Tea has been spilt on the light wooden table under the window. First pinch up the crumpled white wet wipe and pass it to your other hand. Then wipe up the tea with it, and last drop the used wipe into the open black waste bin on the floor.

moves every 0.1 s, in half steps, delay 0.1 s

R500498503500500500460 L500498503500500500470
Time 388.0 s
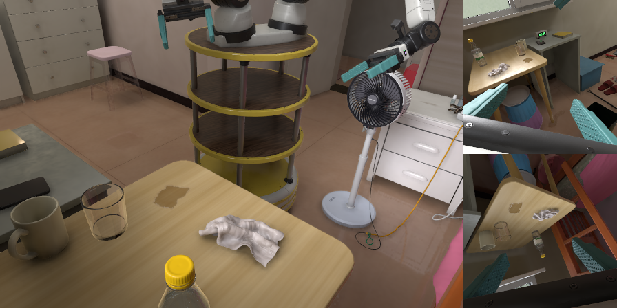C533 R470559465518553417598487512110e472446562 L591587486417535458473540587110e634495570

R502502496500500500460 L493498501500498500500
R505506486501500502460 L486500498503494500500
R509514470504502502500 L469500493506488501500
R518524451507502502460 L453500491511482501500
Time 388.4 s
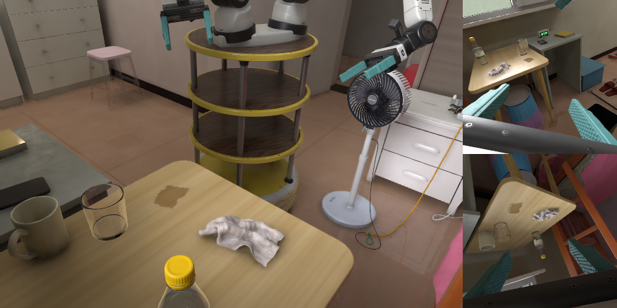C533 R471560462517554417598487512087e471447561 L589587485418536456470539587093e634494570

R526534432508502504460 L436502486514476502500
R529540419509502505460 L422504485517470502500
R532542414509504505462 L419504484518468504500
R534544413509504505500 L421504486518468504500
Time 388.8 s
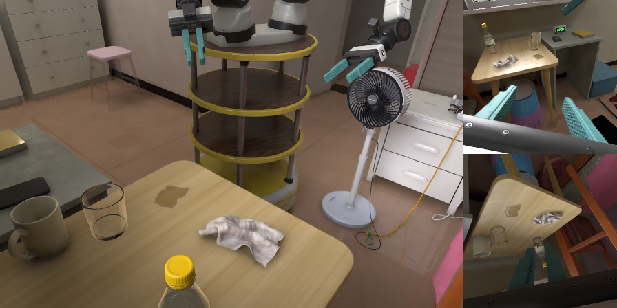C533 R477568446514559421599489510008e467452549 L574588482427540445452528583080e630489570

R535544412509504505500e536538409 L421504486518466501500e475486484
R534544413509504505500e560538411 L418504485520468502500e457480470
R534542413509504505500e571542415 L417506488520468502500
R532542411511504507500e574546419 L419506487518466504500
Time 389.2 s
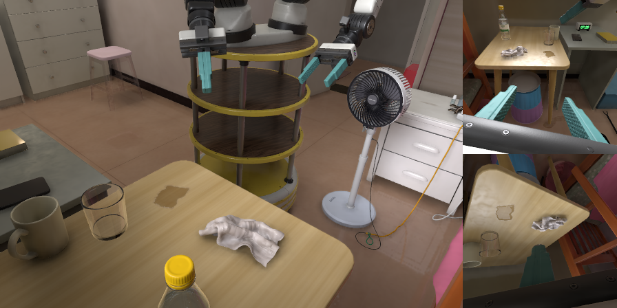C533 R485579426510566425599492507000e474460530 L556589478441548435433515572080e624485566

R531542410511504507500e575552424 L422504487520466502500
R532542411509504505500e569560429 L423504486518466501500
R529538419509504505500e555562437 L433504489516470501500e376466465
R523534429506502505500e539560446 L447504491512476503500e388474476
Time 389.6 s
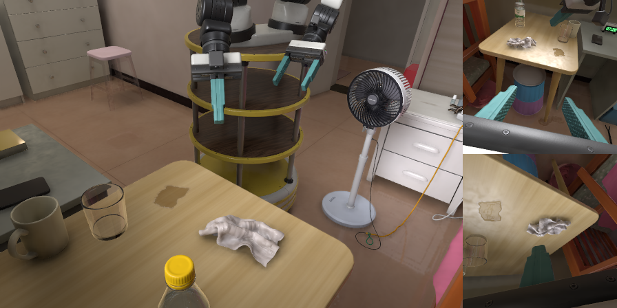C533 R492589406506572431600496504000e488472513 L538591475456556430417505556080e600476556

R522534434506502505500 L457502493511480501500e379472488
R518542432506504505500 L466500496508484501500e384474497
R518552428506504505500 L478498497506490501500e407484501
R516558432e489596447 L492498499503494500500e447492501
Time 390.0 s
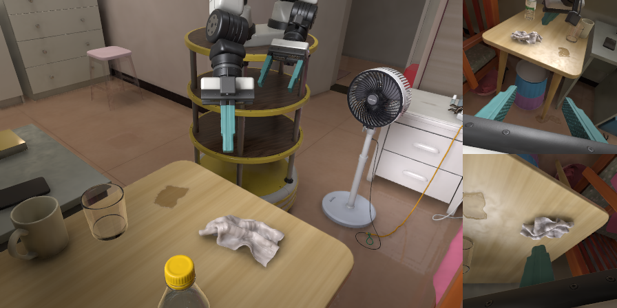C533 R497599390502576436600499502000e493485502 L529591473465561429410500544080e575470553

R511558439e484596454
R504556446e491594462 L500498503
R503554455e495590468
R501540469e496572478
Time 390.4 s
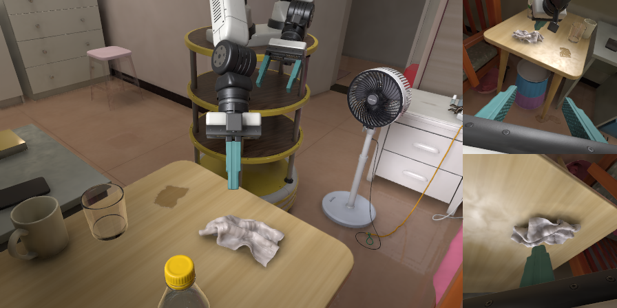C533 R499610378501577437600500502000e490505492 L528591473466562429410500543080e568469553

R500524480e496550485
R501510492e499528493
Re500514497
R500496503500500500500
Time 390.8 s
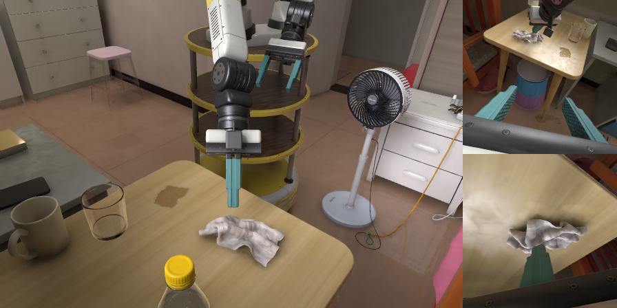C533 R499618373501577436600500502000e489515489 L528591473466562429410500543080e568469553

hold
hold
hold
hold
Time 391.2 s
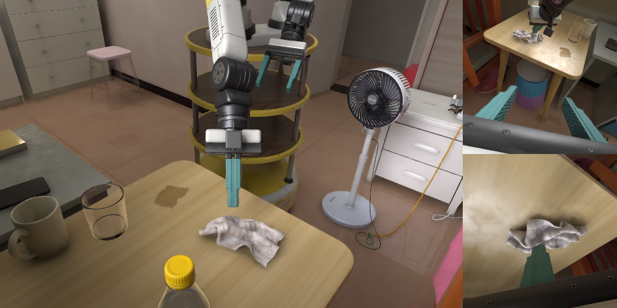C533 R499617373501577437600500502000e489515489 L528591473466562429410500543080e568469553

R501496504
R501496507 L501496504
hold
R501496504
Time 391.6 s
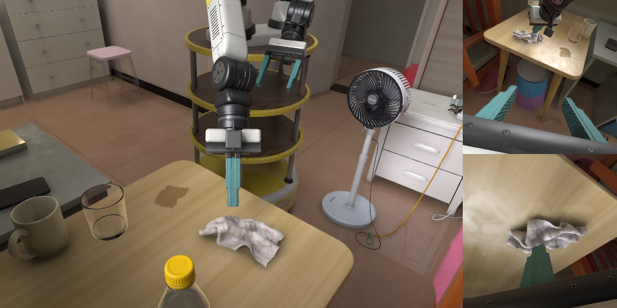C533 R499617373501577437600500502000e489515489 L528591473466562429410500543080e568469554

hold
hold
R501508502
R500520500
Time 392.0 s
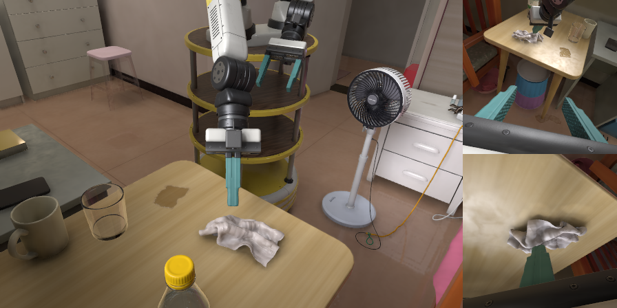C533 R499617373501577437600500502000e489515489 L528591473466562429410500543080e568468554

R500532500
R500536497
R500534500
R500526503
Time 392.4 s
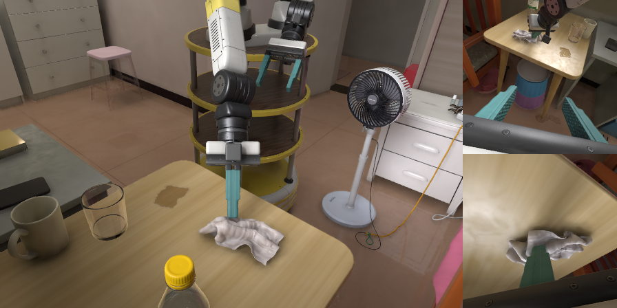C533 R499625372501577437600500502000e490521488 L528591473466562429410500543080e568468554

R501518507
R501512512
R499506528
R497500545
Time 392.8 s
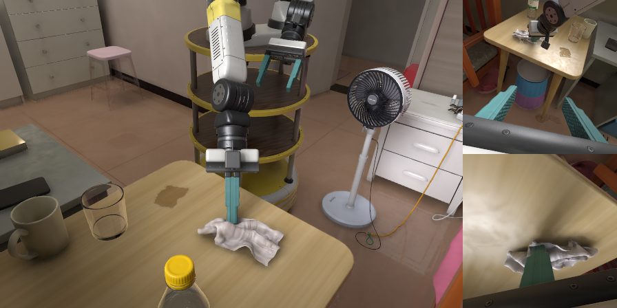C533 R499629374501577436600500501000e491524487 L528591473466562429410500543080e568468554

R496498556
R495498559
R495498562
R494500561
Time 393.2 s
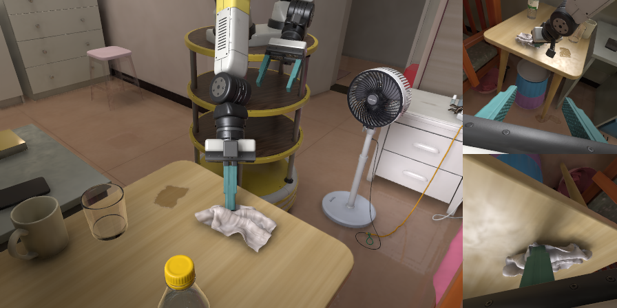C533 R498629385501577436600500502000e498513489 L529591473466562429410500543080e568468554

R494498561
R494498558
R497498545
R499498531
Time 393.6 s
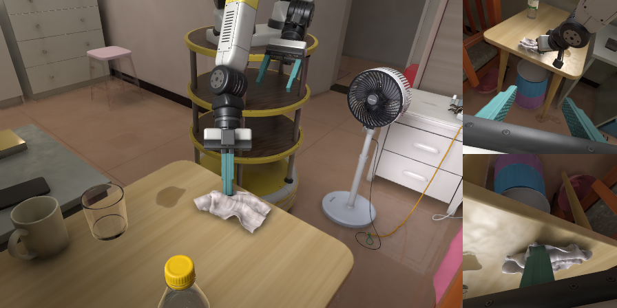C533 R497629398501577436600500502000e508506492 L528591473466562429410500543080e568468554

R499488518500496500500
R502476509499492498500
R500456510497488500500
R502436516496482498540 L500498503
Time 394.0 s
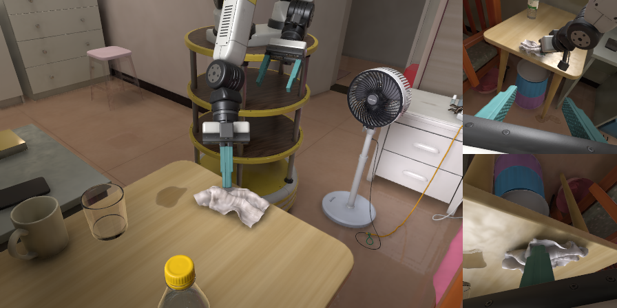C533 R496626401504577436600499506000e508502494 L528591473466562429410500543080e568468554

R494420528495476496540 L496502495
R482416542495470496540 L491506485e482514486
R471424558495468496540 L483512465497500500500e462524477
R463434567495468496540 L474520447e447534468
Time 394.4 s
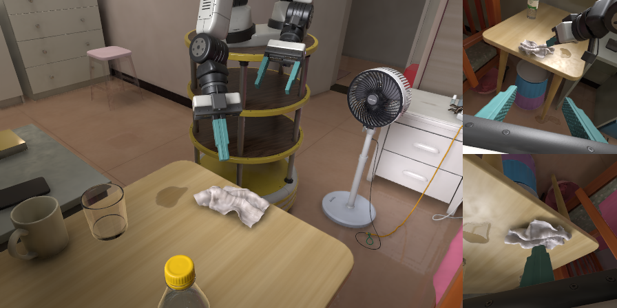C533 R494609408518574435597498524006e496488500 L527592470466562429410500543080e566469553

R458442573495468496540 L466526430497500502500e433546463
R457444574495468496540 L462530418497500502500e429556461
R453446577495468496534 L459530415496500501500e445564459
R455446578496470495500 L458530414e467568457
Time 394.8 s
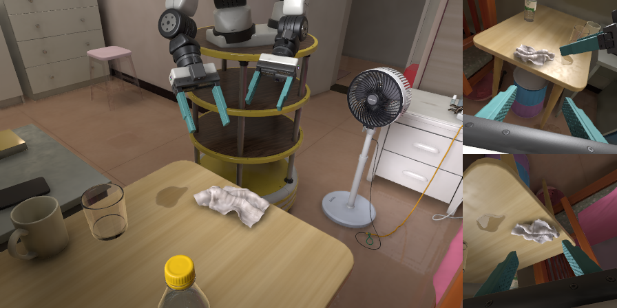C533 R485597423534570438588498547086e481476510 L519599453465560428410500543080e553479545

R455446578496470495500 L461532414496498501500e475572458
R455446578495468496500 L461532414e466578463
R452446578494468495500 L458530414496500501500e469582463
R453446577495470494500 L456530415494500502500e483588465
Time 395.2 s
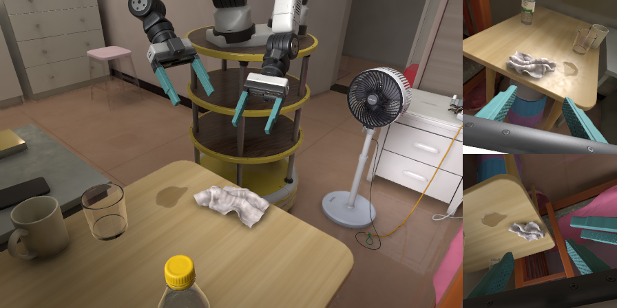C533 R475585440550567444576498565090e471469520 L510606434465558427410500543080e545494537

R453446577495470496500 L461530414e495596464
R455448576495470496500 L462530415497500502500
R457454569498474497500 L465526426497500502500
R466460557498478497500 L472522438
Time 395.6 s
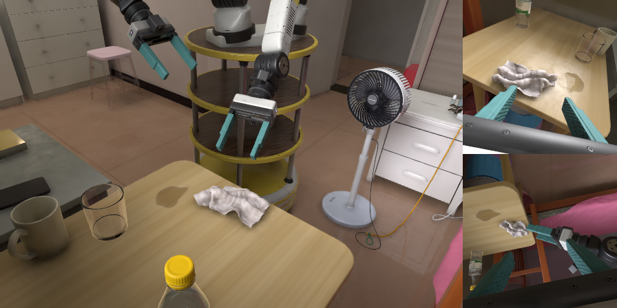C533 R464574456562563454560499580090e465465528 L500614415464556425410500543080e544513529

R476472541498484497500 L481512459496500501500
R486484524499490498500 L493506475
R494492512 L497500490
R499496506500498500500
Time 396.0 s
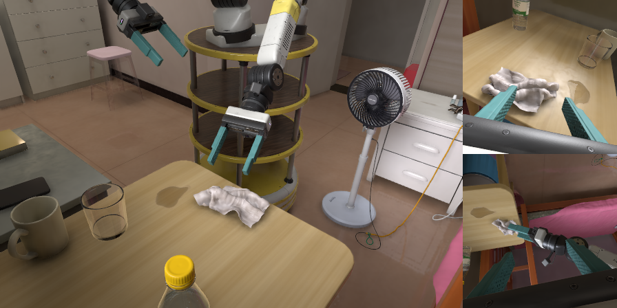C533 R460569463568562460551500586090e462464531 L496617406464555424410500543080e545528526

hold
hold
hold
hold
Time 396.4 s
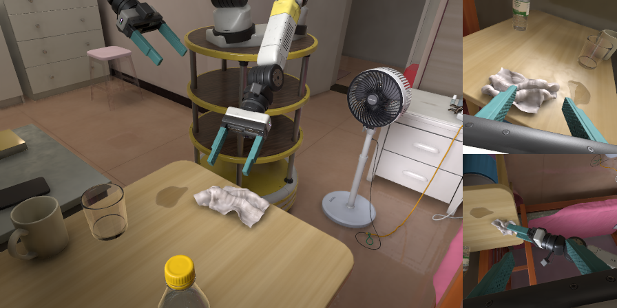C533 R460569463568562460551500586090e462464531 L496617406464554424410500543080e545529526

hold
R501498502
hold
hold
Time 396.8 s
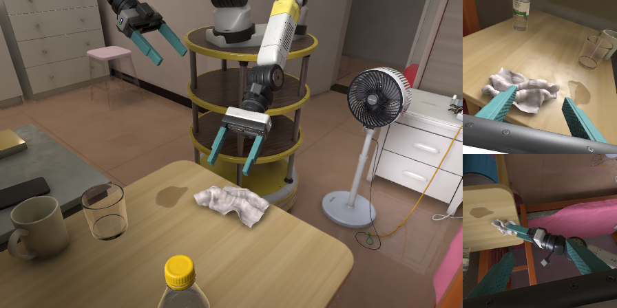C533 R460569463568562460551499586090e462464531 L496617406464554424410500543080e545529526

R501498502
hold
L500500503
L499508498
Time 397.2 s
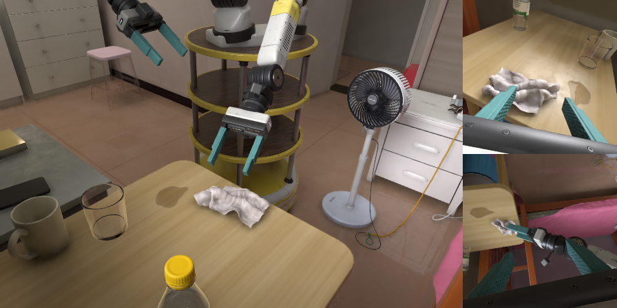C533 R460569463568562460551499586090e462464531 L496617406464554424410500543080e545529526

L497518492
L493528488
L491534485
L491536485
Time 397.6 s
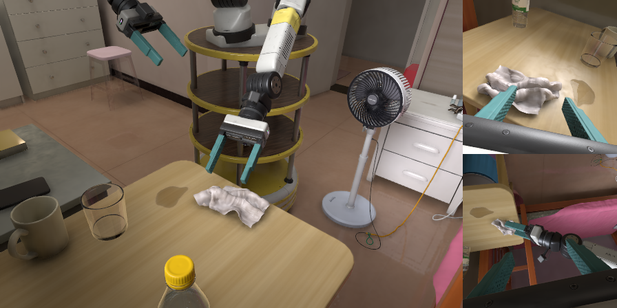C533 R460569463568562460551500586090e462464531 L495622403464555424410500543080e546537525

L492528486
L498520491
L503512498
L504504502
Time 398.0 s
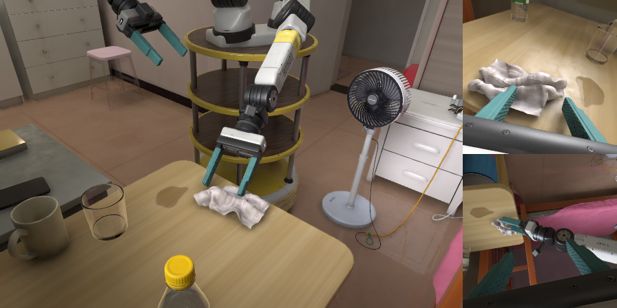C533 R460569463568562460551500586090e462464531 L494628399464555424410500543080e548555526

hold
hold
L499498508500498500460
L501498507501498502460
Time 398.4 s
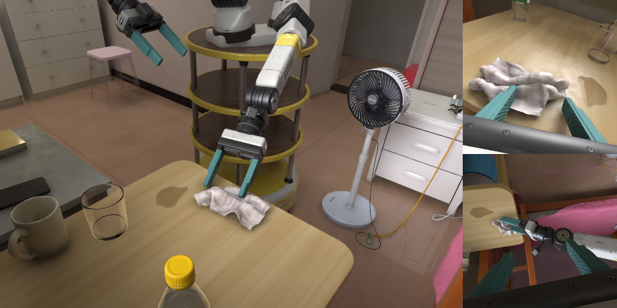C533 R460569463568562460551500586090e462464531 L494629399464554424410500543080e548558527

L499496506501500502460
L502498506
L501498507500500500460
L501498507500500500460
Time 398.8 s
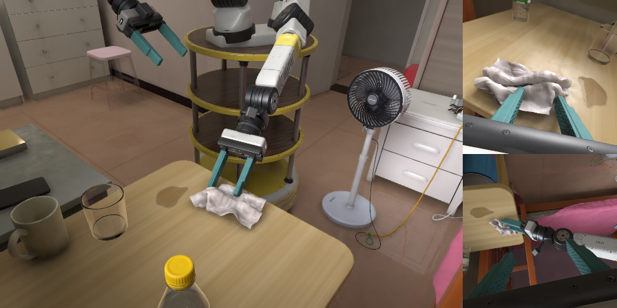C533 R460569463568562460551499586090e462464531 L494629399464555424410500543044e548558527

L499498508500500500490
L501498507500500500490
L501498507500500500490
L501498507500500500492
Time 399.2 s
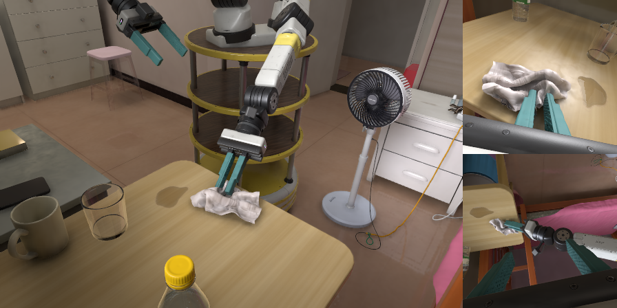C533 R460569463568562460551499586090e462464531 L494629399464555424410500543026e548558527

L501498507500500500490
L501498507500500500495
hold
hold
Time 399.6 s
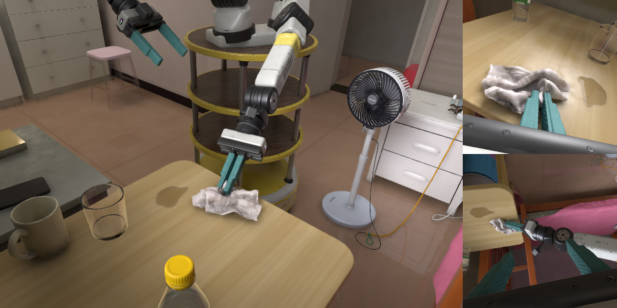C533 R460569463568562460551499586090e462464531 L494629399464554424410500543016e548557527

L502498506500500500491
L502498506500500500491
L502498506500500500491
hold
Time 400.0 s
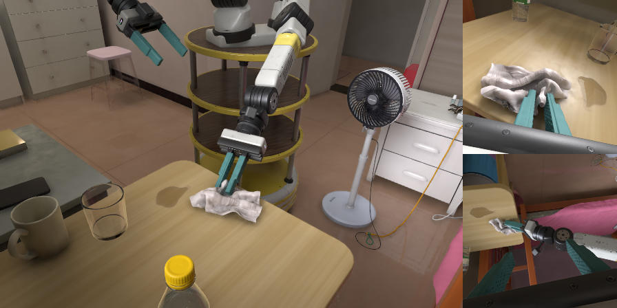C533 R460569463568562460551499586090e462464531 L494629399464554424410500543017e548557527

hold
L501498507500500500495
hold
hold
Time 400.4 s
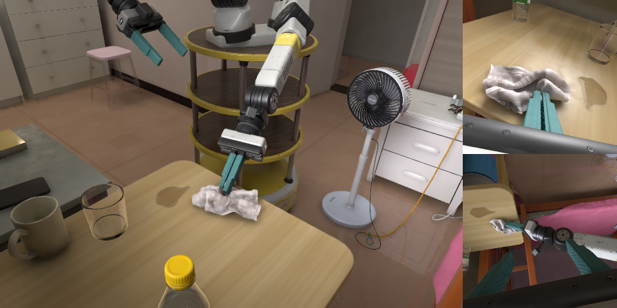C533 R460569463568562460551499586090e462464531 L494629399464554424410501543002e548557527

hold
hold
hold
hold
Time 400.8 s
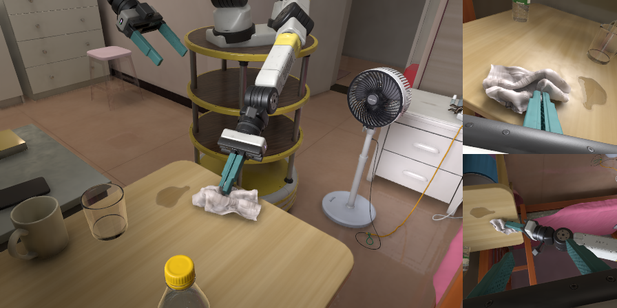C533 R460569463568562460551499586090e462464531 L494629399464554424410501543002e548557527

hold
hold
hold
hold
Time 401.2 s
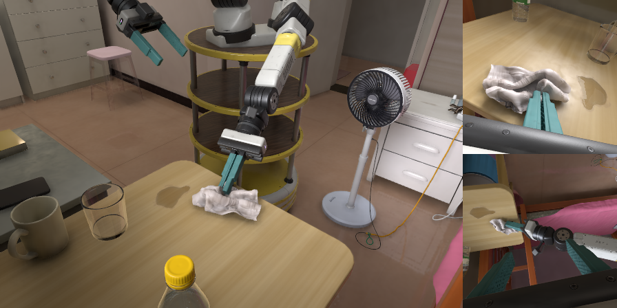C533 R460569463568562460551499586090e462464531 L494629399464554424410501543002e548557527

L499488508500502500500
L499474511
L499450516498506501500
L500434523497510502500
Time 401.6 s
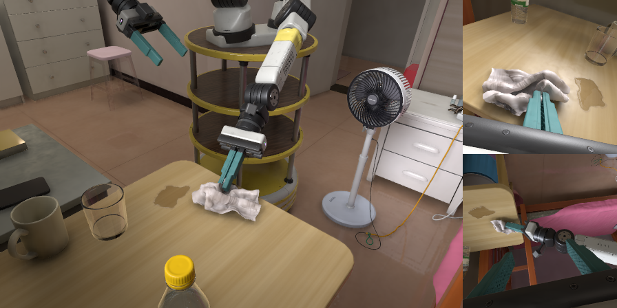C533 R460569463568562460551499586090e462464531 L494626400463554424410501544002e549553526

L505416529497512502500
R502500503498500501510 L503406536498514501500
R506504498 L502402544498514501500
R513508490499500498500 L501404550497516502500
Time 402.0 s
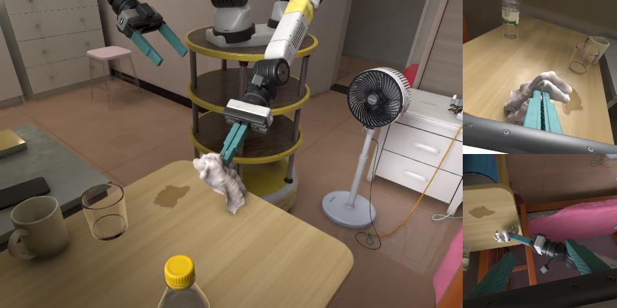C533 R460569463568562460551500586090e462464531 L494608405456552427414500552002e556531524

R523520477 L501410560497516502500e569420514
R534530466498500497500 L502414567497516502500e572424520
R546538454498500497500 L502420574497518502500e564426526
R549544449498500497500 L503428579497518502500e559432530
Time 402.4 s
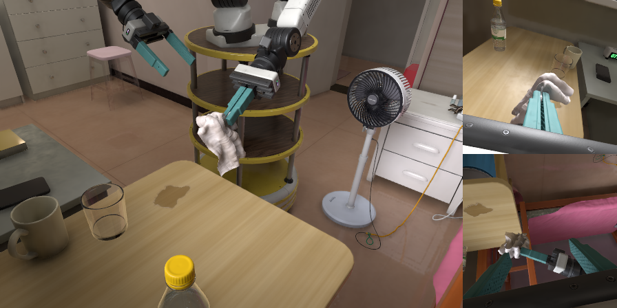C533 R466575456569560459551500586100e462467526 L496589417448549431420500560002e567509528

R547542453498500497500 L502442574498514504500e552446528
R538534461498502497500 L500456566497512502500
R526522475 L501470547498510501500
R515512486 L498480530
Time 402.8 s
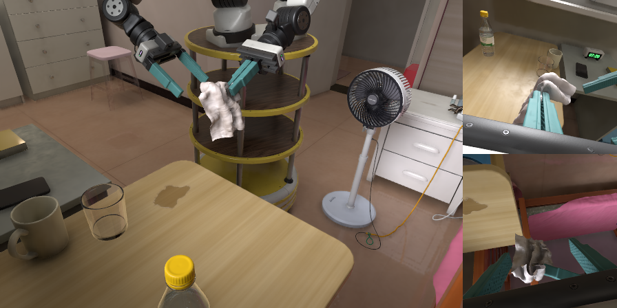C533 R475583446571558459551499586100e463475518 L497578432440547435426500568002e576494535

R506504495 L499490516
R503498500
hold
hold
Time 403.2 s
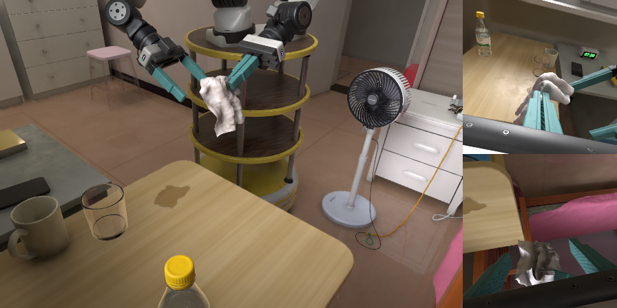C533 R477585445570558458551500586100e463476516 L497576434439547436427500569002e578492537

hold
hold
hold
R498498504 L497498502
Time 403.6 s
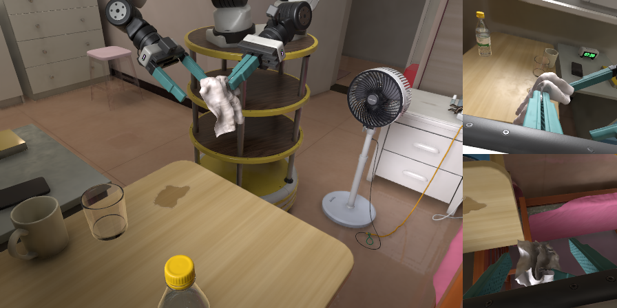C533 R477585445570558458551500586100e463476516 L497576434439547436427500569002e579492537

hold
hold
hold
hold
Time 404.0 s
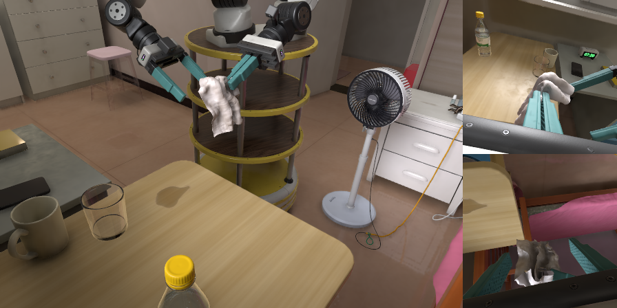C533 R476585445570558458551500586100e463476516 L496576434439547436427500569002e578492537

hold
hold
hold
hold
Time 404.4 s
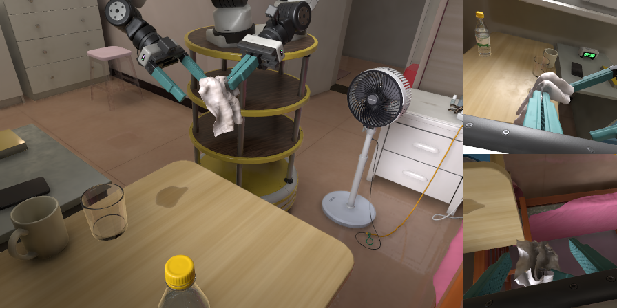C533 R476585445570558458551500586100e463476516 L496576434439547436427500569002e578492537

hold
hold
hold
hold
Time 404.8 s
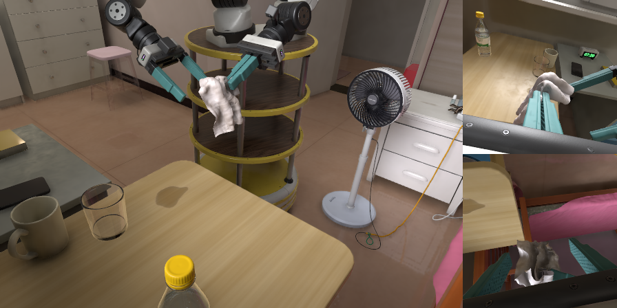C533 R476585445570558458551500586100e463476516 L496576434439547436427500569002e578492537

R506500498498500497509
R514504489496500495500
R526510478495500494500
R537516469494500492500
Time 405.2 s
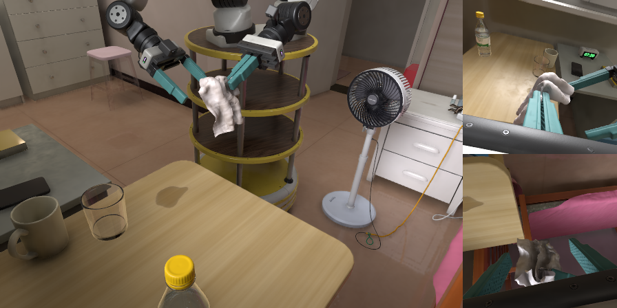C533 R478585443572555457551500586108e463477515 L496576434439547436427500569002e578492537

R546516464493500488500
R551514461493500488500
R550510464495500494500
R549504469
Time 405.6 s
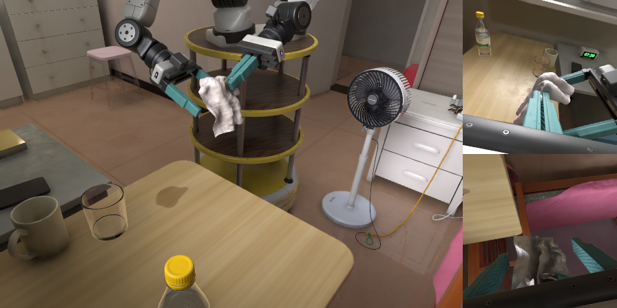C533 R488589434576547455551500586109e463484510 L496576434439547436427500569002e578492537

R548500473
R543498477
R533498484
R521498491
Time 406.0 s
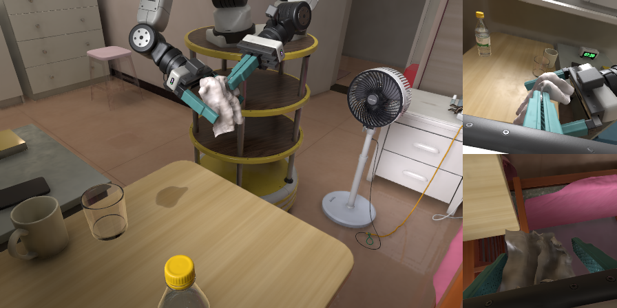C533 R497590428576547455551500586109e467486507 L496576434439547436427500569002e578492537

hold
R503498500
R501498502500500500460
R501498502500500500460
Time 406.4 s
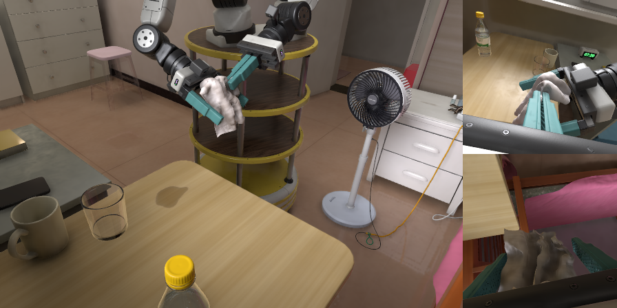C533 R500590427576547455551500586109e468486506 L496576434439547436427500569002e578492537

R500498503500500500460
hold
R501498504500500500490
R501496504500500500490
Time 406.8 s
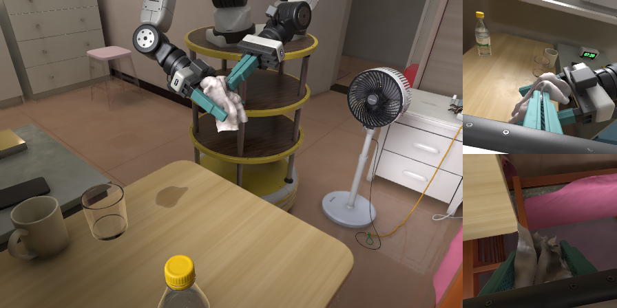C533 R500590427576547455551500586069e468487506 L496576434439547436427500569002e578492537

R501496502499500498490
R501498502499500498490
R500498503500500500490
R501498504500500500490
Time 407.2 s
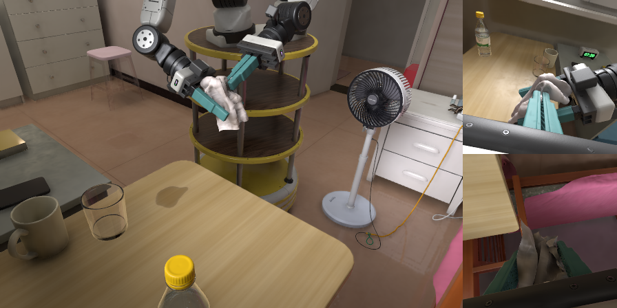C533 R500590427576547455551500586059e468487506 L496576434439547436427500569002e578492537

R502498503500500500490
R501498502500500500490
R501496502498500501490
R500498503498500501490
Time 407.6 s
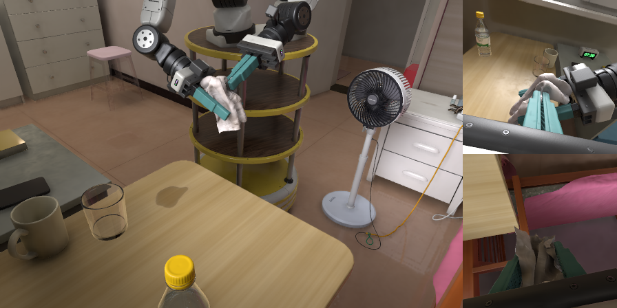C533 R500590427576547455551500586050e468487506 L496576434439547436427500569002e578492537

R500498503500500500490
R500498503500500500490
R502498503500500500490
R502496503500500500490
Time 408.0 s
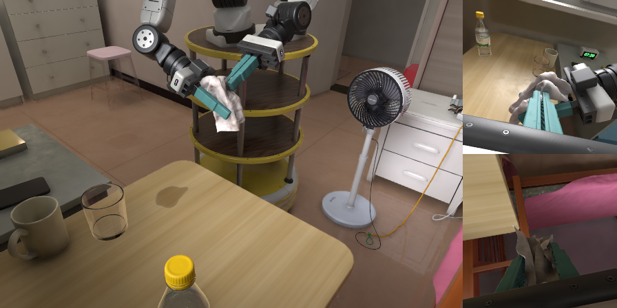C533 R500590427576547455551500586040e468487506 L496576434439547436427500569002e578492537

R501496502500500500490
R500498503500500500490
R500498503500500500490
R500498503500500500490
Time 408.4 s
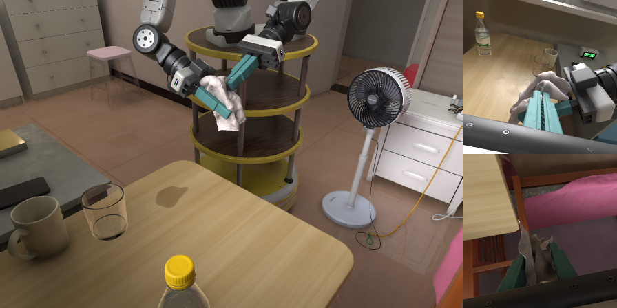C533 R500590427576547455551500586037e468487506 L496576434439547436427500569002e578492537

R501498502500500500490
R502498503500500500490
hold
R500498503498500501490
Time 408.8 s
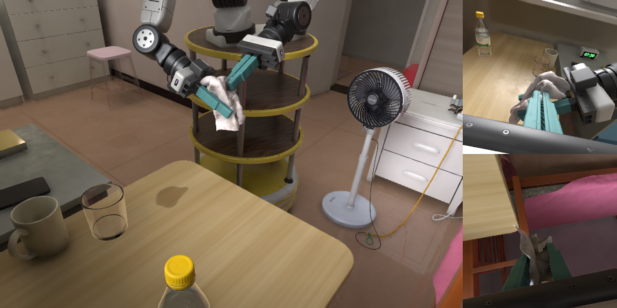C533 R500590427576547455551499586027e468487506 L496576434439547436427500569002e578492537

R500498503498500501490
R500496503500500500490
R501496502500500500491
R501498502500500500491
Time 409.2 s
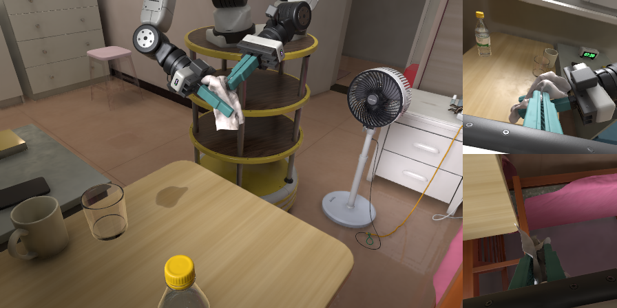C533 R500590427576547455551500586017e468486506 L496576434439547436427500569002e578492537

R501498502500500500491
R500498503500500500493
hold
hold
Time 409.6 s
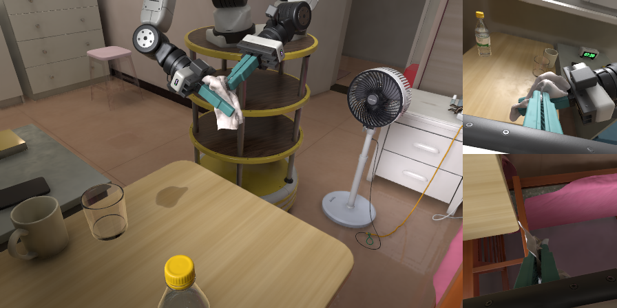C533 R500590427576547455551500586007e468487506 L496576434439547436427500569002e578492537

hold
hold
hold
hold
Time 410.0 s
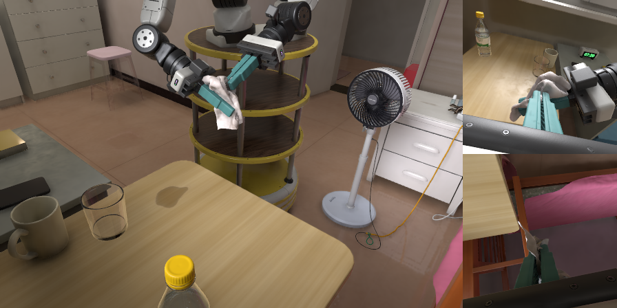C533 R500590427576547455551500586006e468487506 L496576434439547436427500569002e578492537

hold
hold
hold
hold
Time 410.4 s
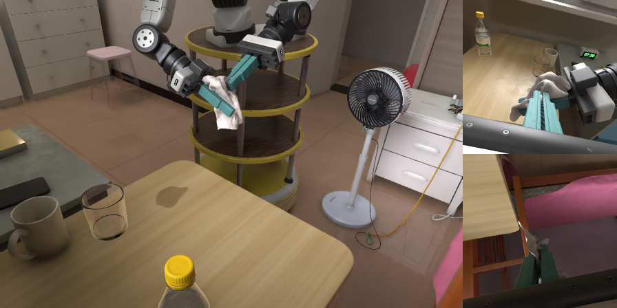C533 R500590427576547455551500586006e468487506 L496576434439547436427500569002e578492537

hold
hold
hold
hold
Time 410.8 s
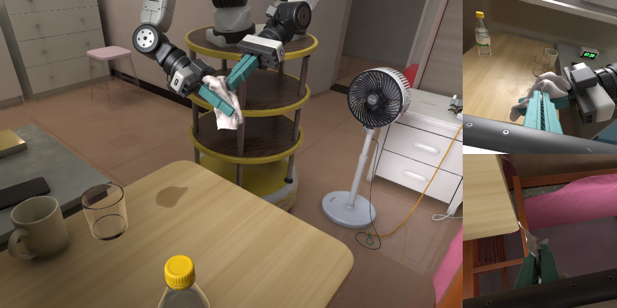C533 R500590427576547455551500586006e468487506 L496576434439547436427500569002e578492537

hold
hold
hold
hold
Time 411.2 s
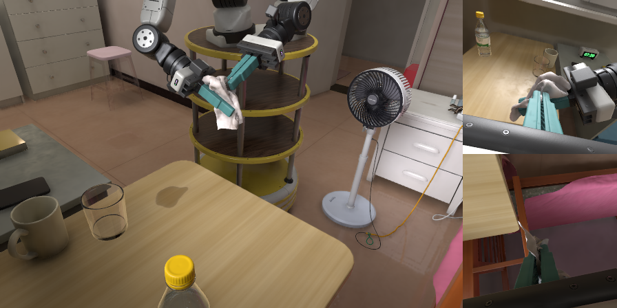C533 R500590427576547455551500586006e468487506 L496576434439547436427500569002e578492537

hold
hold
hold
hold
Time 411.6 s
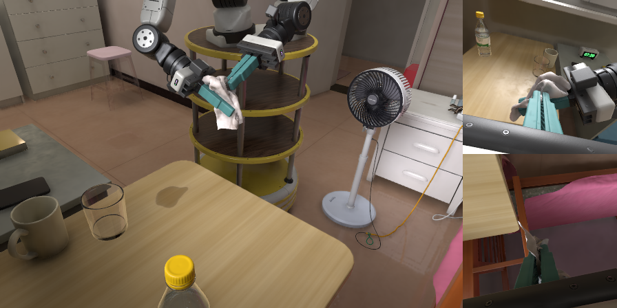C533 R500590427576547455551500586006e468487506 L496576434439547436427500569002e578492537

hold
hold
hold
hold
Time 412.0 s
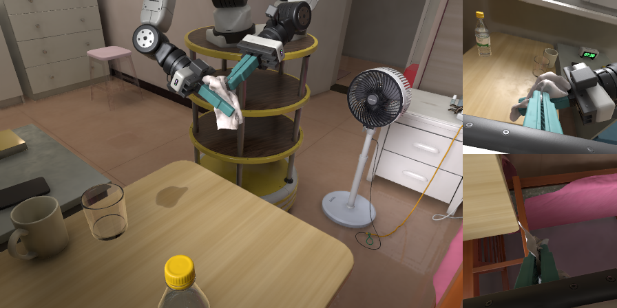C533 R500590427576547455551500586006e468487506 L496576434439547436427500569002e578492537

L501498504500500500530
hold
hold
hold
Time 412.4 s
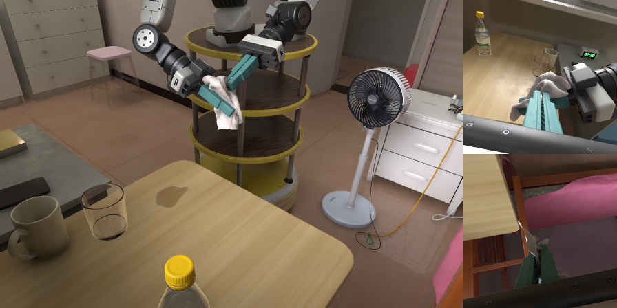C533 R500590427576547455551500586006e468487506 L496576434439547436427500569002e578492537

hold
hold
hold
hold
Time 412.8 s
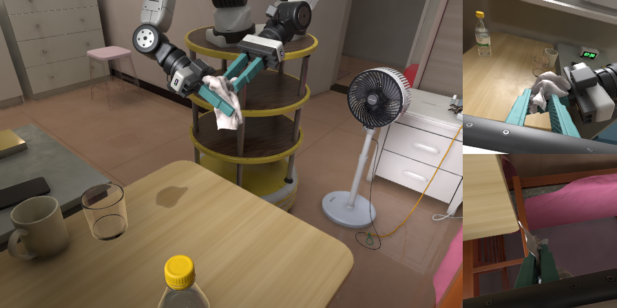C533 R500590427576547455551500586006e468487506 L496576434439547436427500569032e578492537

L502494506
L509488511
L520478522
L531466534
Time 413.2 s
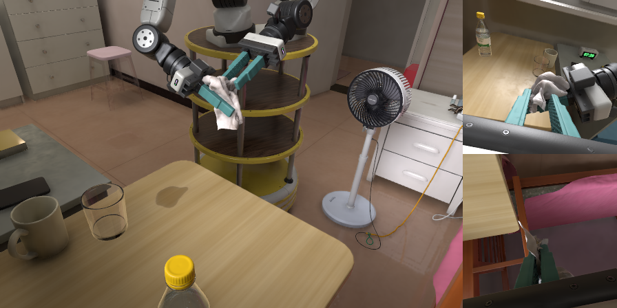C533 R500590427576547455551500586006e468487506 L498575435439547436427500569032e579491538

R500498503500502500500 L547460547
R496500501500506500500 L561458556500498500500
R488502497501512502500 L575466558504492499500
R479504493501518502500 L586480555509482495500
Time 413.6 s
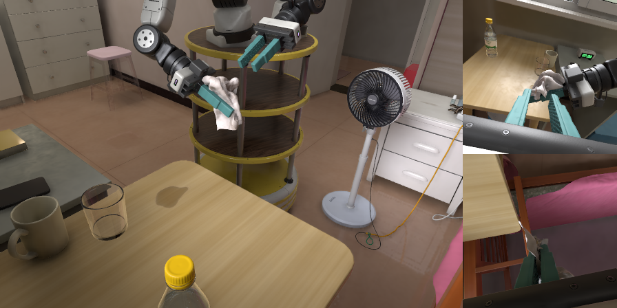C533 R499590426575547453554499584006e468486506 L509566445441547435426500567032e585480546

R473506488501526502500 L593494552511476494500
R465508484504532502500 L594502549514474495500
R463510485505534504500 L600508547514474495500e504460548
R461510485505534504500 L600508547514474495500e504466545
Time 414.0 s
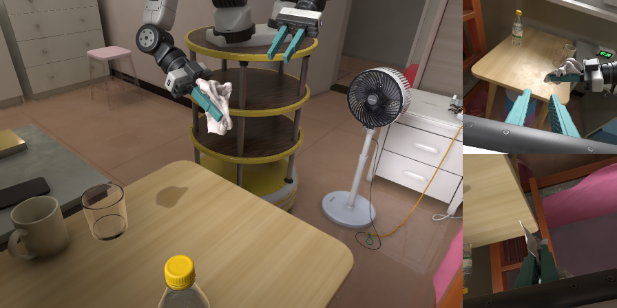C533 R492592423563550440570498572006e467484508 L530565456454555430415497553032e585466560

R461510485505536504500 L600508547514474495500e500468543
R459510486504536502500 L598508548512474493500e498470542
R460510488502536503500 L598508548511474494500e491472540
R459510486504536505500 L598506548512474496500e485474537
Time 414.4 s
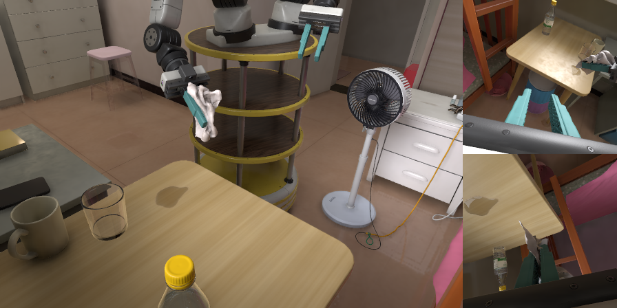C533 R483595419544553428586497551006e469482509 L552567466471563428406497535032e586458570

R460510488505534504500 L598506548514474495500e486478534
R460510488505534504500 L598506548512474493500e488480530
R459512489505536504500 L588506545511476494500e488484524
R461512489505536504500 L576506539509480495500e491490517
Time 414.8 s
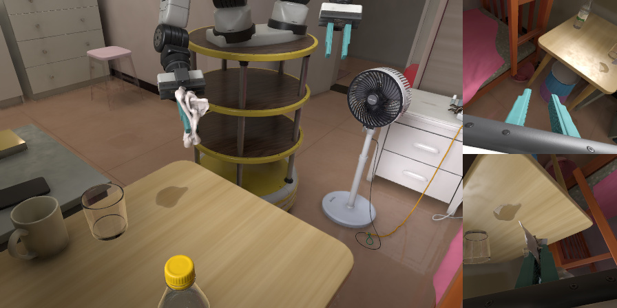C533 R474598416523557421596498526006e472481509 L573569476487570430401498516032e583453579

R466514489504536502500 L560504532509484495500e494494512
R470516488502534503490 L539502521505490496500
R475524484502526503500 L520500512503494498500
R478538479502514503500 L509500505
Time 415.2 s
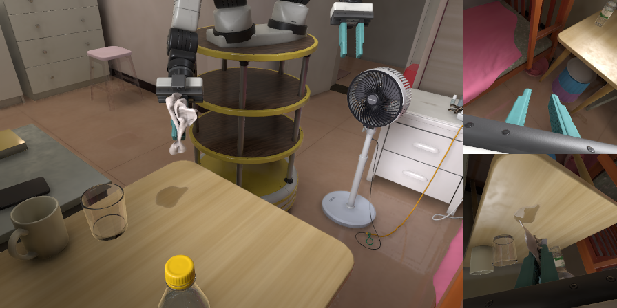C533 R467602413501560420600499501006e480482506 L584570482496574433400500506032e582451582

R484552472
R494560469
R498562468 L500498503
R499560470
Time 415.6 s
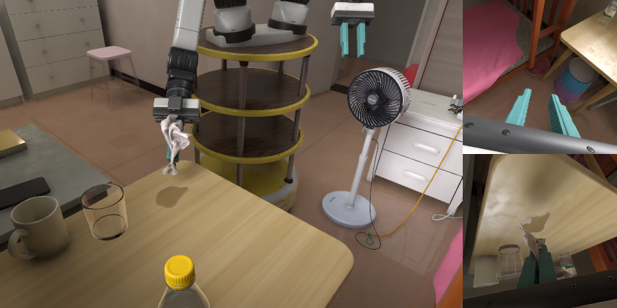C533 R464615406498561420600500498002e482493499 L585570482497574433400500505032e581451583

R499554473
R499546476
R500534480
R501522484
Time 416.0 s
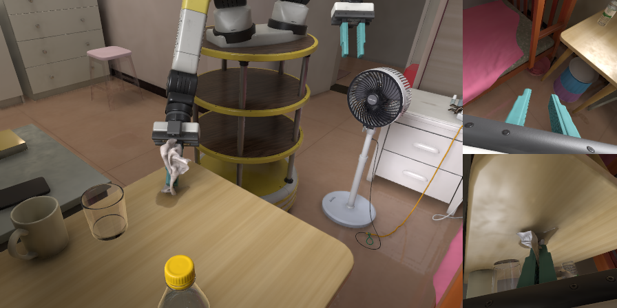C533 R464627400498560420600500497002e482506493 L585570482497574433400500505032e581450583

R501512492
hold
hold
hold
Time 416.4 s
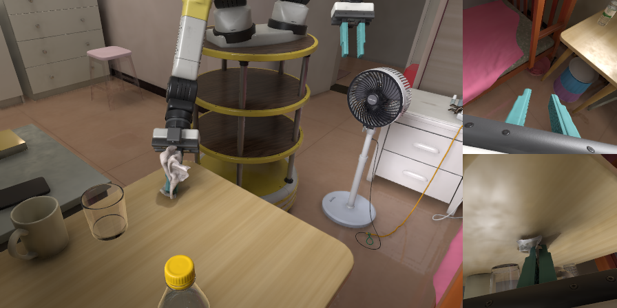C533 R464629398498560420600500497002e483510491 L585570482497574433400500505032e581450583

hold
hold
L502500503
hold
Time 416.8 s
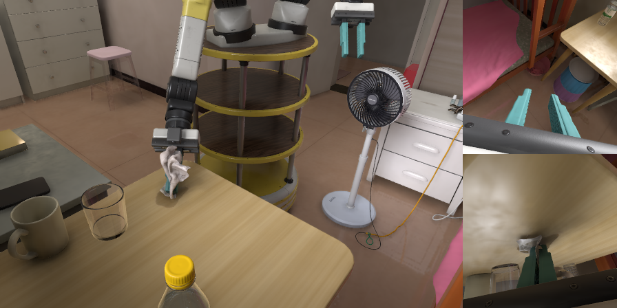C533 R464629398498560420600500497002e483510491 L585570482497574433400500505032e581451583

hold
hold
R511500494
R518500484
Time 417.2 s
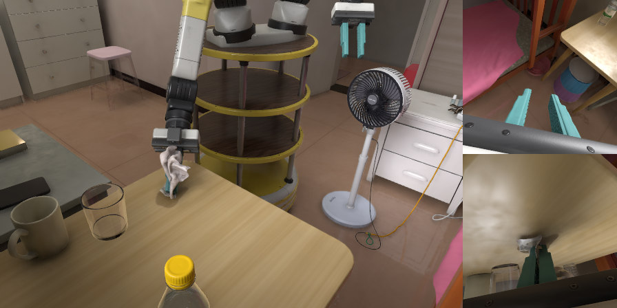C533 R464629398498560420600500497002e483510491 L585570482497575433400500505032e581451583

R512500470
R499500463
R480500468
R468500485
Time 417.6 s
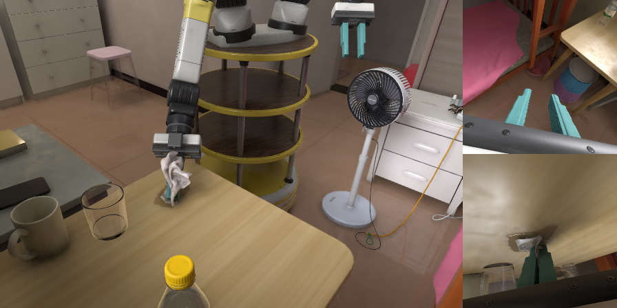C533 R465629391498560420600500497002e483513490 L585570482497574433400500505032e581451583

R465500514
R475500537
R492500549500502500500
R509500551
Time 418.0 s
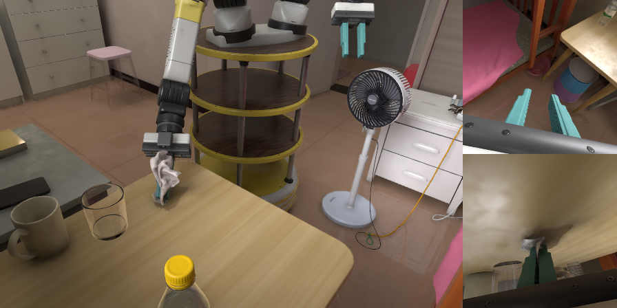C533 R459629394498560420600500497002e479513491 L585570482497575433400500505032e582451583

R528500539
R538500523
R538500496
R529500472
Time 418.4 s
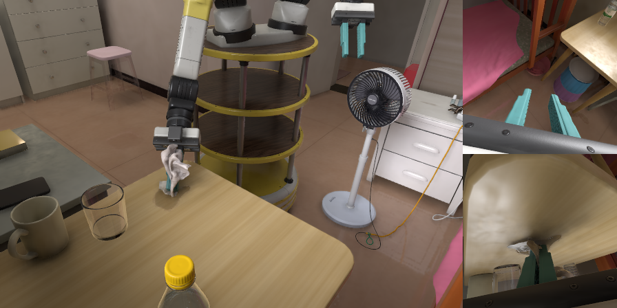C533 R465629400497560420600500496002e483510491 L585570482497575433400500505032e582451583

R512500457
R496498455
R479498466
R471492482
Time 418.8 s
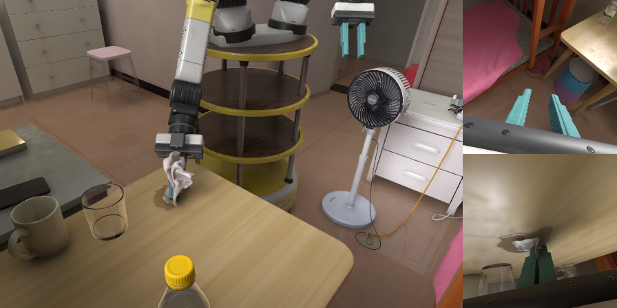C533 R466629391497560420600500497002e485513490 L585570482497574433400500505032e581451583

R481476505 L500498503
R494454522
R508432542
R511420557503500500500
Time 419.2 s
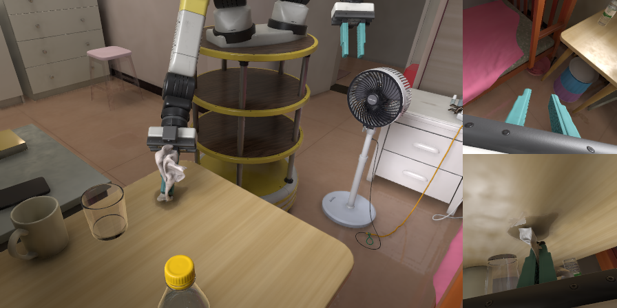C533 R463623393497560420600500497002e481509492 L585570482497575433400500505032e581451583

R514424570507500499500
R513432579510498500500
R513438579512498499500
R514444573512500499500e514426547
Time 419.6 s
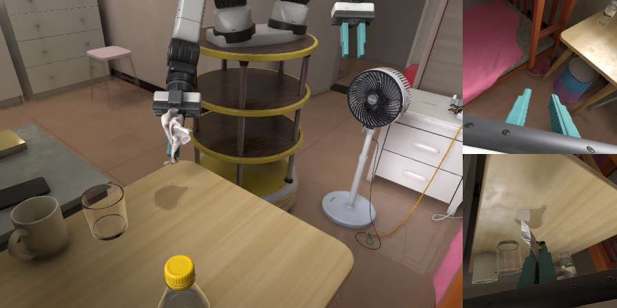C533 R465607408498564423600500497002e483489500 L585570482497575433400500505032e581451583

R511458557
R508474537506500501500
R504488518
hold
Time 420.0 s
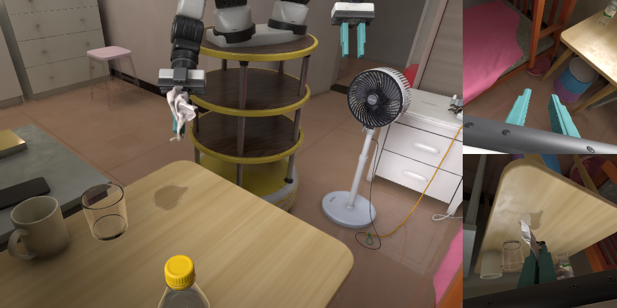C533 R467599418498568427600500497002e485477509 L585570482497575433400500505032e581451583

hold
hold
R500496503
hold
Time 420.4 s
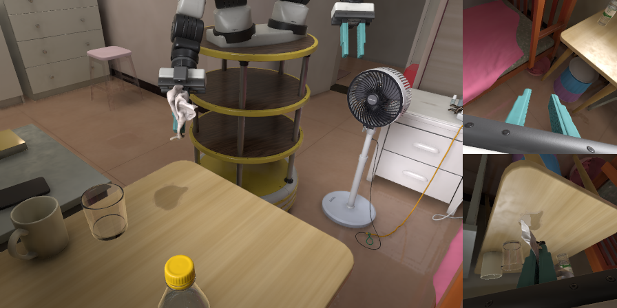C533 R467599418498568427600500497002e485476509 L585570482497575433400500505032e581451583

R501498502499496506500
R504498502499488516500
R506498501502476532500
R508500501502462552500
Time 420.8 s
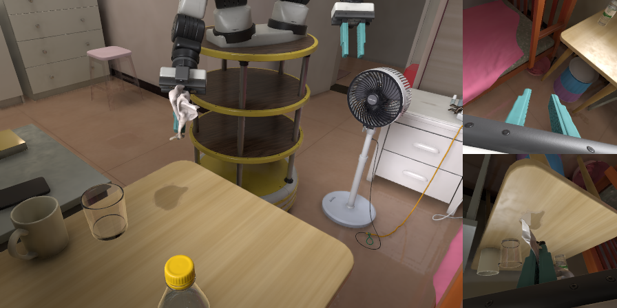C533 R468599418497568427600509504002e487476509 L585570482497575433400500505032e581451583

R510502500502450567500
R509500498502444574500
R509500498502444577500
R512502499502444577500
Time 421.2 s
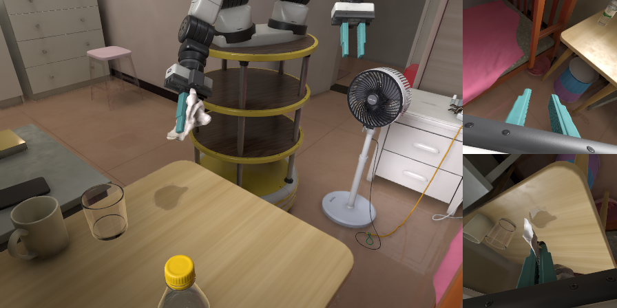C533 R469600418491567426574554540002e504480506 L585570482497575433400500505032e581451583

R513502497502444577500
R512502499503442576500
R512504499506442576500e589568497
R513506497511442575500e581572500
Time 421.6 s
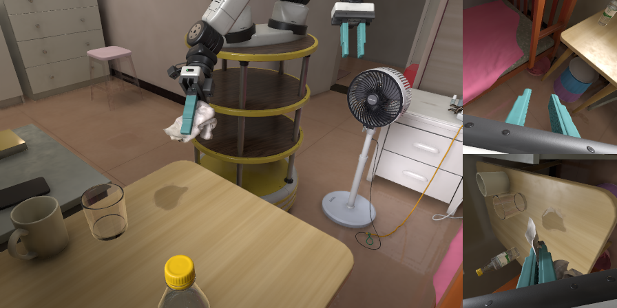C533 R472601417487562423510578561002e528492504 L585570482497574433400500505032e581451583

R513508497512442574500e581580503
R513510500512442574500e575588505
R510512500512442574500
R509512498512442574500
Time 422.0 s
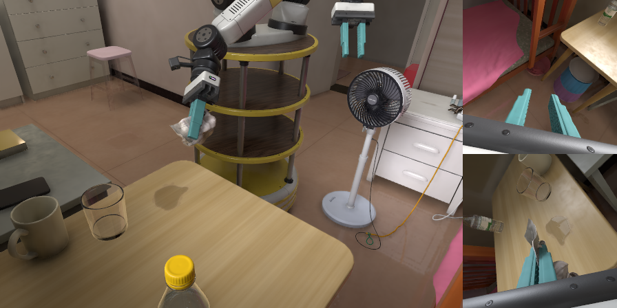C533 R475603416487562423441558557002e545509505 L585570482497574433400500505032e581451583

R510512497512442571500e550594512
R510514497512446567500e529566508
R505526491507462548500e503534498
R500546477502482522500e487538487
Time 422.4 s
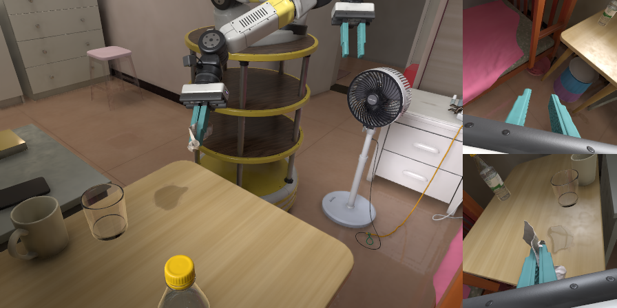C533 R477607415487562423404512526002e556527507 L585570482497574433400500505032e581451583

R497560470e485560484
R494564466
R494560469
R495554471
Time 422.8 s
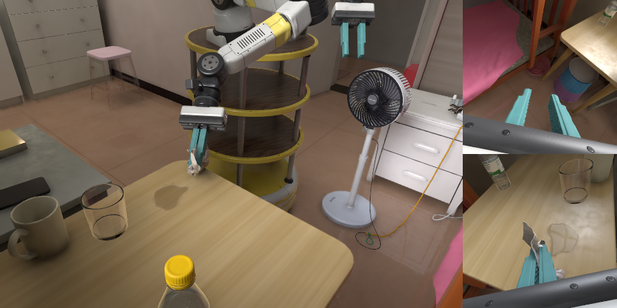C533 R476620408487562423403507522002e552538504 L585570482497574433400500505032e581451583

R496542475
R495526481
R497512490
R499504498
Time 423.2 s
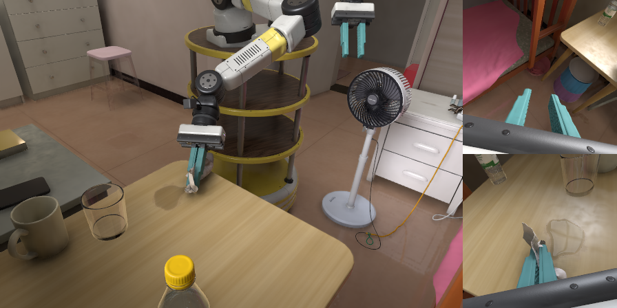C533 R475629402487562422403507522002e548546501 L585570482497574433400500505032e581451583

R501500502
R501500502501500502500
hold
hold
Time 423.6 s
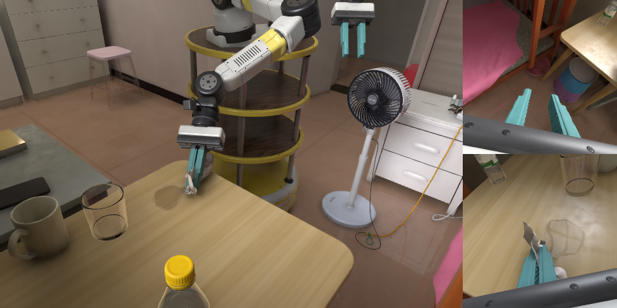C533 R475629402486562423403507522002e548546501 L585570482497574433400500505032e581451583

hold
R484500502
R464500503
R435500505
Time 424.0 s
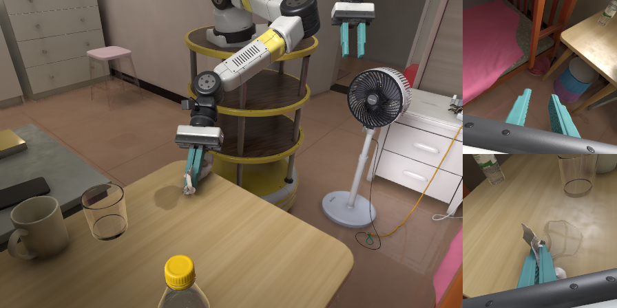C533 R473629402486562423403507522002e547546501 L585570482497574433400500505032e581451583

R411500506
R405500508
R415500508
R448500502
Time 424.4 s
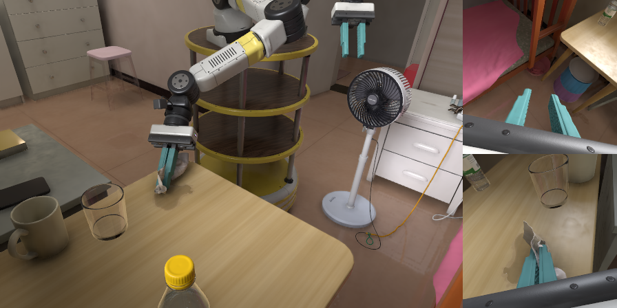C533 R456629403487562423403507522002e535548495 L585570482497574433400500505032e581451583

R486500495
R530500487
R567500478
R590500473
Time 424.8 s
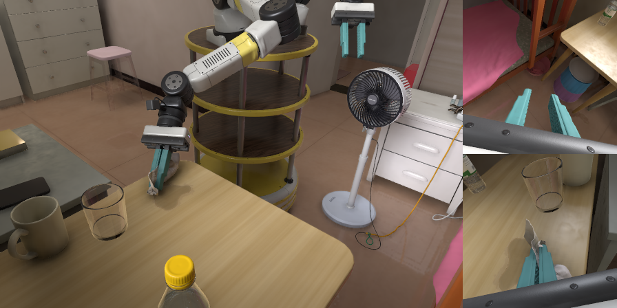C533 R454629401487562423403507522002e532549493 L585570482497574433400500505032e581451583

R595500472
R584500475
R564500478
R523500487
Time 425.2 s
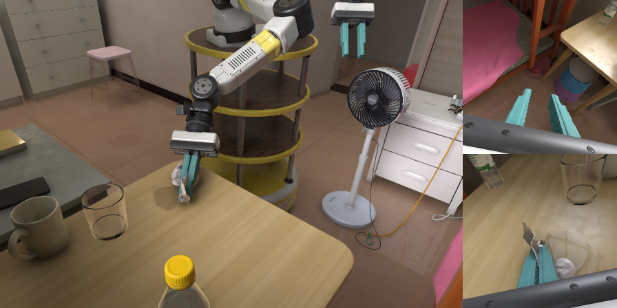C533 R473629394486562423403506523002e542546498 L585570482497574433400500505032e581451583

R482500494
R440500498
R413500499 L498500501
R402500501
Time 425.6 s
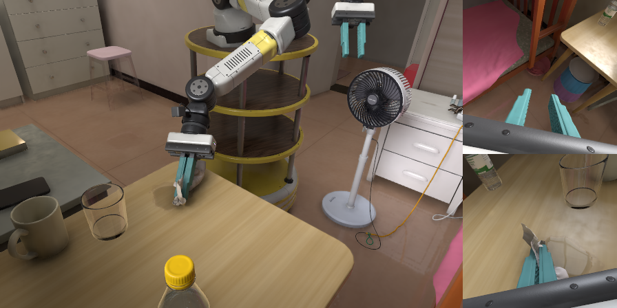C533 R467629392487562423403507522002e539547496 L585570482497574433400500505032e581451583

R404500501
R430500501 L500498503
R463500498
R507500489
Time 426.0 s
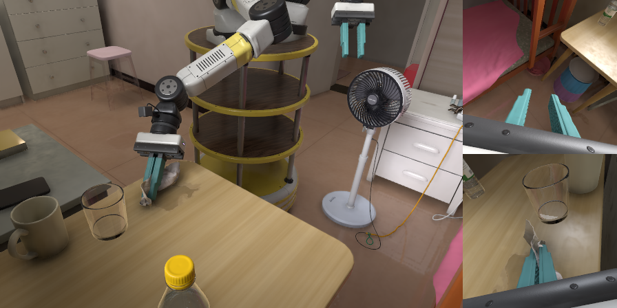C533 R451629392487562422403507522002e525548491 L585570482497574433400500505032e581451583

R546500482
R579500474
R592500472
R588500472
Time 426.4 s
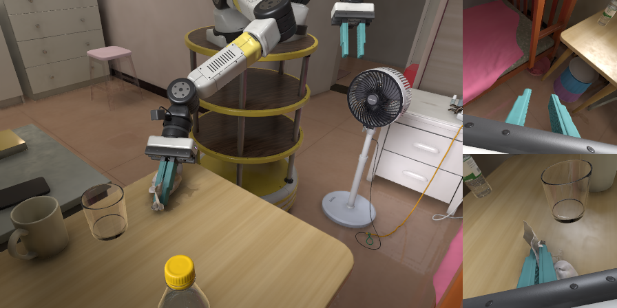C533 R461629387486562423403507523002e528548492 L585570482497575433400500505032e581451582

R571500478
R531500488
R489500496
R445500505
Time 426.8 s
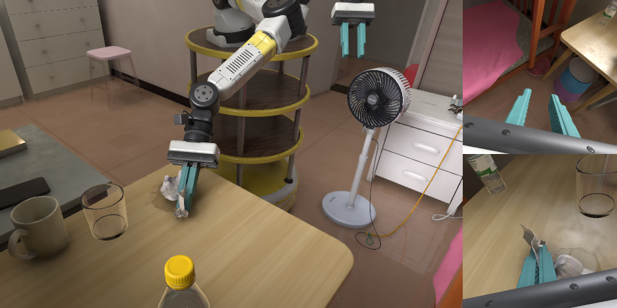C533 R472629383486562423403506522002e534546494 L585570482497574433400500505032e581451583

R421500509
R425500508
R448500505
R492500496
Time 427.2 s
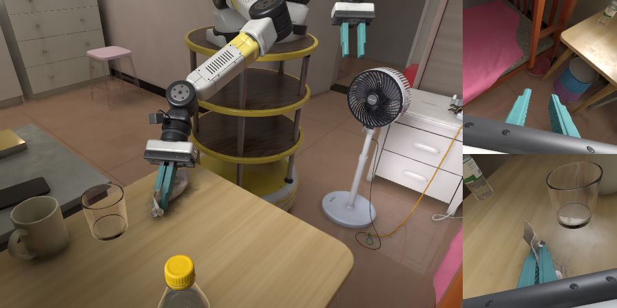C533 R458629383487562423403507522002e525547491 L585570482497574433400500505032e581451583

R535500486
R568500477
R580496476
R563484489
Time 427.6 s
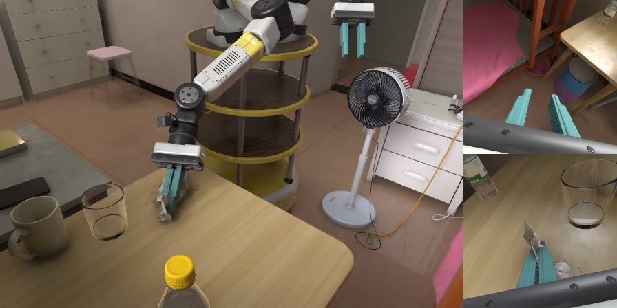C533 R466629379486562423403507523002e526547491 L585570482497575433400500505032e581451582

R536466507
R512440531
R501420550e544444517
R494418568502500499500
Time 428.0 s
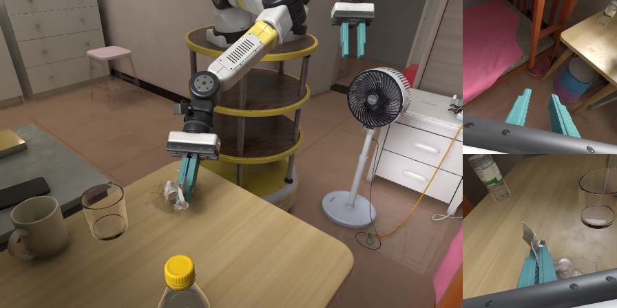C533 R473622381486562423403507522002e534541494 L585570482497575433400500505032e581451583

R491428580506500498500
R490444591510500500500
R489458600512500499500
R490462604513500497500
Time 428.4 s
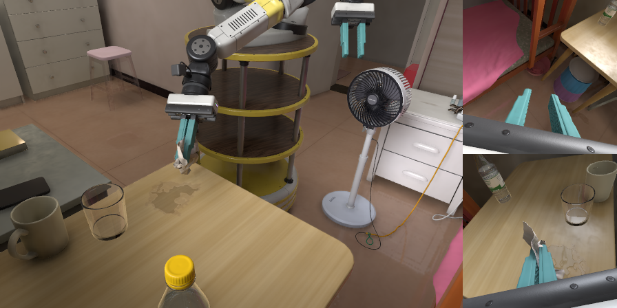C533 R471606400487565425403506523002e543526499 L585570482497575433400500505032e581451583

R488464605513500497500
R489466603513500497500
R489470597512500499500
R492478575509500498500
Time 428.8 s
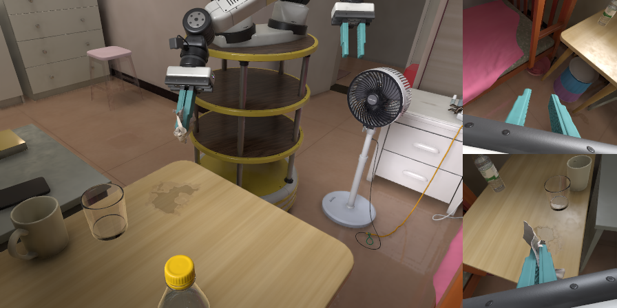C533 R469598422488572431403506523002e547513504 L585570482497575433400500505032e581451583

R495484549506500498500e506482511
R497492525e504494505
hold
hold
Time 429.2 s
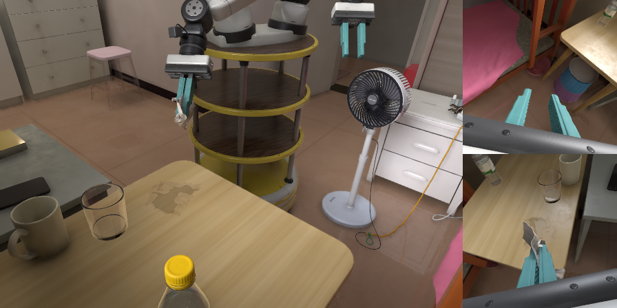C533 R468596431489574434403506524002e548507507 L585570482497575433400500505032e581451583

hold
hold
hold
hold
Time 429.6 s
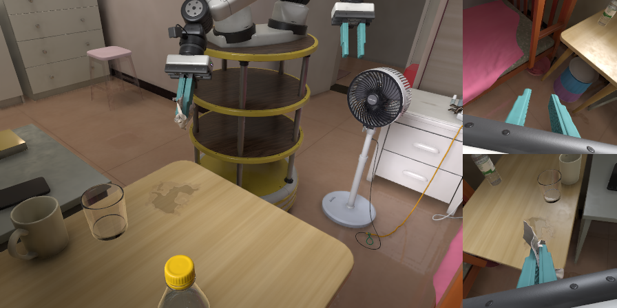C533 R468596431489574434403506524002e548507507 L585570482497574433400500505032e581451583

hold
hold
hold
hold
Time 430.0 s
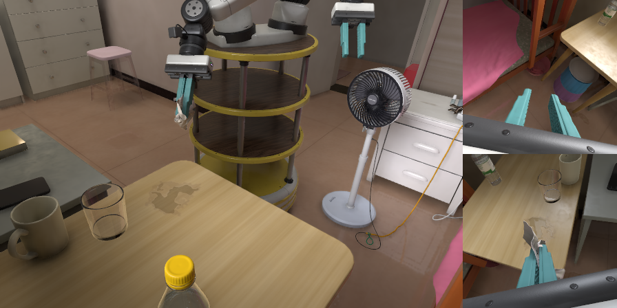C533 R468596431489574434403506524002e548507507 L585570482497574433400500505032e581451583

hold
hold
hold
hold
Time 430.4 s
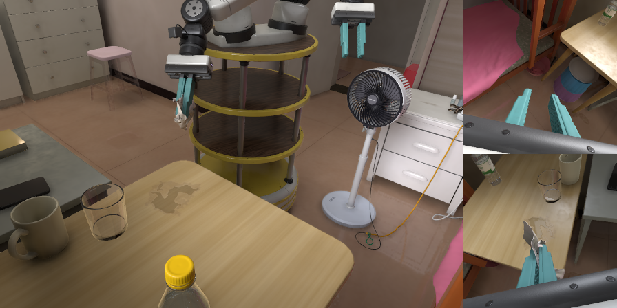C533 R468596431489574434403506524002e548507507 L585570482497574433400500505032e581451583

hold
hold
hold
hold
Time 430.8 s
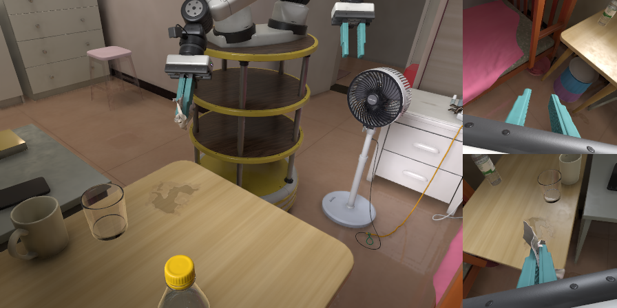C533 R468596431489574434403506524002e548507507 L585570482497574433400500505032e581451583

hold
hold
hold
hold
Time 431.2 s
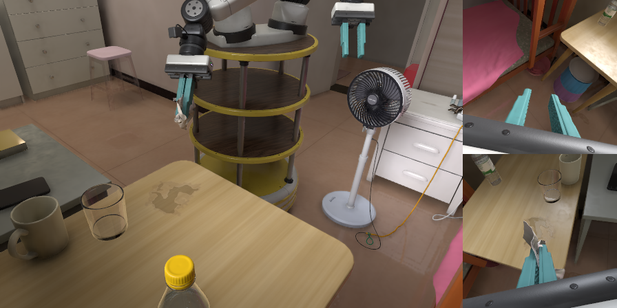C533 R468596431489574434403506524002e548507507 L585570482497574433400500505032e581451583

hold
R500498487
R501500469498500501500
R503504442496500501500
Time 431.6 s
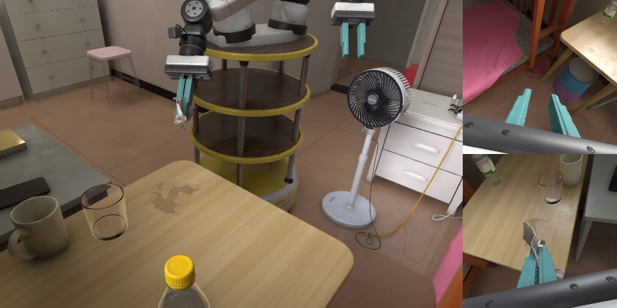C533 R468596429489574434403506523002e548507507 L585570482497574433400500505032e581451583

R505506415493500501500
R507506401491500502500
R507506395491500502500
R507506395491500502500
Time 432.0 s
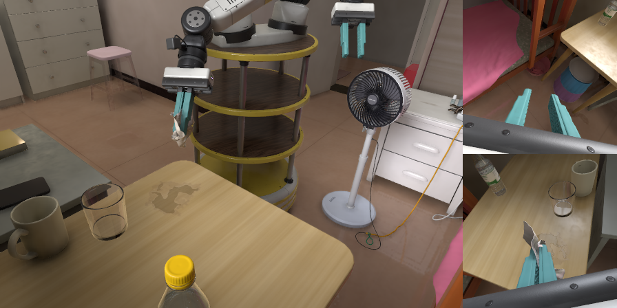C533 R469598409488571431403506523002e544512503 L585570482497574433400500505032e581451583

R508506393490500503500e468548472
R508506393488500501500e464552470
R509506394490500500500e454548470
R507506395491500502500
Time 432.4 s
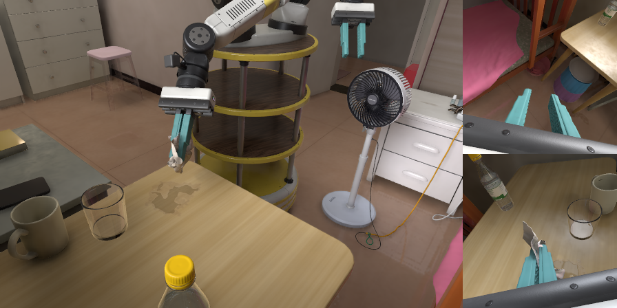C533 R470600385487567426403507523002e536521496 L585570482497574433400500505032e581451583

R507506395490500503500
R507510411488500501500
R507514434
R506528472496500501500
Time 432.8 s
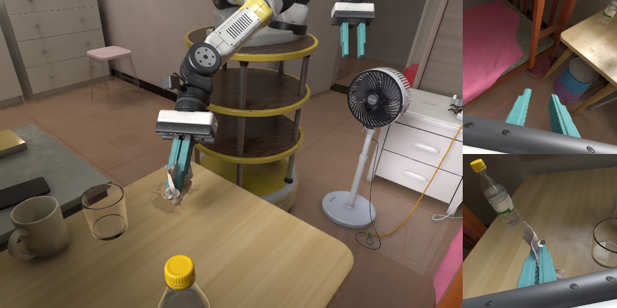C533 R472603364486562423403507523002e524531490 L585570482497574433400500505032e581451583

R507544509
R510552535e532538508
R507556548e540540512
R505556549
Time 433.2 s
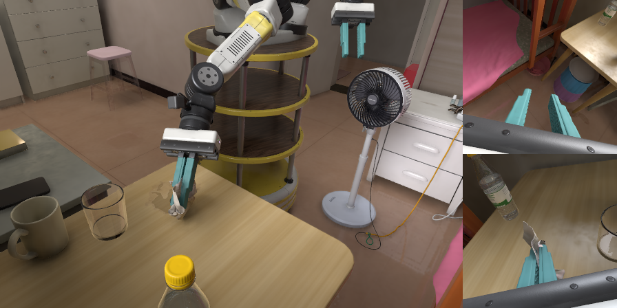C533 R473613367486561422403507523002e524538490 L585570482497574433400500505032e581451583

R505554549
R506548546
R505542542
R505532532
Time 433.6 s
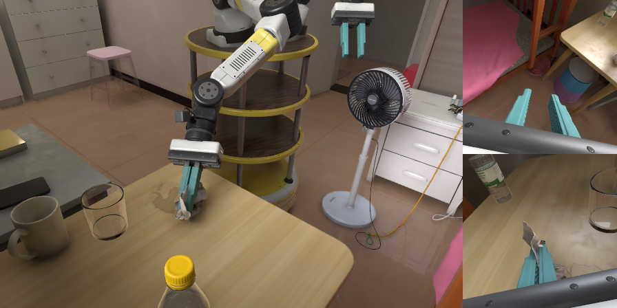C533 R474625376486561422403507523002e532546493 L585570482497575433400500505032e581451583

R504520522
R500508513
R499500506
hold
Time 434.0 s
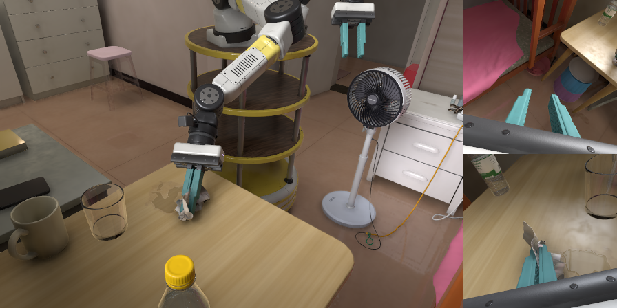C533 R475629380486560422403507523002e535550495 L585570482497574433400500505032e581451583

R500502503500500500500
hold
hold
hold
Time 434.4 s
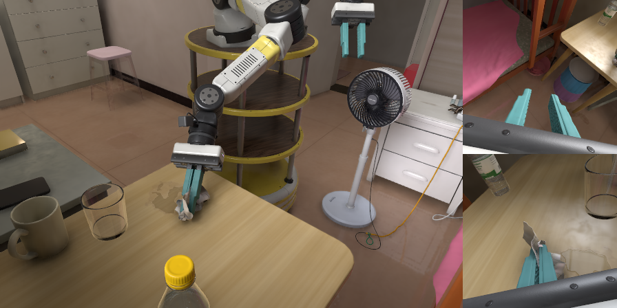C533 R475629380486560421403507523002e536550495 L585570482497574433400500505032e581451583

R482500506
R462500509
R433500514
R414502519
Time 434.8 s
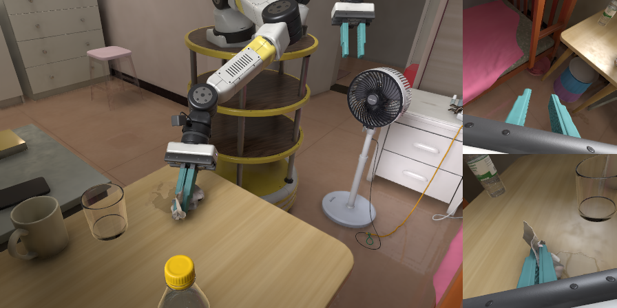C533 R470629381486560421403507523002e534551494 L585570482497574433400500505032e581451583

R407502530
R415500538
R445500537
R483500531
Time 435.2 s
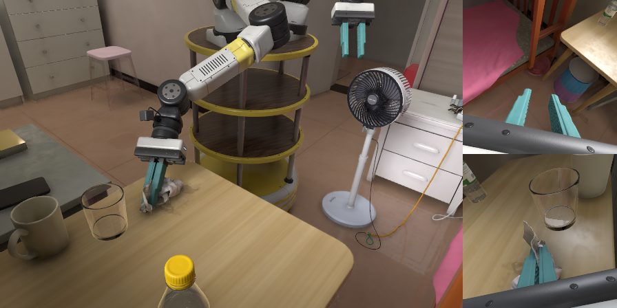C533 R453629386486560421403507523002e525552491 L585570482497574433400500505032e581451583

R531502514
R569502497
R593500489
R600500488
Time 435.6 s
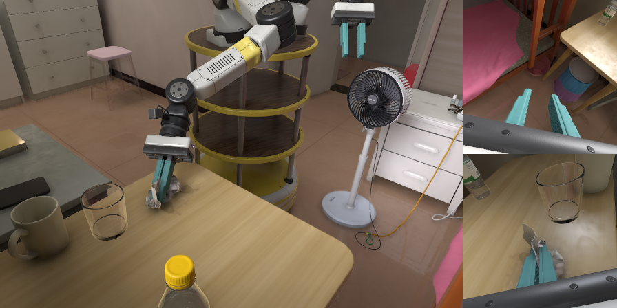C533 R459629389486560421403507523002e530552493 L585570482497575433400500505032e581451583

R595500492
R581500500
R546500517
R509500531
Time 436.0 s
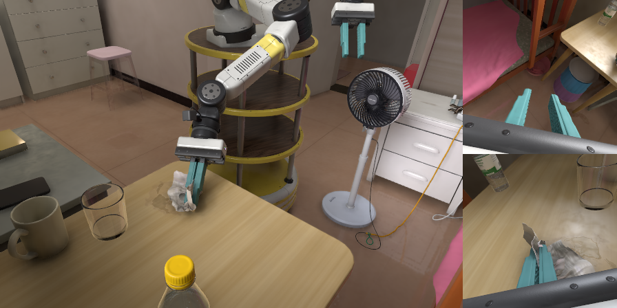C533 R477629388486560421403507523002e541549498 L585570482497575433400500505032e581451582

R463502531
R427502524
R405500521
R401500519
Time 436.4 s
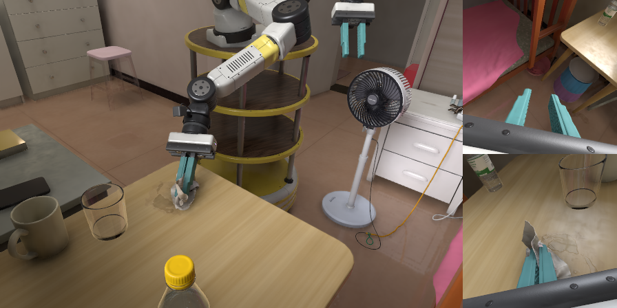C533 R468629393486560421403507523002e541551498 L585570482497574433400500505032e581451583

R401500519
R410500522
R442500533
R481500540e502512503
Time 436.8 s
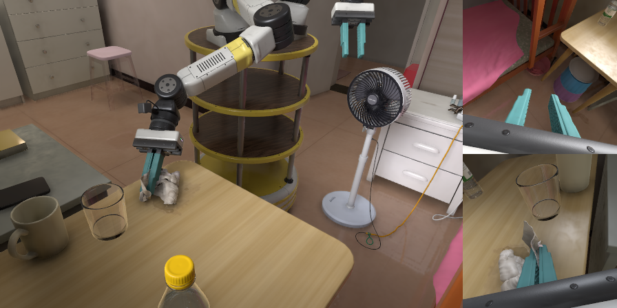C533 R448629397486560421403507523002e528553492 L585570482497574433400500505032e581451583

R524500527500500500500
R561500506
R587500491
R599500487
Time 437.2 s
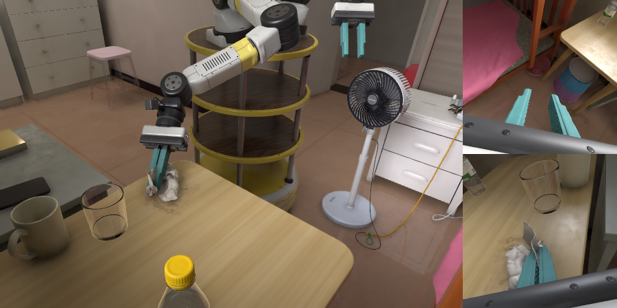C533 R455629401486560421403507522002e533554494 L585570482497575433400500505032e581451582

R602500484
R602500484
R594500490
R580500501
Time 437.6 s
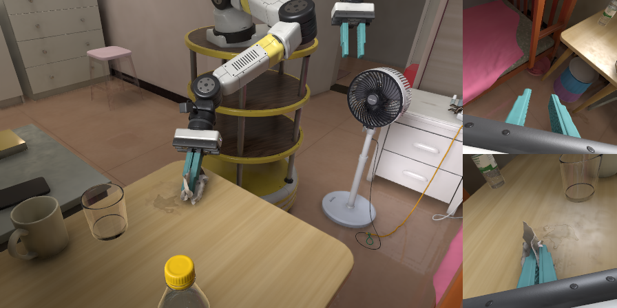C533 R473629398486560421403507523002e546551500 L585570482497575433400500505032e581451582

R543500520
R501500534
R456500532
R423500525
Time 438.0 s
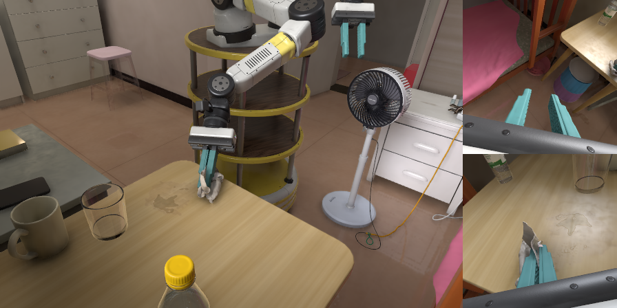C533 R481629402486560421403507522002e553550505 L585570482497574433400500505032e581451583

R405500521
R401500519
R402500521
R408494521
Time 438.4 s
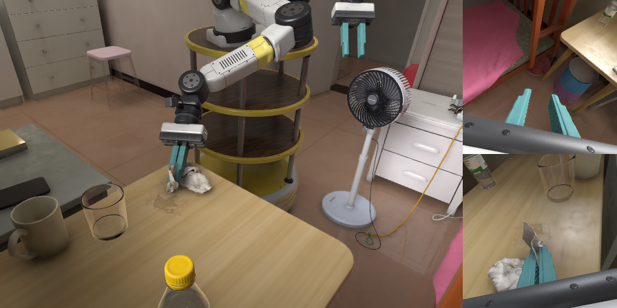C533 R461629406486560421403507522002e543553499 L585570482497574433400500505032e581451583

R433474522
R468448520
R500422526e520456502
R523406533
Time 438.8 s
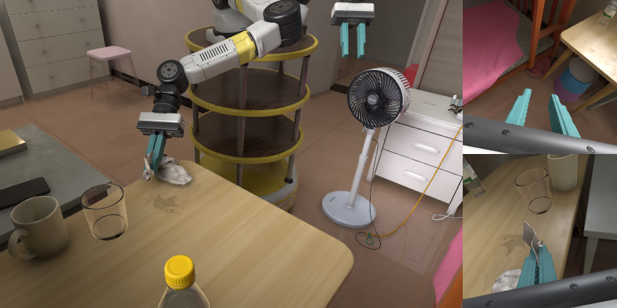C533 R449621411486560421403507522002e535551495 L585570482497575433400500505032e581451583

R541410546509500498500
R553422558518500496500
R559434566520500497500
R559446566520500497500e553424542
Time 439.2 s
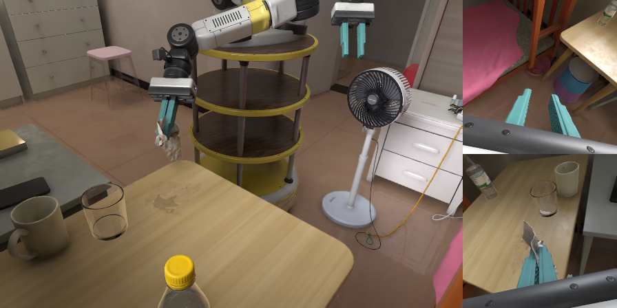C533 R457605420487565425403507523002e545534499 L585570482497575433400500505032e581451583

R546460553518500496500e540444535
R530472535512500499500
R514486517
R505494506503500500500
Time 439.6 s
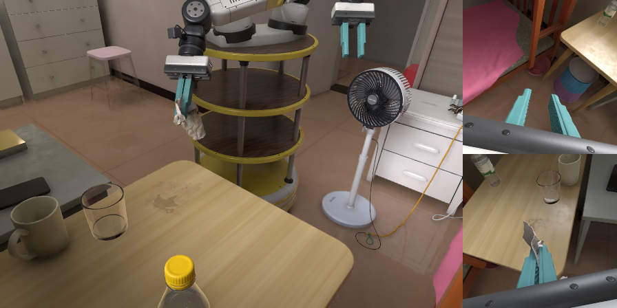C533 R467596431488574433403506524002e553521507 L585570482497575433400500505032e581451583

hold
hold
hold
hold
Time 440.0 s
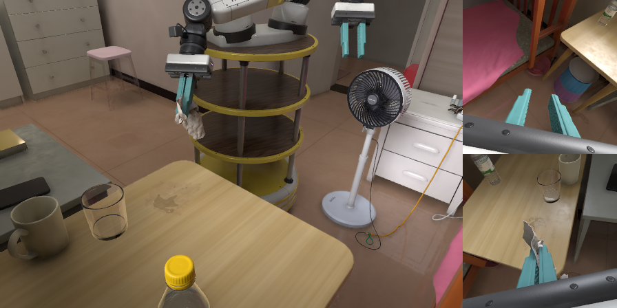C533 R468595431488575434403506524002e554520507 L585570482497574433400500505032e581451583

hold
hold
hold
hold
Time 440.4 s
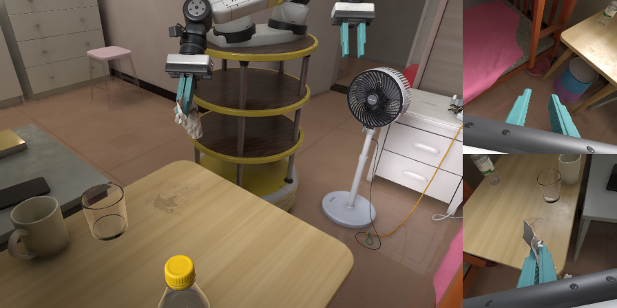C533 R468596431488575434403506524002e554520507 L585570482497574433400500505032e581451583

hold
hold
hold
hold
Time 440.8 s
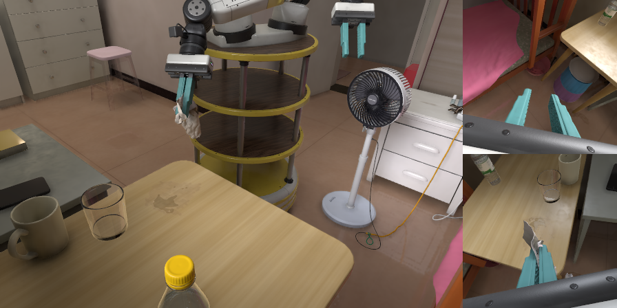C533 R468596431488575434403506524002e554520507 L585570482497574433400500505032e581451583

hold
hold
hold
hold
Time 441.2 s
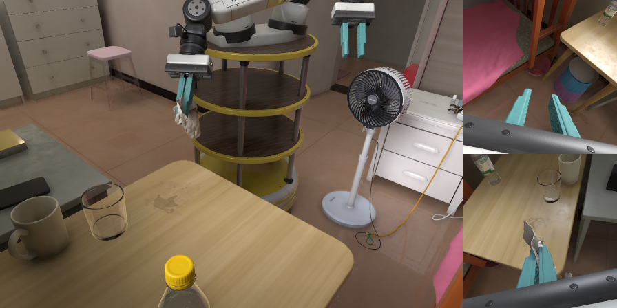C533 R468596431488575434403506524002e554520507 L585570482497574433400500505032e581451583

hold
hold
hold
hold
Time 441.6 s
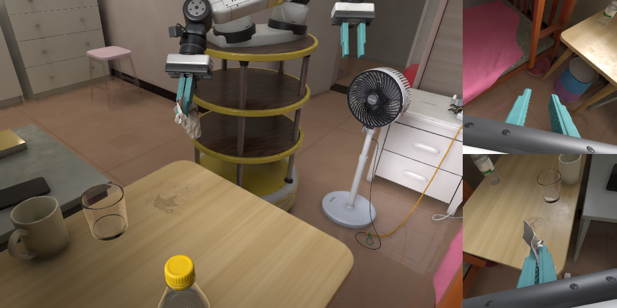C533 R468596431488575434403506524002e554520507 L585570482497574433400500505032e581451583

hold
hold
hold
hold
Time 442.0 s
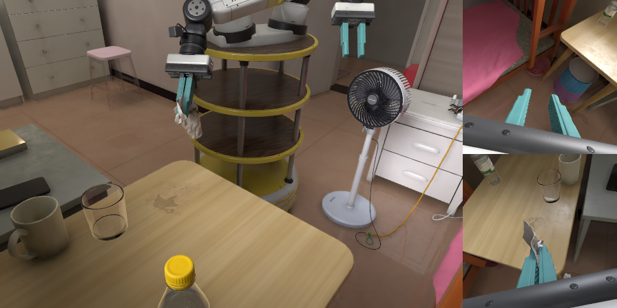C533 R468596431488575434403506524002e554520507 L585570482497574433400500505032e581451583

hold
R494502492497496500500
R486508478494492499500
R475516458490488500500
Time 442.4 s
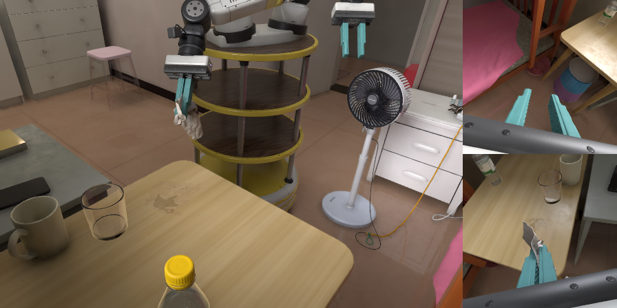C533 R467596430489574433403506522002e553521506 L585570482497574433400500505032e581451583

R466522440483482501500
R460528429480478500500
R458532426480478500500e422566455
R468538436484484502500
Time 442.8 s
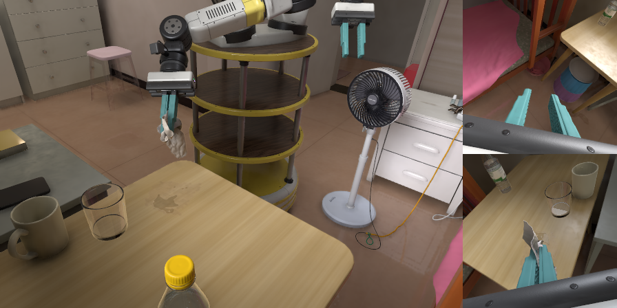C533 R459602416499566425401507508002e541529497 L585570482497574433400500505032e581451583

R479542448488488501500
R492548458
R499556466497498500500
R502558470
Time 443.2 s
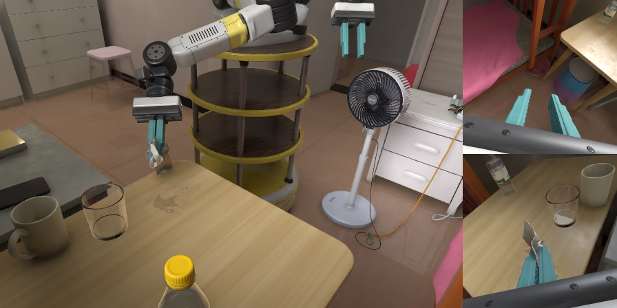C533 R455613404505561421400507500002e528541492 L585570482497574433400500505032e581451583

R502556473
R503550475e484542499
R502544476e487540500
R502532480
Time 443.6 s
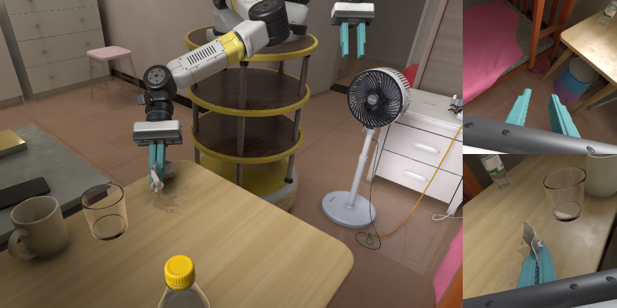C533 R455625398505561421400507499002e524550491 L585570482497574433400500505032e581451583

R502516486
R502506493
hold
hold
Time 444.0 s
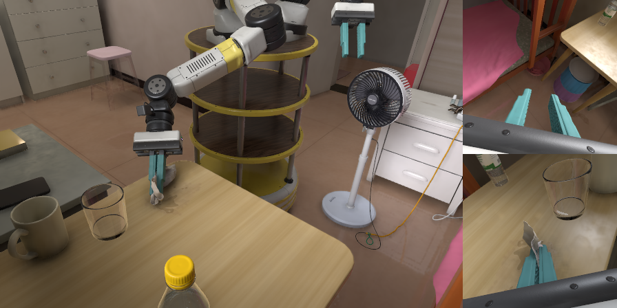C533 R456629394505560420400507500002e522553491 L585570482497574433400500505032e581451583

hold
R501500484
R500500464
R503500442
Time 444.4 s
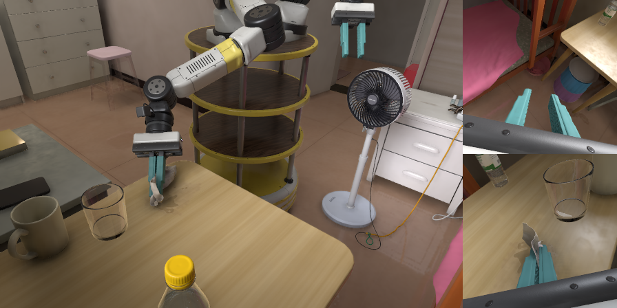C533 R456629392505560420400507500002e521553490 L585570482497574433400500505032e581451583

R509500427
R523500422
R539500429e475514497
R556500454e505512504
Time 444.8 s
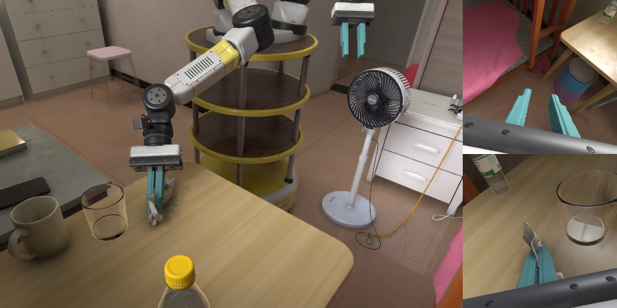C533 R459629376505560420400507500002e513554489 L585570482497574433400500505032e581451583

R565500485e535504509
R555500528
R529500566
R502500584
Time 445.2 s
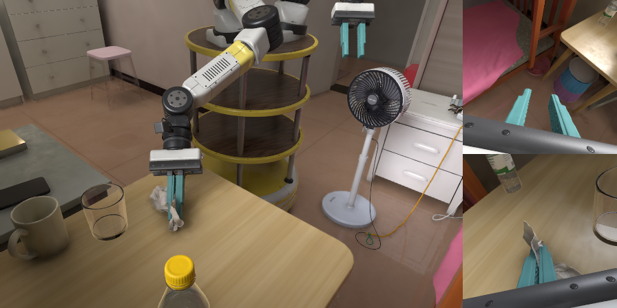C533 R470629376504560420400507500002e520554490 L585570482497575433400500505032e581451583

R484500586
R466500580e519506508
R451500564
R442500523
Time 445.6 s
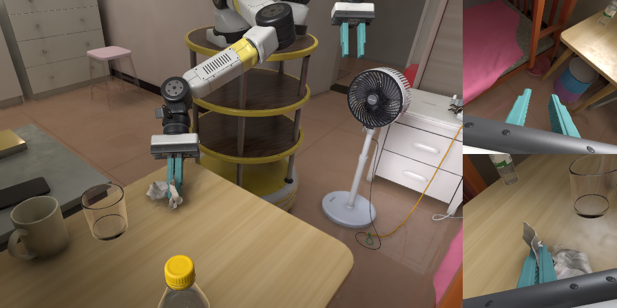C533 R465629393504560420400507500002e529553493 L585570482497575433400500505032e581451583

R444500480
R464500444
R491500426
R514500421e459512494
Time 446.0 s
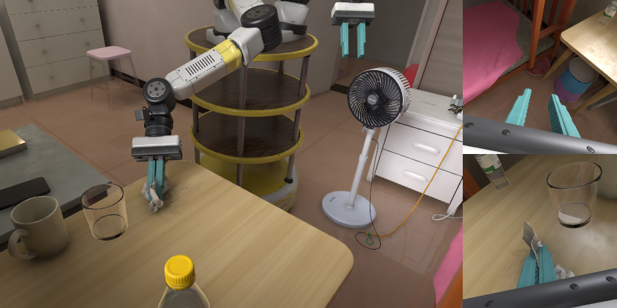C533 R456629386505560420400507499002e519554490 L585570482497574433400500505032e581451583

R531500425e469514496
R550500441e490510500
R564500465
R557500514
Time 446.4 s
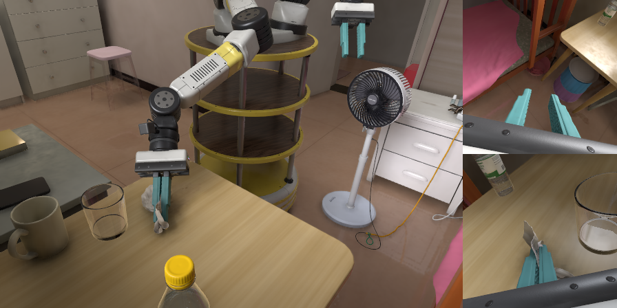C533 R464629372504560420400507500002e513555489 L585570482497574433400500505032e581451582

R538500559
R513500581
R491500586e551500516
R471500583e529506511
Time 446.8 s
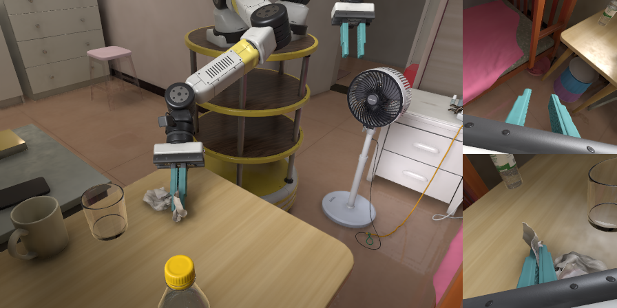C533 R470629384504560420400507500002e526553492 L585570482497575433400500505032e581451583

R457500572
R443500537
R438500498
R457500458
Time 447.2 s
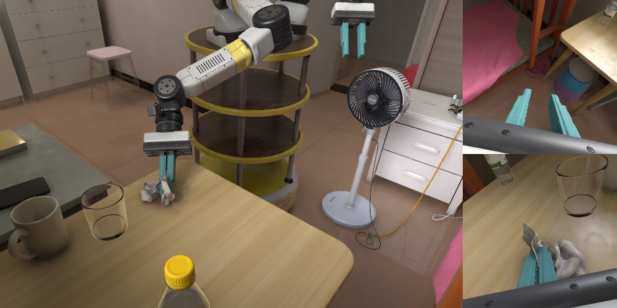C533 R460629394505560420400507500002e527554492 L585570482497574433400500505032e581451583

R483500429
R507500421e455512492
R524500423e464514495
R545500434e480510498
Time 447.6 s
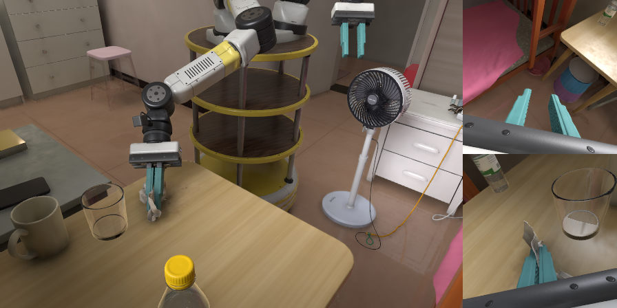C533 R457629379505561421400507500002e515555489 L585570482497574433400500505032e581451582

R559498452e501506502
R560498499
R548500546
R531500575
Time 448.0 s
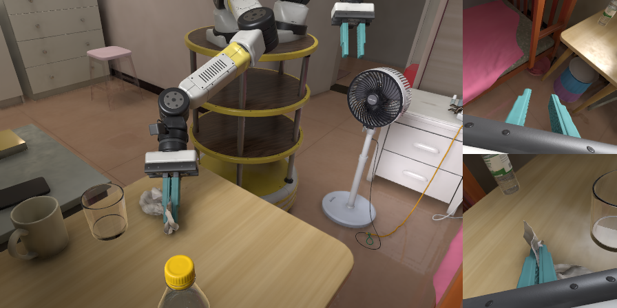C533 R469629374504560420400507500002e517555490 L585570482497575433400500505032e581451583

R516500586
R506500589e560500522
R502500590e552504521
R498500588e543504520
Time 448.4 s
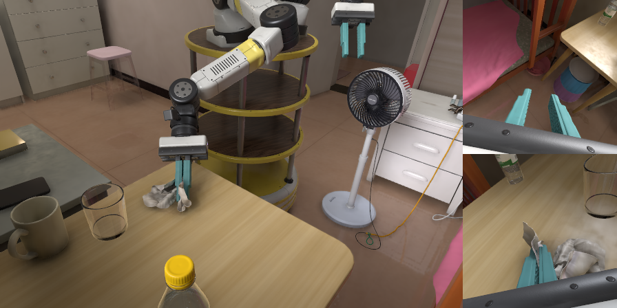C533 R472629391504560420400507500002e532554494 L585570482497575433400500505032e581451583

R497496584
R498480565
R497456545
R498428537
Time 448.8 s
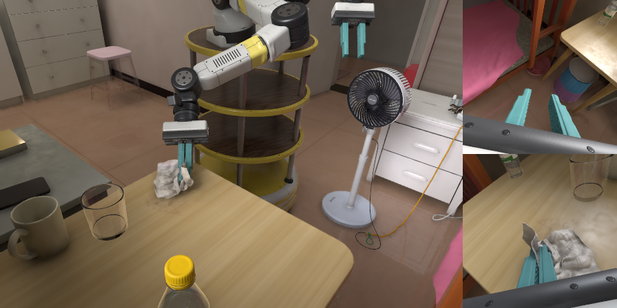C533 R471626407504560420400507500002e540553498 L585570482497575433400500505032e581451583

R496408541503502500500
R496406556508510501500e536430517
R492418572516518498500e544424527
R491430583519524498500
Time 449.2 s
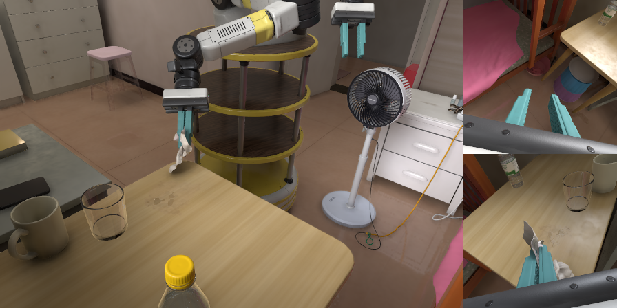C533 R470608418500564423400507505002e547540500 L585570482497575433400500505032e581451583

R489440587522524498500
R491454570517520499500
R493470546513514500500
R497486522
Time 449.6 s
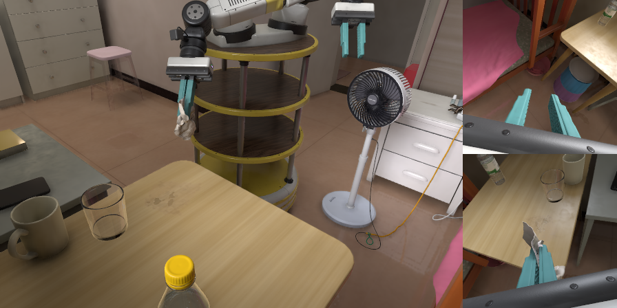C533 R468597433490573432403506522002e554524507 L585570482497575433400500505032e581451583

hold
hold
hold
hold
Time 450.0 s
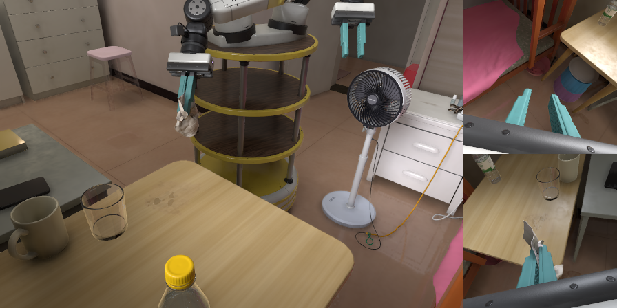C533 R468596435489574434403506523002e555521508 L585570482497575433400500505032e581451582

hold
hold
hold
hold
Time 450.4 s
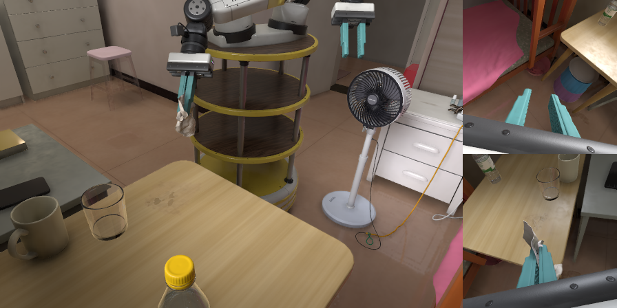C533 R468596435489574434403506523002e555521508 L585570482497574433400500505032e581451583

hold
hold
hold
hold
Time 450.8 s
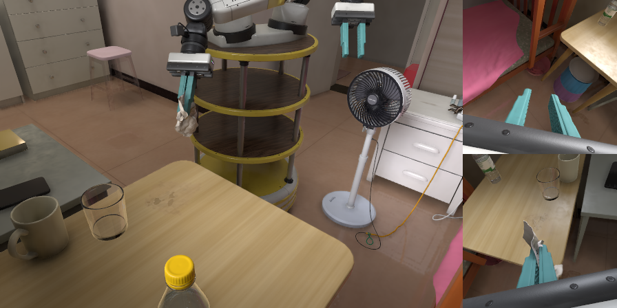C533 R468596435489574434403506523002e555521508 L585570482497574433400500505032e581451583

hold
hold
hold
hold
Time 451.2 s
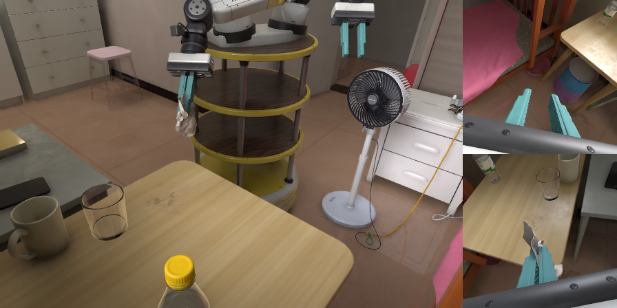C533 R468596435489574434403506523002e555521508 L585570482497574433400500505032e581451583

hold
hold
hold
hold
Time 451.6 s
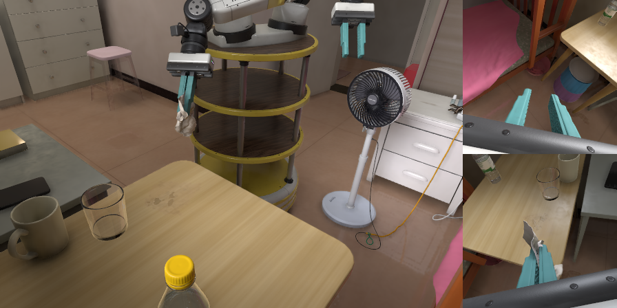C533 R468596435489574434403506523002e555521508 L585570482497574433400500505032e581451583

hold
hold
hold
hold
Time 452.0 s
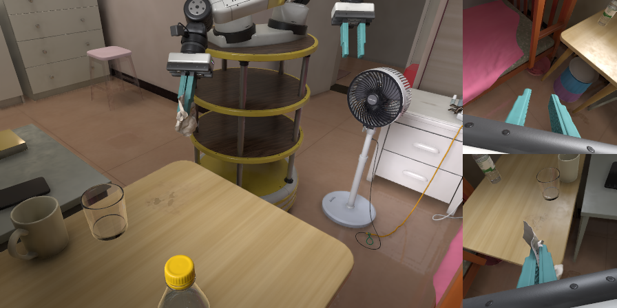C533 R468596435489574434403506523002e555521508 L585570482497574433400500505032e581451583

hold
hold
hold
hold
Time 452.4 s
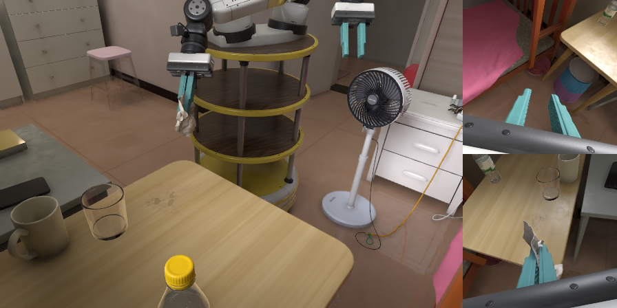C533 R468596435489574434403506523002e555521508 L585570482497574433400500505032e581451583

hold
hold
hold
R502500496499504496500
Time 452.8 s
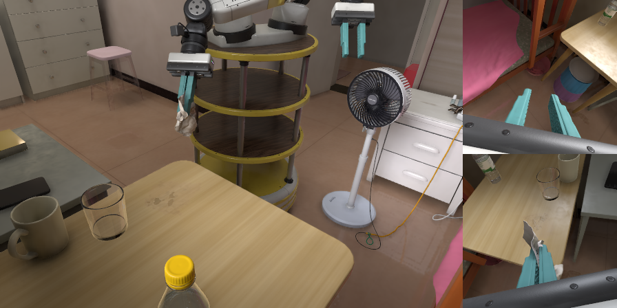C533 R468596435489574434403506523002e555521508 L585570482497574433400500505032e581451583

R503502488497508492500
R503504478493512488500
R505504468491516482500e489500493
R507506464490520477500
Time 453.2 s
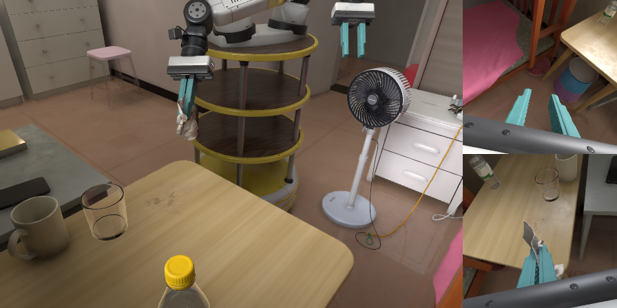C533 R469597431489573432406514530002e554520507 L585570482497574433400500505032e581451583

R508508461489522476500
R508508461489524476500
R506508459489522476500
R506508459487522477500
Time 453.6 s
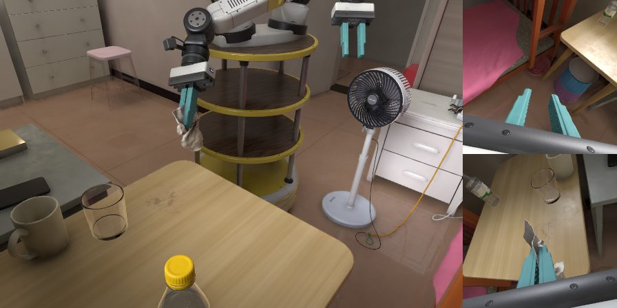C533 R471599422491569428416533543002e551518505 L585570482497574433400500505032e581451583

R506508459487522477500
R508506461489524476500
R506506462489524476500
R506510462490522477500
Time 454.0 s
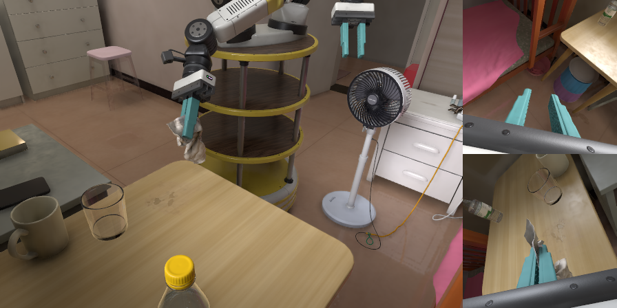C533 R472601413490565425430549552002e547517503 L585570482497574433400500505032e581451583

R505514464488520479500
R503522465491516482500
R504532466493512488500
R501544466
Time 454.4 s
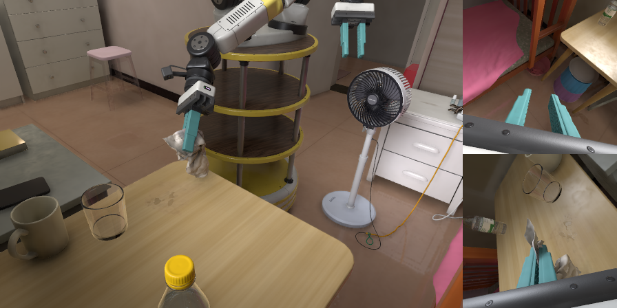C533 R473606403488561422449564557002e543519501 L585570482497574433400500505032e581451583

R500554467
R497558470
R499560470
R499556473
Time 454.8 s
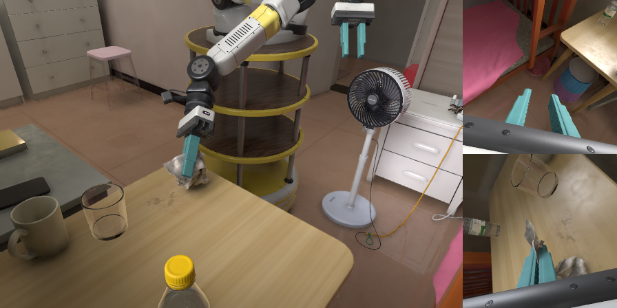C533 R473617397488560421451565558002e540529497 L585570482497574433400500505032e581451583

R499546476
R498532478
R499520483
R501508492
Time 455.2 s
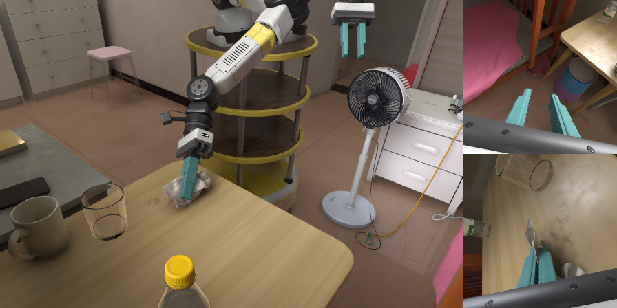C533 R472628390488560421451565558002e536539494 L585570482497574433400500505032e581451583

hold
hold
hold
hold
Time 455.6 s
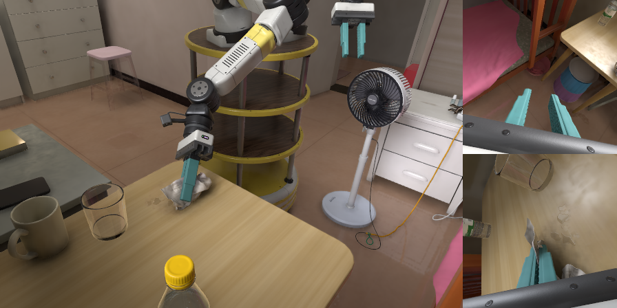C533 R472628390488560421451565558002e535540494 L585570482497574433400500505032e581451582

hold
R484502499
R463502501
R431502506
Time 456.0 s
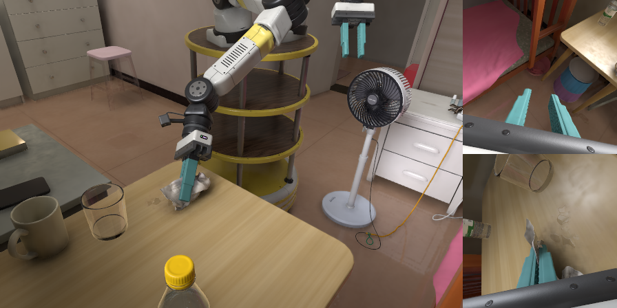C533 R471628389488560421451565557002e534540494 L585570482497574433400500505032e581451582

R408502508
R400502512e436520479
R406502510e438520482
R435502505e456514489
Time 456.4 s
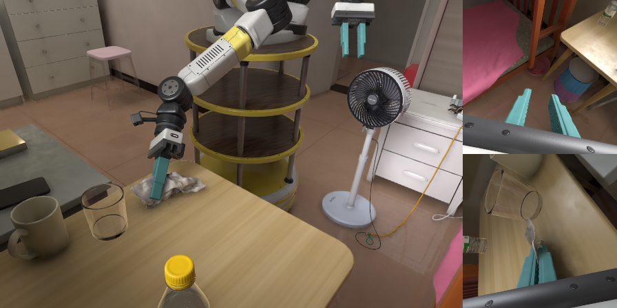C533 R453628391489560421451566557002e523542490 L585570482497574433400500505032e581451583

R470502498e478510494
R517502486e507506502
R556502474e531502507
R585502466e544502511
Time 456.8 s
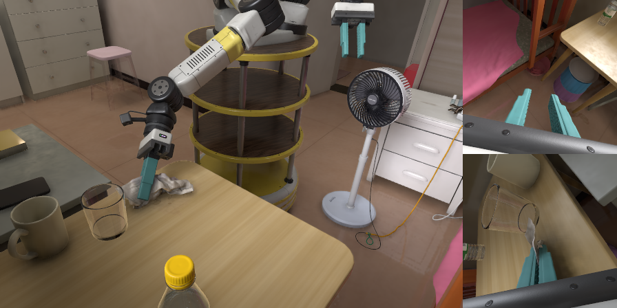C533 R450628389488560421451565558002e518543489 L585570482497574433400500505032e581451582

R599502464
R597502465
R582502469 L500498503
hold
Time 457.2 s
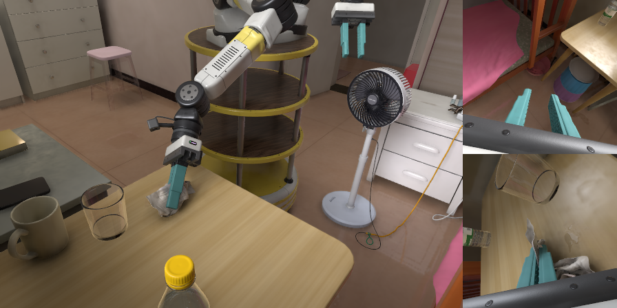C533 R467628382487560421451565558002e527542491 L585570482497574433400500505032e581451582

R502502496
R457502510
R419502520
R401502526
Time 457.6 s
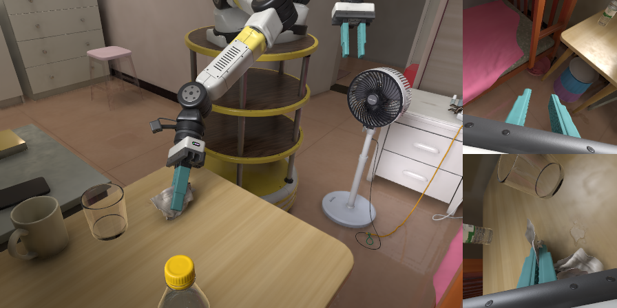C533 R468628382488560421451566557002e527542491 L585570482497574433400500505032e581451583

R402502528
R424502526 L500500503
R456502519
R503502508
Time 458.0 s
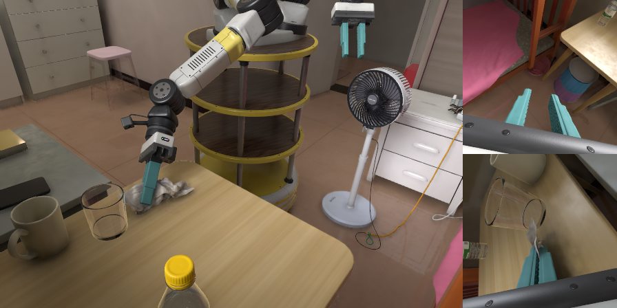C533 R450628386489560421451566557002e517543488 L585570482497574433400500505032e581451583

R546502500
R585502492
R603502489
R595502489 L501498502
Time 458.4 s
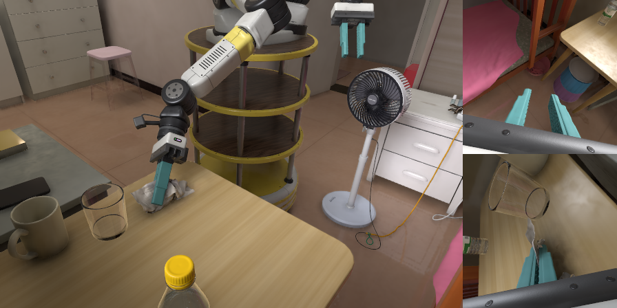C533 R460628386487560421451565558002e522542490 L585570482497575433400500505032e581451582

R578502493e542502515
R534502499e515504506 L500498503
R488502507e489506496
R443502514e465508487
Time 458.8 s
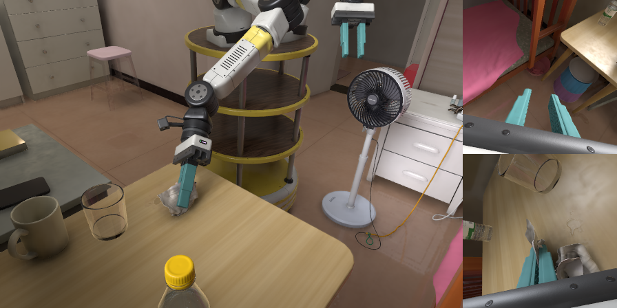C533 R471628384488560421451565557002e531541493 L585570482497574433400500505032e581451582

R408502521
R397502524
R402502523 L500500503
R426502519
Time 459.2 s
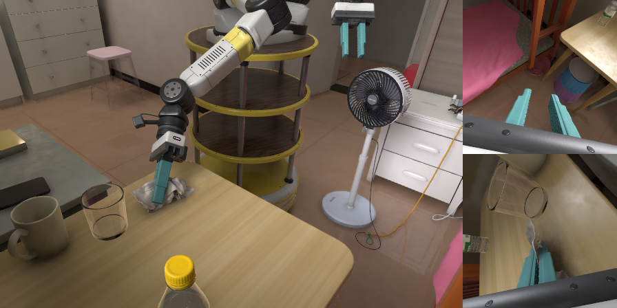C533 R457628387489560421451566557002e523542490 L585570482497574433400500505032e581451583

R461502512
R509502508
R549502505
R587502501
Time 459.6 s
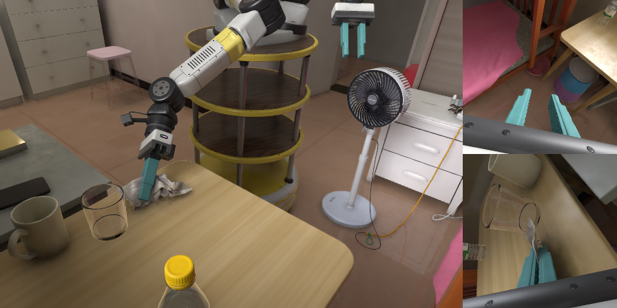C533 R449628390488560421451566557002e518543489 L585570482497575433400500505032e581451582

R603502499
R598502499 L501498502
R585496502
R557478511e545482518
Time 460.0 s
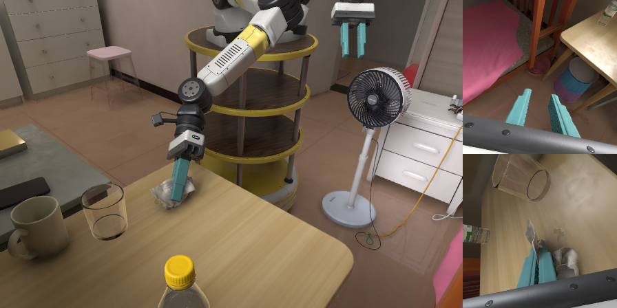C533 R469628389488560421451565557002e531540493 L585570482497574433400500505032e581451582

R524452524e536466517
R501424540e525440516
R493412553502500499500 L498498504
R490418571506500498500
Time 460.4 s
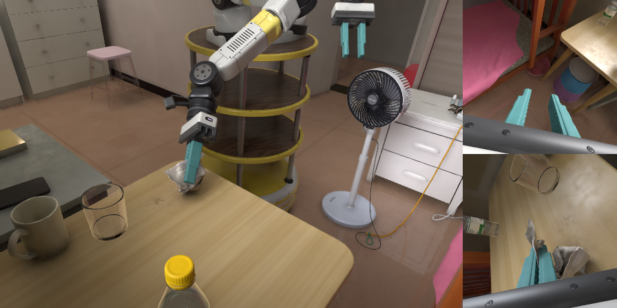C533 R474617396488560421451565557002e540532497 L585570482497575433400500505032e581451583

R486434587512502499500
R485446598516502498500
R485456605516502498500
R485460605516502498500
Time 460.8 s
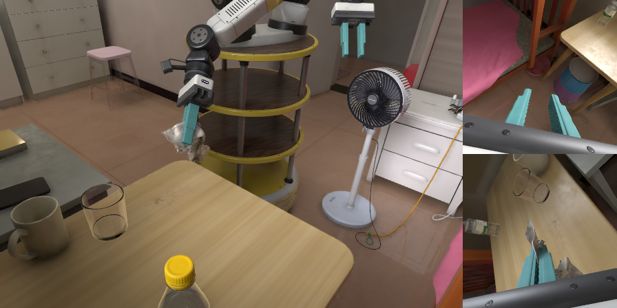C533 R471603415488567426452561563002e543513502 L585570482497575433400500505032e581451583

R485462598516500498500
R488472575513500497500
R491482550509500498500
R497490525
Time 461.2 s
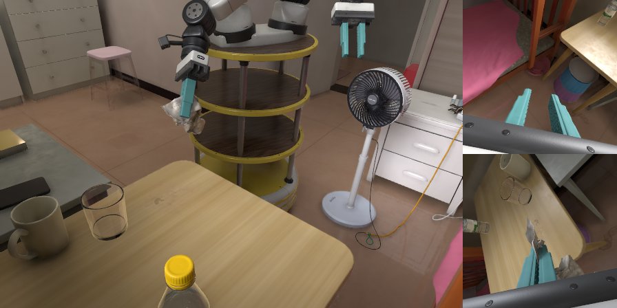C533 R468596433488573433454555569002e543498508 L585570482497575433400500505032e581451582

R499496508502500499500
R500498503
hold
hold
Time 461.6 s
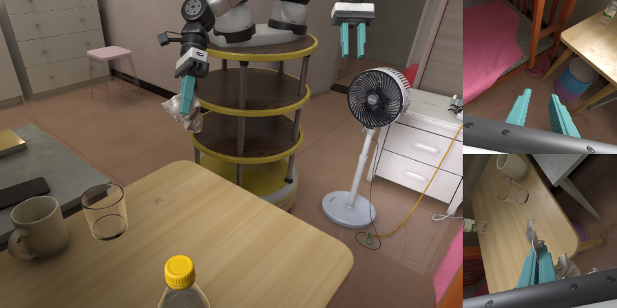C533 R468596435489575434454555570002e542495509 L585570482497575433400500505032e581451582

hold
R500498503
hold
hold
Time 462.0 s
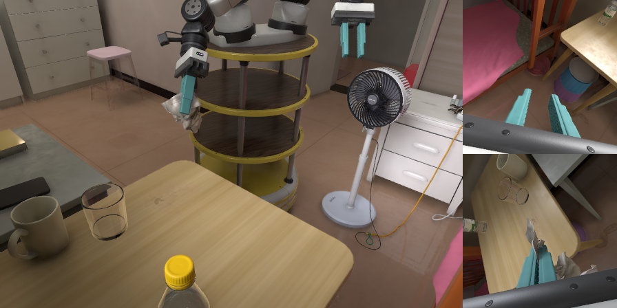C533 R468596435489575434454555570002e542495509 L585570482497574433400500505032e581451582

hold
hold
hold
hold
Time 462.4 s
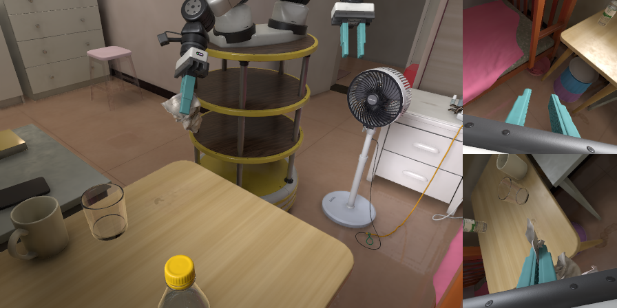C533 R468596435489575434454555570002e542495509 L585570482497574433400500505032e581451582

hold
hold
hold
hold
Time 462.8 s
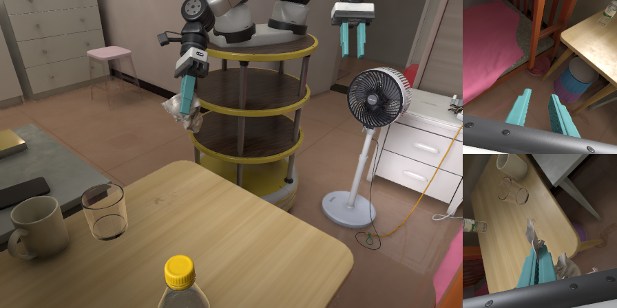C533 R468596435489575434454555570002e542495509 L585570482497574433400500505032e581451582

hold
hold
hold
hold
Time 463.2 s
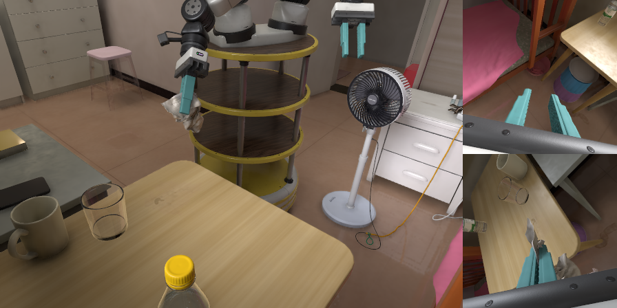C533 R468596435489575434454555570002e542495509 L585570482497574433400500505032e581451582

hold
hold
hold
hold
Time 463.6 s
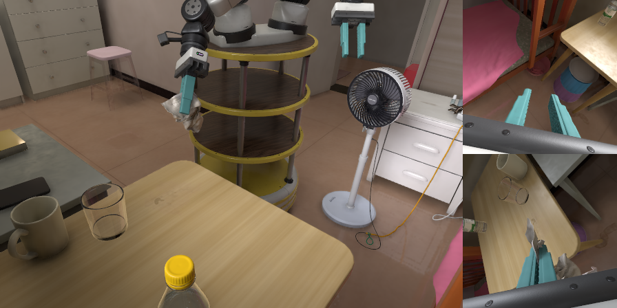C533 R468596435489575434454555570002e542495509 L585570482497574433400500505032e581451582

R494500489497498500500
R486506473493492501500
R476512450490484500500
R466518430486478501500e446564443
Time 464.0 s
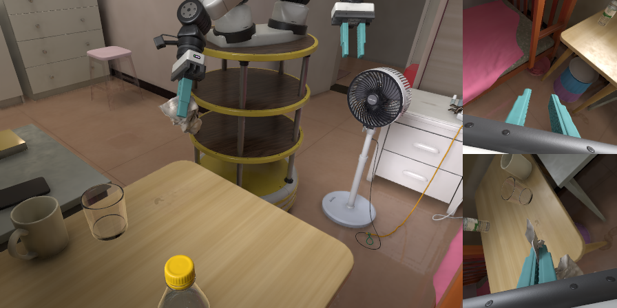C533 R466597430492572431451557566002e540498507 L585570482497574433400500505032e581451582

R459522418483474501500e431574440
R456524415480472500500e420576443
R465530423483476501500e424572455
R478538436487484500500e440568465
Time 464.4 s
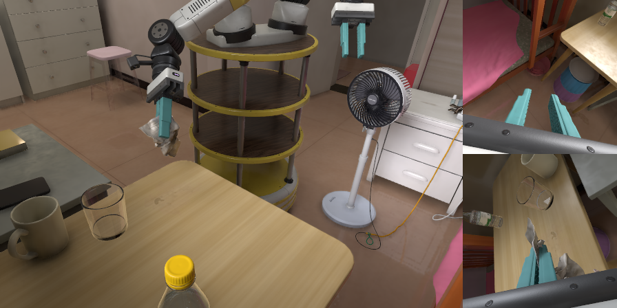C533 R457603412505564423439563548002e526512495 L585570482497574433400500505032e581451582

R492548451492492499500e462562477
R501556462e478560484
R504562466
R505562468
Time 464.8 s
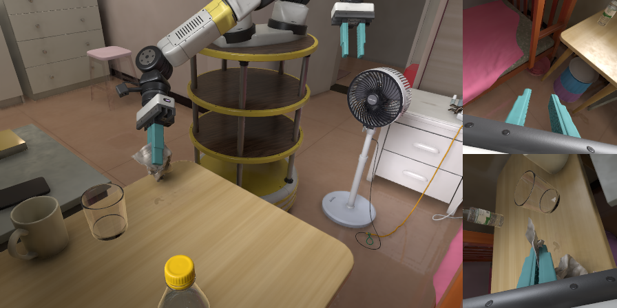C533 R456614401510560421437566542002e516525489 L585570482497574433400500505032e581451583

R506556472500500500500
R505548474
R506534478
R503522485
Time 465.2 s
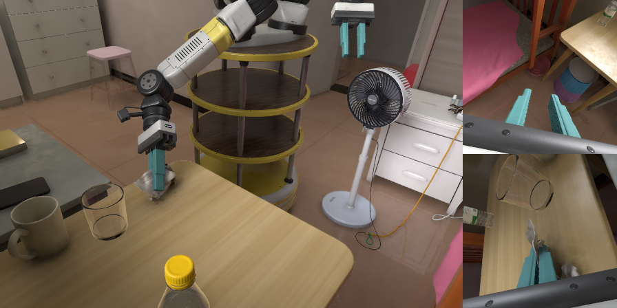C533 R457627394510560421437566542002e512536487 L585570482497574433400500505032e581451583

R504508492
hold
R502502499
hold
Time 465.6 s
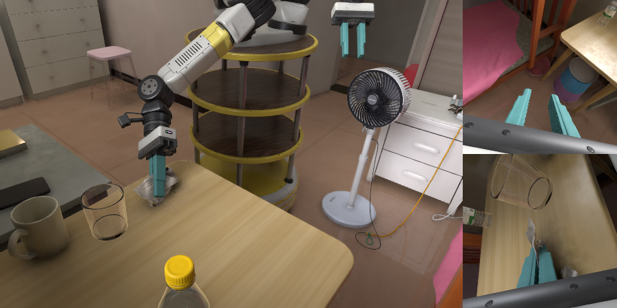C533 R457628393510560421437566542002e511538487 L585570482497574433400500505032e581451582

R502502496
R504502482
R507502464e492520499
R511502443e483526498
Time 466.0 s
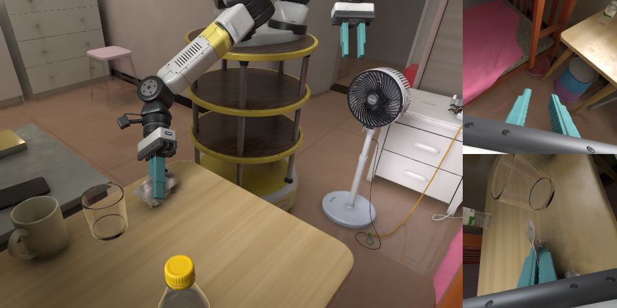C533 R457628390510560421437565542002e510539487 L585570482497574433400500505032e581451582

R517502424e473530498
R523502419e468532497
R528502428e472532499
R538502451
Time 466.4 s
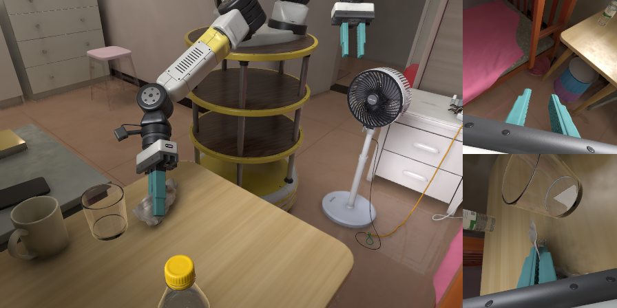C533 R461628375510561421437565542002e505544487 L585570482497574433400500505032e581451582

R539502488
R526502530
R509502567
R488502585e542478505
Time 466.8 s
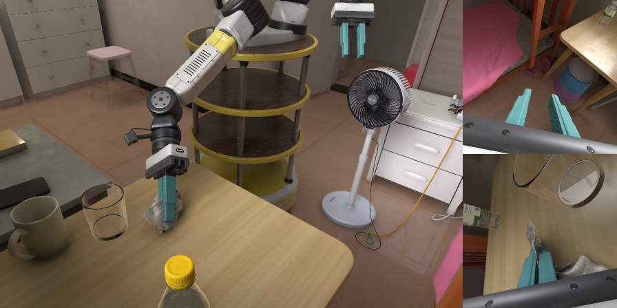C533 R466628374510559420437566541002e507544487 L585570481497575433400500505032e581451582

R474502581
R465502550
R463502514
R472502474
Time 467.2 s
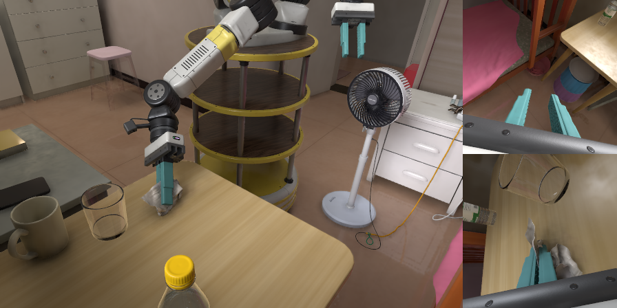C533 R462628386511559420437567541002e512540487 L585570482497574433400500505032e581451583

R491502439
R518502422 L501500502
R529502429
R535502463e501524502
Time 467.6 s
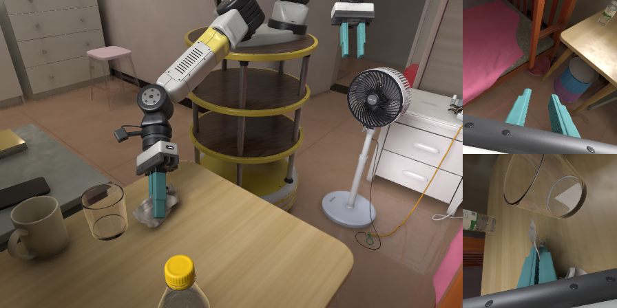C533 R461628374510561421437565542002e504544487 L585570482497574433400500505032e581451582

R535502503 L498498501
R525502542 L500498503
R505502572
R484502586
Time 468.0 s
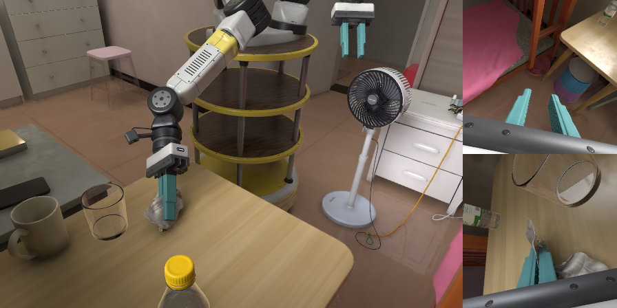C533 R466628375510559420437566541002e508544487 L585570482497575433400500505032e581451582

R473502579e520484502
R466502541
R468502497
R475502461
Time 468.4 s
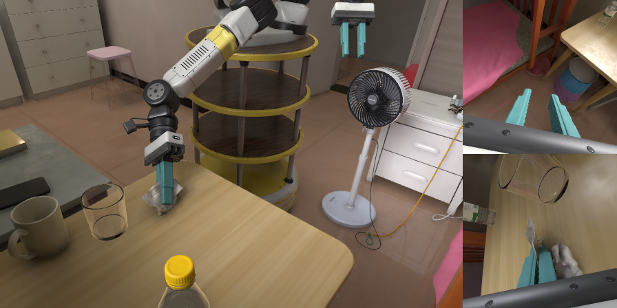C533 R461628386511560421437566541002e512540487 L585570482497574433400500505032e581451583

R498502433
R523502422
R533500429
R533500471e507520502
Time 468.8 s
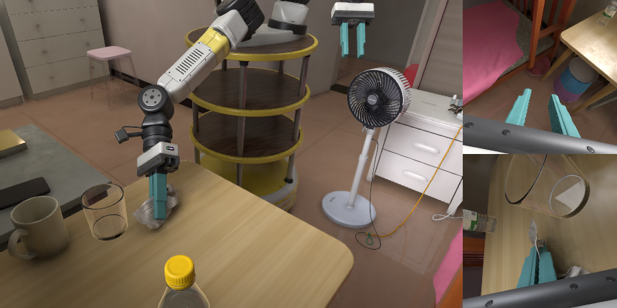C533 R461628373510561421437565543002e504544487 L585570482497574433400500505032e581451582

R535502516
R536502553
R532502577
R520502588
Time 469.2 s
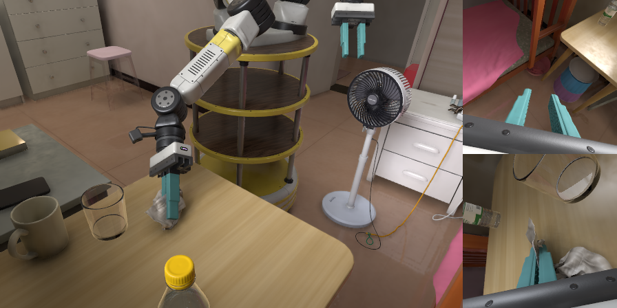C533 R468628376509559420437566541002e511544487 L585570482497575433400500505032e581451582

R510500588
R501492580e537478509
R497478568e530474509
R498444552e527452509
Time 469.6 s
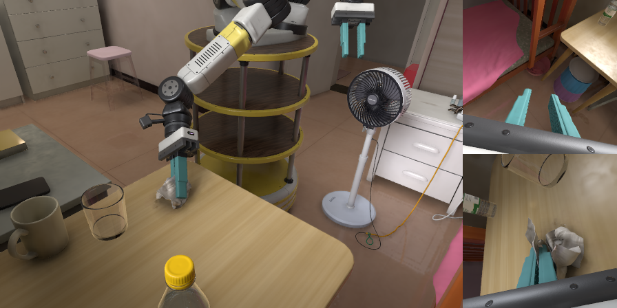C533 R470628393510560421437566542002e521538489 L585570482497575433400500505032e581451583

R500416548e528430514
R500406558504506499500e534416521
R498412572508512501500
R498428588513518500500
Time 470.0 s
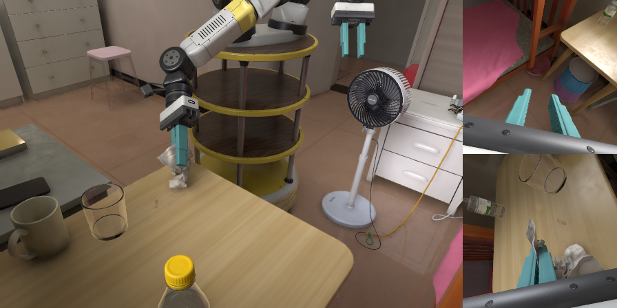C533 R469611405507562422439565545002e528524493 L585570482497575433400500505032e581451583

R496442599516524501500
R495450605517528499500
R497454601517526499500
R497464578514520499500
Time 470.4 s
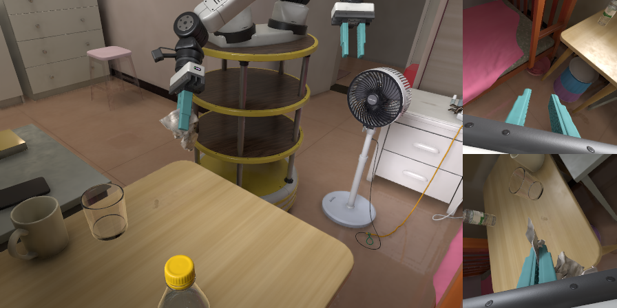C533 R469600425494570429448559562002e538504502 L585570482497575433400500505032e581451583

R498478552510514500500
R498488530
Re506500505
hold
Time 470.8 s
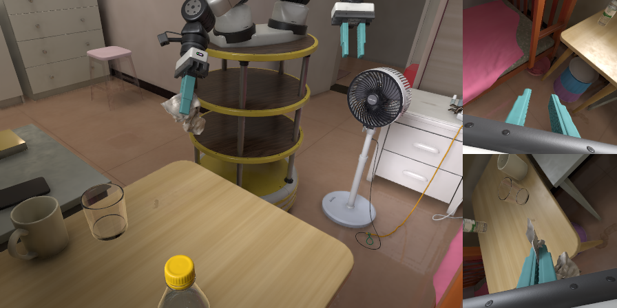C533 R468596435489574434454555570002e541494509 L585570482497575433400500505032e581451582

hold
hold
hold
hold
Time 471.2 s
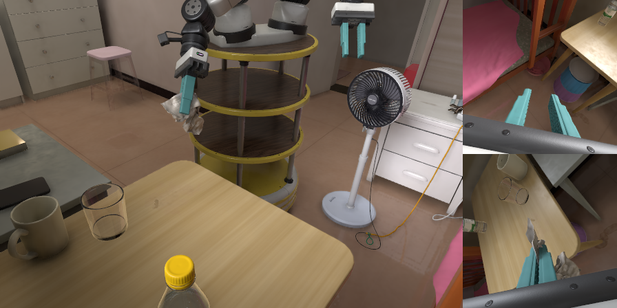C533 R468596435489574434453555570002e542495509 L585570482497574433400500505032e581451583

hold
hold
hold
hold
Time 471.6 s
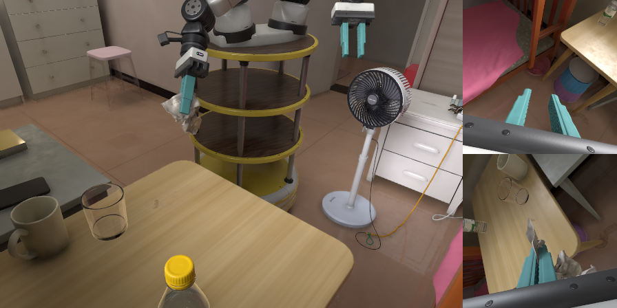C533 R468596435489574434453555570002e542495509 L585570482497574433400500505032e581451583

hold
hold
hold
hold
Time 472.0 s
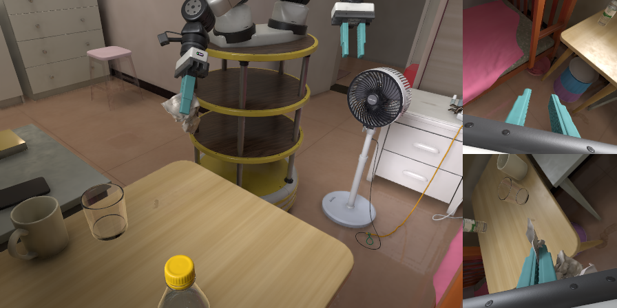C533 R468596435489574434454555570002e542495509 L585570482497574433400500505032e581451583

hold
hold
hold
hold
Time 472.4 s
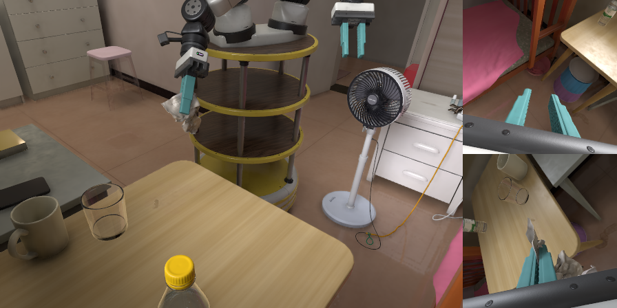C533 R468596435489574434454555570002e542495509 L585570482497574433400500505032e581451583

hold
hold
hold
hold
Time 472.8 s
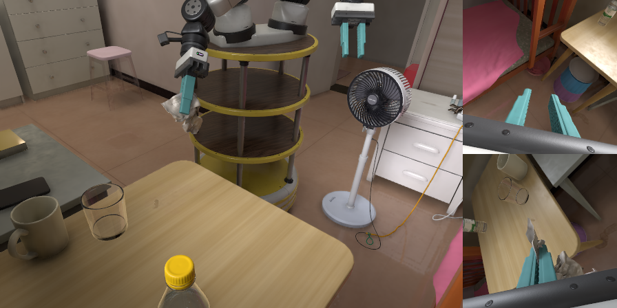C533 R468596435489574434454555570002e542495509 L585570482497574433400500505032e581451583

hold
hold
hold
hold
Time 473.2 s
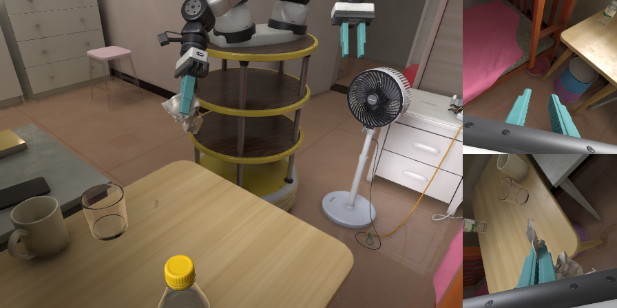C533 R468596435489574434454555570002e542495509 L585570482497574433400500505032e581451583

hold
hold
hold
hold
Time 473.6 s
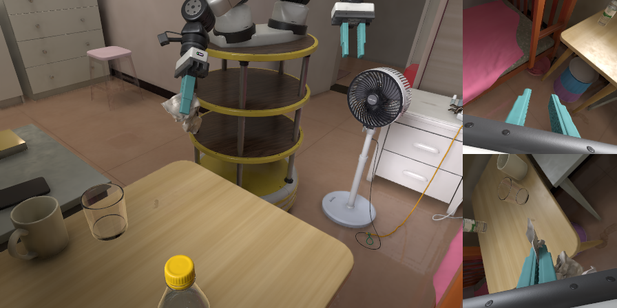C533 R468596435489574434454555570002e542495509 L585570482497574433400500505032e581451583

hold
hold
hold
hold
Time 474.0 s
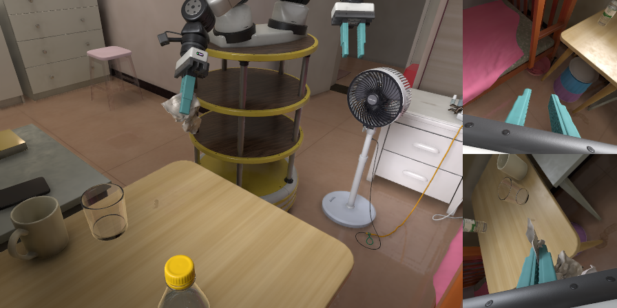C533 R468596435489574434454555570002e542495509 L585570482497574433400500505032e581451583

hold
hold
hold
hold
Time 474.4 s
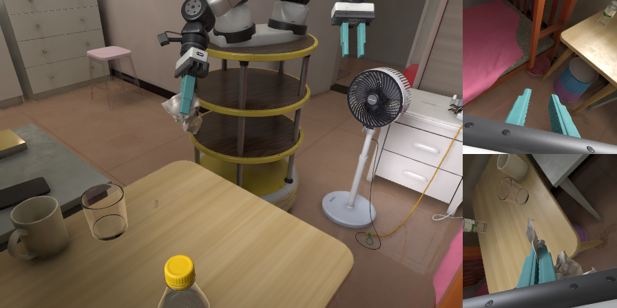C533 R468596435489574434454555570002e542495509 L585570482497574433400500505032e581451583

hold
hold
R501498489498498501500
R502500470498494504500
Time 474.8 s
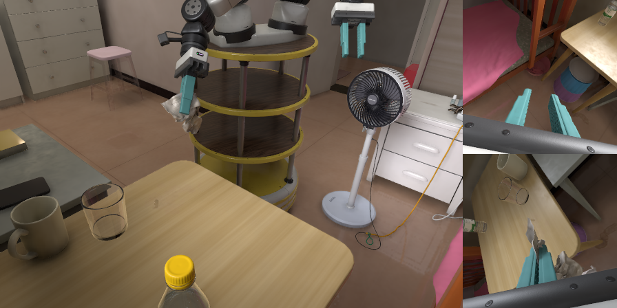C533 R468596434489574434453555570002e542495509 L585570482497574433400500505032e581451583

R503504445496488508500
R503506422493484511500
R504508408493482513500
R505508402493480513500
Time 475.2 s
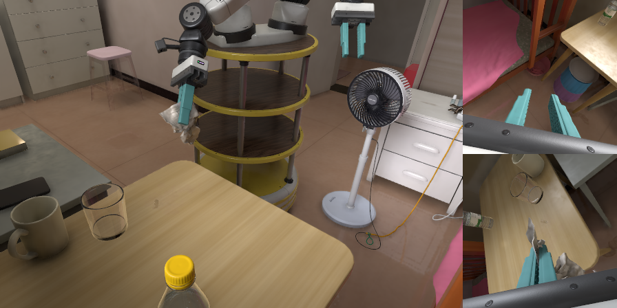C533 R469597420491572431443553563002e540501505 L585570482497574433400500505032e581451583

R505508399493478513500
R504508398491478515500e473564465
R505506399490478513500e470566468
R505506399490478513500e463564468
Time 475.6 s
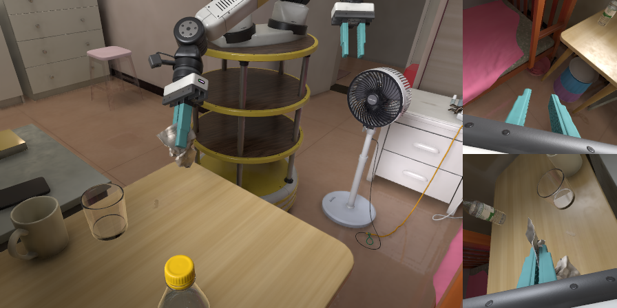C533 R470600397495567426429549550002e535512498 L585570482497574433400500505032e581451583

R505506399491478515500e453562468
R507508401491478515500e447562471
R506510407493478513500e441562473
R504514421491480512500
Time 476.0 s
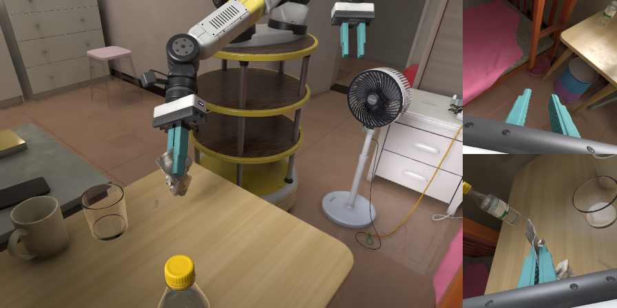C533 R471602375501563422417543534002e525525491 L585570482497574433400500505032e581451583

R501524456493486508500
R499536493495494504500
R498546520497498502500
R494554538
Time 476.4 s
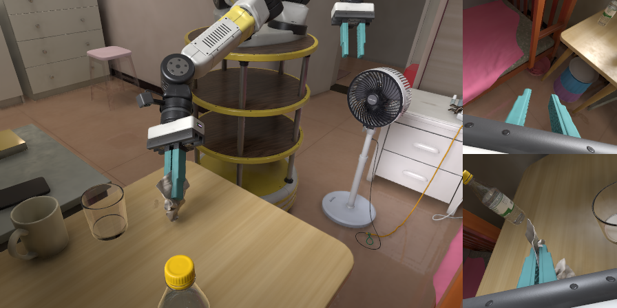C533 R471609367504560420412540526002e516535488 L585570482497574433400500505032e581451583

R493556543
R495554542e515536503
R495550539e514536505
R495542536e511530504
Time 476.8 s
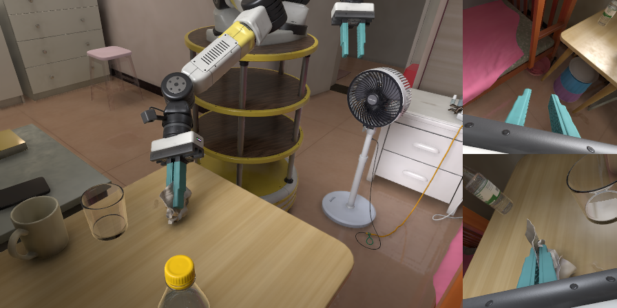C533 R470622376504560420412540525002e520542489 L585570482497574433400500505032e581451583

R496530531
R496520524
R484510512
R468504505
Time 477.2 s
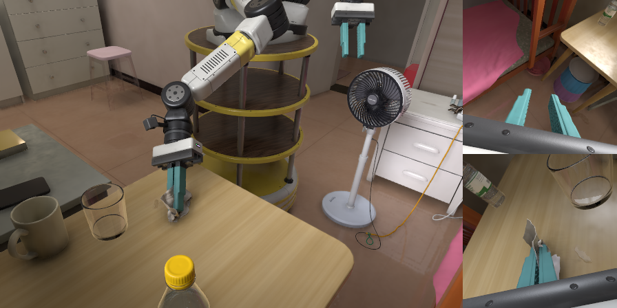C533 R468628381504560420412540525002e522546490 L585570482497574433400500505032e581451583

R450502501
R437502501
R443502501
R460502501
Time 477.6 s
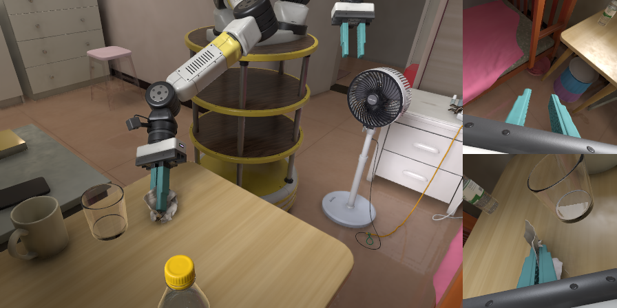C533 R458628381505560420412540525002e514547488 L585570482497574433400500505032e581451583

R498502501
R534502501
R560502499e545502508
R566502500e546504510
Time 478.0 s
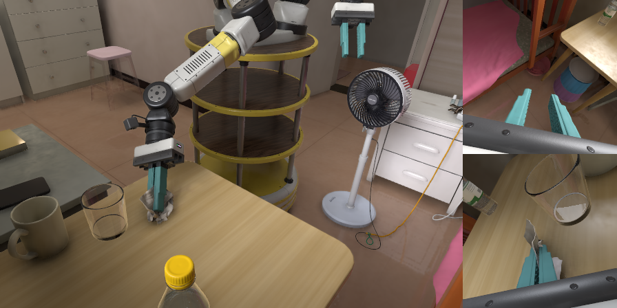C533 R460628381504560420412540525002e513547488 L585570482497575433400500505032e581451582

R547502502
R521502504
R484502505
R453502508
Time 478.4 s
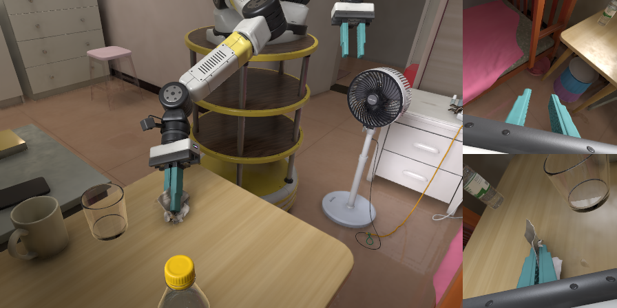C533 R467628381504560420412540525002e520547489 L585570482497574433400500505032e581451582

R435502510
R436502512
R453502511
R477502513
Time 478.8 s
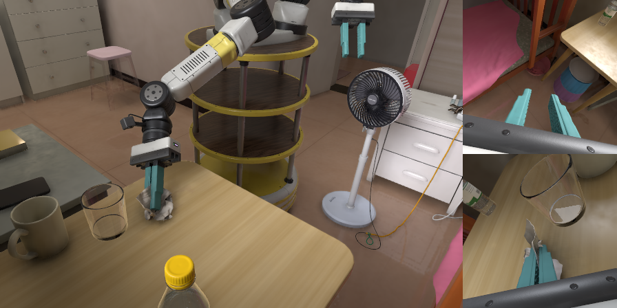C533 R455628382505560420412540525002e512547488 L585570482497574433400500505032e581451583

R511502514
R542502515e542500508
R564502516e557498511
R566502517e555494513
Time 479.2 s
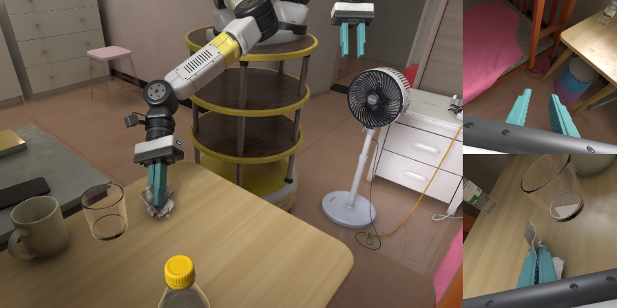C533 R459628385504560420412540525002e515547488 L585570482497575433400500505032e581451582

R561498516e551490513
R552490518e545486513
R531464527e539470511
R510434535e533450510
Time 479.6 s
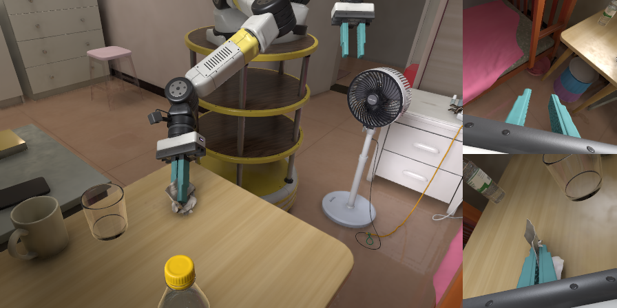C533 R471627388504560420412540525002e527544491 L585570482497575433400500505032e581451582

R500418548e530436512
R498416560503502500500e534430517
R496428576507508499500e538428523
R494442591513514497500e542428531
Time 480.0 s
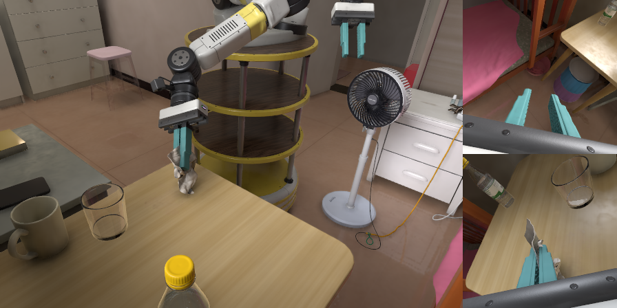C533 R471610400503561421412539527002e535531494 L585570482497575433400500505032e581451583

R493454599516516498500
R493460602516518501500
R492462600516518501500
R492464595514516499500
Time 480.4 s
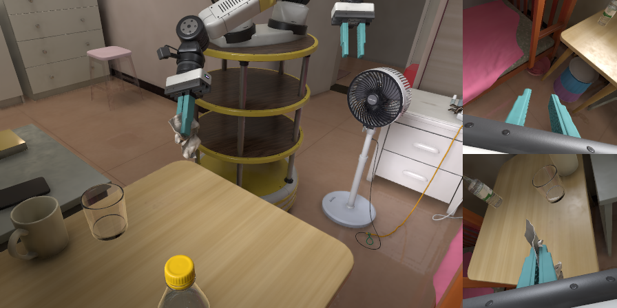C533 R470601421494569428417537542002e544515502 L585570482497575433400500505032e581451583

R494474573512512499500
R494482548508508501500
R496490524
R501496507502502499500
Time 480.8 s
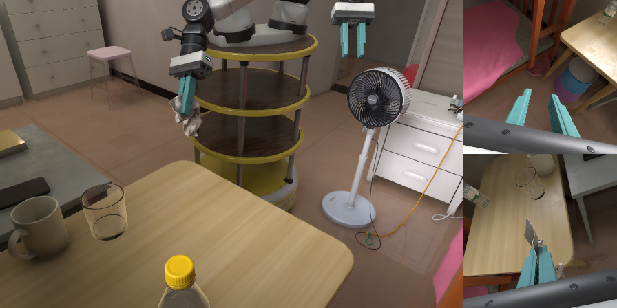C533 R468596434489574434421533551002e548505508 L585570482497575433400500505032e581451583

hold
R498498501500500500500
hold
hold
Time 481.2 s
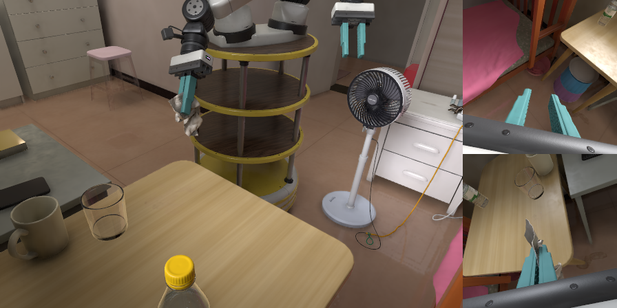C533 R468596435489574434421534552002e548504509 L585570482497575433400500505032e581451583

hold
hold
hold
hold
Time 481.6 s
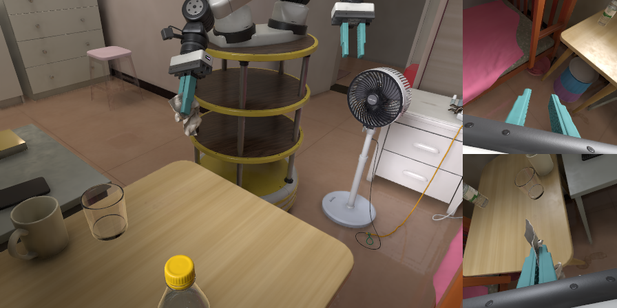C533 R468596435489574434421533552002e548504509 L585570482497574433400500505032e581451583

hold
hold
hold
hold
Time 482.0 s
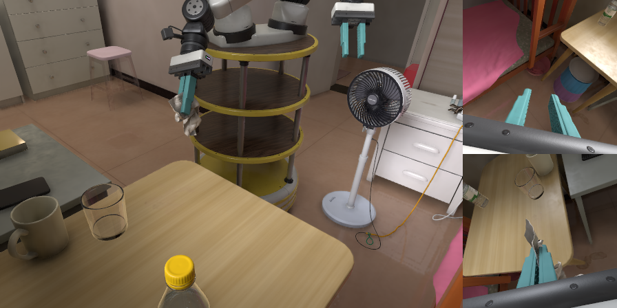C533 R468596435489574434421533552002e548504509 L585570482497574433400500505032e581451583

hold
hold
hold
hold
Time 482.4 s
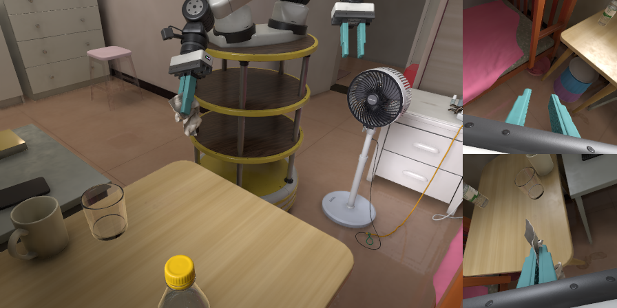C533 R468596435489574434421533552002e548504509 L585570482497574433400500505032e581451583

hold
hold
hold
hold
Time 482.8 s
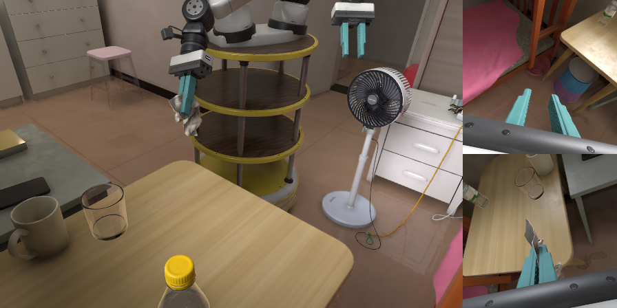C533 R468596435489574434421533552002e548504509 L585570482497574433400500505032e581451583

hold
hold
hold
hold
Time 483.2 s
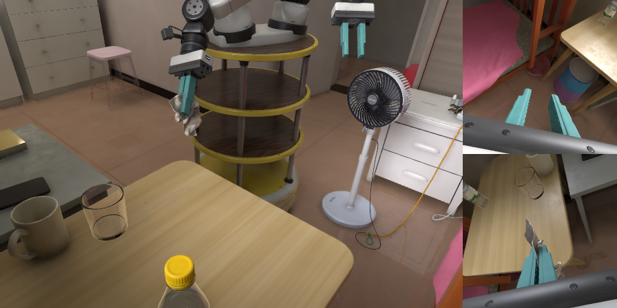C533 R468596435489574434421533552002e548504509 L585570482497574433400500505032e581451583

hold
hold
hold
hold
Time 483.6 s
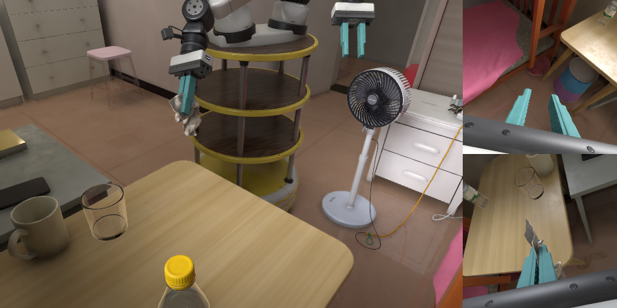C533 R468596435489574434421533552002e548504509 L585570482497574433400500505032e581451583

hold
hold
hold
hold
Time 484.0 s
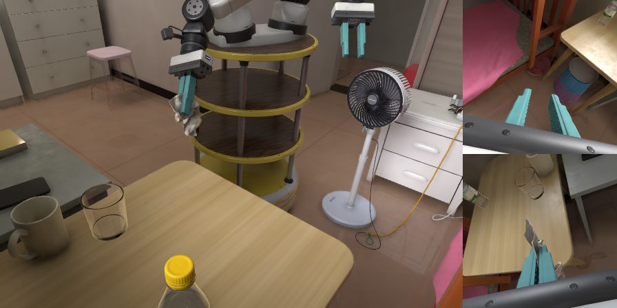C533 R468596435489574434421533552002e548504509 L585570482497574433400500505032e581451583

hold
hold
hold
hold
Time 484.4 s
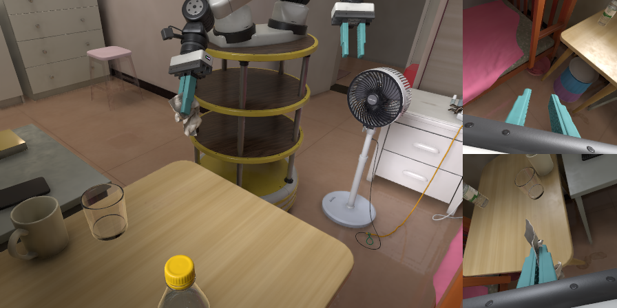C533 R468596435489574434421533552002e548504509 L585570482497574433400500505032e581451583

R501504512
R500514523504502499500
R498528540509502498500
R497542558510502497500
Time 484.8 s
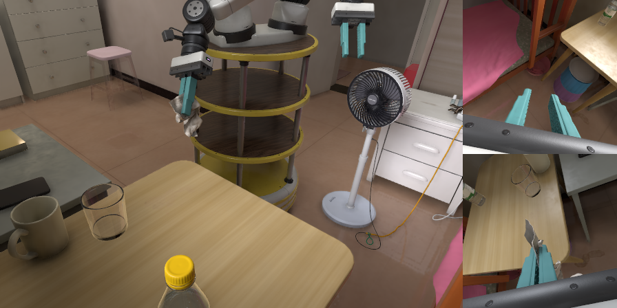C533 R468598438488576436422533553002e548504509 L585570482497574433400500505032e581451583

R497556574513504497500e509532493
R497566581516504498500e508538491
R498574582516504498500
R497576581516504498500
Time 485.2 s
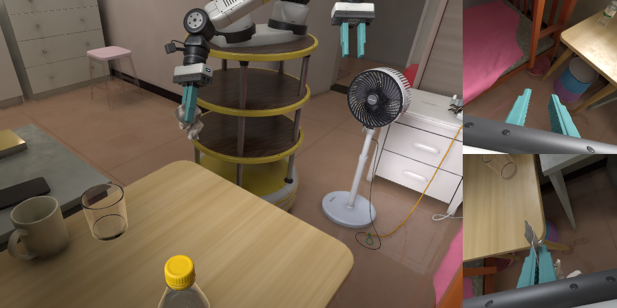C533 R468611454488582444424529558002e549510507 L585570482497574433400500505032e581451583

R499576580515504496500
R499578577515504496500
R499582574515504496500
R500584571512504496500
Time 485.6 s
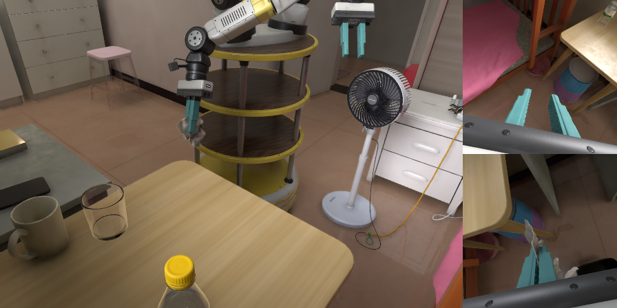C533 R467629470489588454426524563002e549520504 L585570482497574433400500505032e581451583

R502584567510504497500
R502586564512504496500
R504588563512504496500
R502588562510504497500
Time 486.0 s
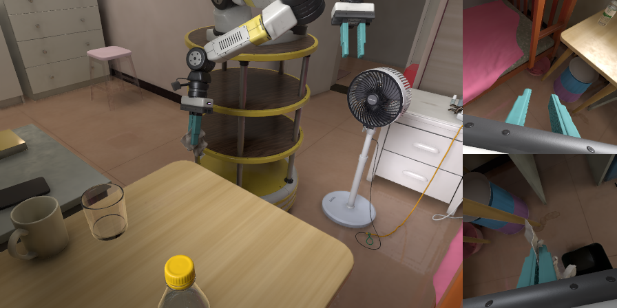C533 R467648485490592462429520567002e547536500 L585570482497574433400500505032e581451583

R502588562510504497500
R502588562512504496500
R502588562512504496500
R502588562512504499500
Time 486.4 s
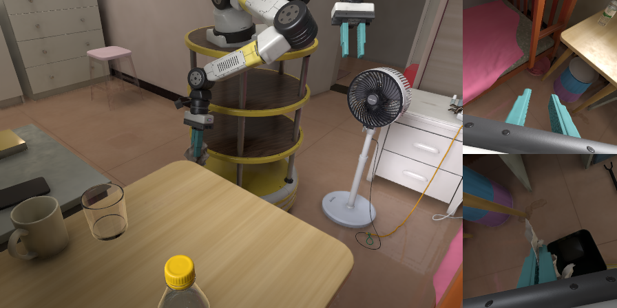C533 R468668498492595471431516571002e544553500 L585570482497574433400500505032e581451583

R504588560512502499500
R503590559510502497500
R502592554508502497500
R500590548506502498500e461554502
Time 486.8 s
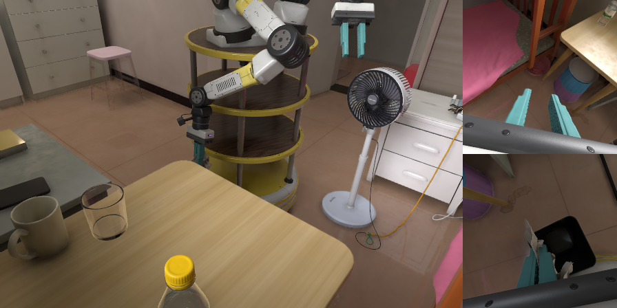C533 R468686510493597478433512573002e541569502 L585570482497574433400500505032e581451582

R501582540e443532486
R501568530e454530493
R500546520e472524499
R501528512e482514499
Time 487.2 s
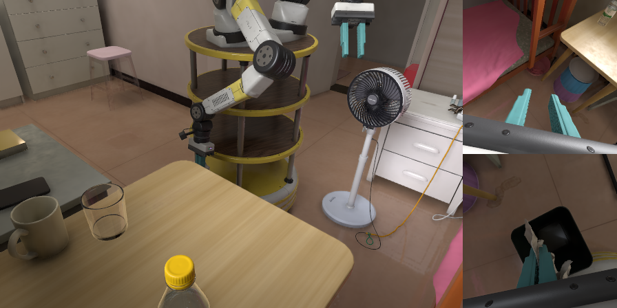C533 R469706519494598481434510574002e532580502 L585570482497574433400500505032e581451582

R499512506e490504497
Re496500498
R501498502
hold
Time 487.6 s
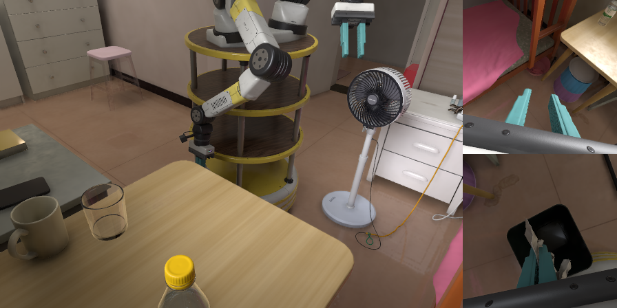C533 R469709520494598481434510574002e529582502 L585570482497574433400500505032e581451582

hold
hold
hold
hold
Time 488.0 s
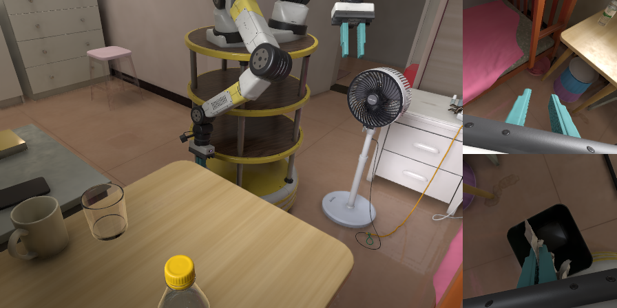C533 R469709520494598481434510574002e529582502 L585570482497574433400500505032e581451582

hold
R498498501500500500540
R498498501500500500540
R500498500500502500540
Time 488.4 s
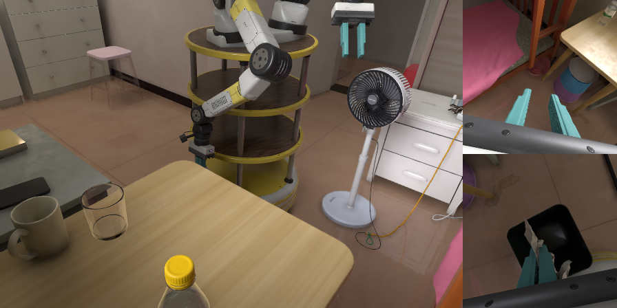C533 R469708520494598481434510574002e529582502 L585570482497574433400500505032e581451582

R501500502500502500540
R501500502500500500540
R501498502500498500540
R500498500498500501540
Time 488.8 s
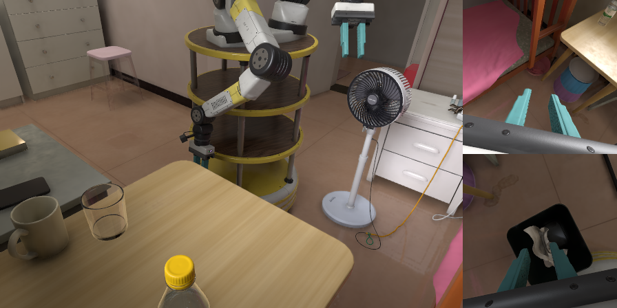C533 R469709520494598481434510574043e529582502 L585570482497574433400500505032e581451582

R498500501498500501533
R498500501500500500500
R500498500
hold
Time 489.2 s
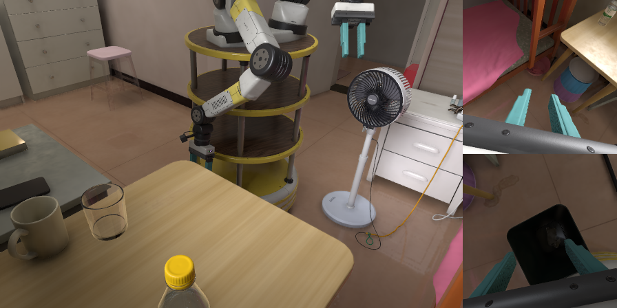C533 R469709520493598481434510574085e529582502 L585570482497574433400500505032e581451582

hold
hold
hold
hold
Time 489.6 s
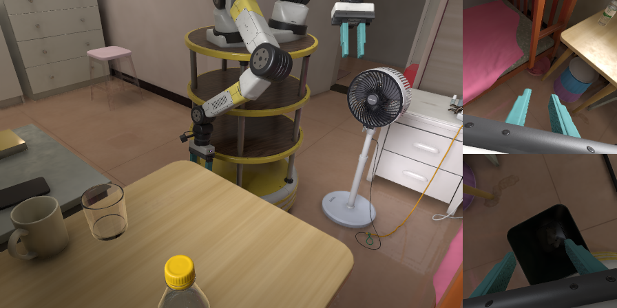C533 R469709520493598481434510574085e529582502 L585570482497574433400500505032e581451582

hold
hold
hold
R499490498
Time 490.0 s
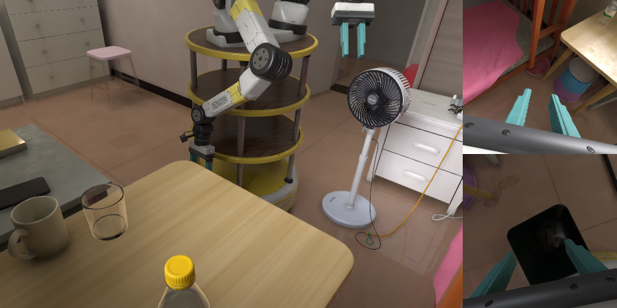C533 R469709520493598481434510574085e529582502 L585570482497574433400500505032e581451582

R501478494
R501460489
R501444482
R501428472
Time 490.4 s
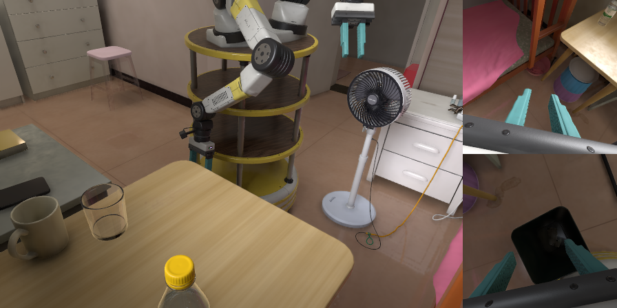C533 R469702518493598481434510574085e530578501 L585570482497574433400500505032e581451582

R502418463
R503416455
R502420450e500404477
R502432453
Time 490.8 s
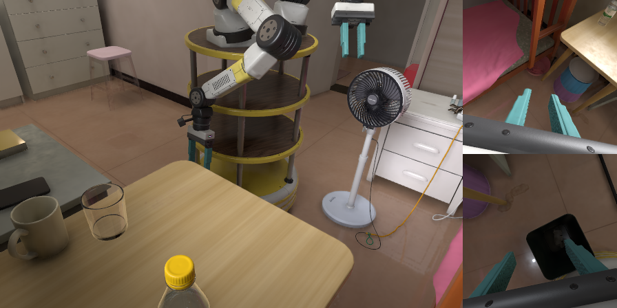C533 R469685509493598480434510574085e532561496 L585570482497574433400500505032e581451582

R501446459
R502464473
R501478484
R501488494
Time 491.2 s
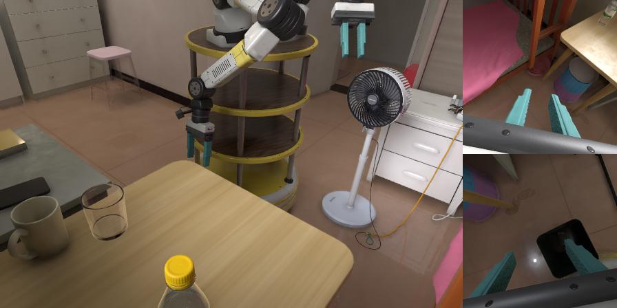C533 R469674501493598481434510574085e532546493 L585570482497574433400500505032e581451582

hold
R500500500
R500500500
hold
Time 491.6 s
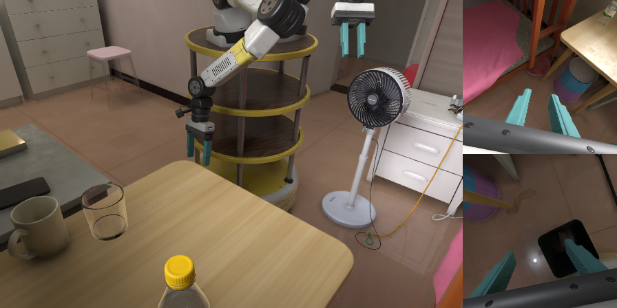C533 R470674500493598481434510574085e532544493 L585570482497574433400500505032e581451582

hold
hold
hold
hold
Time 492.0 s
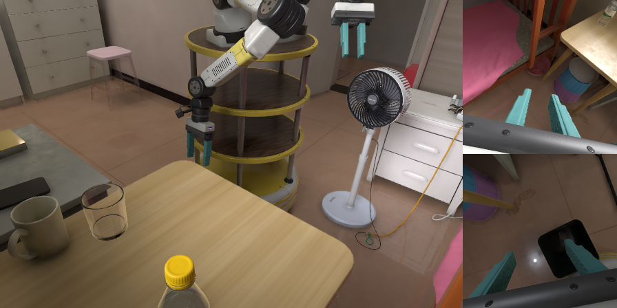C533 R470674500493598481434510574085e532544493 L585570482497574433400500505032e581451582

hold
hold
hold
hold
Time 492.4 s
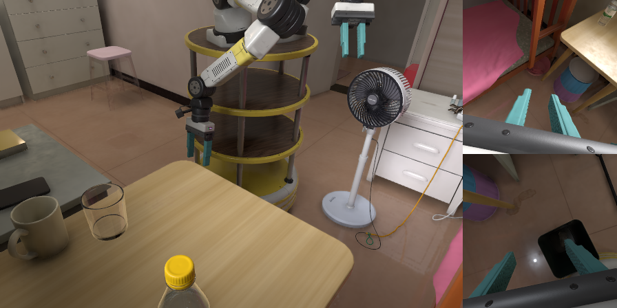C533 R470674500493598481434510574085e532544493 L585570482497574433400500505032e581451582

hold
hold
hold
hold
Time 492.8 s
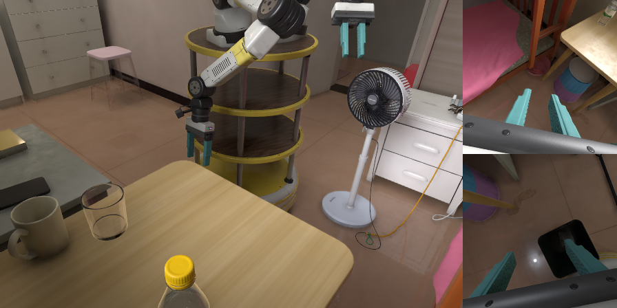C533 R470674500493598481434510574085e532544493 L585570482497574433400500505032e581451582

hold
hold
hold
hold
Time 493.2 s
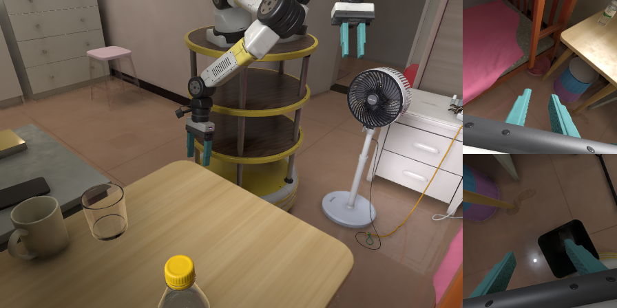C533 R470674500493598481434510574085e532544493 L585570482497574433400500505032e581451582

done
